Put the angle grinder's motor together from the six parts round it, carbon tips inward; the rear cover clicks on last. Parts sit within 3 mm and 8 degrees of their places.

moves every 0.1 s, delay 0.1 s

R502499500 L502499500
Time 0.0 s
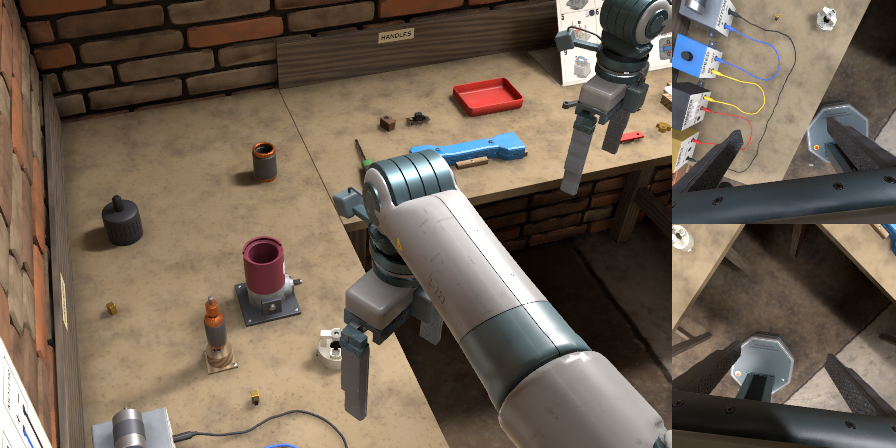C542 R602685485500600499566501575128e677631523 L517678380500600500566500575128e555615303

B501499502
B504495508
B508490517
B512485526
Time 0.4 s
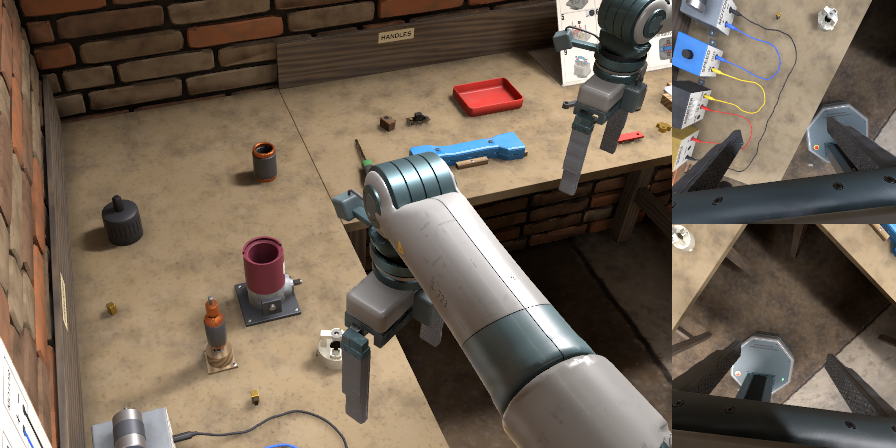C542 R601685485500600500565500576128e676631524 L518678379500600500565500576128e555615303

B516481534
R501500501 B519477541
B523472549
B527469556
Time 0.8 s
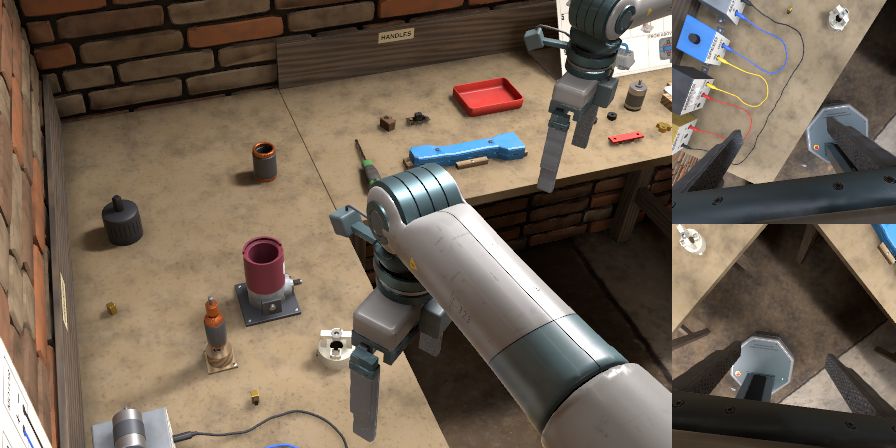C542 R590685487500600499557501582128e663631533 L519678373500600500557500582128e563615302

B530465563
B533463568
B535460573
B538458578
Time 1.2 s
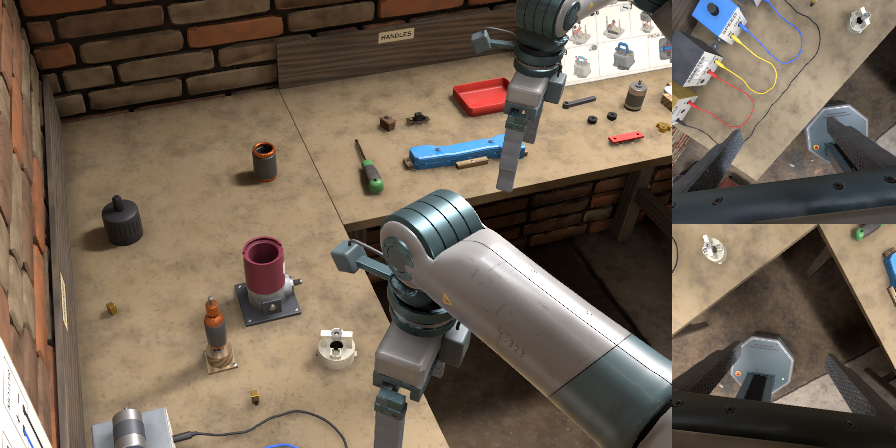C542 R571685489500600499541501591128e635631546 L522678364500600500540500591128e578615302

B540455582
B541454584
B542454585
B542454586
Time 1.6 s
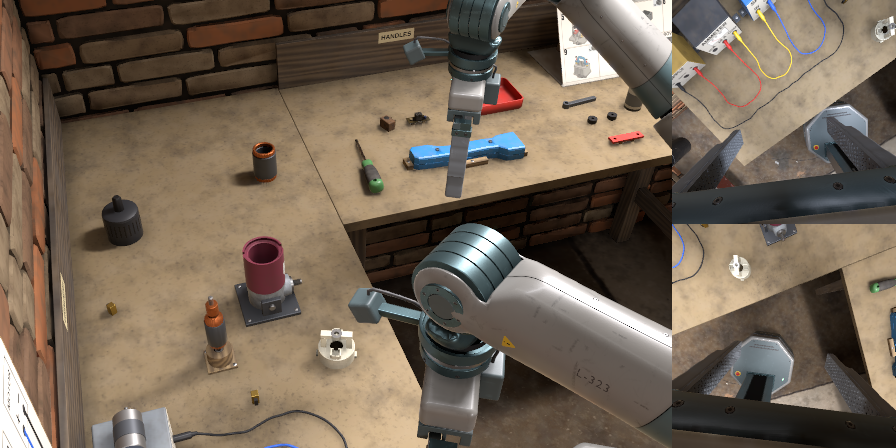C542 R546685485500600499518501598128e596631556 L528678352500600500518500598128e597616305

B543453587
B542453586
B541454585
B540456582
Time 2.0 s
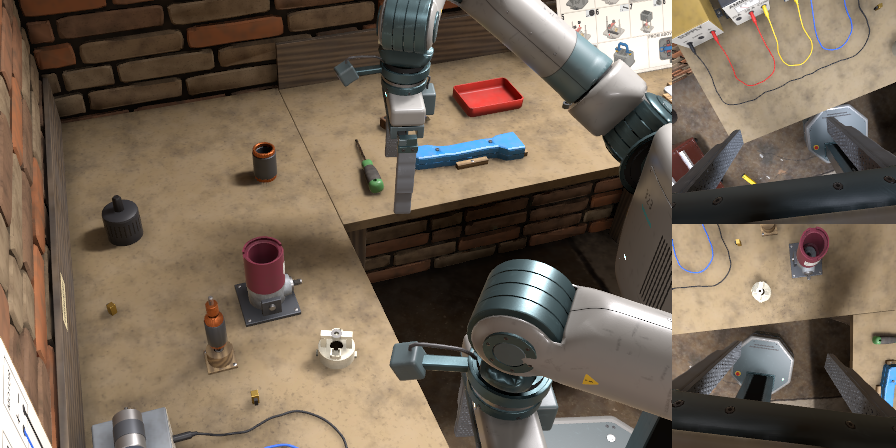C542 R522685476500600499493501600128e552631557 L538678342500600500493500600128e616616313

B538458578
B536460574
B533462569
B531465563
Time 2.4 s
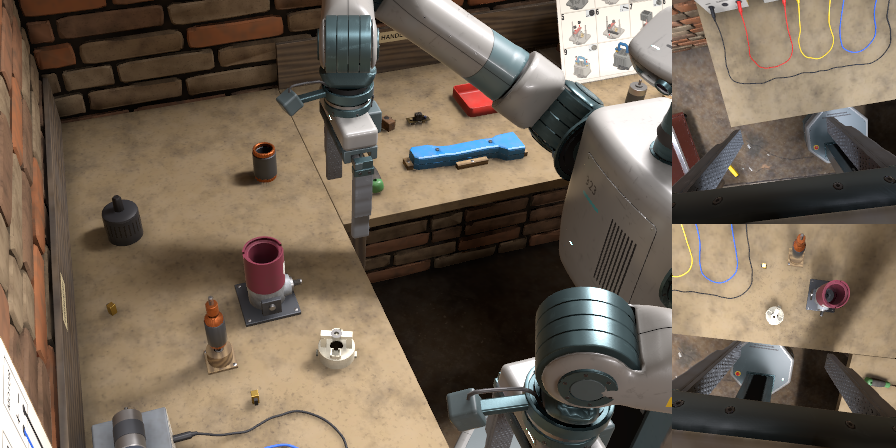C542 R503685462501600500471501596128e514631547 L548678335500600500471500596128e631616325

B527468557
B523472550
B520476543
B516481535
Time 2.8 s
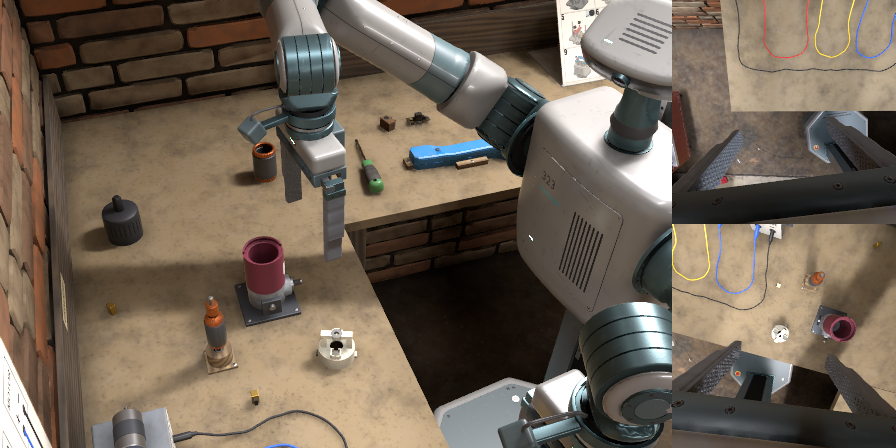C542 R492685450501600500456501590128e487631535 L556678332500600500456500590128e641616336

B512485527
B508490518
B504495509
hold
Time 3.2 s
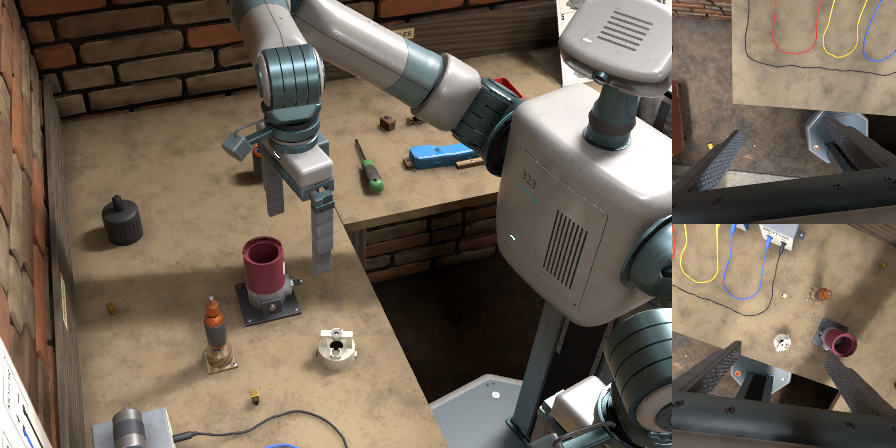C542 R487685444501600500450501586128e475631527 L560678331500600500450500586128e645616341

hold
R499505516500502500460
R494512531500504500460
R490519550500507500462
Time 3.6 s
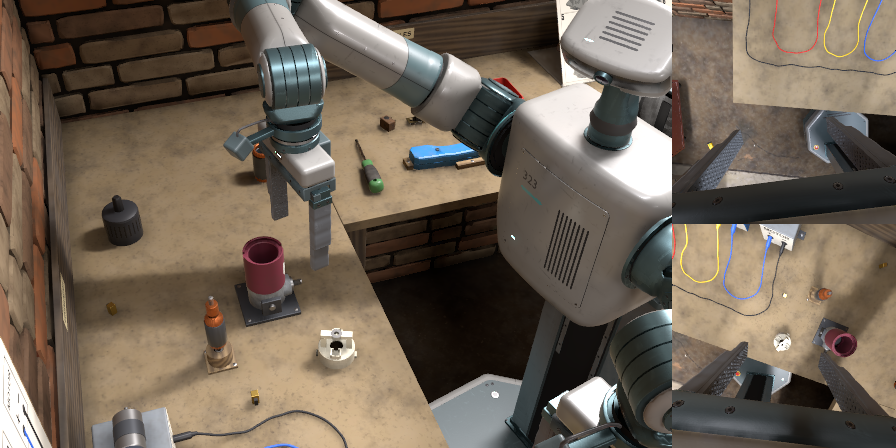C542 R488686445500600500450500587093e475631527 L561678330500600500449500586128e645615342

R488523562500509500500e497520560
R488525570500510500500e500524568
R488526572500511500500e504526571
R488527572500511500500e507530571
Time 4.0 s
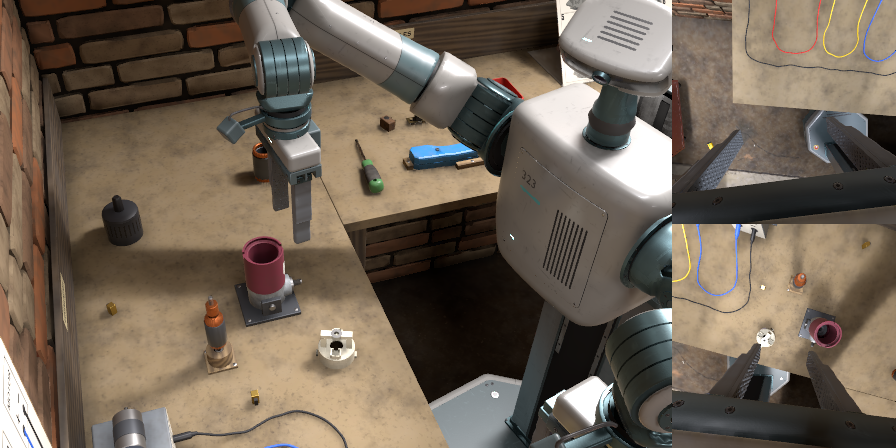C542 R484693463500600499458501591070e473637544 L560678331500600500449500586128e645615342

R488528572500511500500e511533570
R488528572501510500500e514536569
R488528573501510500500e518538568
R488527572501510500500e522540566
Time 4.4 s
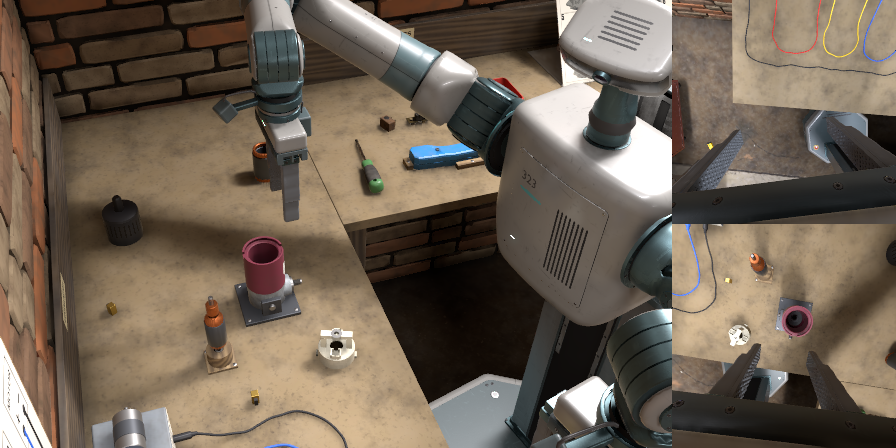C542 R480702485500600499469501595070e476646567 L560678331500600500449500586128e645616342

R488527572501511500500e527540566
R488527572500511500500
R488527572501511500500
R488528572501511500500
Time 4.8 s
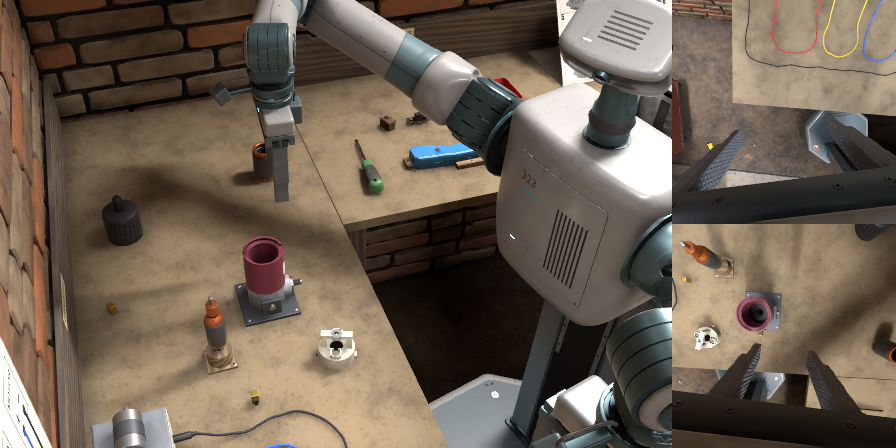C542 R475710507500600499480501598070e484659588 L560677331500600500449500586128e645616342

R488528572501511500500
R488527572501510500500
R488527572501510500500
R488527572501510500500
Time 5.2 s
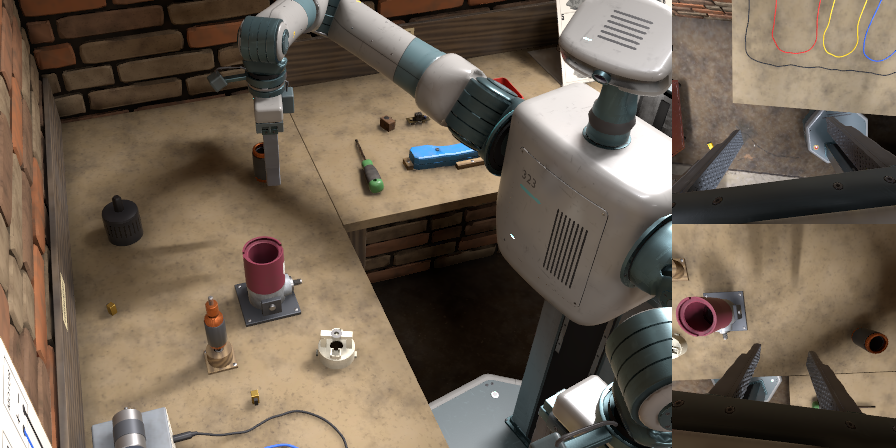C542 R471719529500600499491501600070e496673605 L560677331500600500449500586128e645615342

R488527571501511501500
R488527572501511501500
R488527572501511501500e546536526
R488527572501511500500
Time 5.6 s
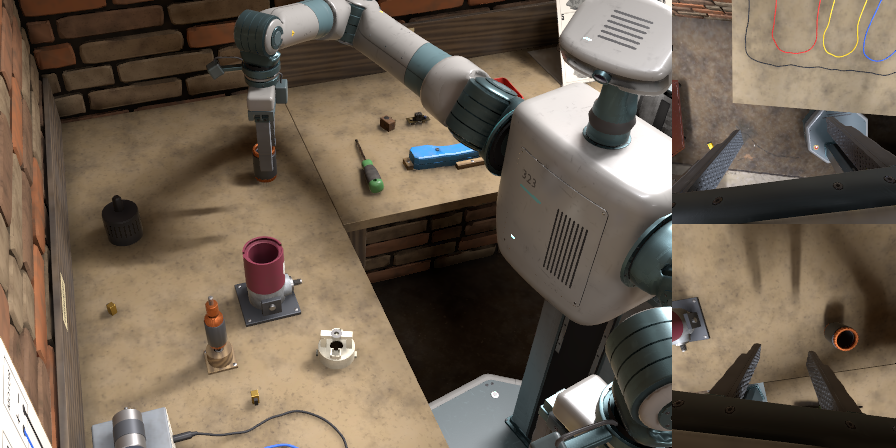C542 R467727551500600499503501600070e511686616 L560677331500600500449500586128e644615342

R488527570501510500500
R489525563501509500500e536512516
R491521554501508501500e531502513
R494513537e521495509
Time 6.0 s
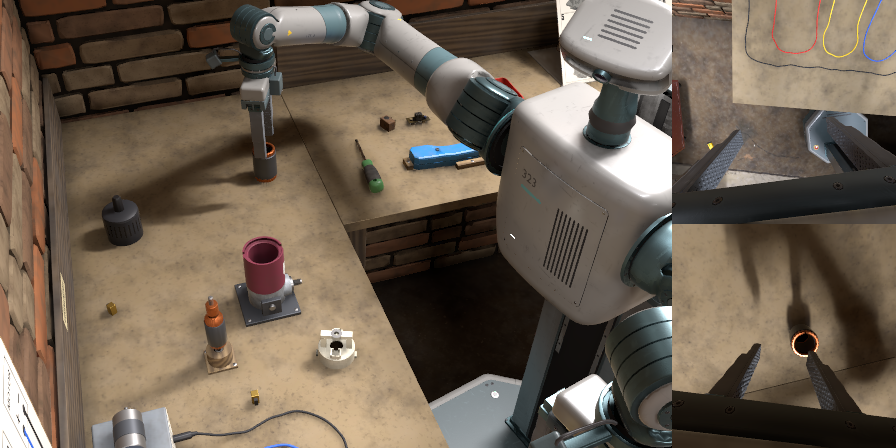C542 R463736572501600499513501599070e524695623 L560677331500600500449500586128e644615342

R497506521501503501500
hold
hold
hold
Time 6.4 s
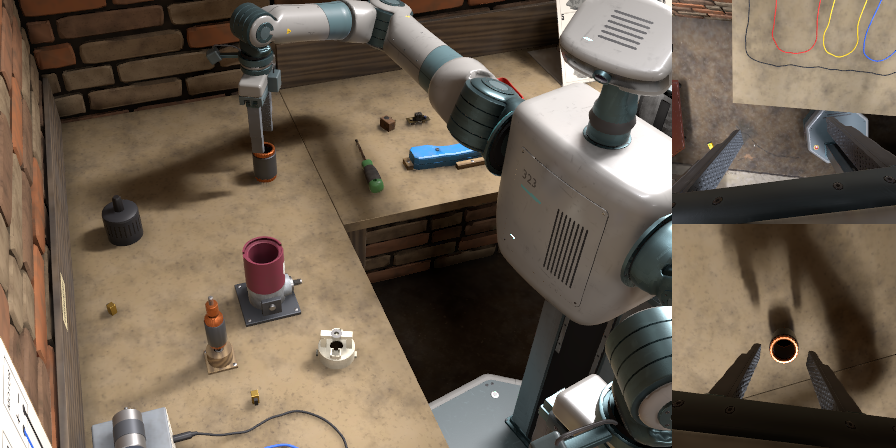C542 R462739579500600500517500599070e529694625 L560677331500600500449500586128e644616342

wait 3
R501498499
hold
hold
R502509500
R502518500
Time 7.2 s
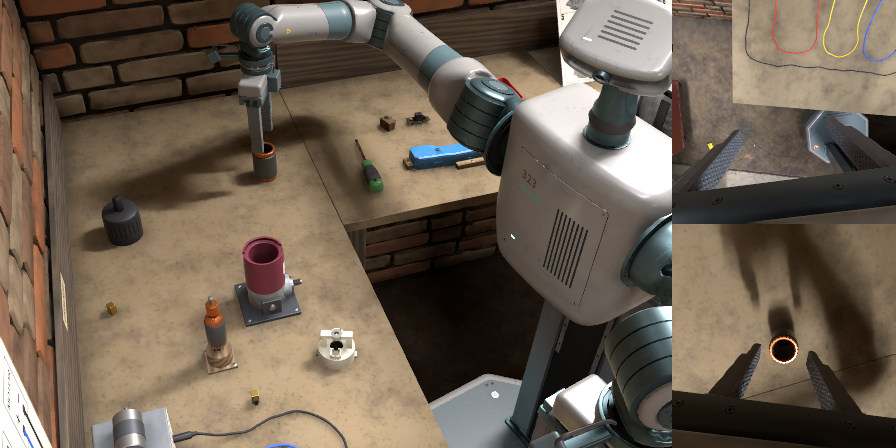C542 R462738579500600500517500599070e529694625 L560677331500600500449500586128e644616342

R502523500
R501519500
R501512500
hold
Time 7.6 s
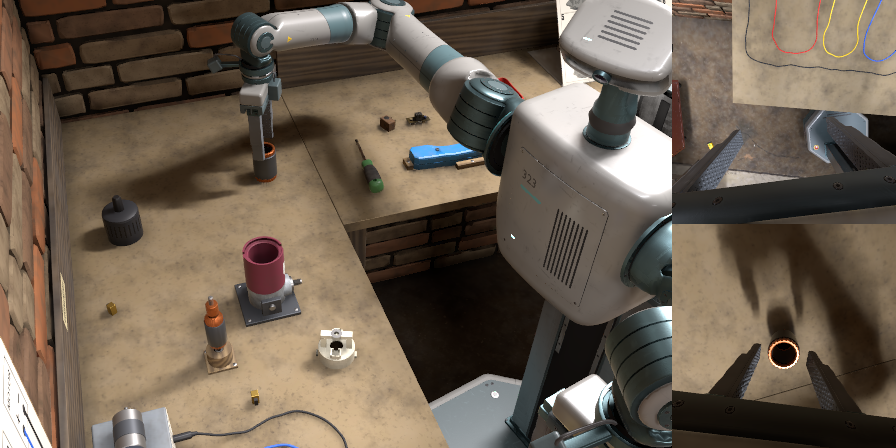C542 R462744579500600500517500599070e531694625 L560677331500600500449500586128e644616342

hold
R501500499500500501465
hold
R501499500
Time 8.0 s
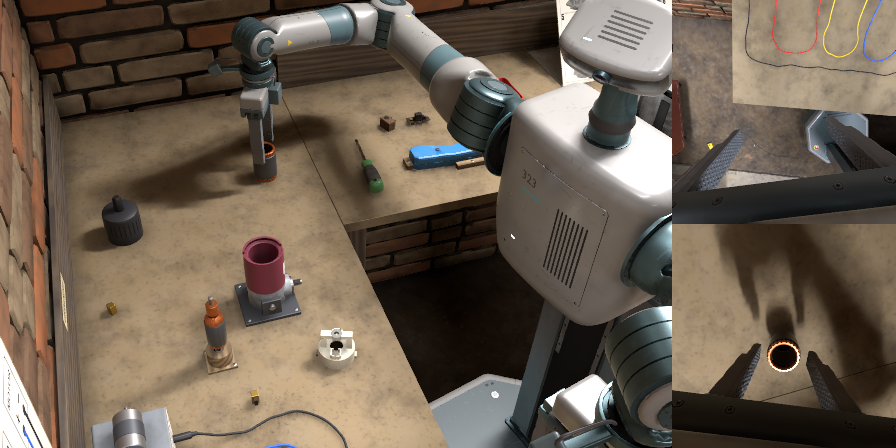C542 R462746579500600500517500599063e531694626 L560677331500600500449500586128e644616342

hold
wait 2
R501485497500501500500
R502472492
R503462475500504500500
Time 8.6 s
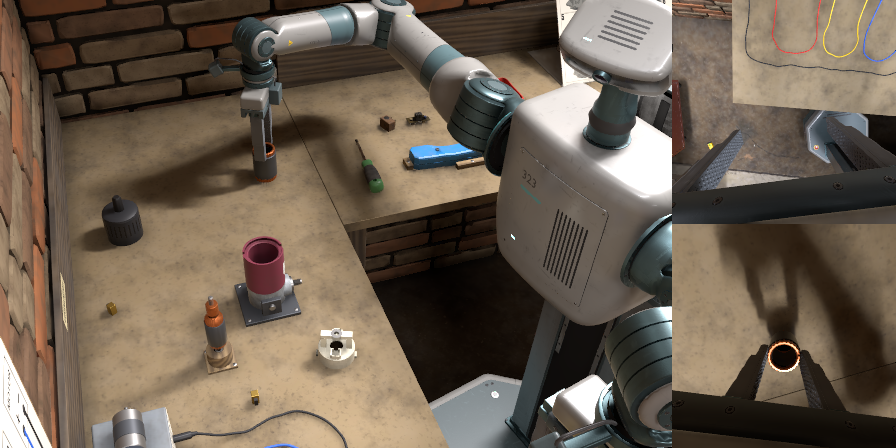C542 R462746579500600500517500599048e531694626 L560677331500600500449500586128e644616342

R505458458500507500500
R506461443500510500500
R506464434500511500500
R507467431500512500500
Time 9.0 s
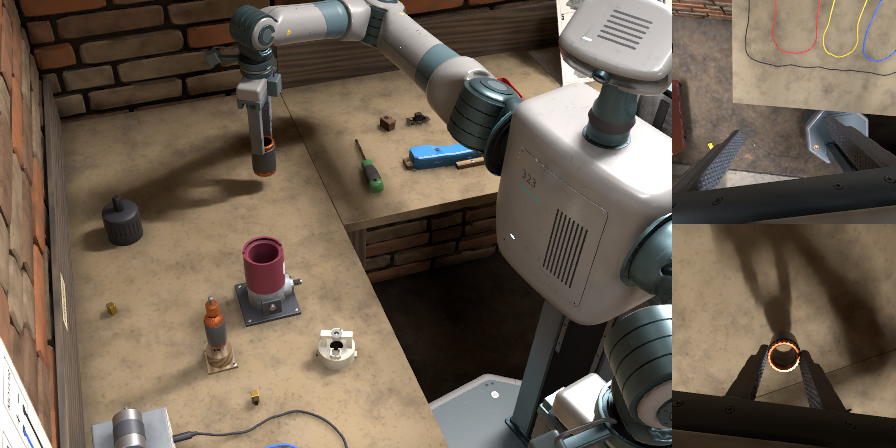C542 R463734569500600500523500597048e524690623 L560677331500600500449500586128e644615342

R507469430499512500500
R507469430499512500500
R507469431499512500500
R507469430500512500500e449471460
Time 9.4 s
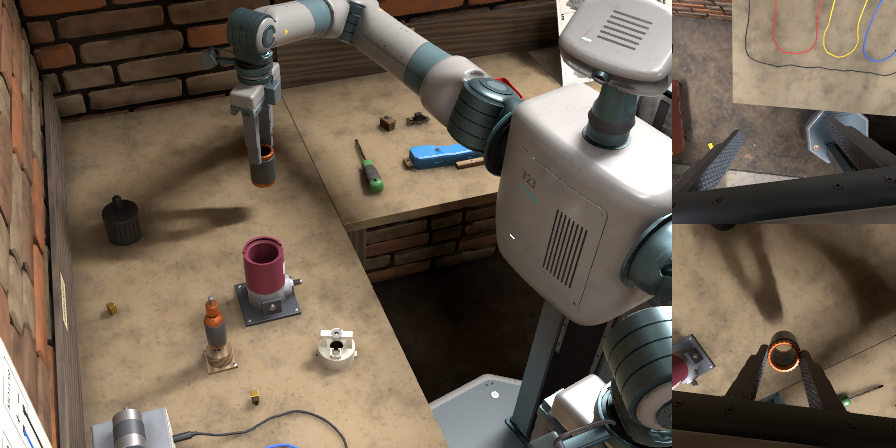C542 R464725548500600500535500594048e509684615 L560677331500600500449500586128e644615342

R507469430500512501500e451466456
R507469430500512501500
R507470430500512501500
R507473429499512500500
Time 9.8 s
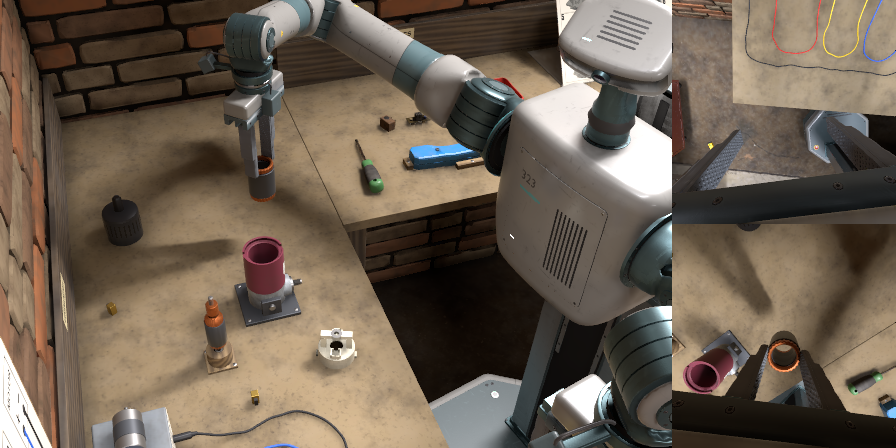C542 R466717527500600500547500589048e494675602 L560677331500600500449500586128e644615342

R507478428499512500500
R507485427499512500500e463469439
R507491427500512500500e466471438
R507496436500511500500e472477443
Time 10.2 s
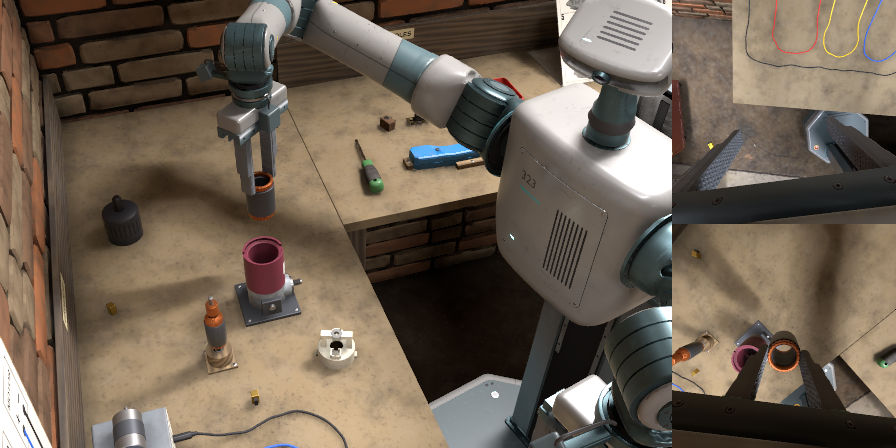C542 R467710505500600500558500582048e481665585 L560677331500600500449500586128e644615342

R506498447500509501500e479482453
R504499466499506501500
hold
hold
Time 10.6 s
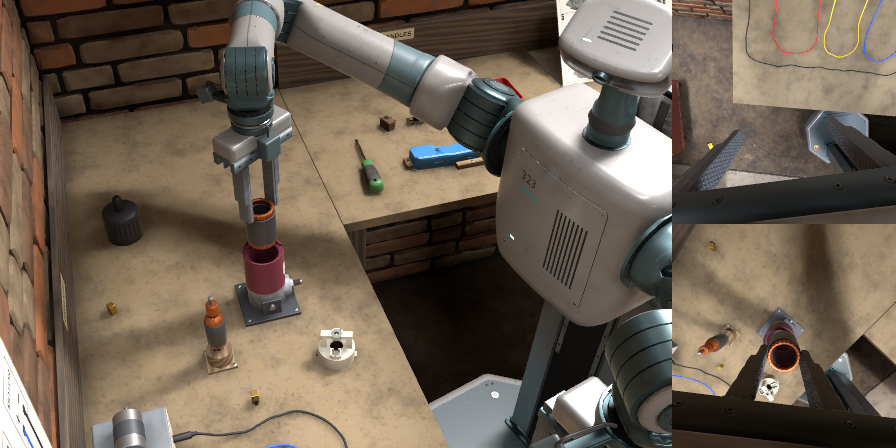C542 R469709487500600501566500575048e473658570 L560678331500600500449500586128e645615342

hold
hold
hold
R501507500
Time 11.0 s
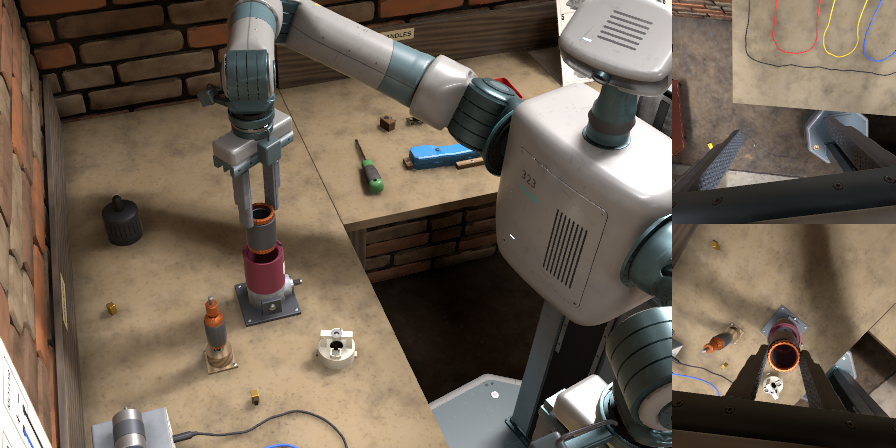C542 R469709485500600500567501575048e473658568 L560677331500600500449500586128e645615342

R501517501501500500500
R501524501
R501526502
R501527501
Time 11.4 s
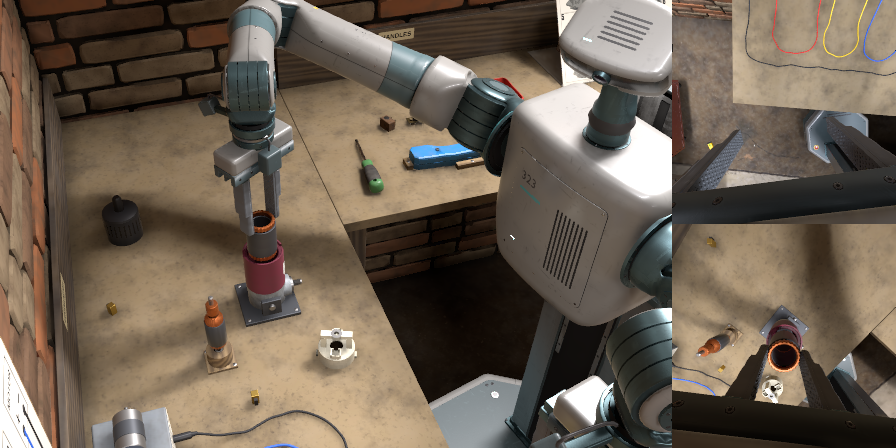C542 R469715485500600500567500575048e472660568 L560678331500600500449500586128e645615342

R502527501
R501528500
R501526500
R501521500
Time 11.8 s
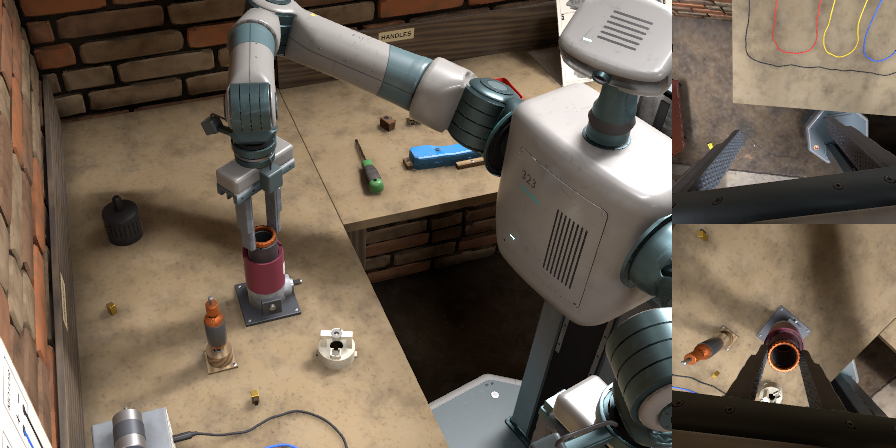C542 R469724485500600501567500575048e472664569 L560678331500600500449500586128e645615342

R502516500e499505501
R502509500
hold
R501500500
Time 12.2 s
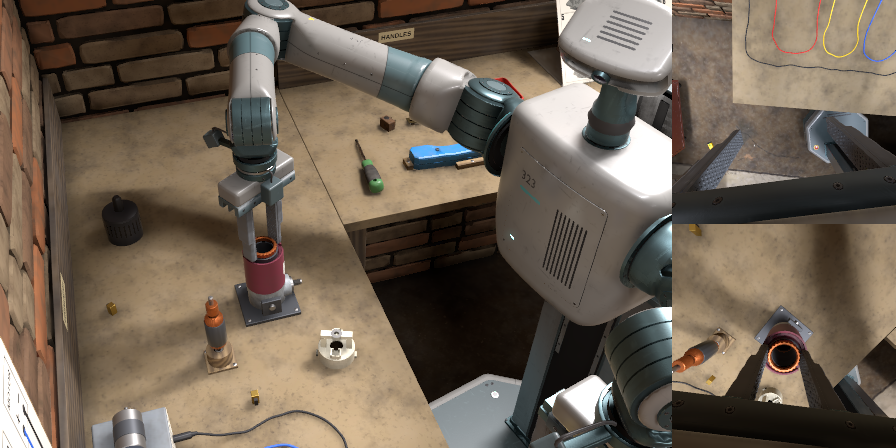C542 R469729485500600501567500575048e471667569 L560678331500600500449500586128e645615342

hold
hold
R501500500500500500517
hold
hold
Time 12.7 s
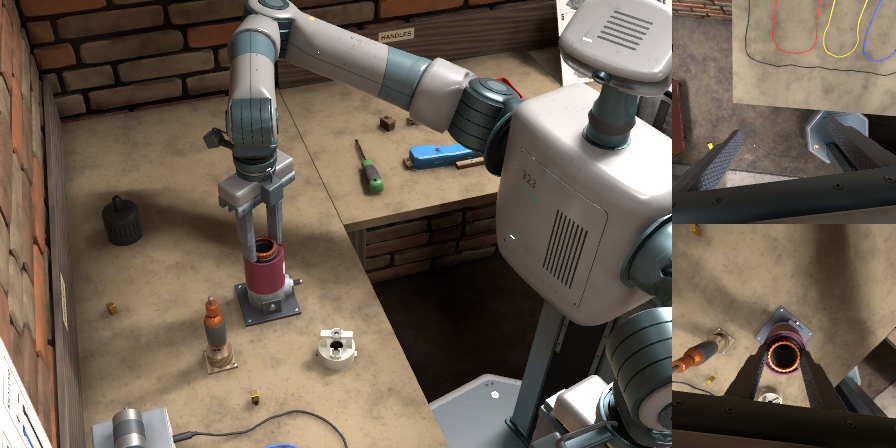C542 R469729485500600501567500575064e471666569 L560677331500600500449500586128e645615342

hold
R501493501
R501480500499500500500
R495471490499503500500
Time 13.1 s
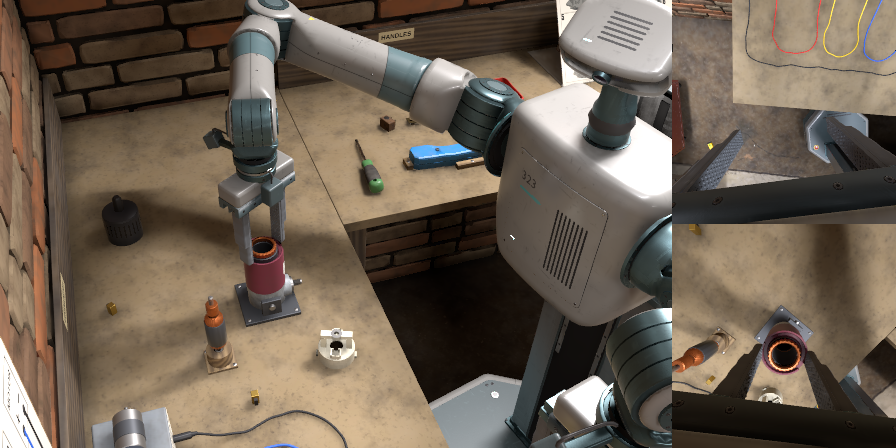C542 R469729485500600501567500575065e471666569 L560678331500600500449500586128e645616342

R487469474499506500500
R478476457500510500477
R472485444500513500500e483484442
R468492438500514500500e483488435
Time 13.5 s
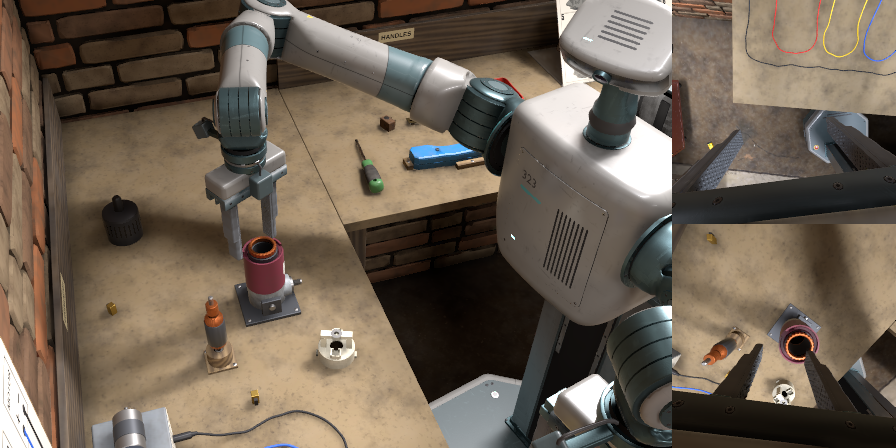C542 R465720477500600500571500570048e470663563 L560677331500600500449500586128e645615342

R467496436500515500500e486489434
R470498440500514501500
R474498449499512501500
R481498462499509501500
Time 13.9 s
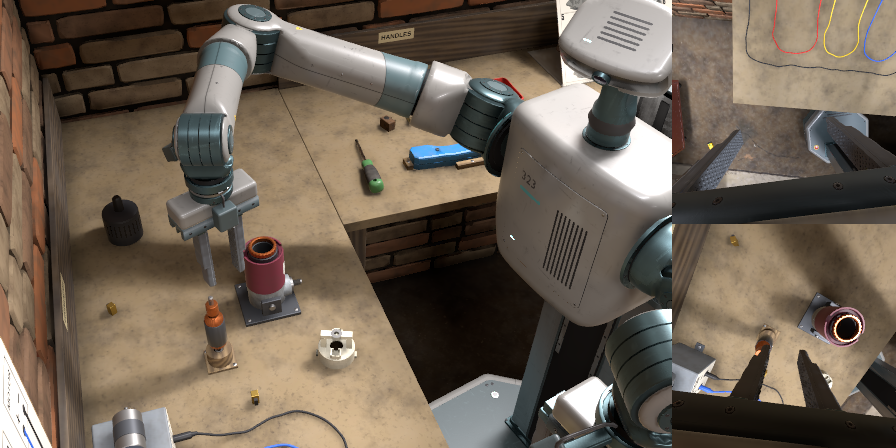C542 R455719458501600501581499558042e465659544 L560678331500600500449500586128e645615342

hold
hold
hold
R500499500
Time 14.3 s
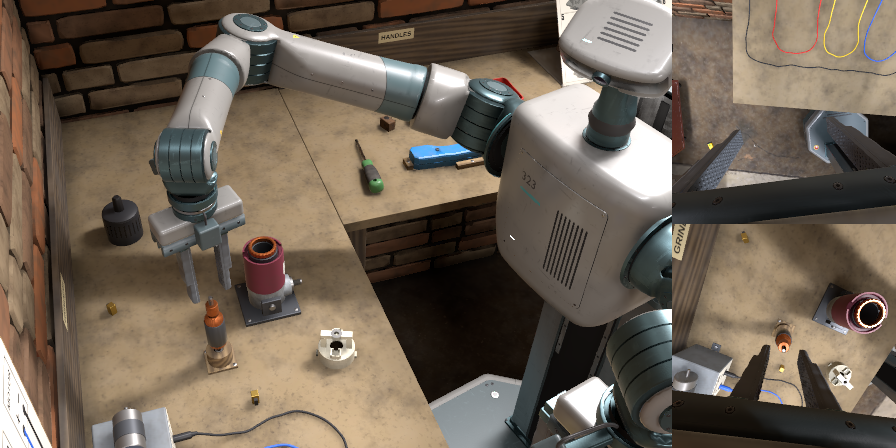C542 R451719451501600500585499553042e464658534 L560678331500600500449500586128e645616342

hold
hold
R500510502
R501520503
R501530504
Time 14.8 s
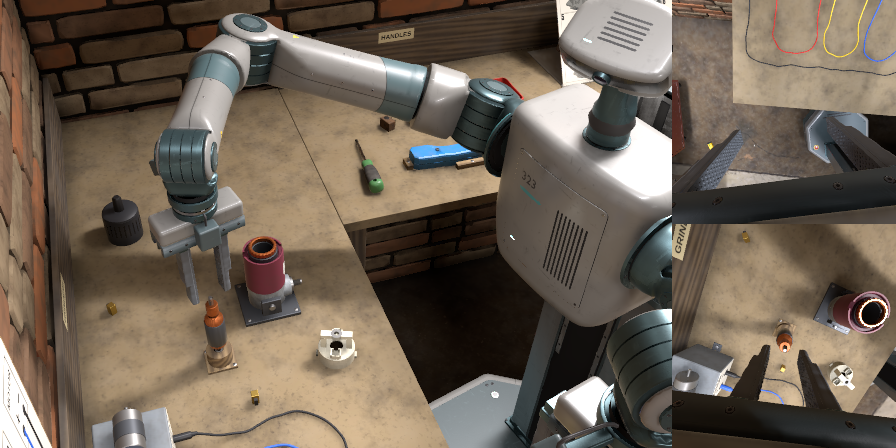C542 R451720450500600500585500553042e464658534 L560678331500600500449500586128e645616342

R501533503
R500528502
R501520501
R501511500
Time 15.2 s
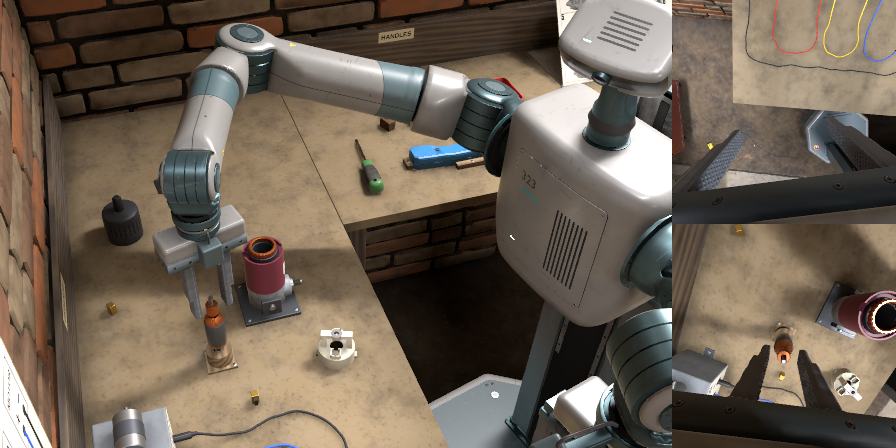C542 R451730451500600500585500553042e463663535 L560678331500600500449500586128e645616342

hold
hold
R501500501500500500466
hold
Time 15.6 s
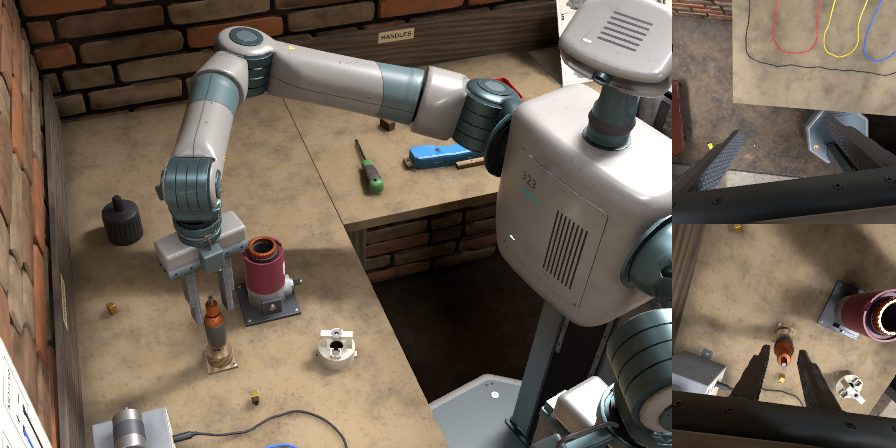C542 R451732451500600500585500553040e462665535 L560678331500600500449500586128e645616342

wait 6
R501499502
R500499503
hold
hold
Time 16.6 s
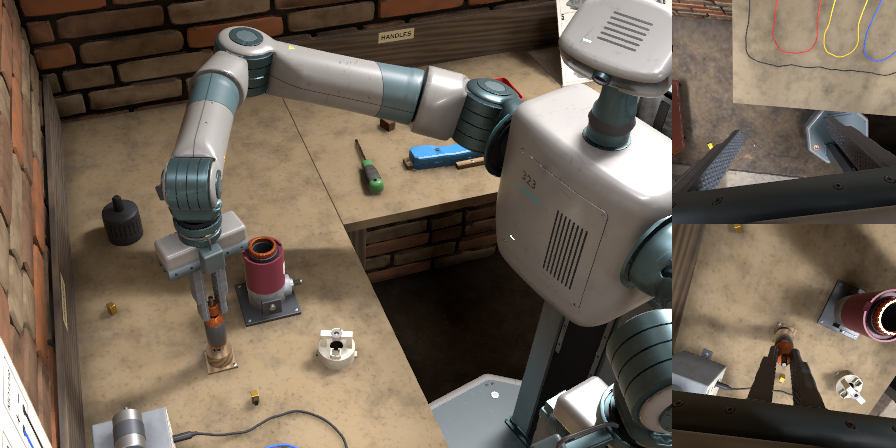C542 R451732451500600500585500553019e462665535 L560678331500600500449500586128e645616342

hold
hold
R501488501
R501475502
R502456503e505476497
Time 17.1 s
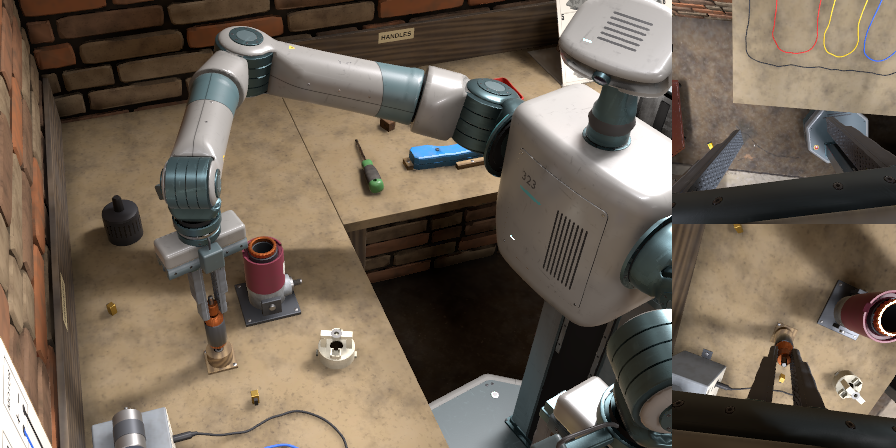C542 R451732451501600499585500553019e462665536 L560678331500600500449500586128e645616342

R504443506500501501500
R509437514500503501500
R514438524500506501500
R518442533500508500500
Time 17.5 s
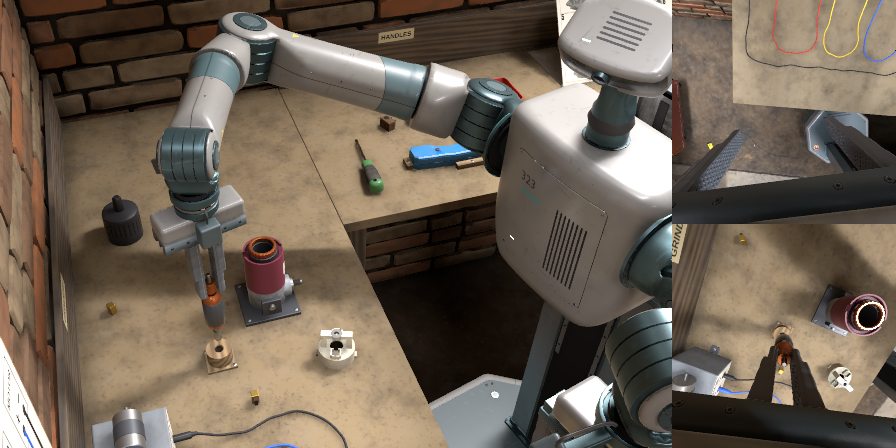C542 R452718453500600500585500552019e464657536 L560677331500600500449500586128e645615342

R521447540500509500500
R523453545500510500500
R526460549500511500500e516484543
R529471553500512500500e517490548
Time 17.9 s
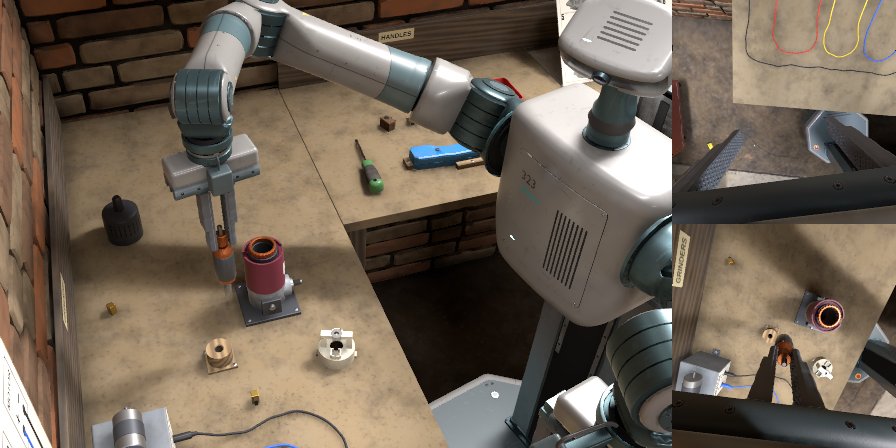C542 R457701463500600500589500545019e468650546 L560678331500600500449500586128e645615342

R530481555500513500500e517496550
R527491550500512500500e515503546
R522496542500510500500e513504537
R514499527
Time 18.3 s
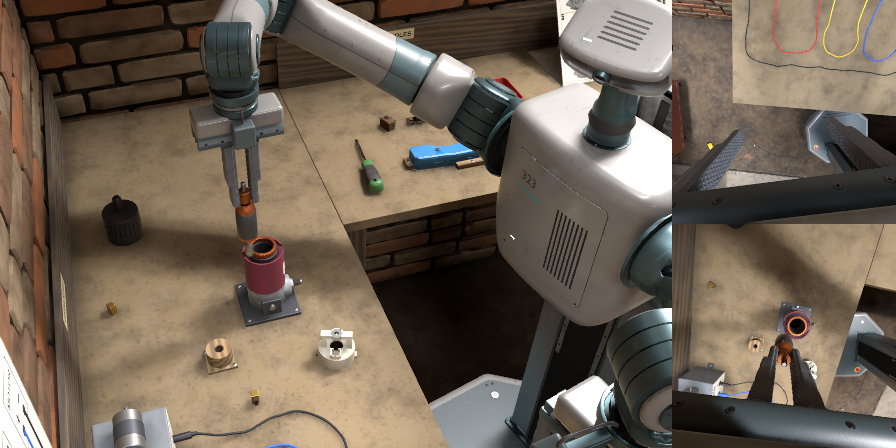C542 R466694479499600500594501533019e473648561 L560677331500600500449500586128e645615342

R508499514
hold
hold
R502498501
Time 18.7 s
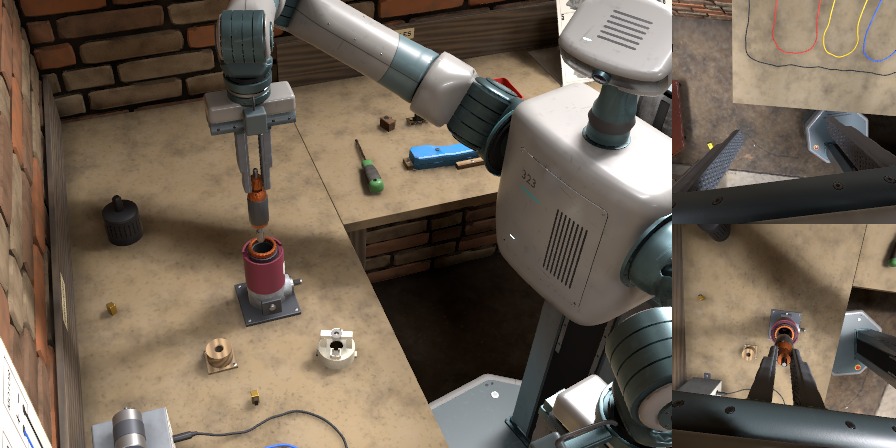C542 R469694485500600500596500528019e475649567 L560677331500600500449500586128e645615342

hold
R502499501
R502509501499500499500
R502522500
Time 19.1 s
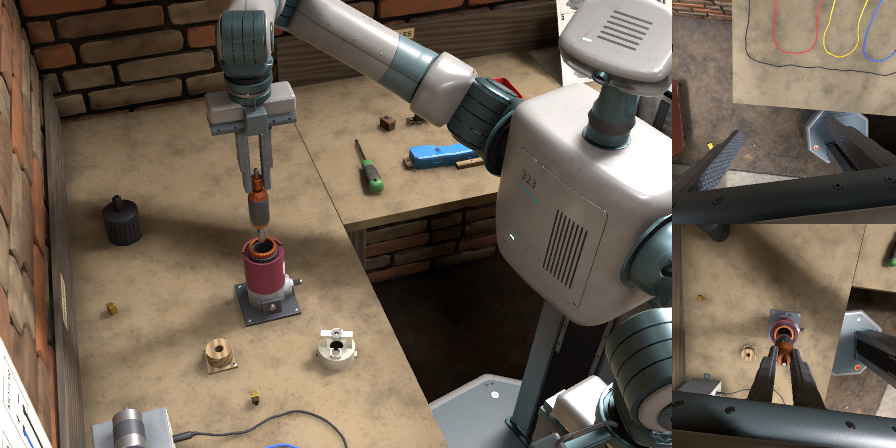C542 R469694485500600500596500528019e475649567 L560677331500600500449500586128e645615342

R501534501
R501540501
R502539501
R502535501e497514503
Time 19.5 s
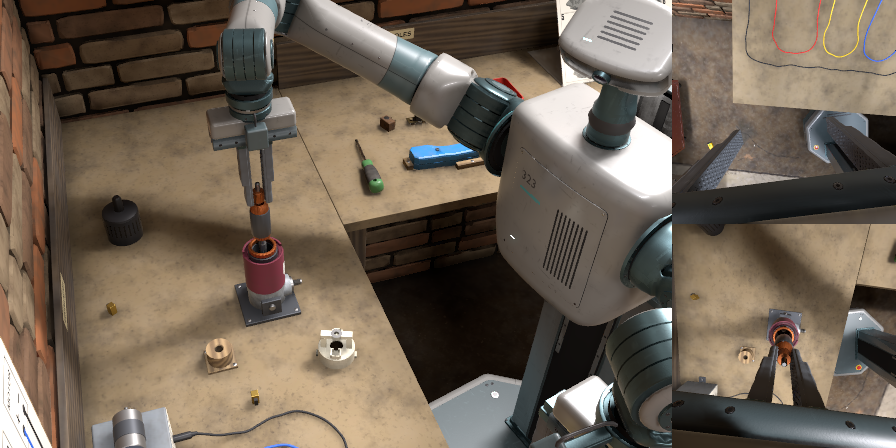C542 R469703485500600499596500528019e474654569 L560678331500600500449500586128e645615342

R502533500
R502532500
R501532500
R501531500
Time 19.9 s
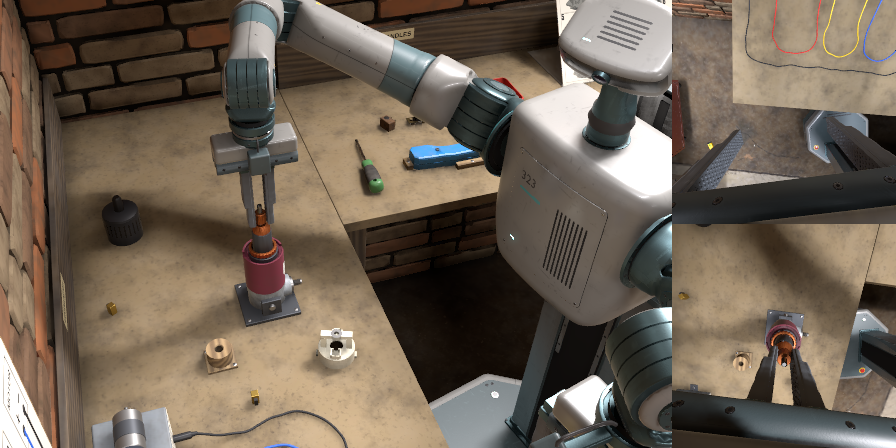C542 R469714485500600499596500528019e474658570 L560677331500600500449500586128e645615342

R501526501
R502520501
R502512501
hold
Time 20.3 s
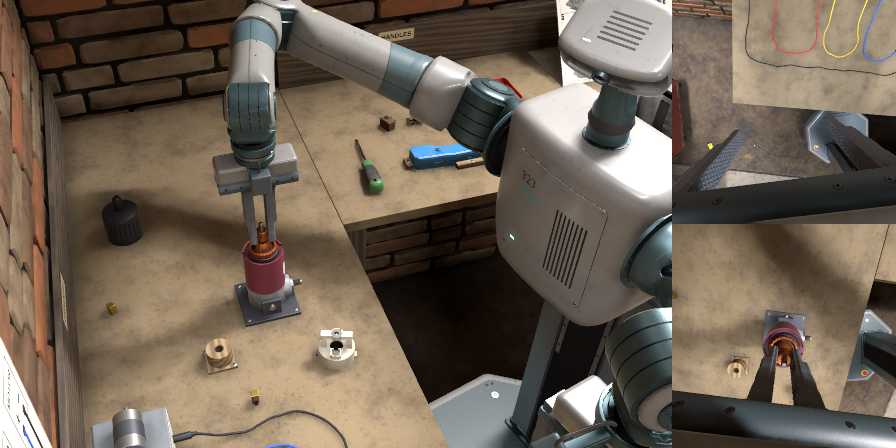C542 R469724485501600499596500528019e473663570 L560678331500600500449500586128e645615342

hold
hold
hold
R501501501500500500517
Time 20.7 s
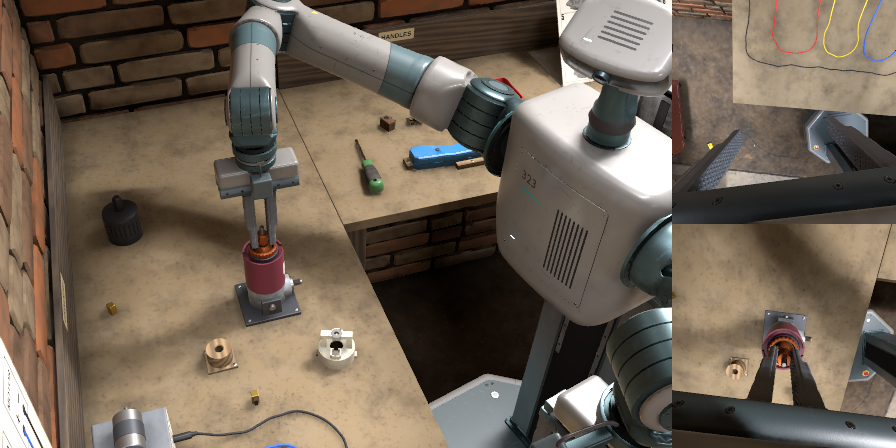C542 R469725485500600499596500528019e473663571 L560678331500600500449500586128e645615342

hold
hold
hold
R501492501
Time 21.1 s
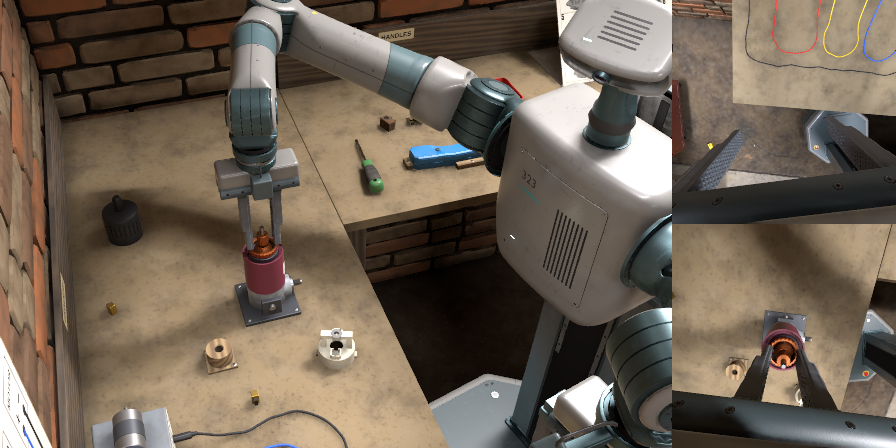C542 R470726485500600499596500528036e472664571 L560678331500600500449500586128e645615342

R501480501
R503465498e502482494
R506451495501502500500e502473489
R516453485501505500538
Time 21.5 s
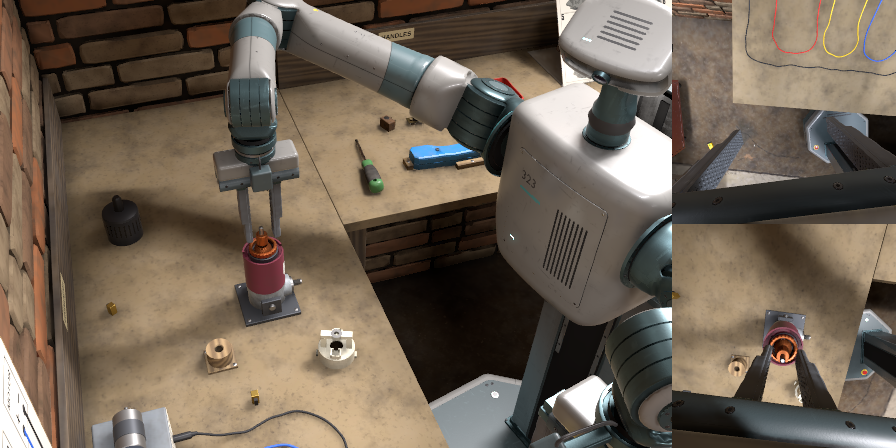C542 R470720485500600499596500528036e473662570 L560678331500600500449500586128e645615342

R530467472501509500500
R541486461500512500500
R548500455500514500500e490478450
R548514455500514500500e489483448
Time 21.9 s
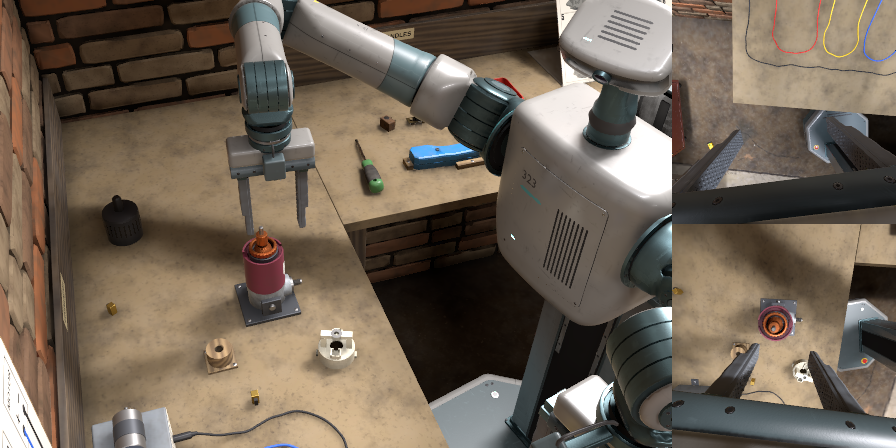C542 R478710477500600500598500519074e472653563 L560678331500600500449500586128e645615342

R546527458500513500500e489489448
R540540463500511500500
R534550469499510500500
R529557474499508499500
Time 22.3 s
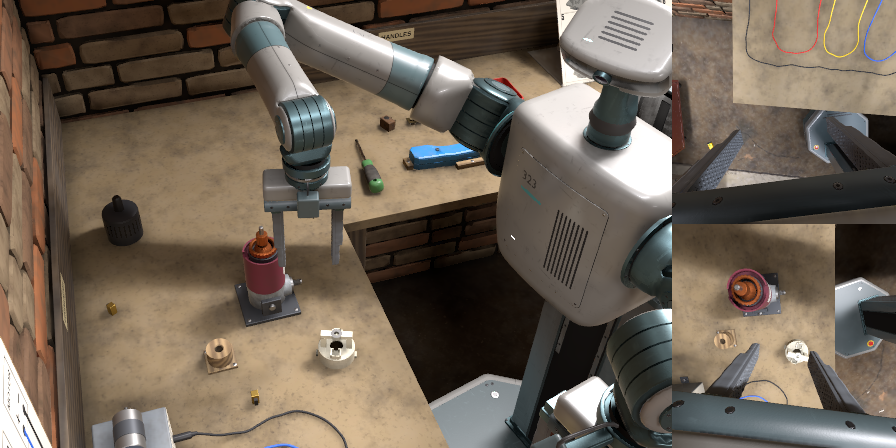C542 R491718464500600501600500505074e469648547 L560678331500600500449500586128e645615342

R527560476499508499500
R524557480499506499500e489524461
R521548482499505500500
R515535488499504500500
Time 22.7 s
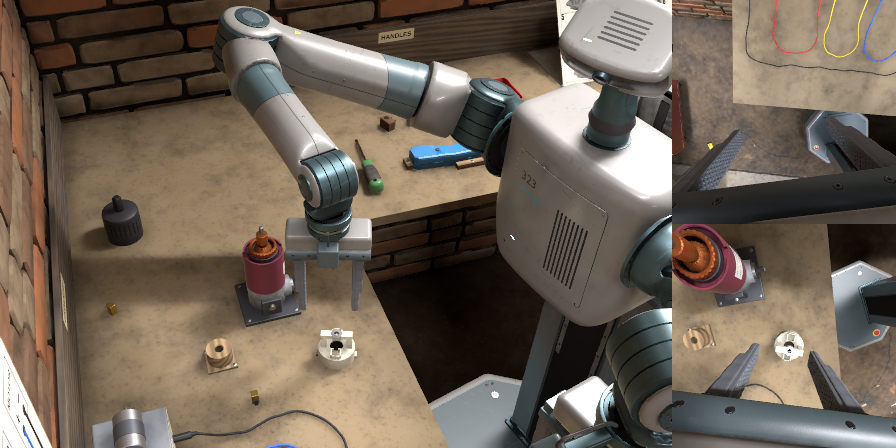C542 R499736456500600501600500497074e465655533 L560678331500600500449500586128e645615342

R510520493
hold
hold
hold
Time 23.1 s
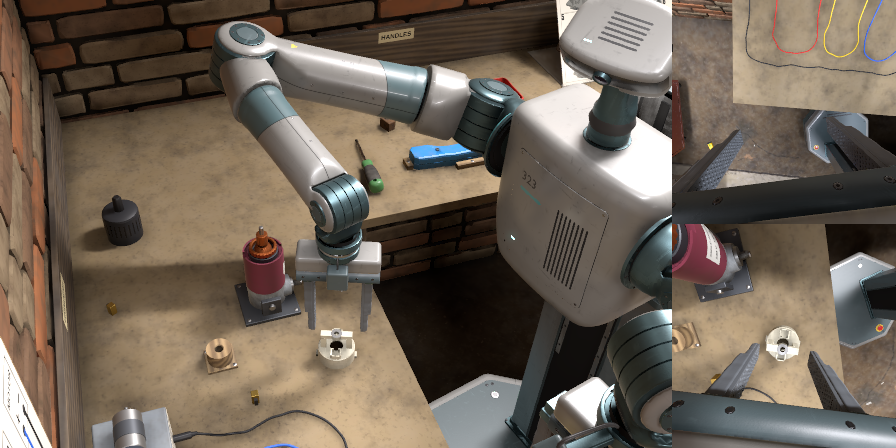C542 R502743453500600500600500494074e463658527 L560678331500600500449500586128e645616342

hold
R499508502
R499517502
R499526502500501500500
R499528502
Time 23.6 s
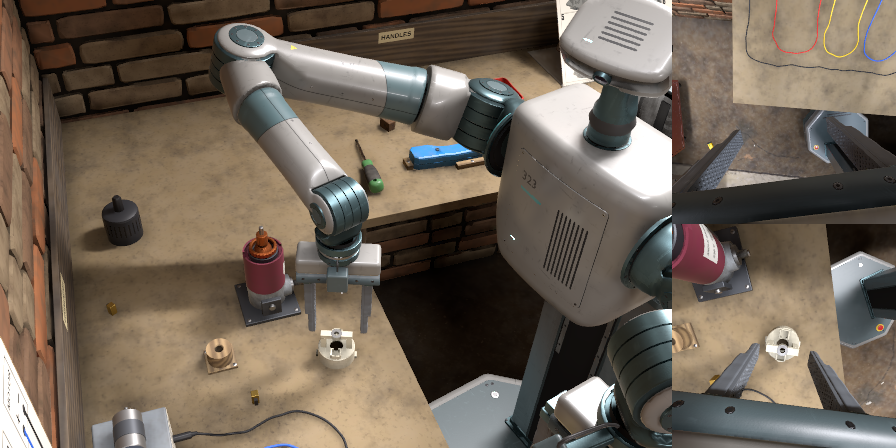C542 R502745453500600500600500494074e463660527 L560678331500600500449500586128e645616342

R500524501
R500517501
hold
hold
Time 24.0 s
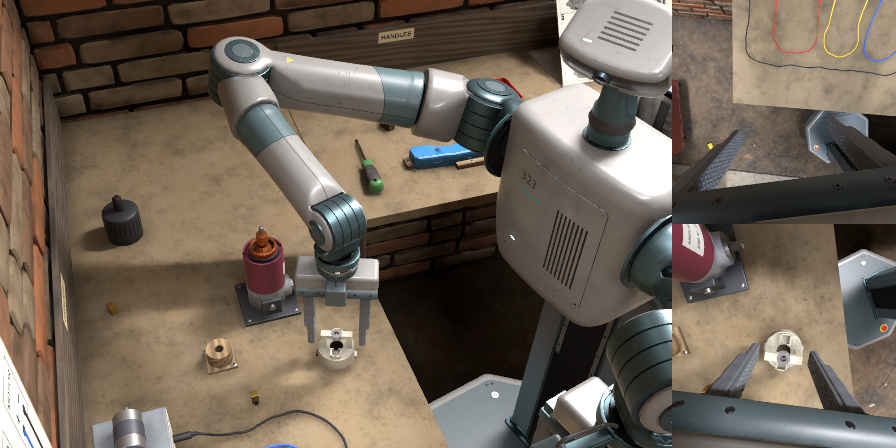C542 R502753454500600500600500493074e462665525 L560678331500600500449500586128e645616342

hold
R501500501499500500466
hold
hold
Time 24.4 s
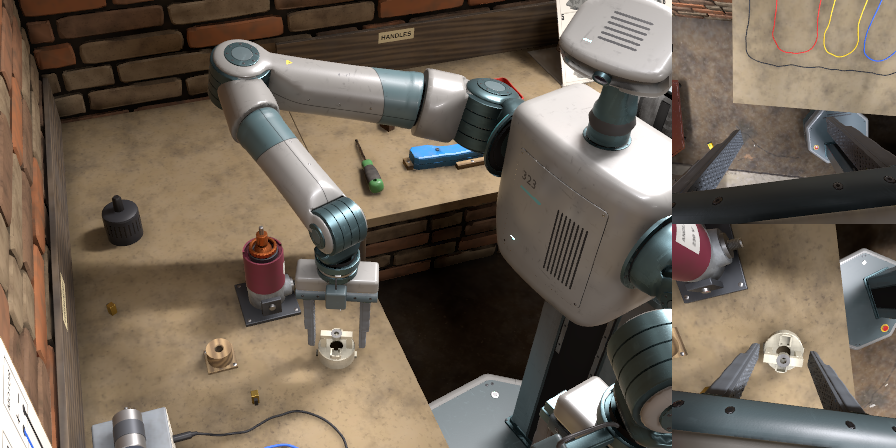C542 R502754454500600500600500493064e461666525 L560678331500600500449500586128e645616342

hold
hold
hold
R500487502
R498473503500499500500e504481506
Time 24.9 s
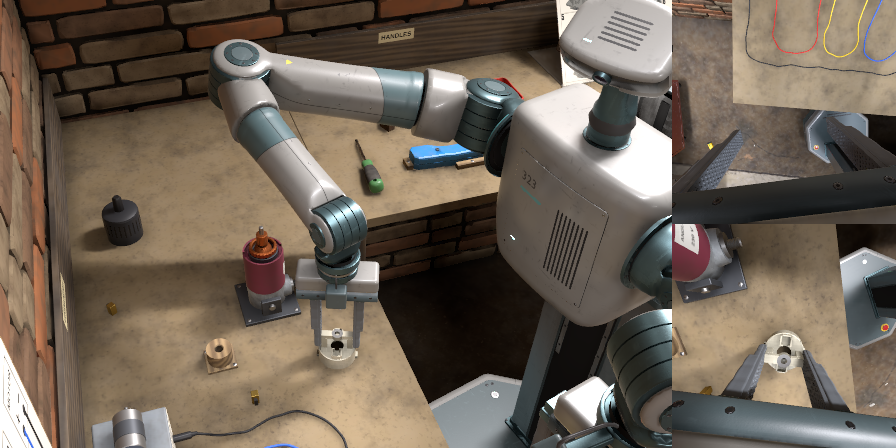C542 R502754454500600500600500493053e461666526 L560678331500600500449500586128e645616342

R493456508500498500500
R488445513500496500500
R484439518500495500500
R481436521500493500500
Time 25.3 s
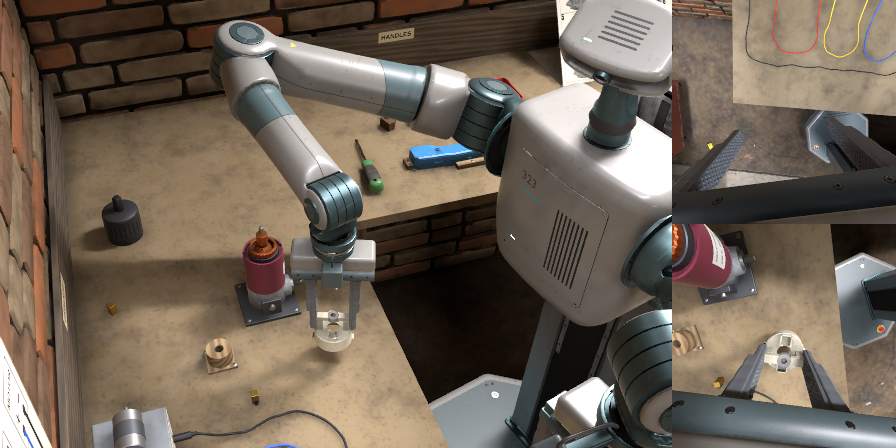C542 R499742456500600499600500496053e463660530 L560678331500600500449500586128e645615342

R479436523501493500500
R478436524501493500500e514475537
R477437525501492500500e515477535
R475439527500492500500e515481535
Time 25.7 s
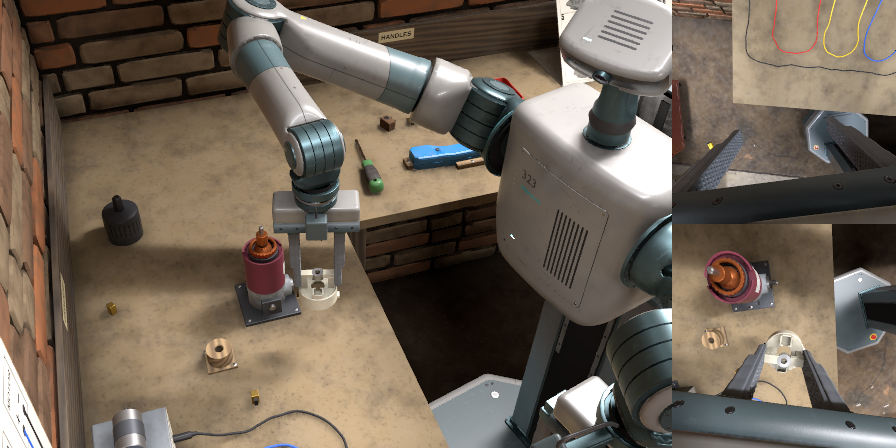C542 R493722462501600500600500503053e467652542 L560678331500600500449500586128e645615342

R470446532500490500500e514489538
R464457537500488500500
R458472543501486500500
R456484546501485500500
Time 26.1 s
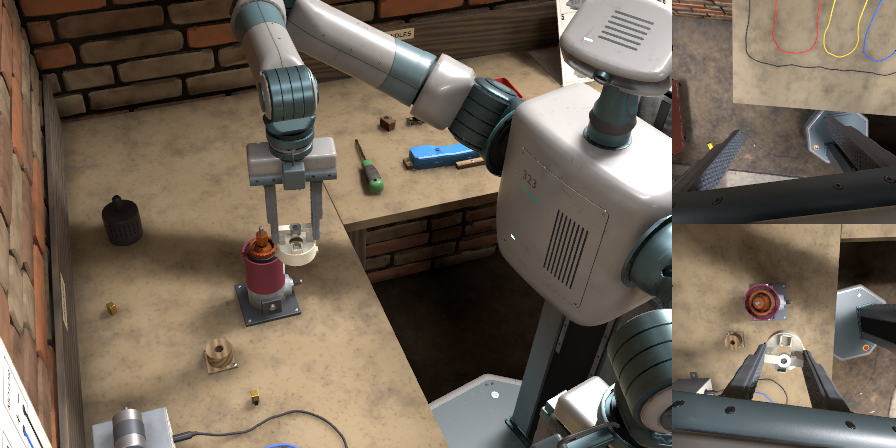C542 R483706471501600499599499514053e471647554 L560678331500600500449500586128e645615342

R459494542501487501500
R467499535500489501500
R479500523
hold
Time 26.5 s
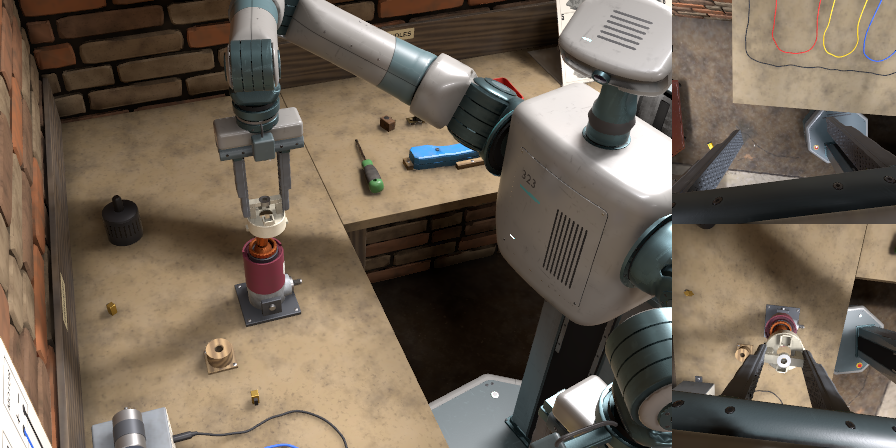C542 R471704484501600499596500528053e474653566 L560677331500600500449500586128e645615342

hold
hold
hold
hold
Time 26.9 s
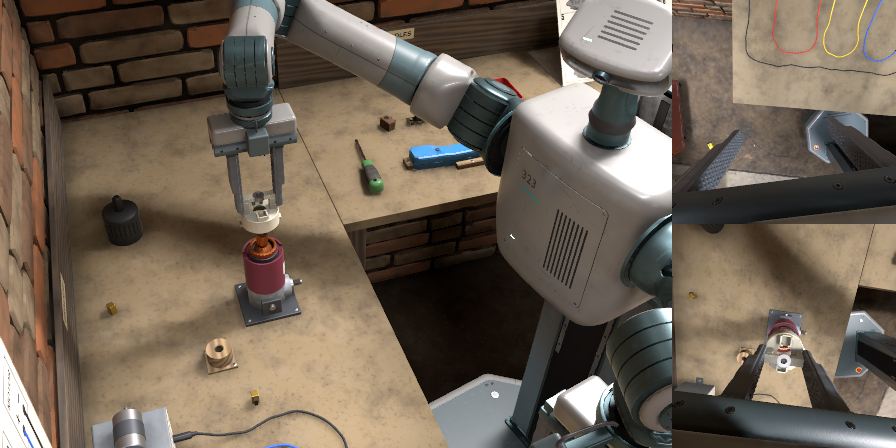C542 R469704486500600500596500529053e474654569 L560678331500600500449500586128e645615342

R501505500
R501511499
R501518499e498506499
R501522500e498507500
R501525500
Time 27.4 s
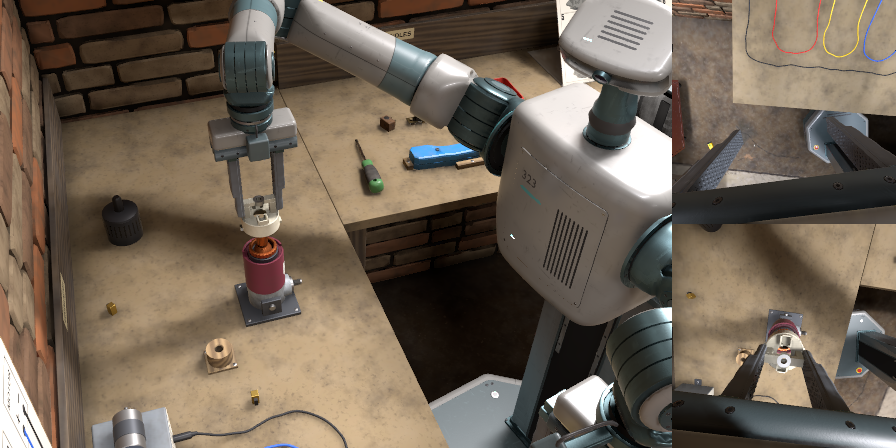C542 R469707485500600500596500529053e474655569 L560678331500600500449500586128e645615342

R501527501
R501526501
R501523502
R501519501
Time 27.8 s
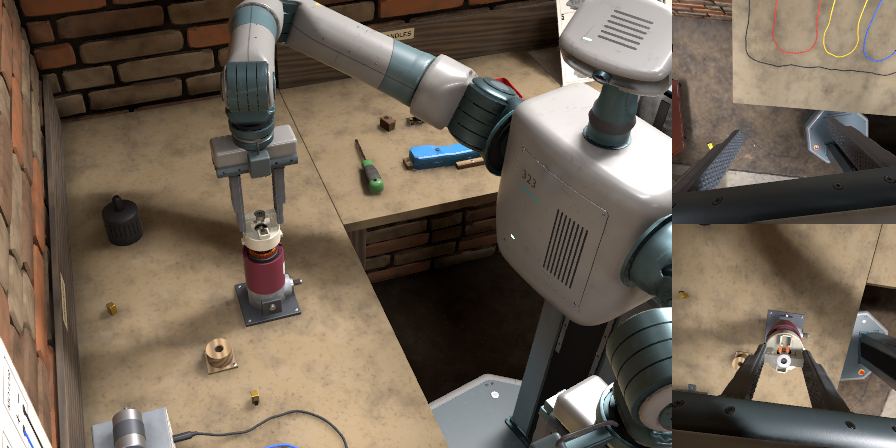C542 R469715485500600500596500529053e473658570 L560677331500600500449500586128e645615342

R501516501500499500500
R501511500
R501506499
R502502498
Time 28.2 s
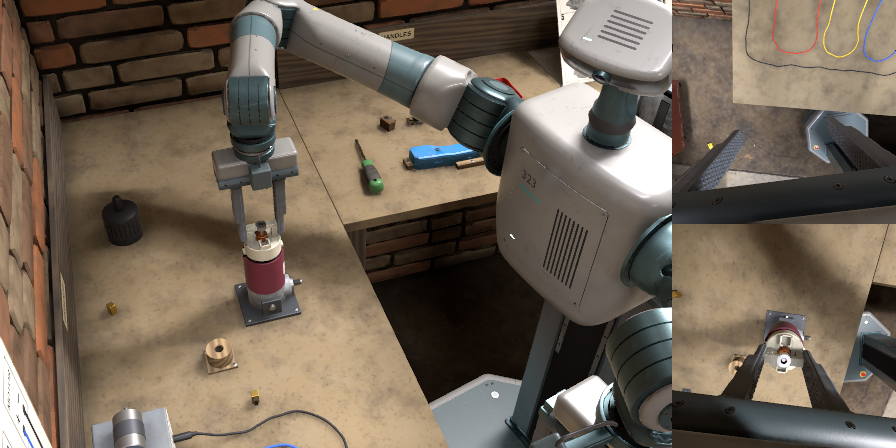C542 R469721485500600500595500530053e473661570 L560678331500600500449500586128e645615342

R502501497
R502501498
R501503499
R501503501
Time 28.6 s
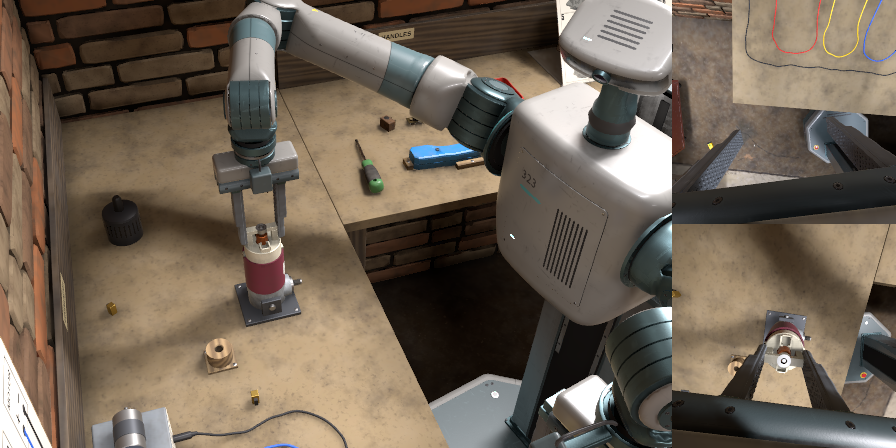C542 R469722485500600500596500530053e472661569 L560677331500600500449500586128e645615342

R501503501
hold
hold
R501501501500500500517
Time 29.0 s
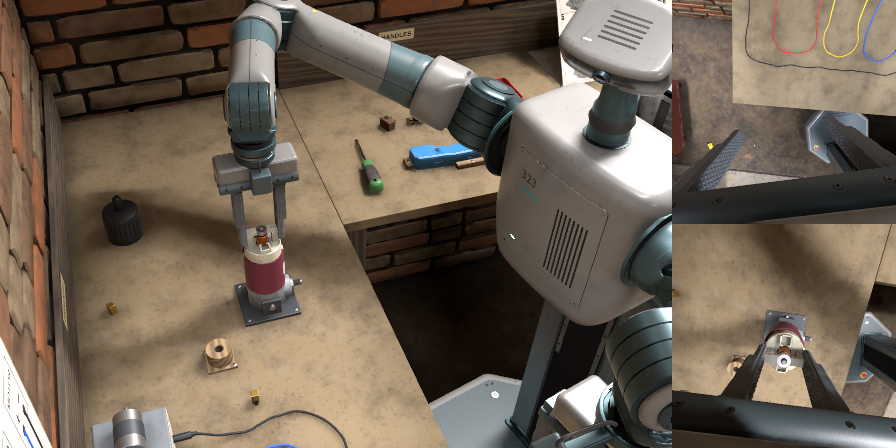C542 R469723485500600500595500530053e472662570 L560677331500600500449500586128e645615342

hold
hold
hold
R501497501
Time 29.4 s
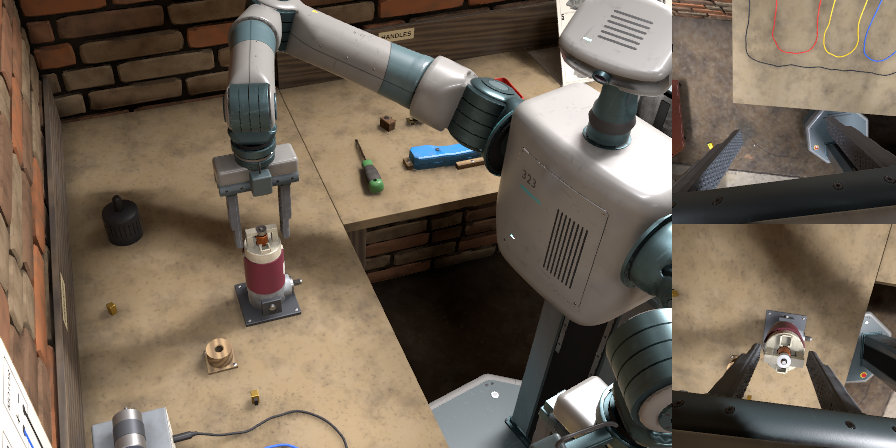C542 R469723485500600500595500530070e472662570 L560678331500600500449500586128e645615342

R501486501
R501474499e502486496
R500462490
R500458478500501500460
R500468461500502500500
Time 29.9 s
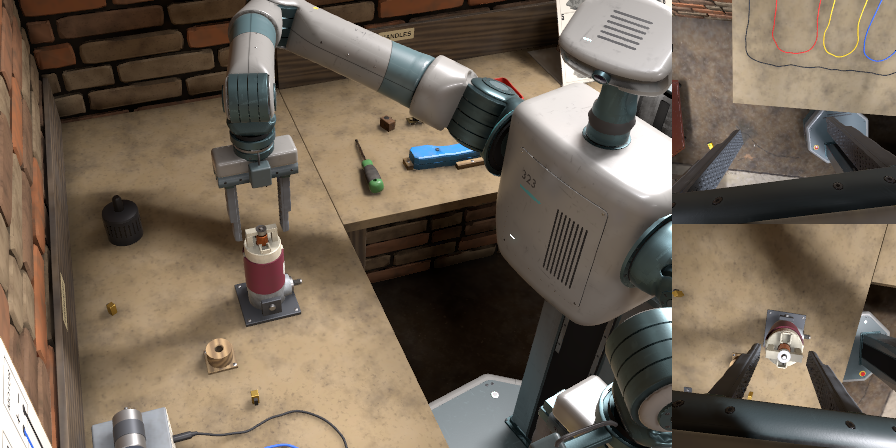C542 R469717485500600500595500530070e473659569 L560678331500600500449500586128e645615342

R500483447
R500499437500503500500e484486438
R500512435e485492435
R500525438500503500500
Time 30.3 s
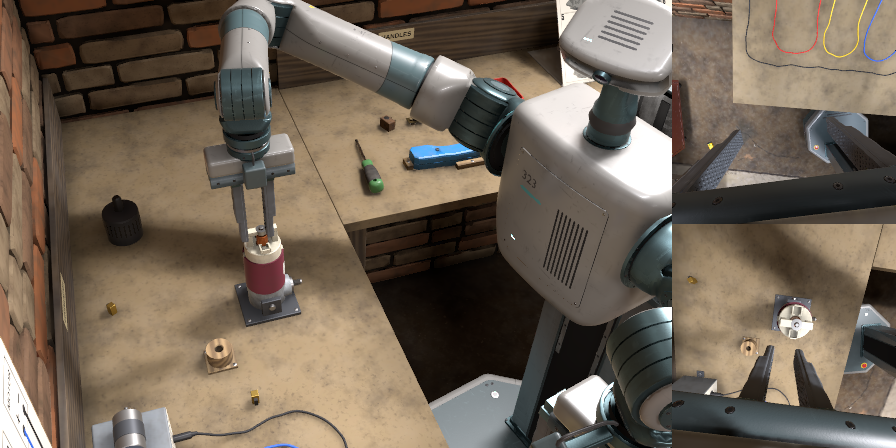C542 R469710471500600500596500528030e469653555 L560678331500600500449500586128e645615342

R500537444
R500547451499502501500
R500553457499502501500
R500557460
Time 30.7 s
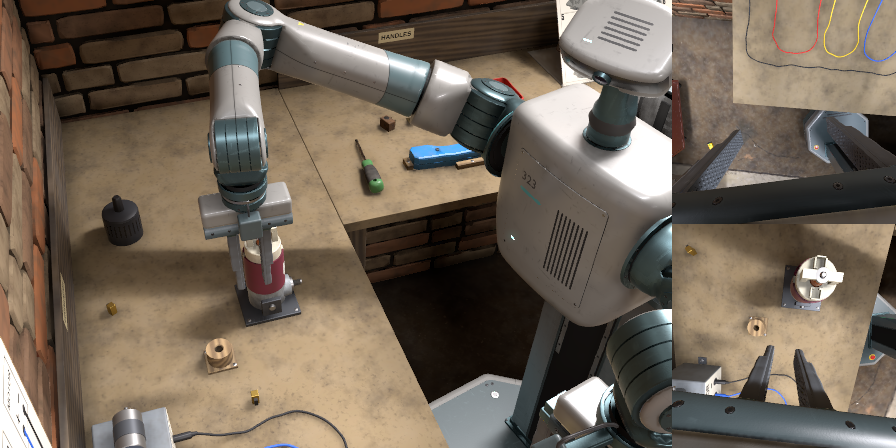C542 R468719453501600501597499525030e465654537 L560678331500600500449500586128e645615342

R500558462499502500500e491529460
R500559462e493529459
R500557463
R500550468499501501500
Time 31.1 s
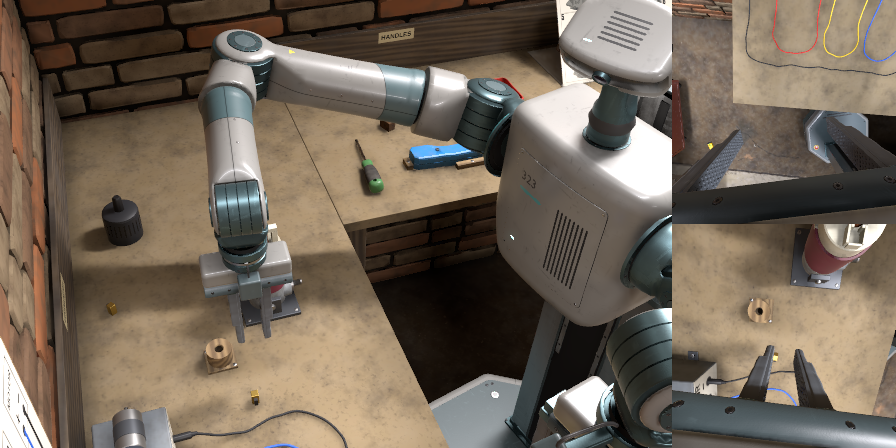C542 R468737440501600501597499523030e462663524 L560678331500600500449500586128e645615342

R501540474499501501500
R501525484
R500513492
hold
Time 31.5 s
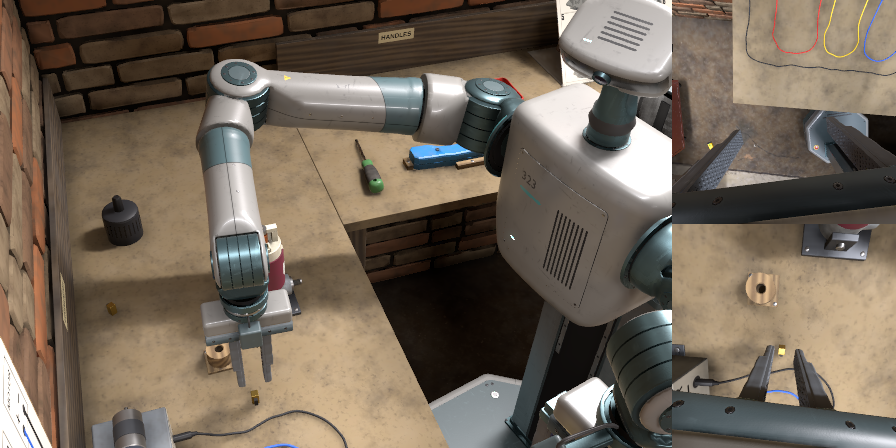C542 R468751431500600500597500522030e461670514 L560678330500600500449500586128e645615342

hold
hold
hold
R500510502500495500500
R499520502500491500500
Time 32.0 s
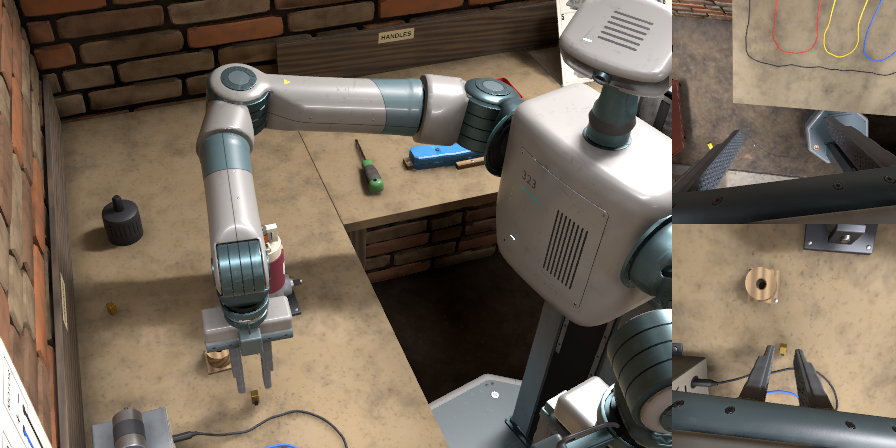C542 R468752430500600500597500522030e461671514 L560678331500600500449500586128e645615342

R499524502500491500500
R499521501
hold
R500506501
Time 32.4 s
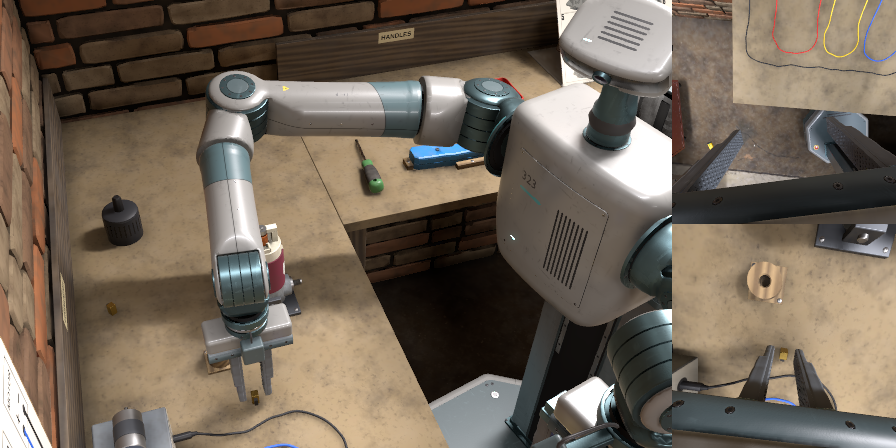C542 R468758430500600500595500530030e461674513 L560678331500600500449500586128e645615342

hold
R501500502500500500470
hold
hold
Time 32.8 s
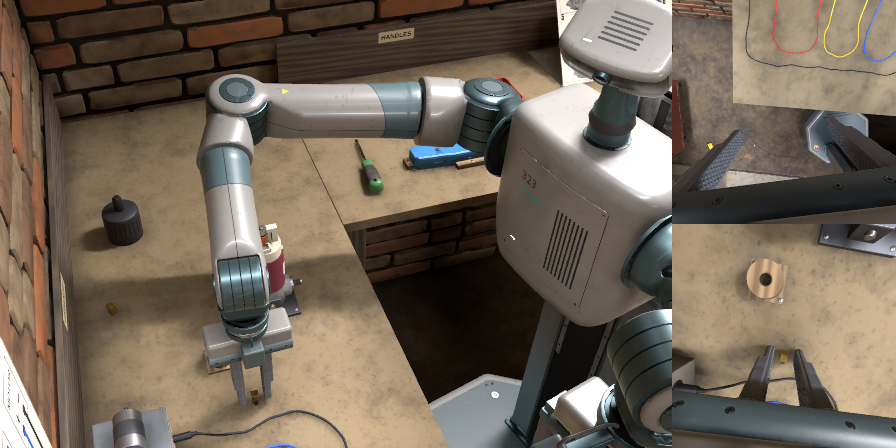C542 R468760430500600500595500531026e461676513 L560678331500600500449500586128e645615342

R500499501
hold
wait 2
R501485503
R500469507
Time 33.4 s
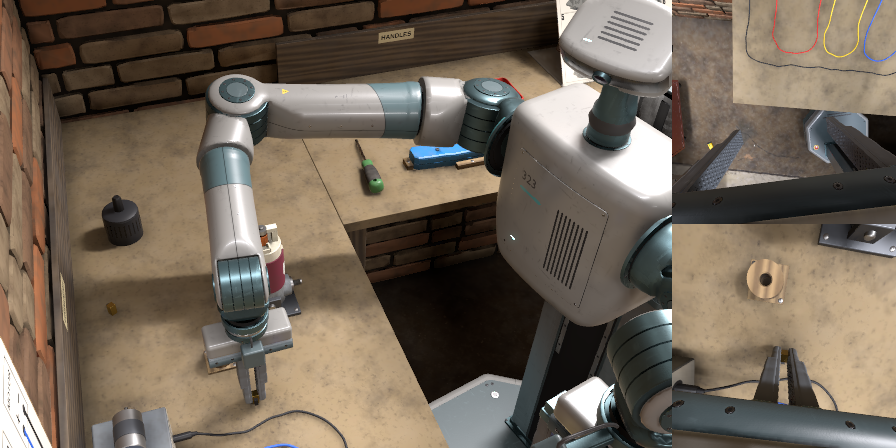C542 R467760430500600500595500531011e461676513 L560678331500600500449500586128e645615342

R500453519
R500444532e503468532
R501440543
R500439549
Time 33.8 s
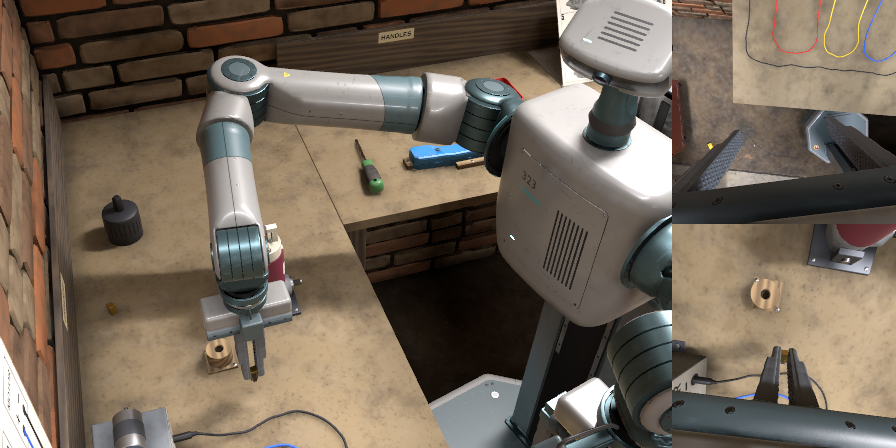C542 R467747436500600500595500531011e461670518 L560678330500600500449500586128e645615342

R501440551
R500440552
R501441553
R501442554e514476552
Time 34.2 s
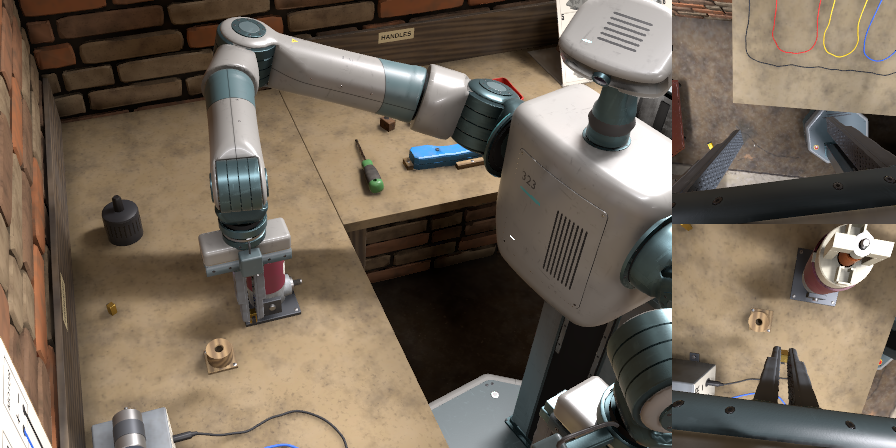C542 R467729451500600499595500531011e463660534 L560678331500600500449500586128e645616342

R501448559
R500455564500501499500
R500469570
R500482573
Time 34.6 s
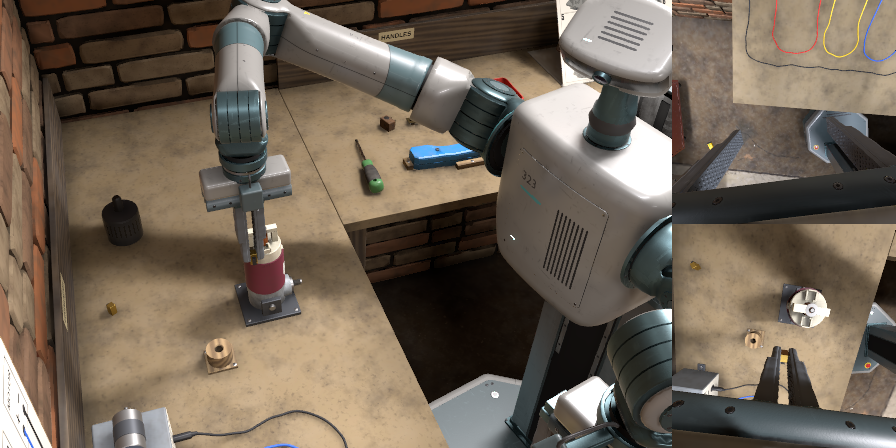C542 R467713468500600499595500530011e468654551 L560678331500600500449500586128e645615342

R501493567
R501497556501500500500
R501499537
hold
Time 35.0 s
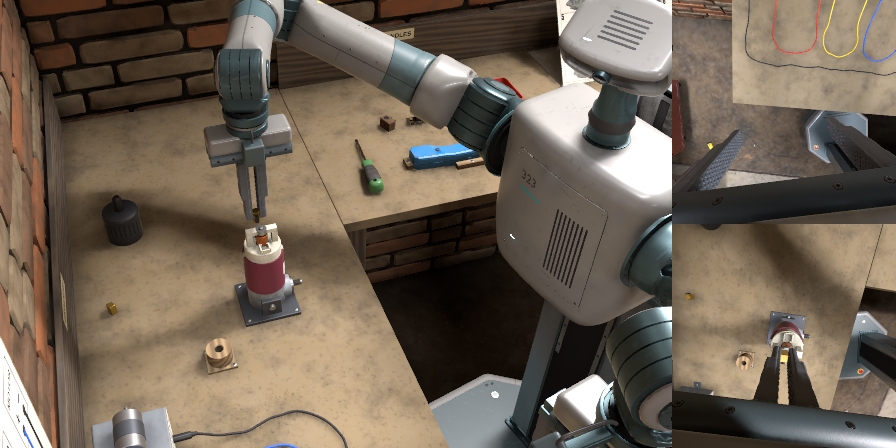C542 R467710488500600499595500530011e474657570 L560677331500600500449500586128e645615342

hold
hold
R501500501
Re501496499
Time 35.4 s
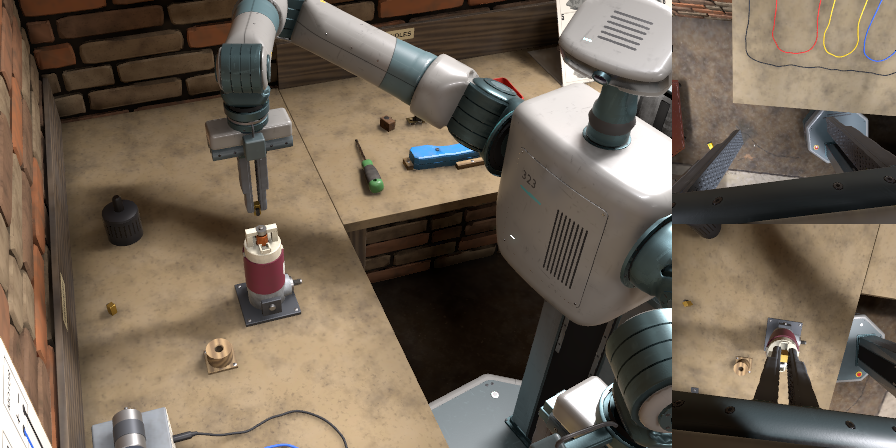C542 R467710491500600500595500530011e476659574 L560678331500600500449500586128e645615342

hold
hold
hold
hold
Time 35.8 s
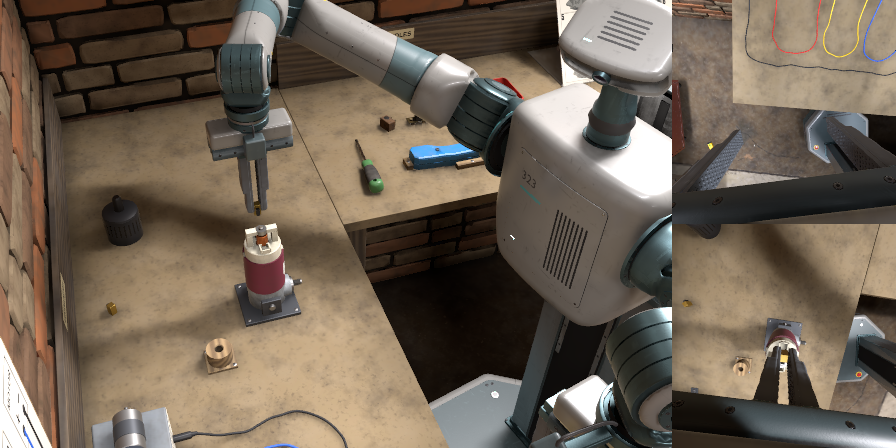C542 R467710491500600500595500530011e476658575 L560677331500600500449500586128e645616342

R502505501504500498500
R503511501508500496500
R503517501512500494500
R502519500512500494500
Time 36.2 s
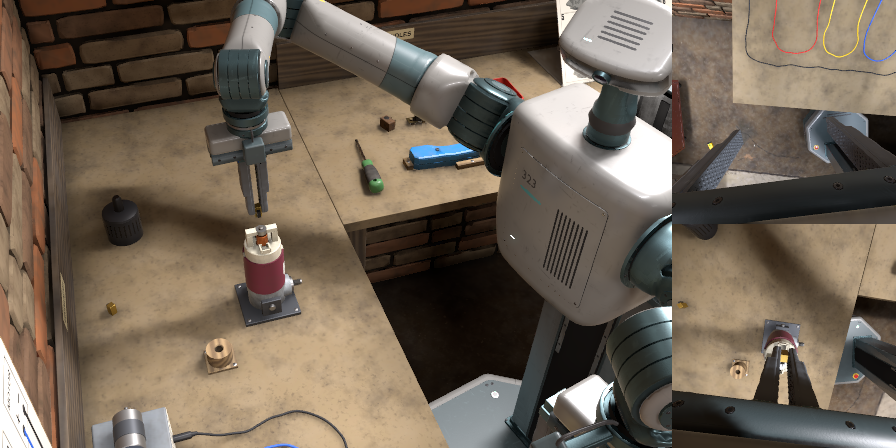C542 R468712492503600504595496530011e475657573 L560677331500600500449500586128e645616342

R502518500509500496500
R502517500
R501512500
R501509500
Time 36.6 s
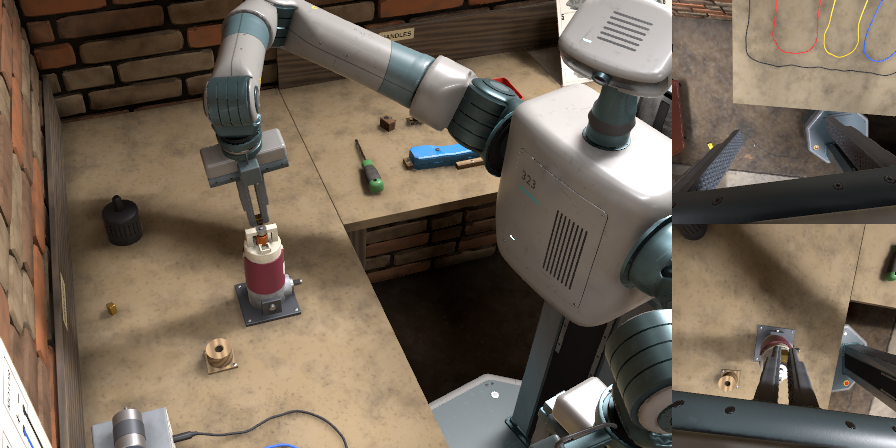C542 R468718491507599514595489529011e472658566 L560678331500600500449500586128e645616342

R500505498
R499502496
R498501495499500499500
R498501495498500499500
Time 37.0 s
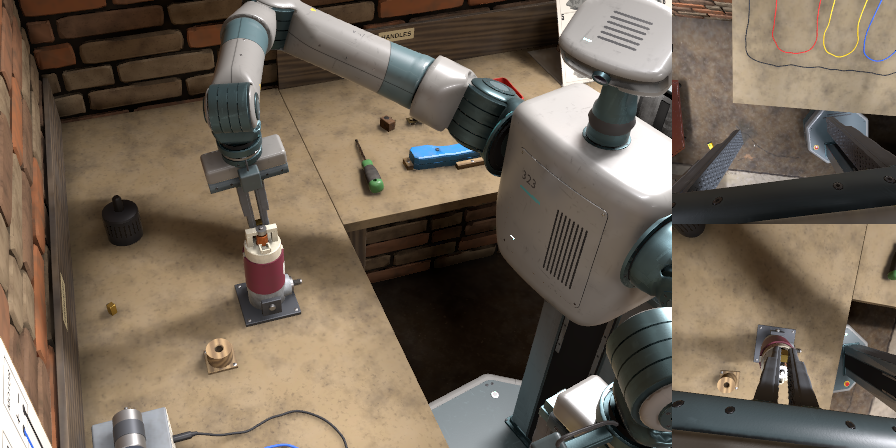C542 R468720491507599514595489529011e471659566 L560677331500600500449500586128e645616342

R499502496496500500500
R500504497493500502500
R501506499490500505500
R502507501488500507500
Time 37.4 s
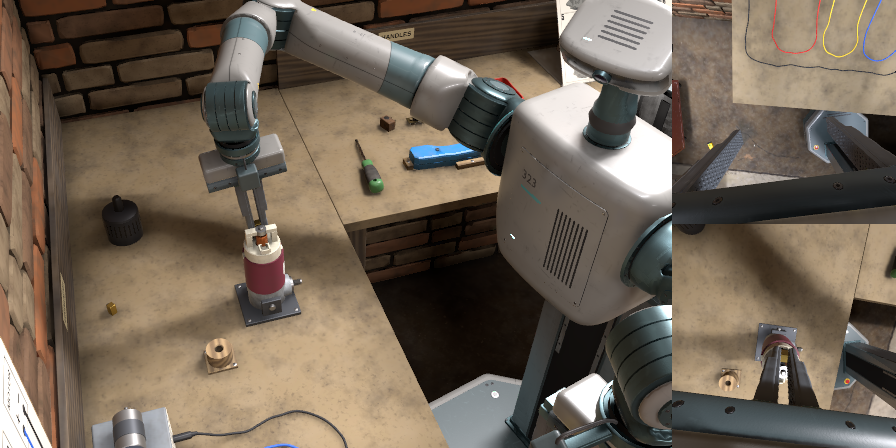C542 R467720490507599511595490529011e471660566 L560677331500600500450500586128e644615342

R503505502490500507500
R503504503493500505500
hold
R502501501
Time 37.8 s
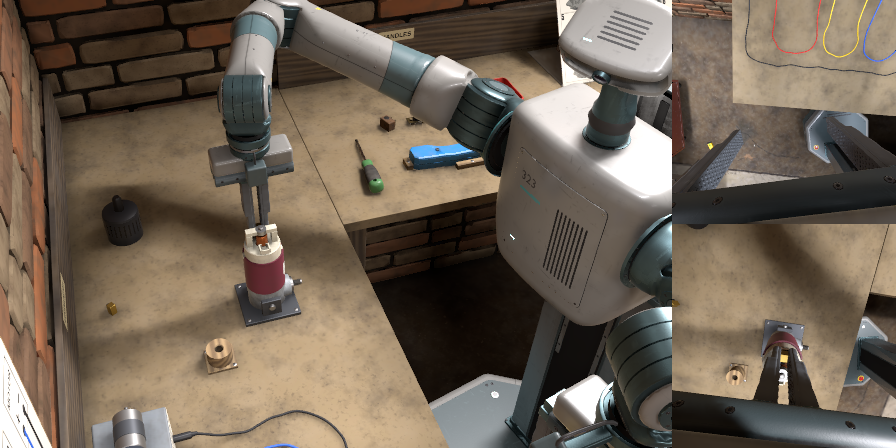C542 R467722491500600501595499530011e474663573 L560677331500600500449500586128e645616342

hold
hold
R501500501500500500517
hold
R501500501
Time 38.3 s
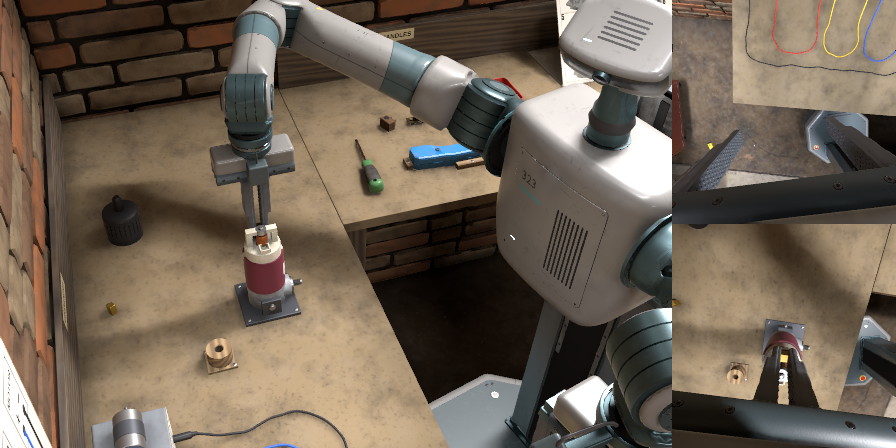C542 R467722491500600500595500530018e475663575 L560678331500600500449500586128e645616342

hold
R501492500
R501479500
R494467499500498500500e501483493
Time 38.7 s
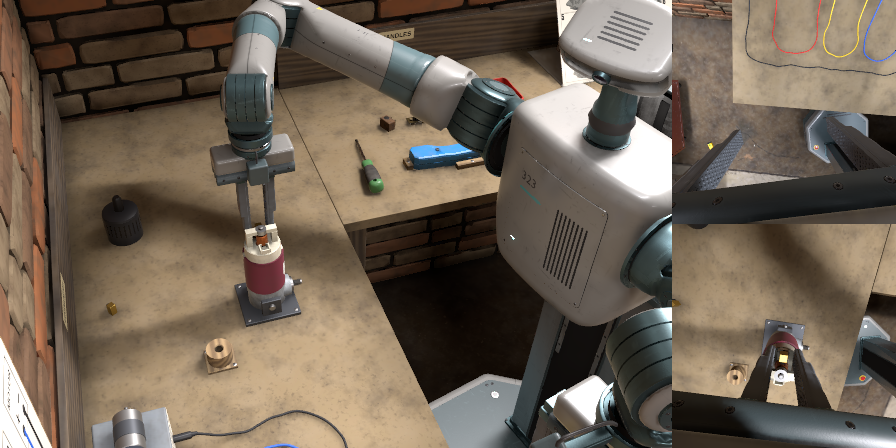C542 R467722491500600500595500530028e475663575 L560677331500600500449500586128e645616342

R481460496501495500500e498481487
R464467493503490501503e494482478
R448482490505486502500
R438501487506483503500
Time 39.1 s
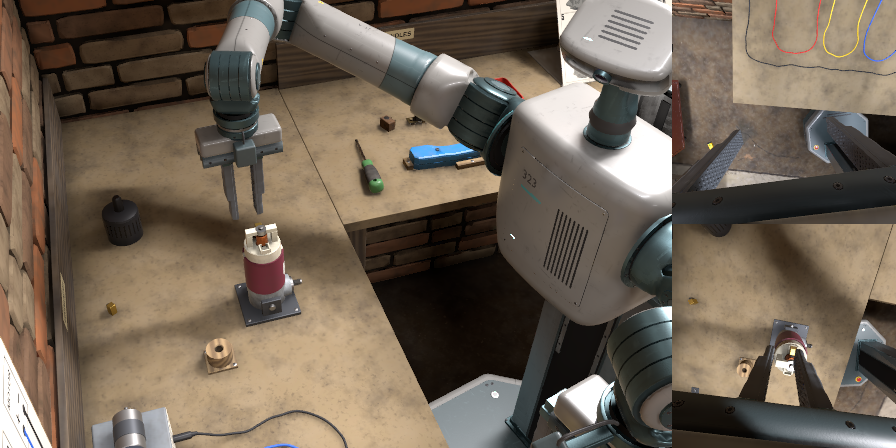C542 R461711489500600501593500536031e475658572 L560677331500600500449500586128e645615342

R435518486506482503500
R436531487506483504500
R440541488505483504500
R442546489505484504500
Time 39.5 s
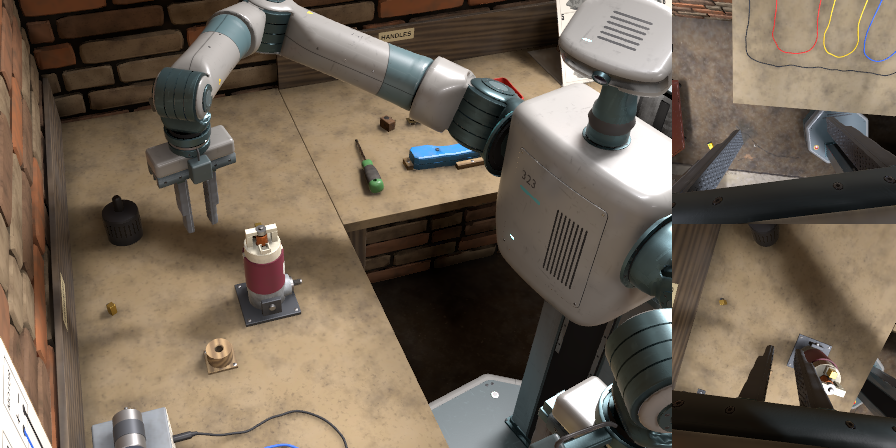C542 R441716485497600507585499552031e470659562 L560678331500600500449500586128e645615342

R444550489504484504500e486519469
R444551489504485505500
R444551488504485505500
R445551488504485505500
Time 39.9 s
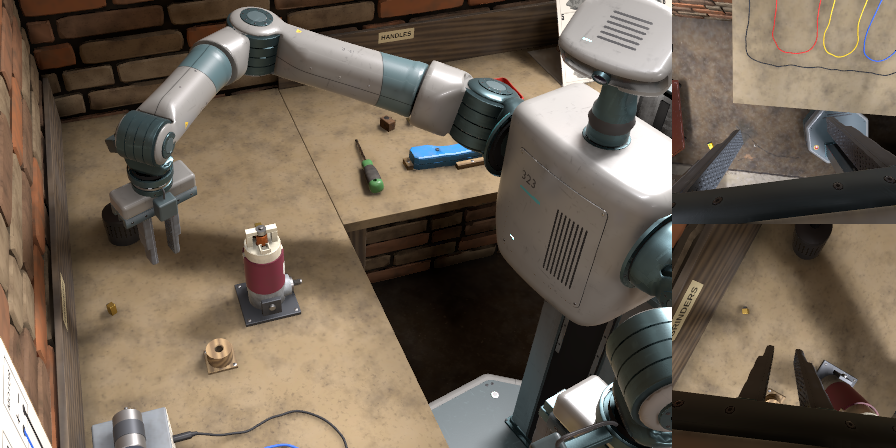C542 R424731481492599511576499565031e465665553 L560677331500600500449500586128e645615342

R445551488503485505500
R449548489503485505500
R455542491502487505500
R467531493502490504500
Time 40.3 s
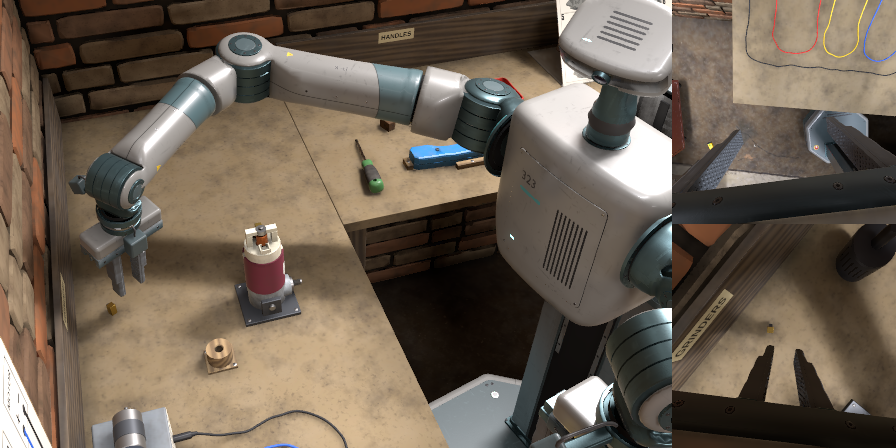C542 R407746478486598513565499576031e462672542 L560678331500600500449500586128e645615342

R481518496
hold
hold
hold
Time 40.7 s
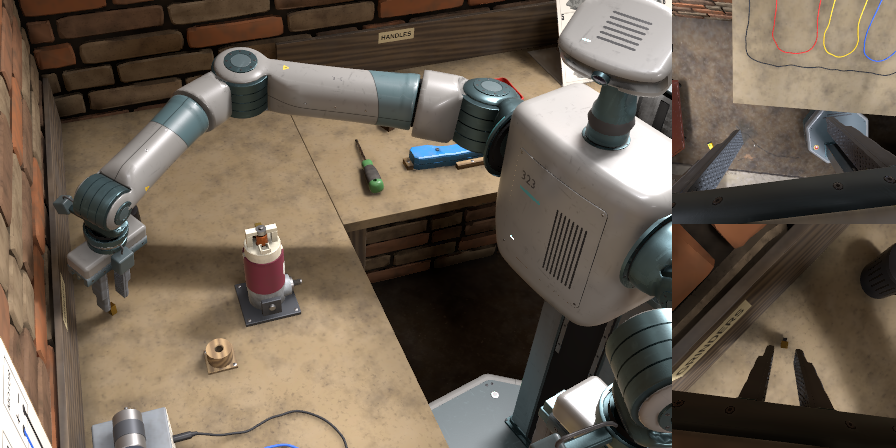C542 R401752476483598514560499580031e461676537 L560678331500600500449500586128e645615342

R500500501
hold
R499505502
R496515504500499501500
R495522506500498500500
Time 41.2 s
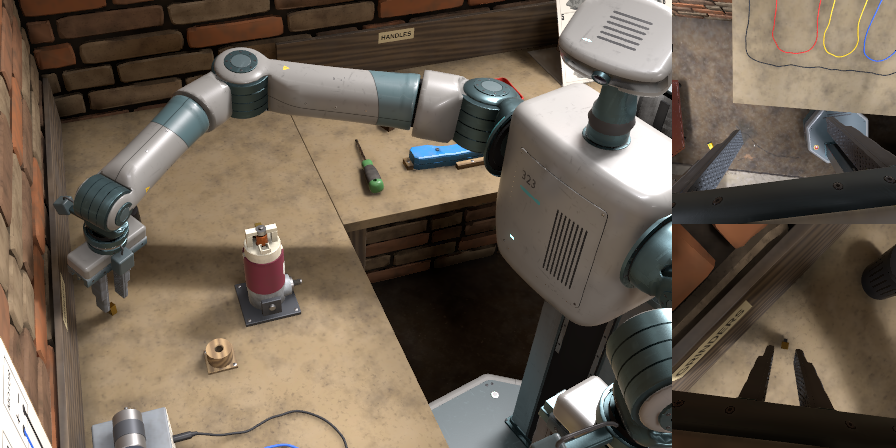C542 R401753476483598513560500580031e461676537 L560678331500600500449500586128e645615342

R495522506
R496516504
hold
R500504501
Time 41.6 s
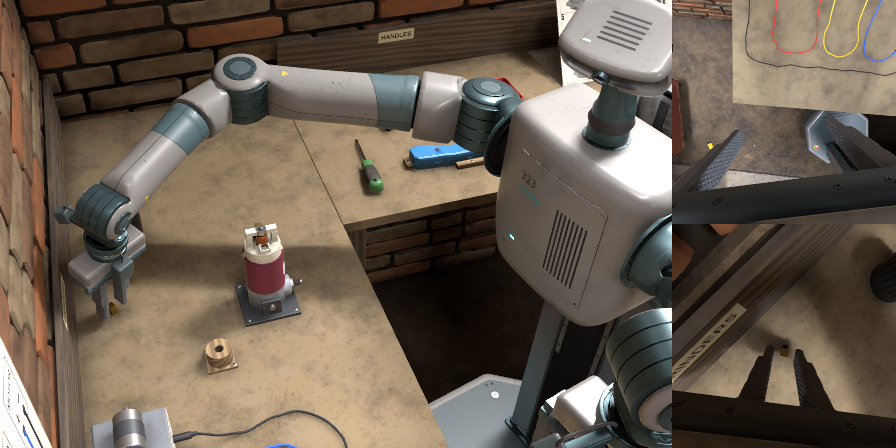C542 R399759478483598513558500581031e461680537 L560678331500600500449500586128e645615342

hold
R501499501500500501469
R501499501
hold
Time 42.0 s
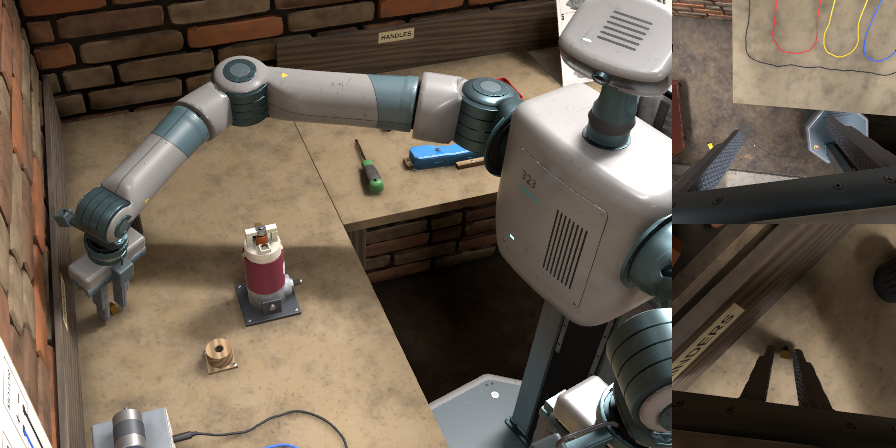C542 R399760478482598513558500581014e460680537 L560678331500600500449500586128e645615342

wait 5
R501498500
hold
hold
R502485500
R506472500500501500500
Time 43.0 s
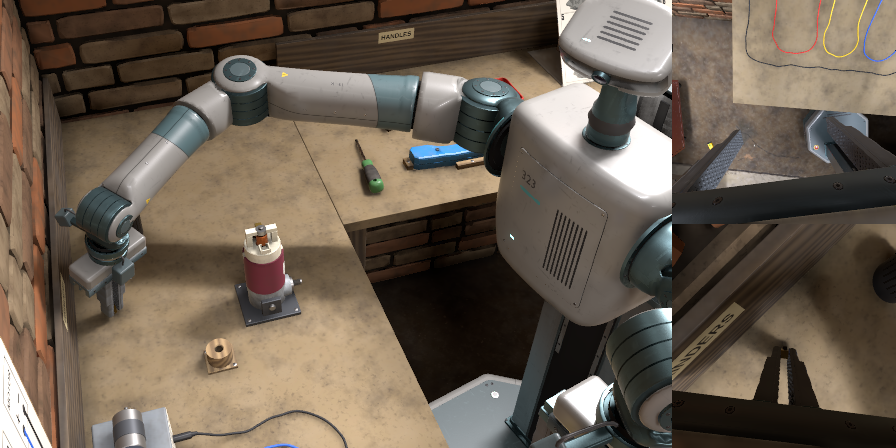C542 R399760478482597513558500581011e461680537 L560678331500600500449500586128e645615342

R519458501499505500500
R534451502500509500500e504473512
R547448502500512500500e506470517
R554449503500514499500e507470517
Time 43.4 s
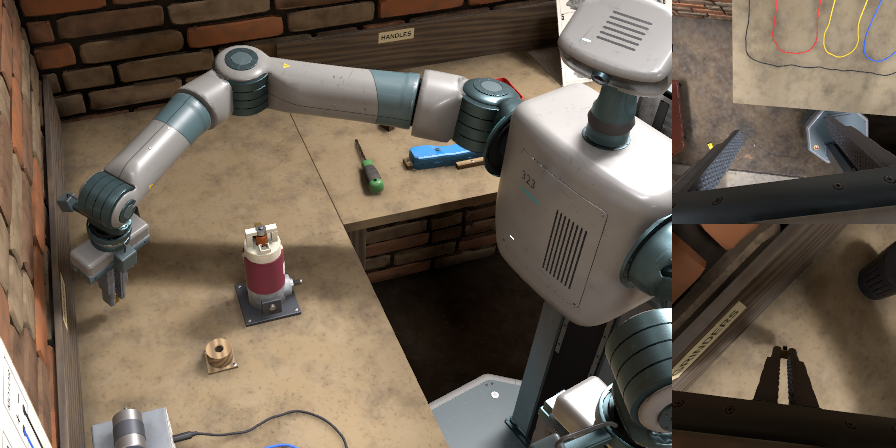C542 R403750478482597513561501579011e461675540 L560678331500600500449500586128e645615342

R557450503500515499500
R558451503500515499500
R559451503500515499500
R560451503501515499500
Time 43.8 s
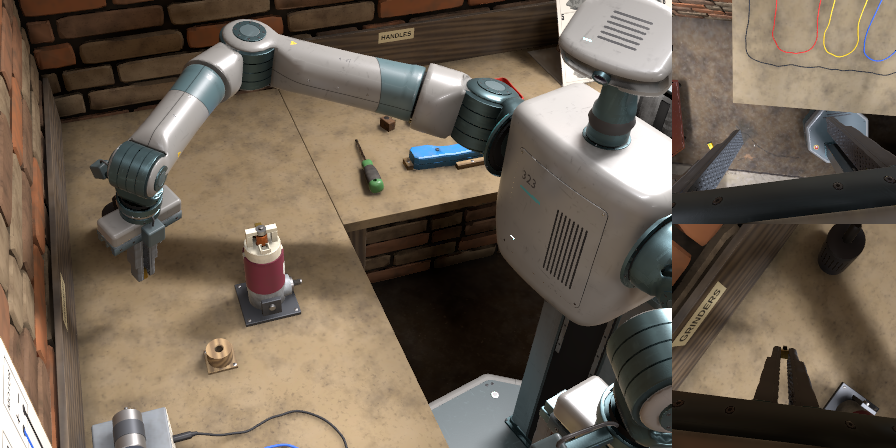C542 R419735478484597515572501569011e464666546 L560678331500600500449500586128e645615342

R560451503501515499500
R560452503501516499500
R562456502500516499500e510467502
R566462503500517499500e513462502
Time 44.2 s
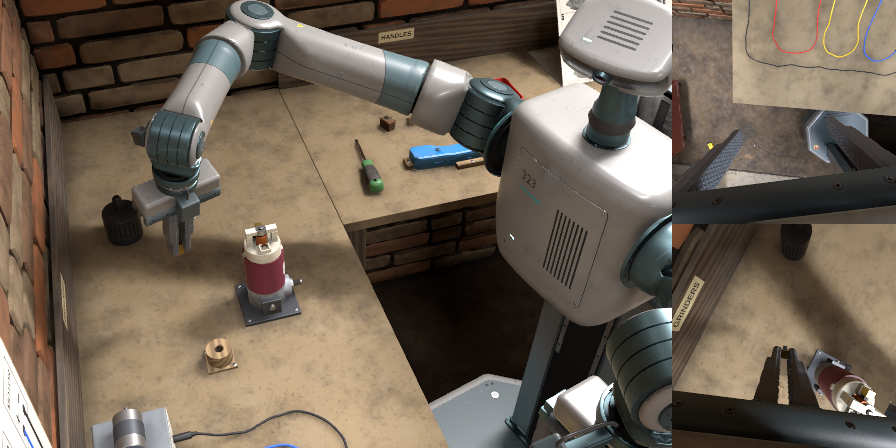C542 R437720478487597518582501557011e466658549 L560678331500600500449500586128e645615342

R570473503500518499500e512465501
R572482503500519499500e510473500
R565491503500517499500
R554497503500514499500
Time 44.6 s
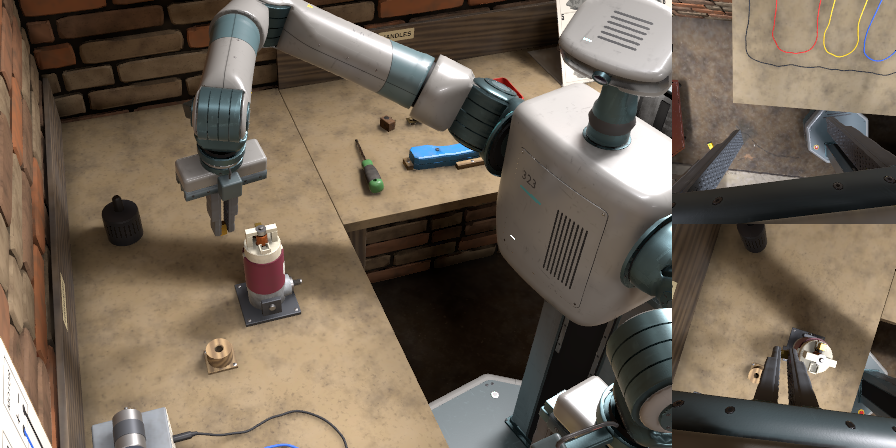C542 R457711479490597520591501542011e470648550 L560677331500600500449500586128e645615342

R536500502500509499500
hold
hold
hold
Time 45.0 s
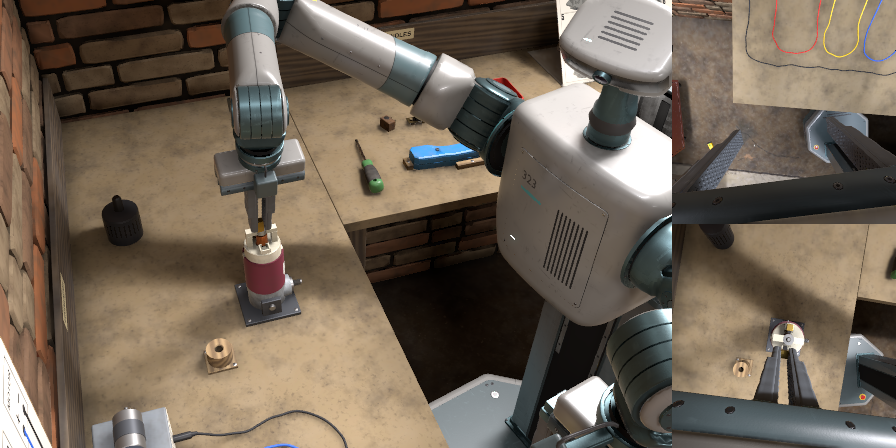C542 R470710479493597521595500531011e471645550 L560678331500600500449500586128e645615342

hold
R501499501
R501500501
R501505499496501502500
R501511498492502504500
R501517499489502506500
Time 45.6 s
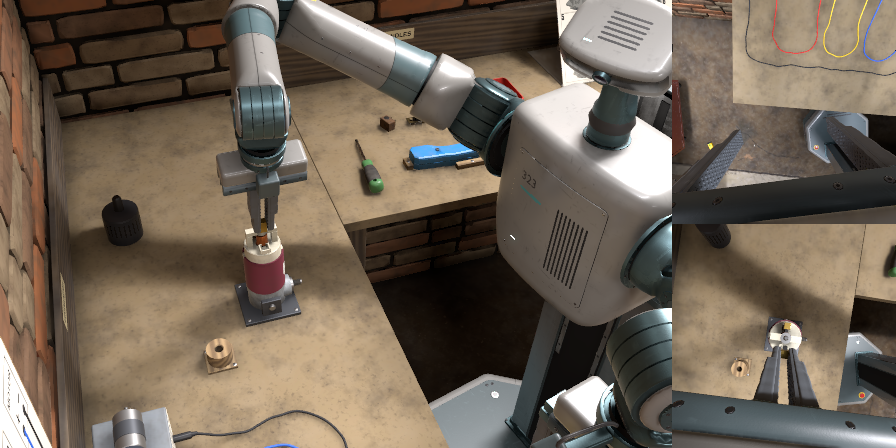C542 R471710479493598521595500530011e471645550 L560678331500600500449500586128e645615342

R501520501488502506500
R501520501490501504500
R500518501
R500514501497500501500
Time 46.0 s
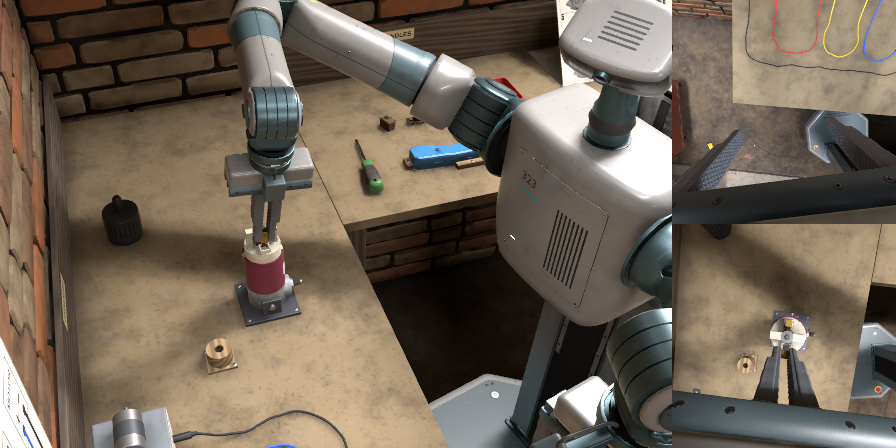C542 R471716479488599510596509527011e471649557 L560677331500600500449500586128e645615342

R501510501
R502505503
R503502505
R504501507501500500500
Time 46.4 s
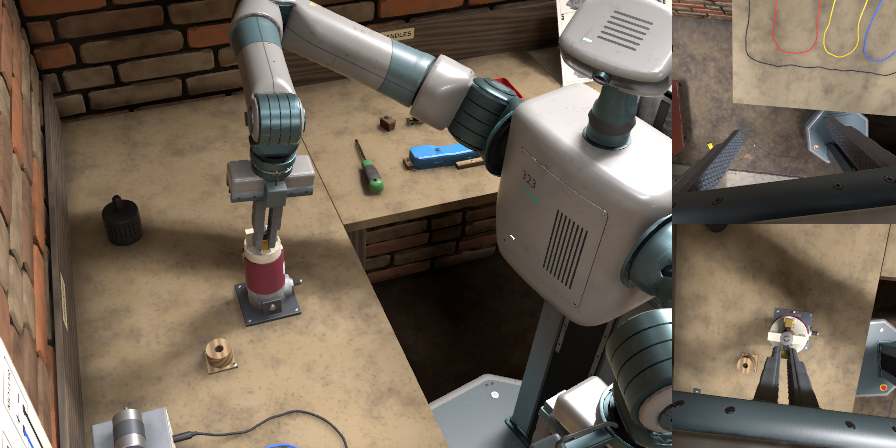C542 R471720479487599507596511527011e471652558 L560678331500600500449500586128e645615342

R504501507502500500500
R503503505505500500500
R501504503506500498500e497495485
R500506500509500495500
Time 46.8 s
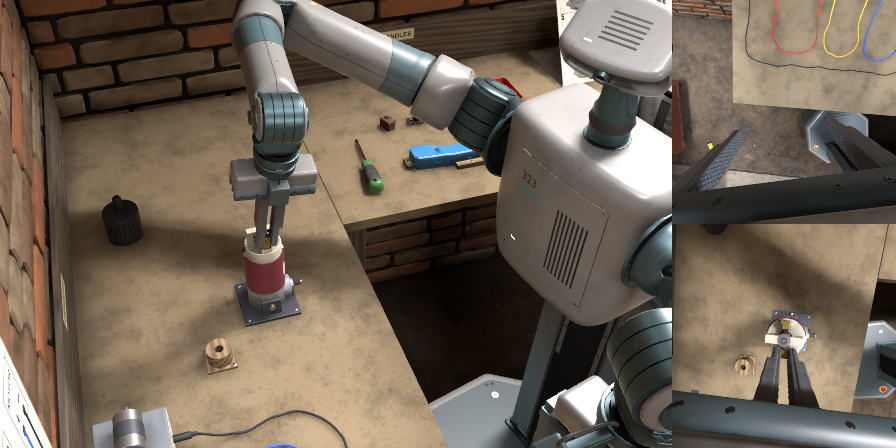C542 R472720480486599508596511527011e471652559 L560678331500600500449500586128e645615342

R500505498511500493500
R500505498509500493500
R500503498507500495500
hold
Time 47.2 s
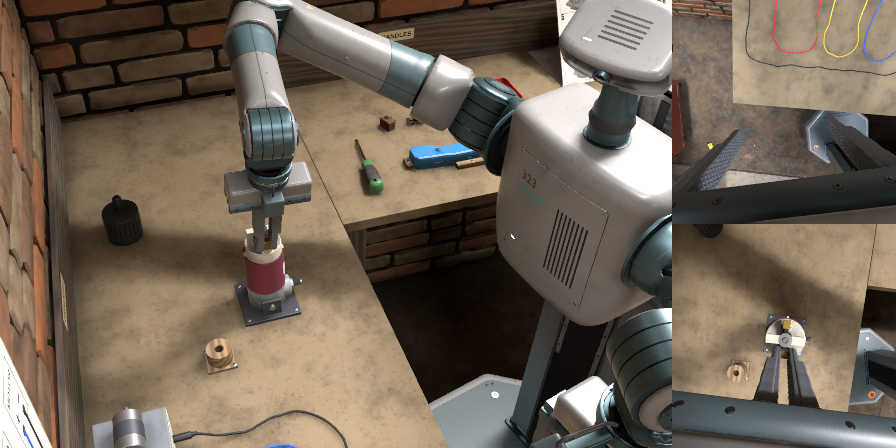C542 R471722480492598518596502528011e469651552 L560678331500600500449500586128e645615342

R500501499
hold
R500501500
hold
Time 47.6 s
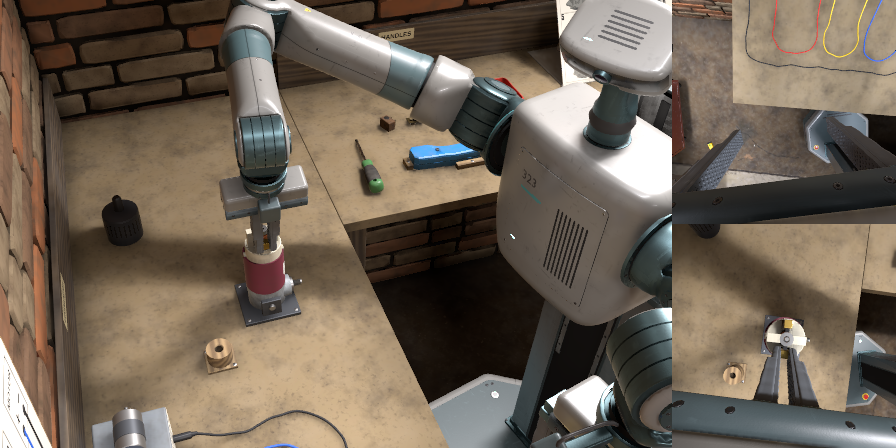C542 R471722479495597522596499528011e468650549 L560677331500600500449500586128e645615342

hold
R500501500499500500517
hold
hold
hold
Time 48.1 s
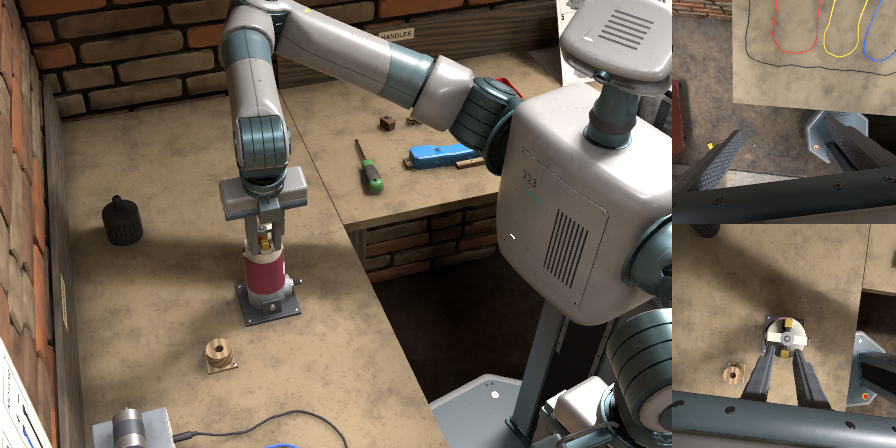C542 R471723479495597522596499528028e468651549 L560678331500600500449500586128e645615342

R501492500497500500500
R502480499491500498500
R497468500486500496500
R489460505481500495500
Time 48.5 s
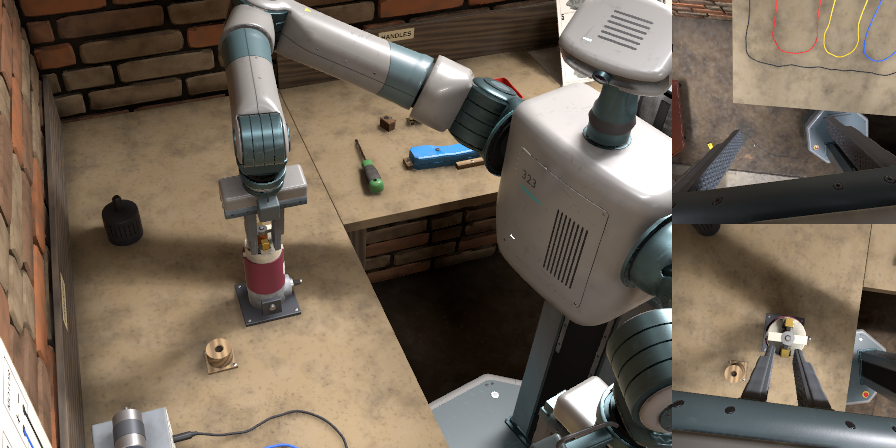C542 R471721479495598519596499528028e469651551 L560678331500600500449500586128e645615342

R476463515483500495540
R462476526488500497540e513512543
R451490534494500498540e510515535
R445499538498500499524e508515527
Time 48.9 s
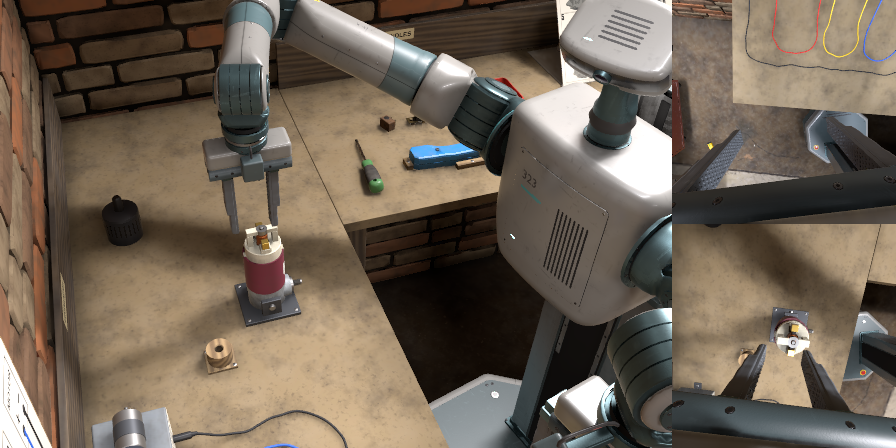C542 R465710482500600502596500528068e473653565 L560677331500600500449500586128e645615342

R442504540e506516522
R443508541e504516517
R443513541e503516515
R444517541e502515512
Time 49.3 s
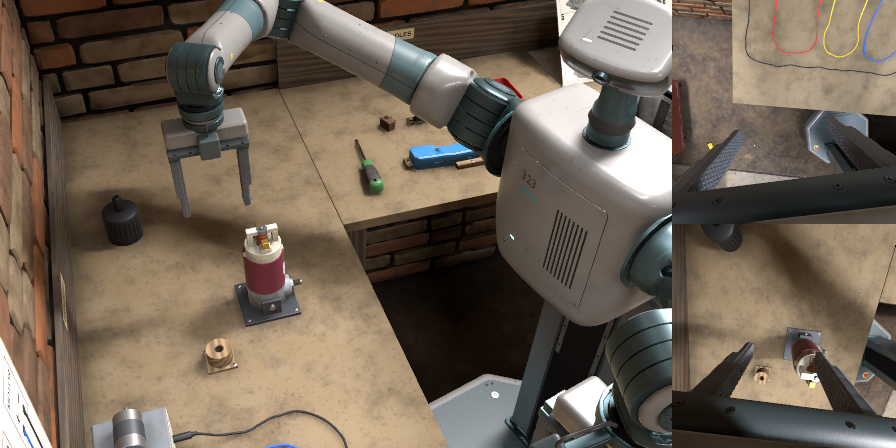C542 R448711493502600499596499528092e475658573 L560678331500600500449500586128e645616342

R444521540
R445524540
R446526539
R446526539
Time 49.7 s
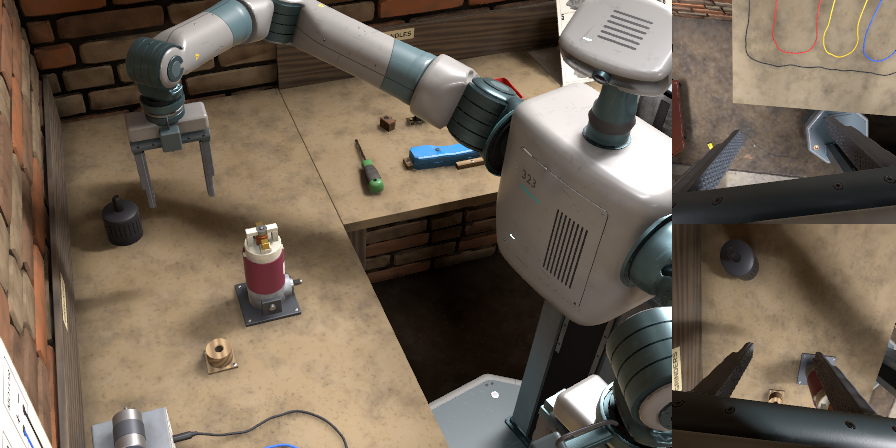C542 R431717505502600499596499528092e476662576 L560677331500600500449500586128e645615342

R446527538
R446527538
R446526538e491508486
R446526538
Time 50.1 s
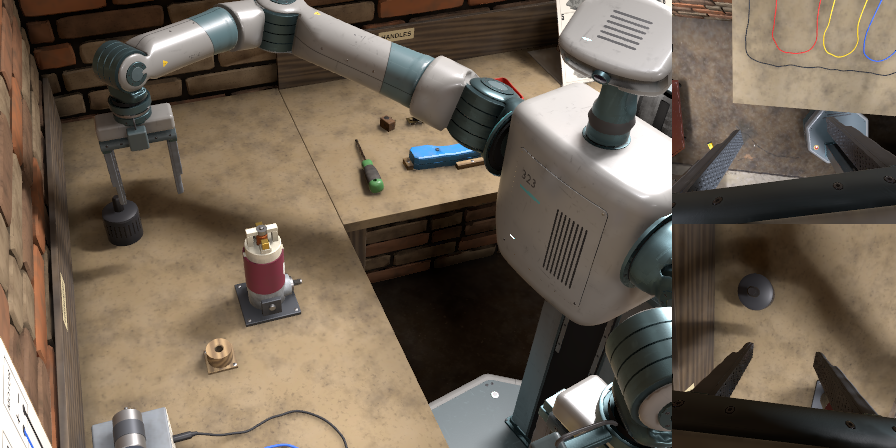C542 R414725517502600499596499528092e474667576 L560677331500600500449500586128e645615342

R450524535
R457520529
R469515521
R482508512
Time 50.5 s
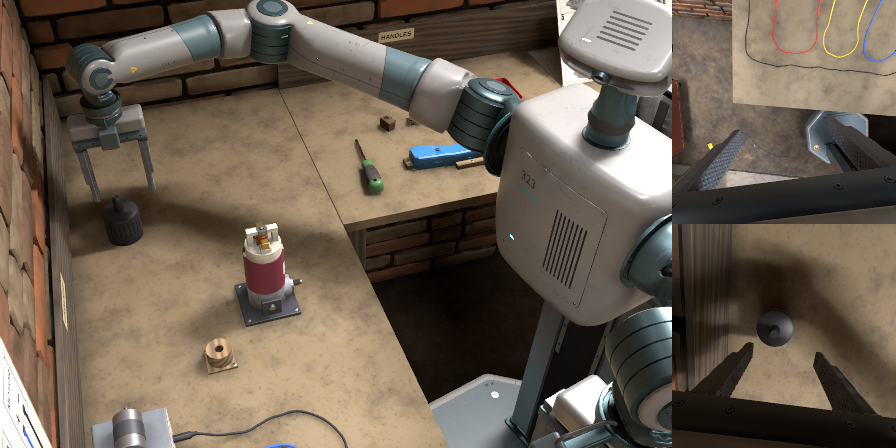C542 R398733528502600499596499528092e471669571 L560677331500600500449500586128e645616342

hold
hold
R500499500
hold
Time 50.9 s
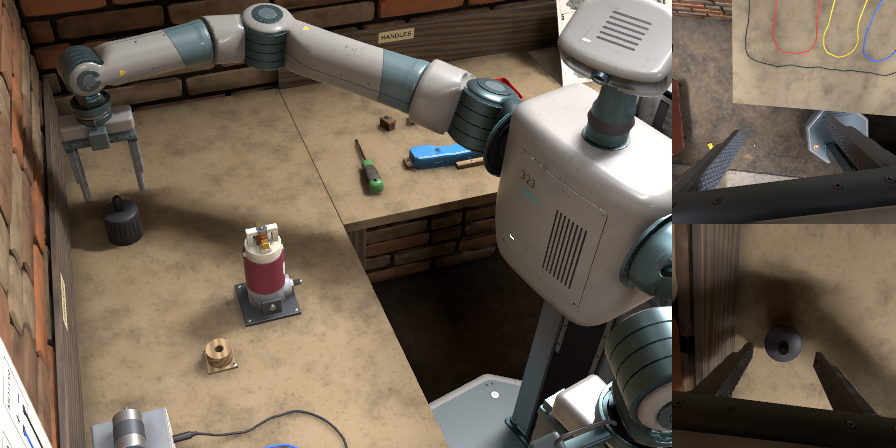C542 R393735531501600500596499528092e470671568 L560677331500600500449500586128e645616342

hold
R501509500
R501520501
R501531501
R501537501
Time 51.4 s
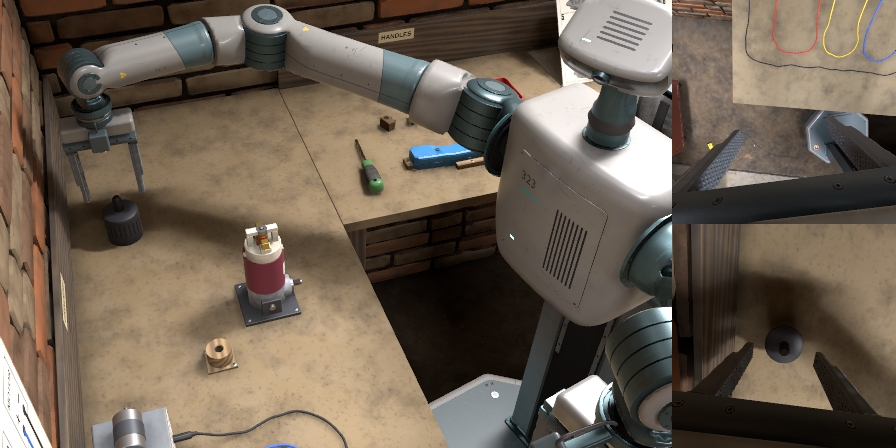C542 R393737531501600500596499528092e470672568 L560677331500600500449500586128e645616342

R501539500
R501537500
R501529500
R501521501
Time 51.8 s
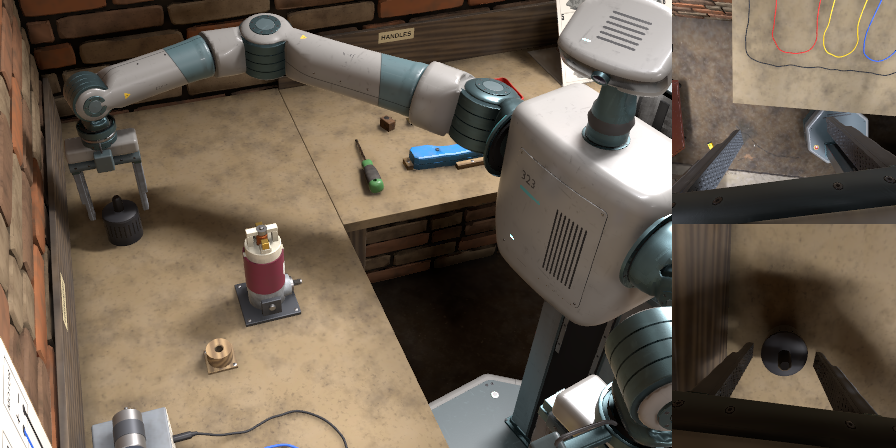C542 R393749531501600500596499528092e469677568 L560677331500600500449500586128e645616342

hold
hold
hold
R502499500500500500465
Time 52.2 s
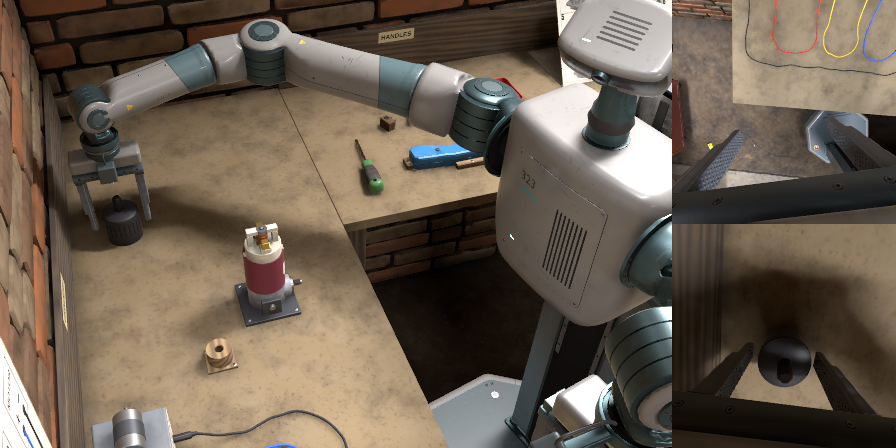C542 R393755532501600500596499528092e469679569 L560677331500600500449500586128e645616342

hold
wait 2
R501499500
hold
hold
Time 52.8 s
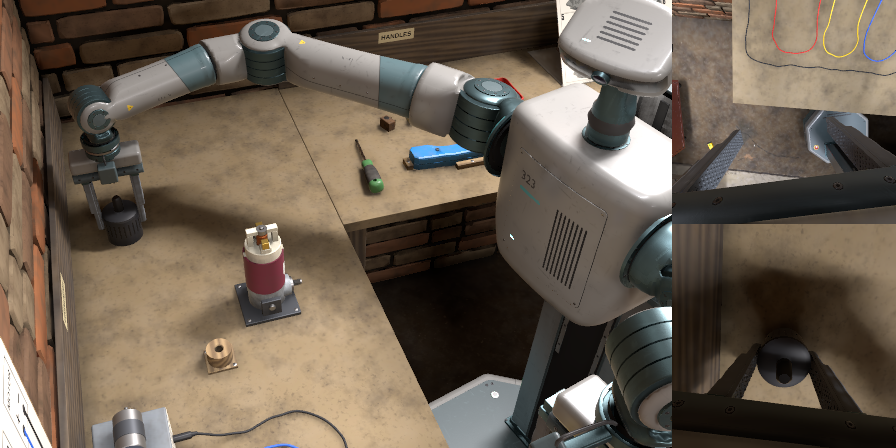C542 R393755532501600500596499528071e469679569 L560677331500600500449500586128e645616342

R503485499
R507471496
R519457489
R534452480e511477516
R546451473
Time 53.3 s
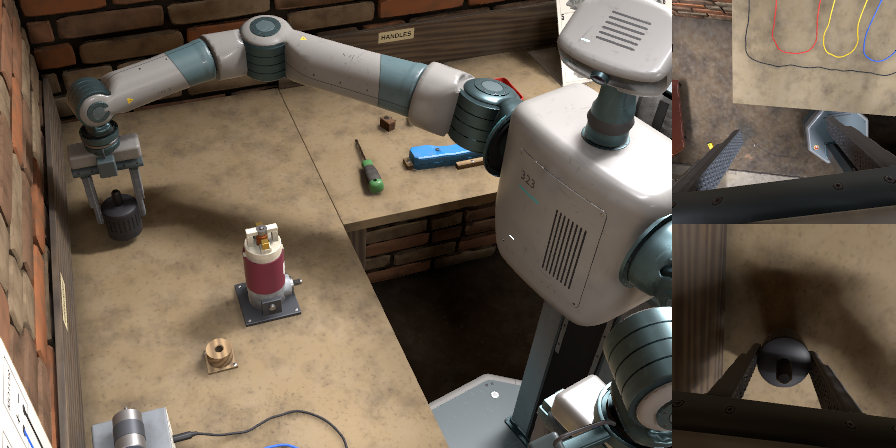C542 R395749531501600500596499528071e470677570 L560677331500600500449500586128e645616342

R552452469
R555454468
R556455468
R556456468
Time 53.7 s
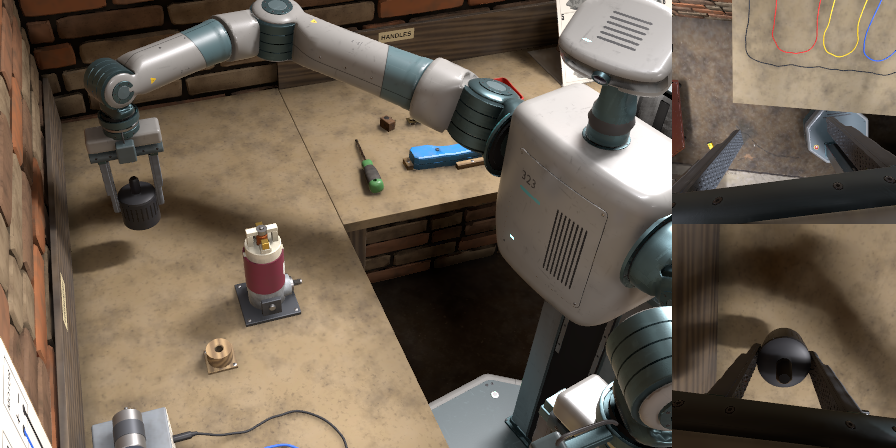C542 R409734522500600500596500528071e474670576 L560677331500600500449500586128e645616342

R556455467
R556455467
R557455467e503479497
R557456466
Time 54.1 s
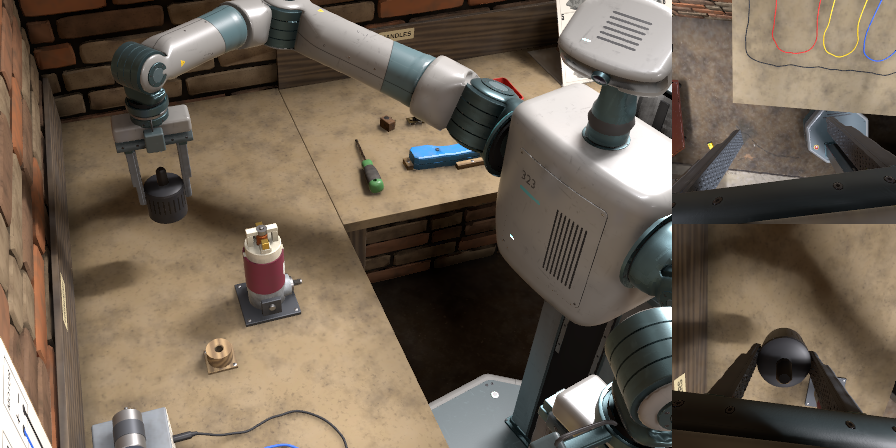C542 R425721512500600500596500528071e476665579 L560677331500600500449500586128e645616342

R558458466500500500500
R560464464
R563472463
R565482462e497480483
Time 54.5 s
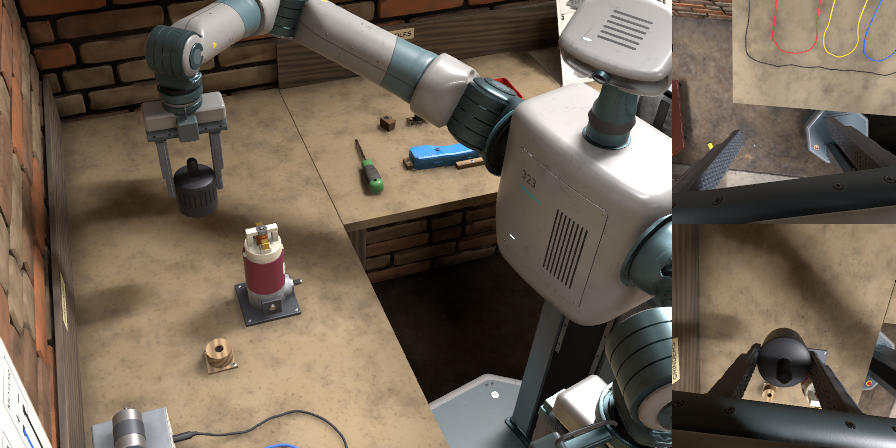C542 R442708501499600500596501528071e477659577 L560677331500600500449500586128e645615342

R565490462
R558496466
R548499472
R532500481
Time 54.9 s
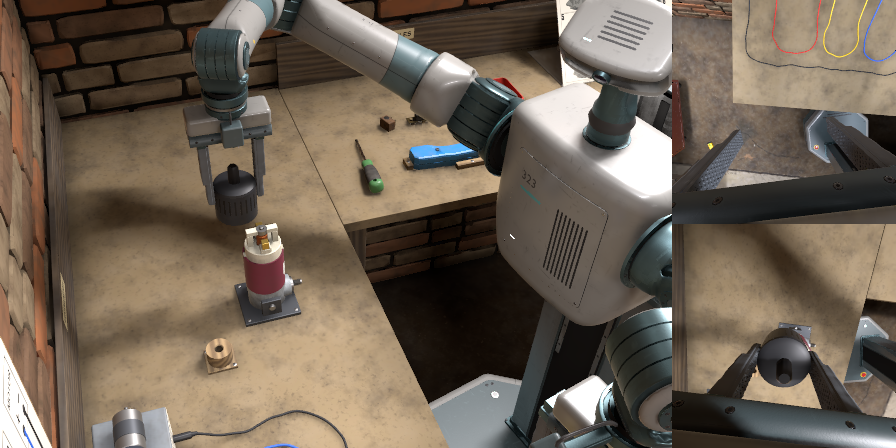C542 R461704490499600500596501528071e476653572 L560678331500600500449500586128e645615342

hold
hold
hold
R502499500
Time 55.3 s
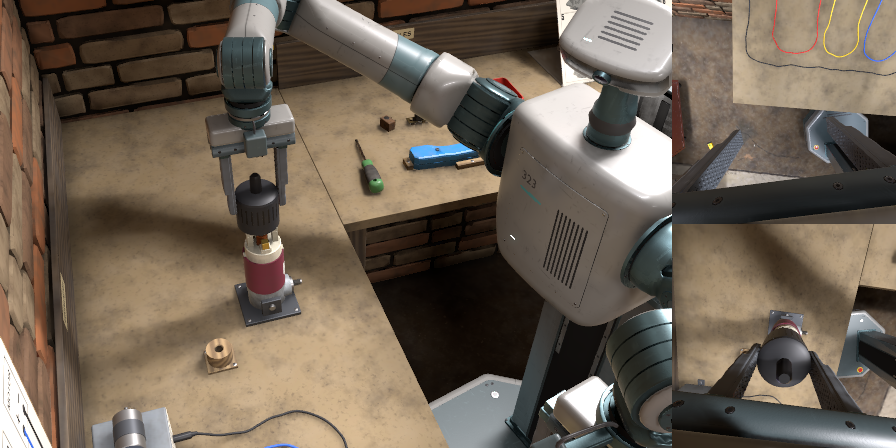C542 R469704485500600500596500528071e475651569 L560678331500600500449500586128e645615342

hold
R502501500
R502511500499500500500
R503523500
R502531501e497513503
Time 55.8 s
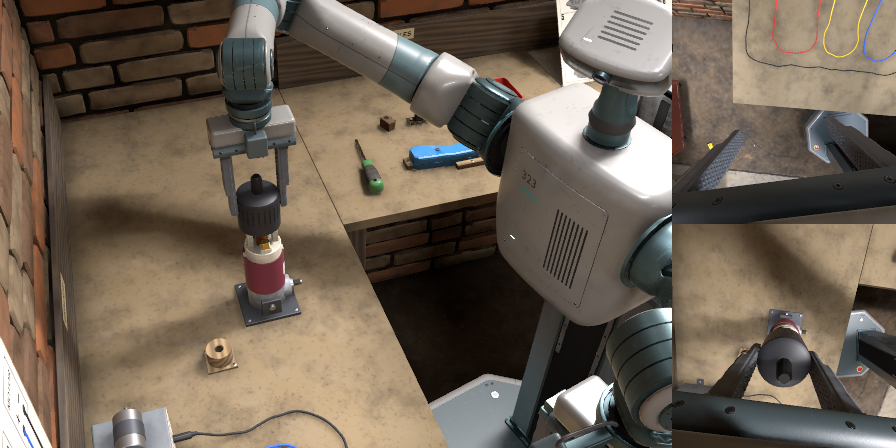C542 R469705485500600500596500528071e475652568 L560678331500600500449500586128e645615342

R502533501e497513503
R501528501
R502523501
R501519501
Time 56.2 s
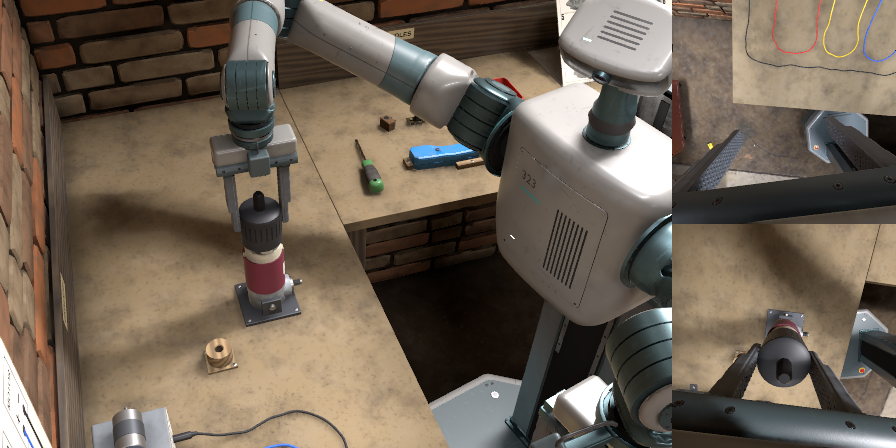C542 R469715485500600499596500528071e474655570 L560678331500600500449500586128e645615342

R501517501
R501516500
R501516500
R501516500
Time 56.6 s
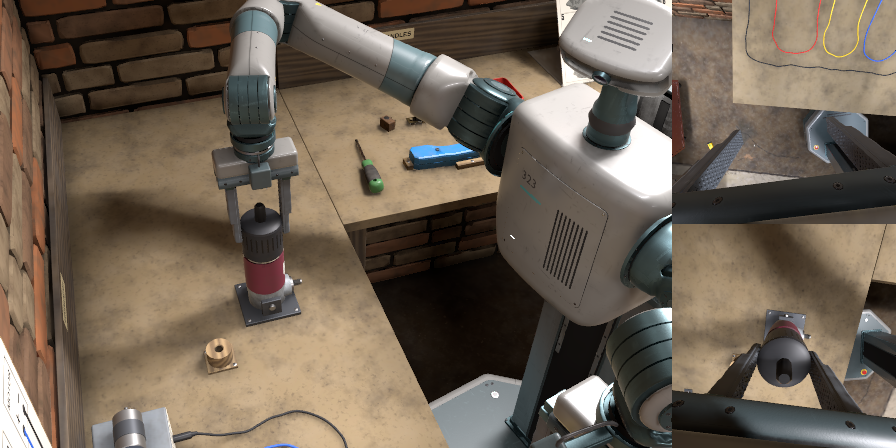C542 R469721485500600499596500528071e474658570 L560678331500600500449500586128e645616342

R501517500
R501517500
R502517499
hold
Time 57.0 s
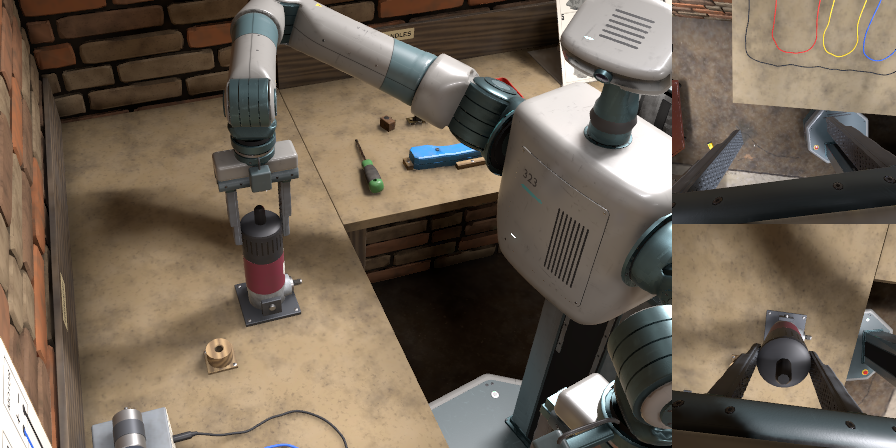C542 R469722485500600499596501528071e473659570 L560677331500600500450500586128e644615342

hold
R502514500
hold
R502510500
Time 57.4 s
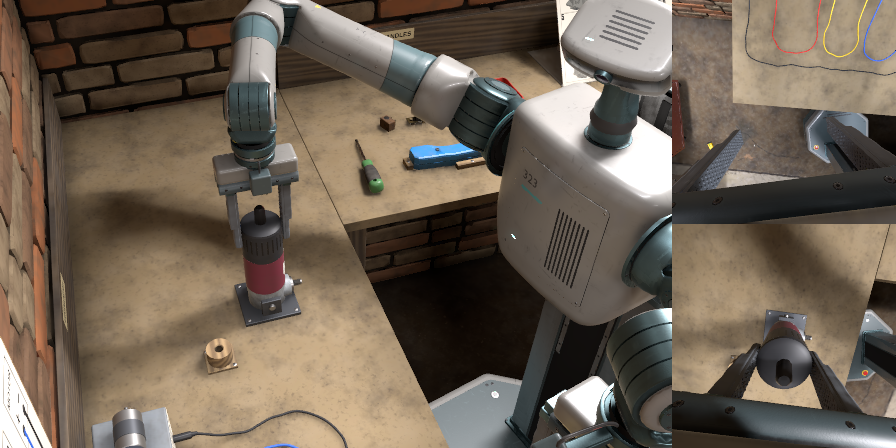C542 R469723485500600499596500528071e473660570 L560678331500600500449500586128e644616342

R502504500
R502498500
R502497500
hold
hold
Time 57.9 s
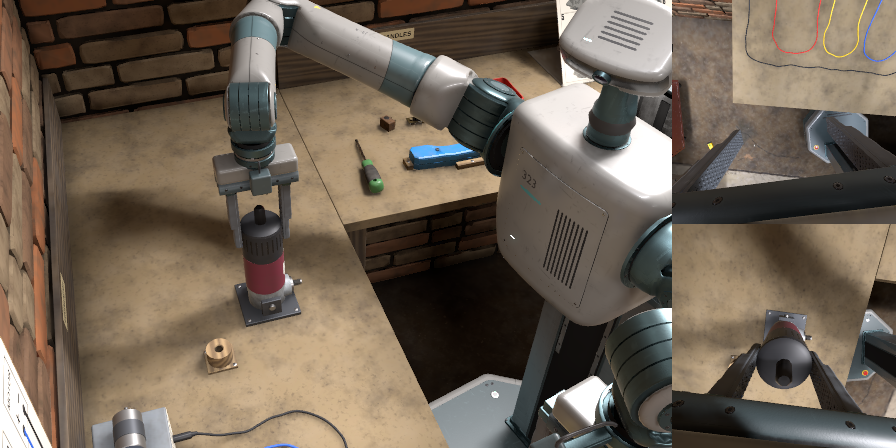C542 R469723485500600499596500528071e473660570 L560678331500600500449500586128e644616342

hold
hold
hold
R502497500500500500521
hold
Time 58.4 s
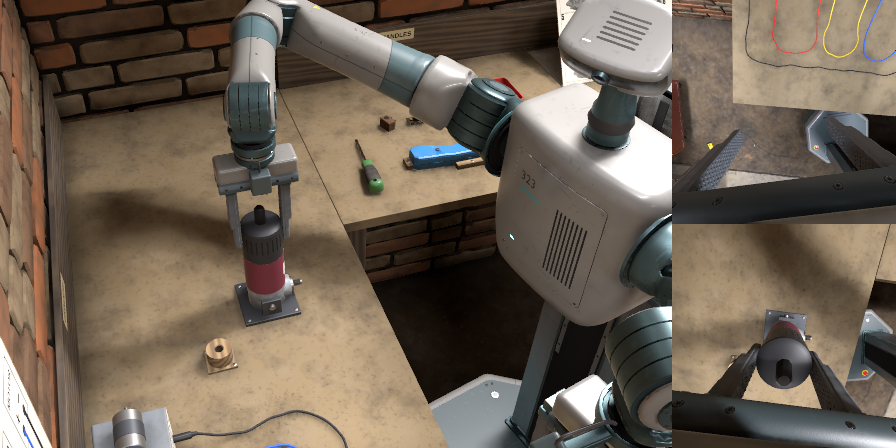C542 R469723485500600499596500528071e473660570 L560677331500600500449500586128e645615342

hold
hold
R500494501
R500485501e502490498
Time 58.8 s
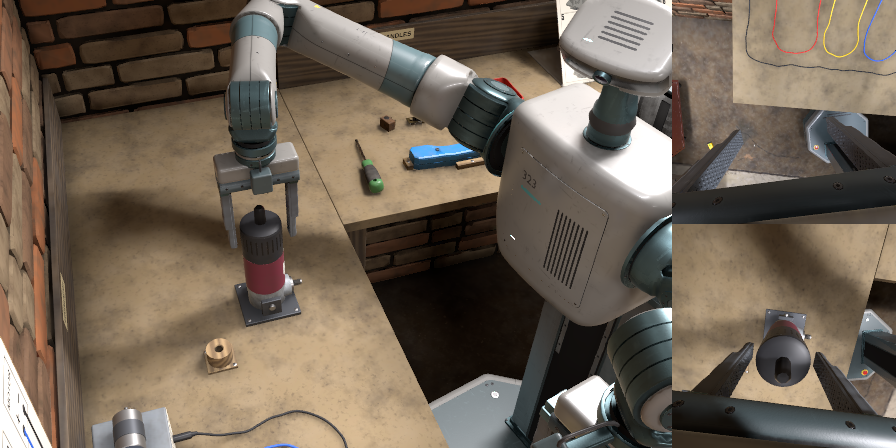C542 R470722485500600499596500528092e473660570 L560677331500600500449500586128e645615342

R500471501
R501457501
R501448500
R501443501
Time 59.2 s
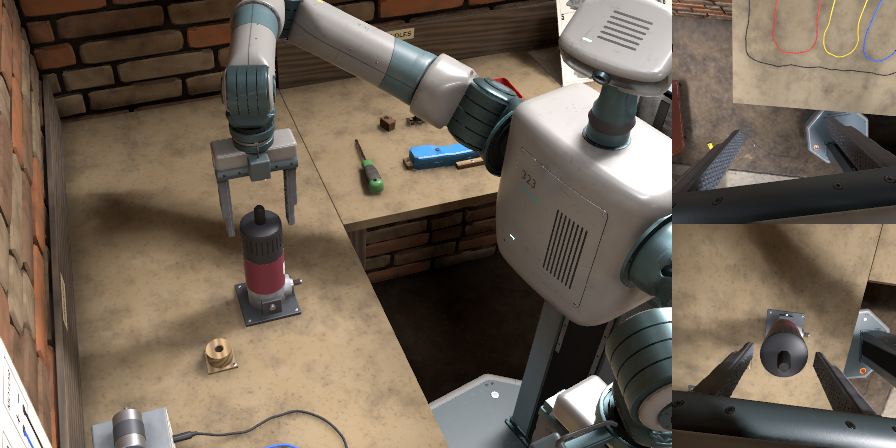C542 R469714485500600499596500528092e474656570 L560677331500600500449500586128e645615342

R501447501
R501455501e505479492
R501467501
R501480501501500500500
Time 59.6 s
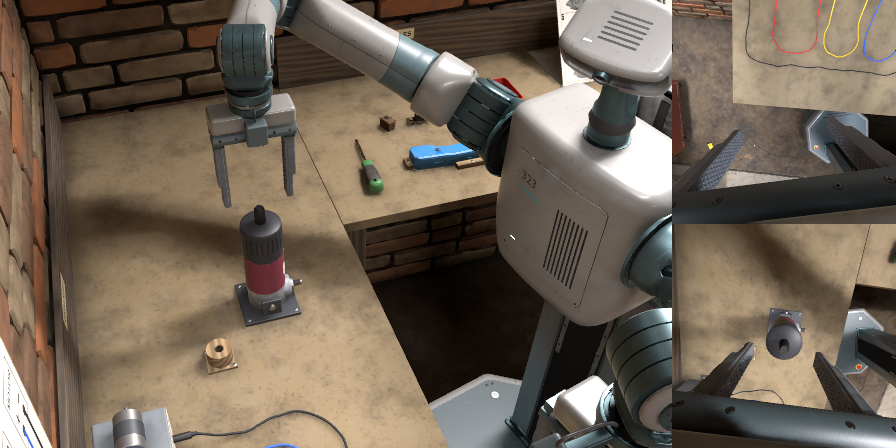C542 R469698485500600499596500528092e476650569 L560678331500600500449500586128e645615342

hold
hold
hold
hold
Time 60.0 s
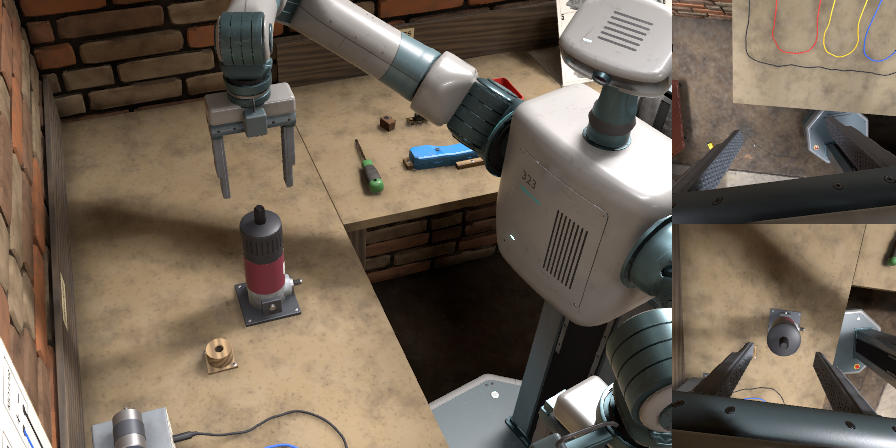C542 R469695485500600500596500528092e477647568 L560678331500600500449500586128e645616342

hold
hold
hold
hold
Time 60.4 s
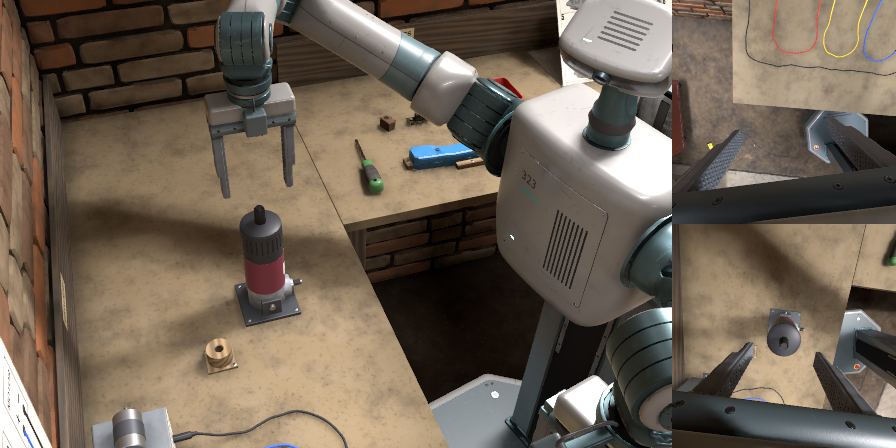C542 R469695485500600500596500528092e477647568 L560677331500600500449500586128e645616342

hold
hold
hold
hold
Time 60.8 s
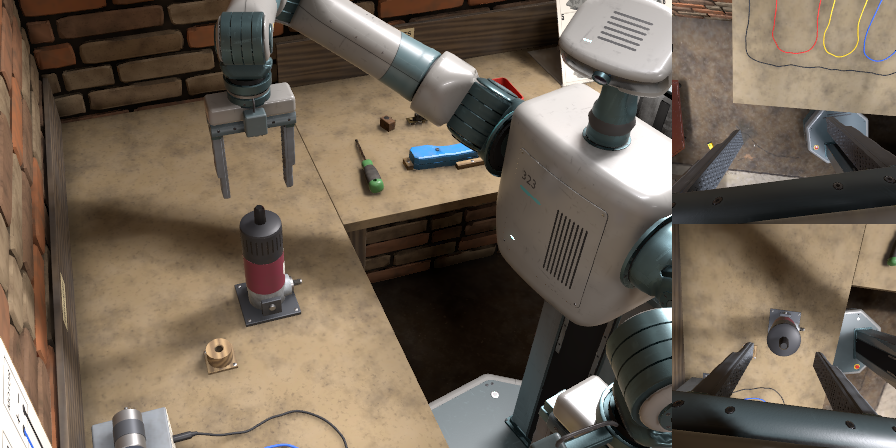C542 R469695485500600500596500528092e477647568 L560677331500600500449500586128e645616342

done
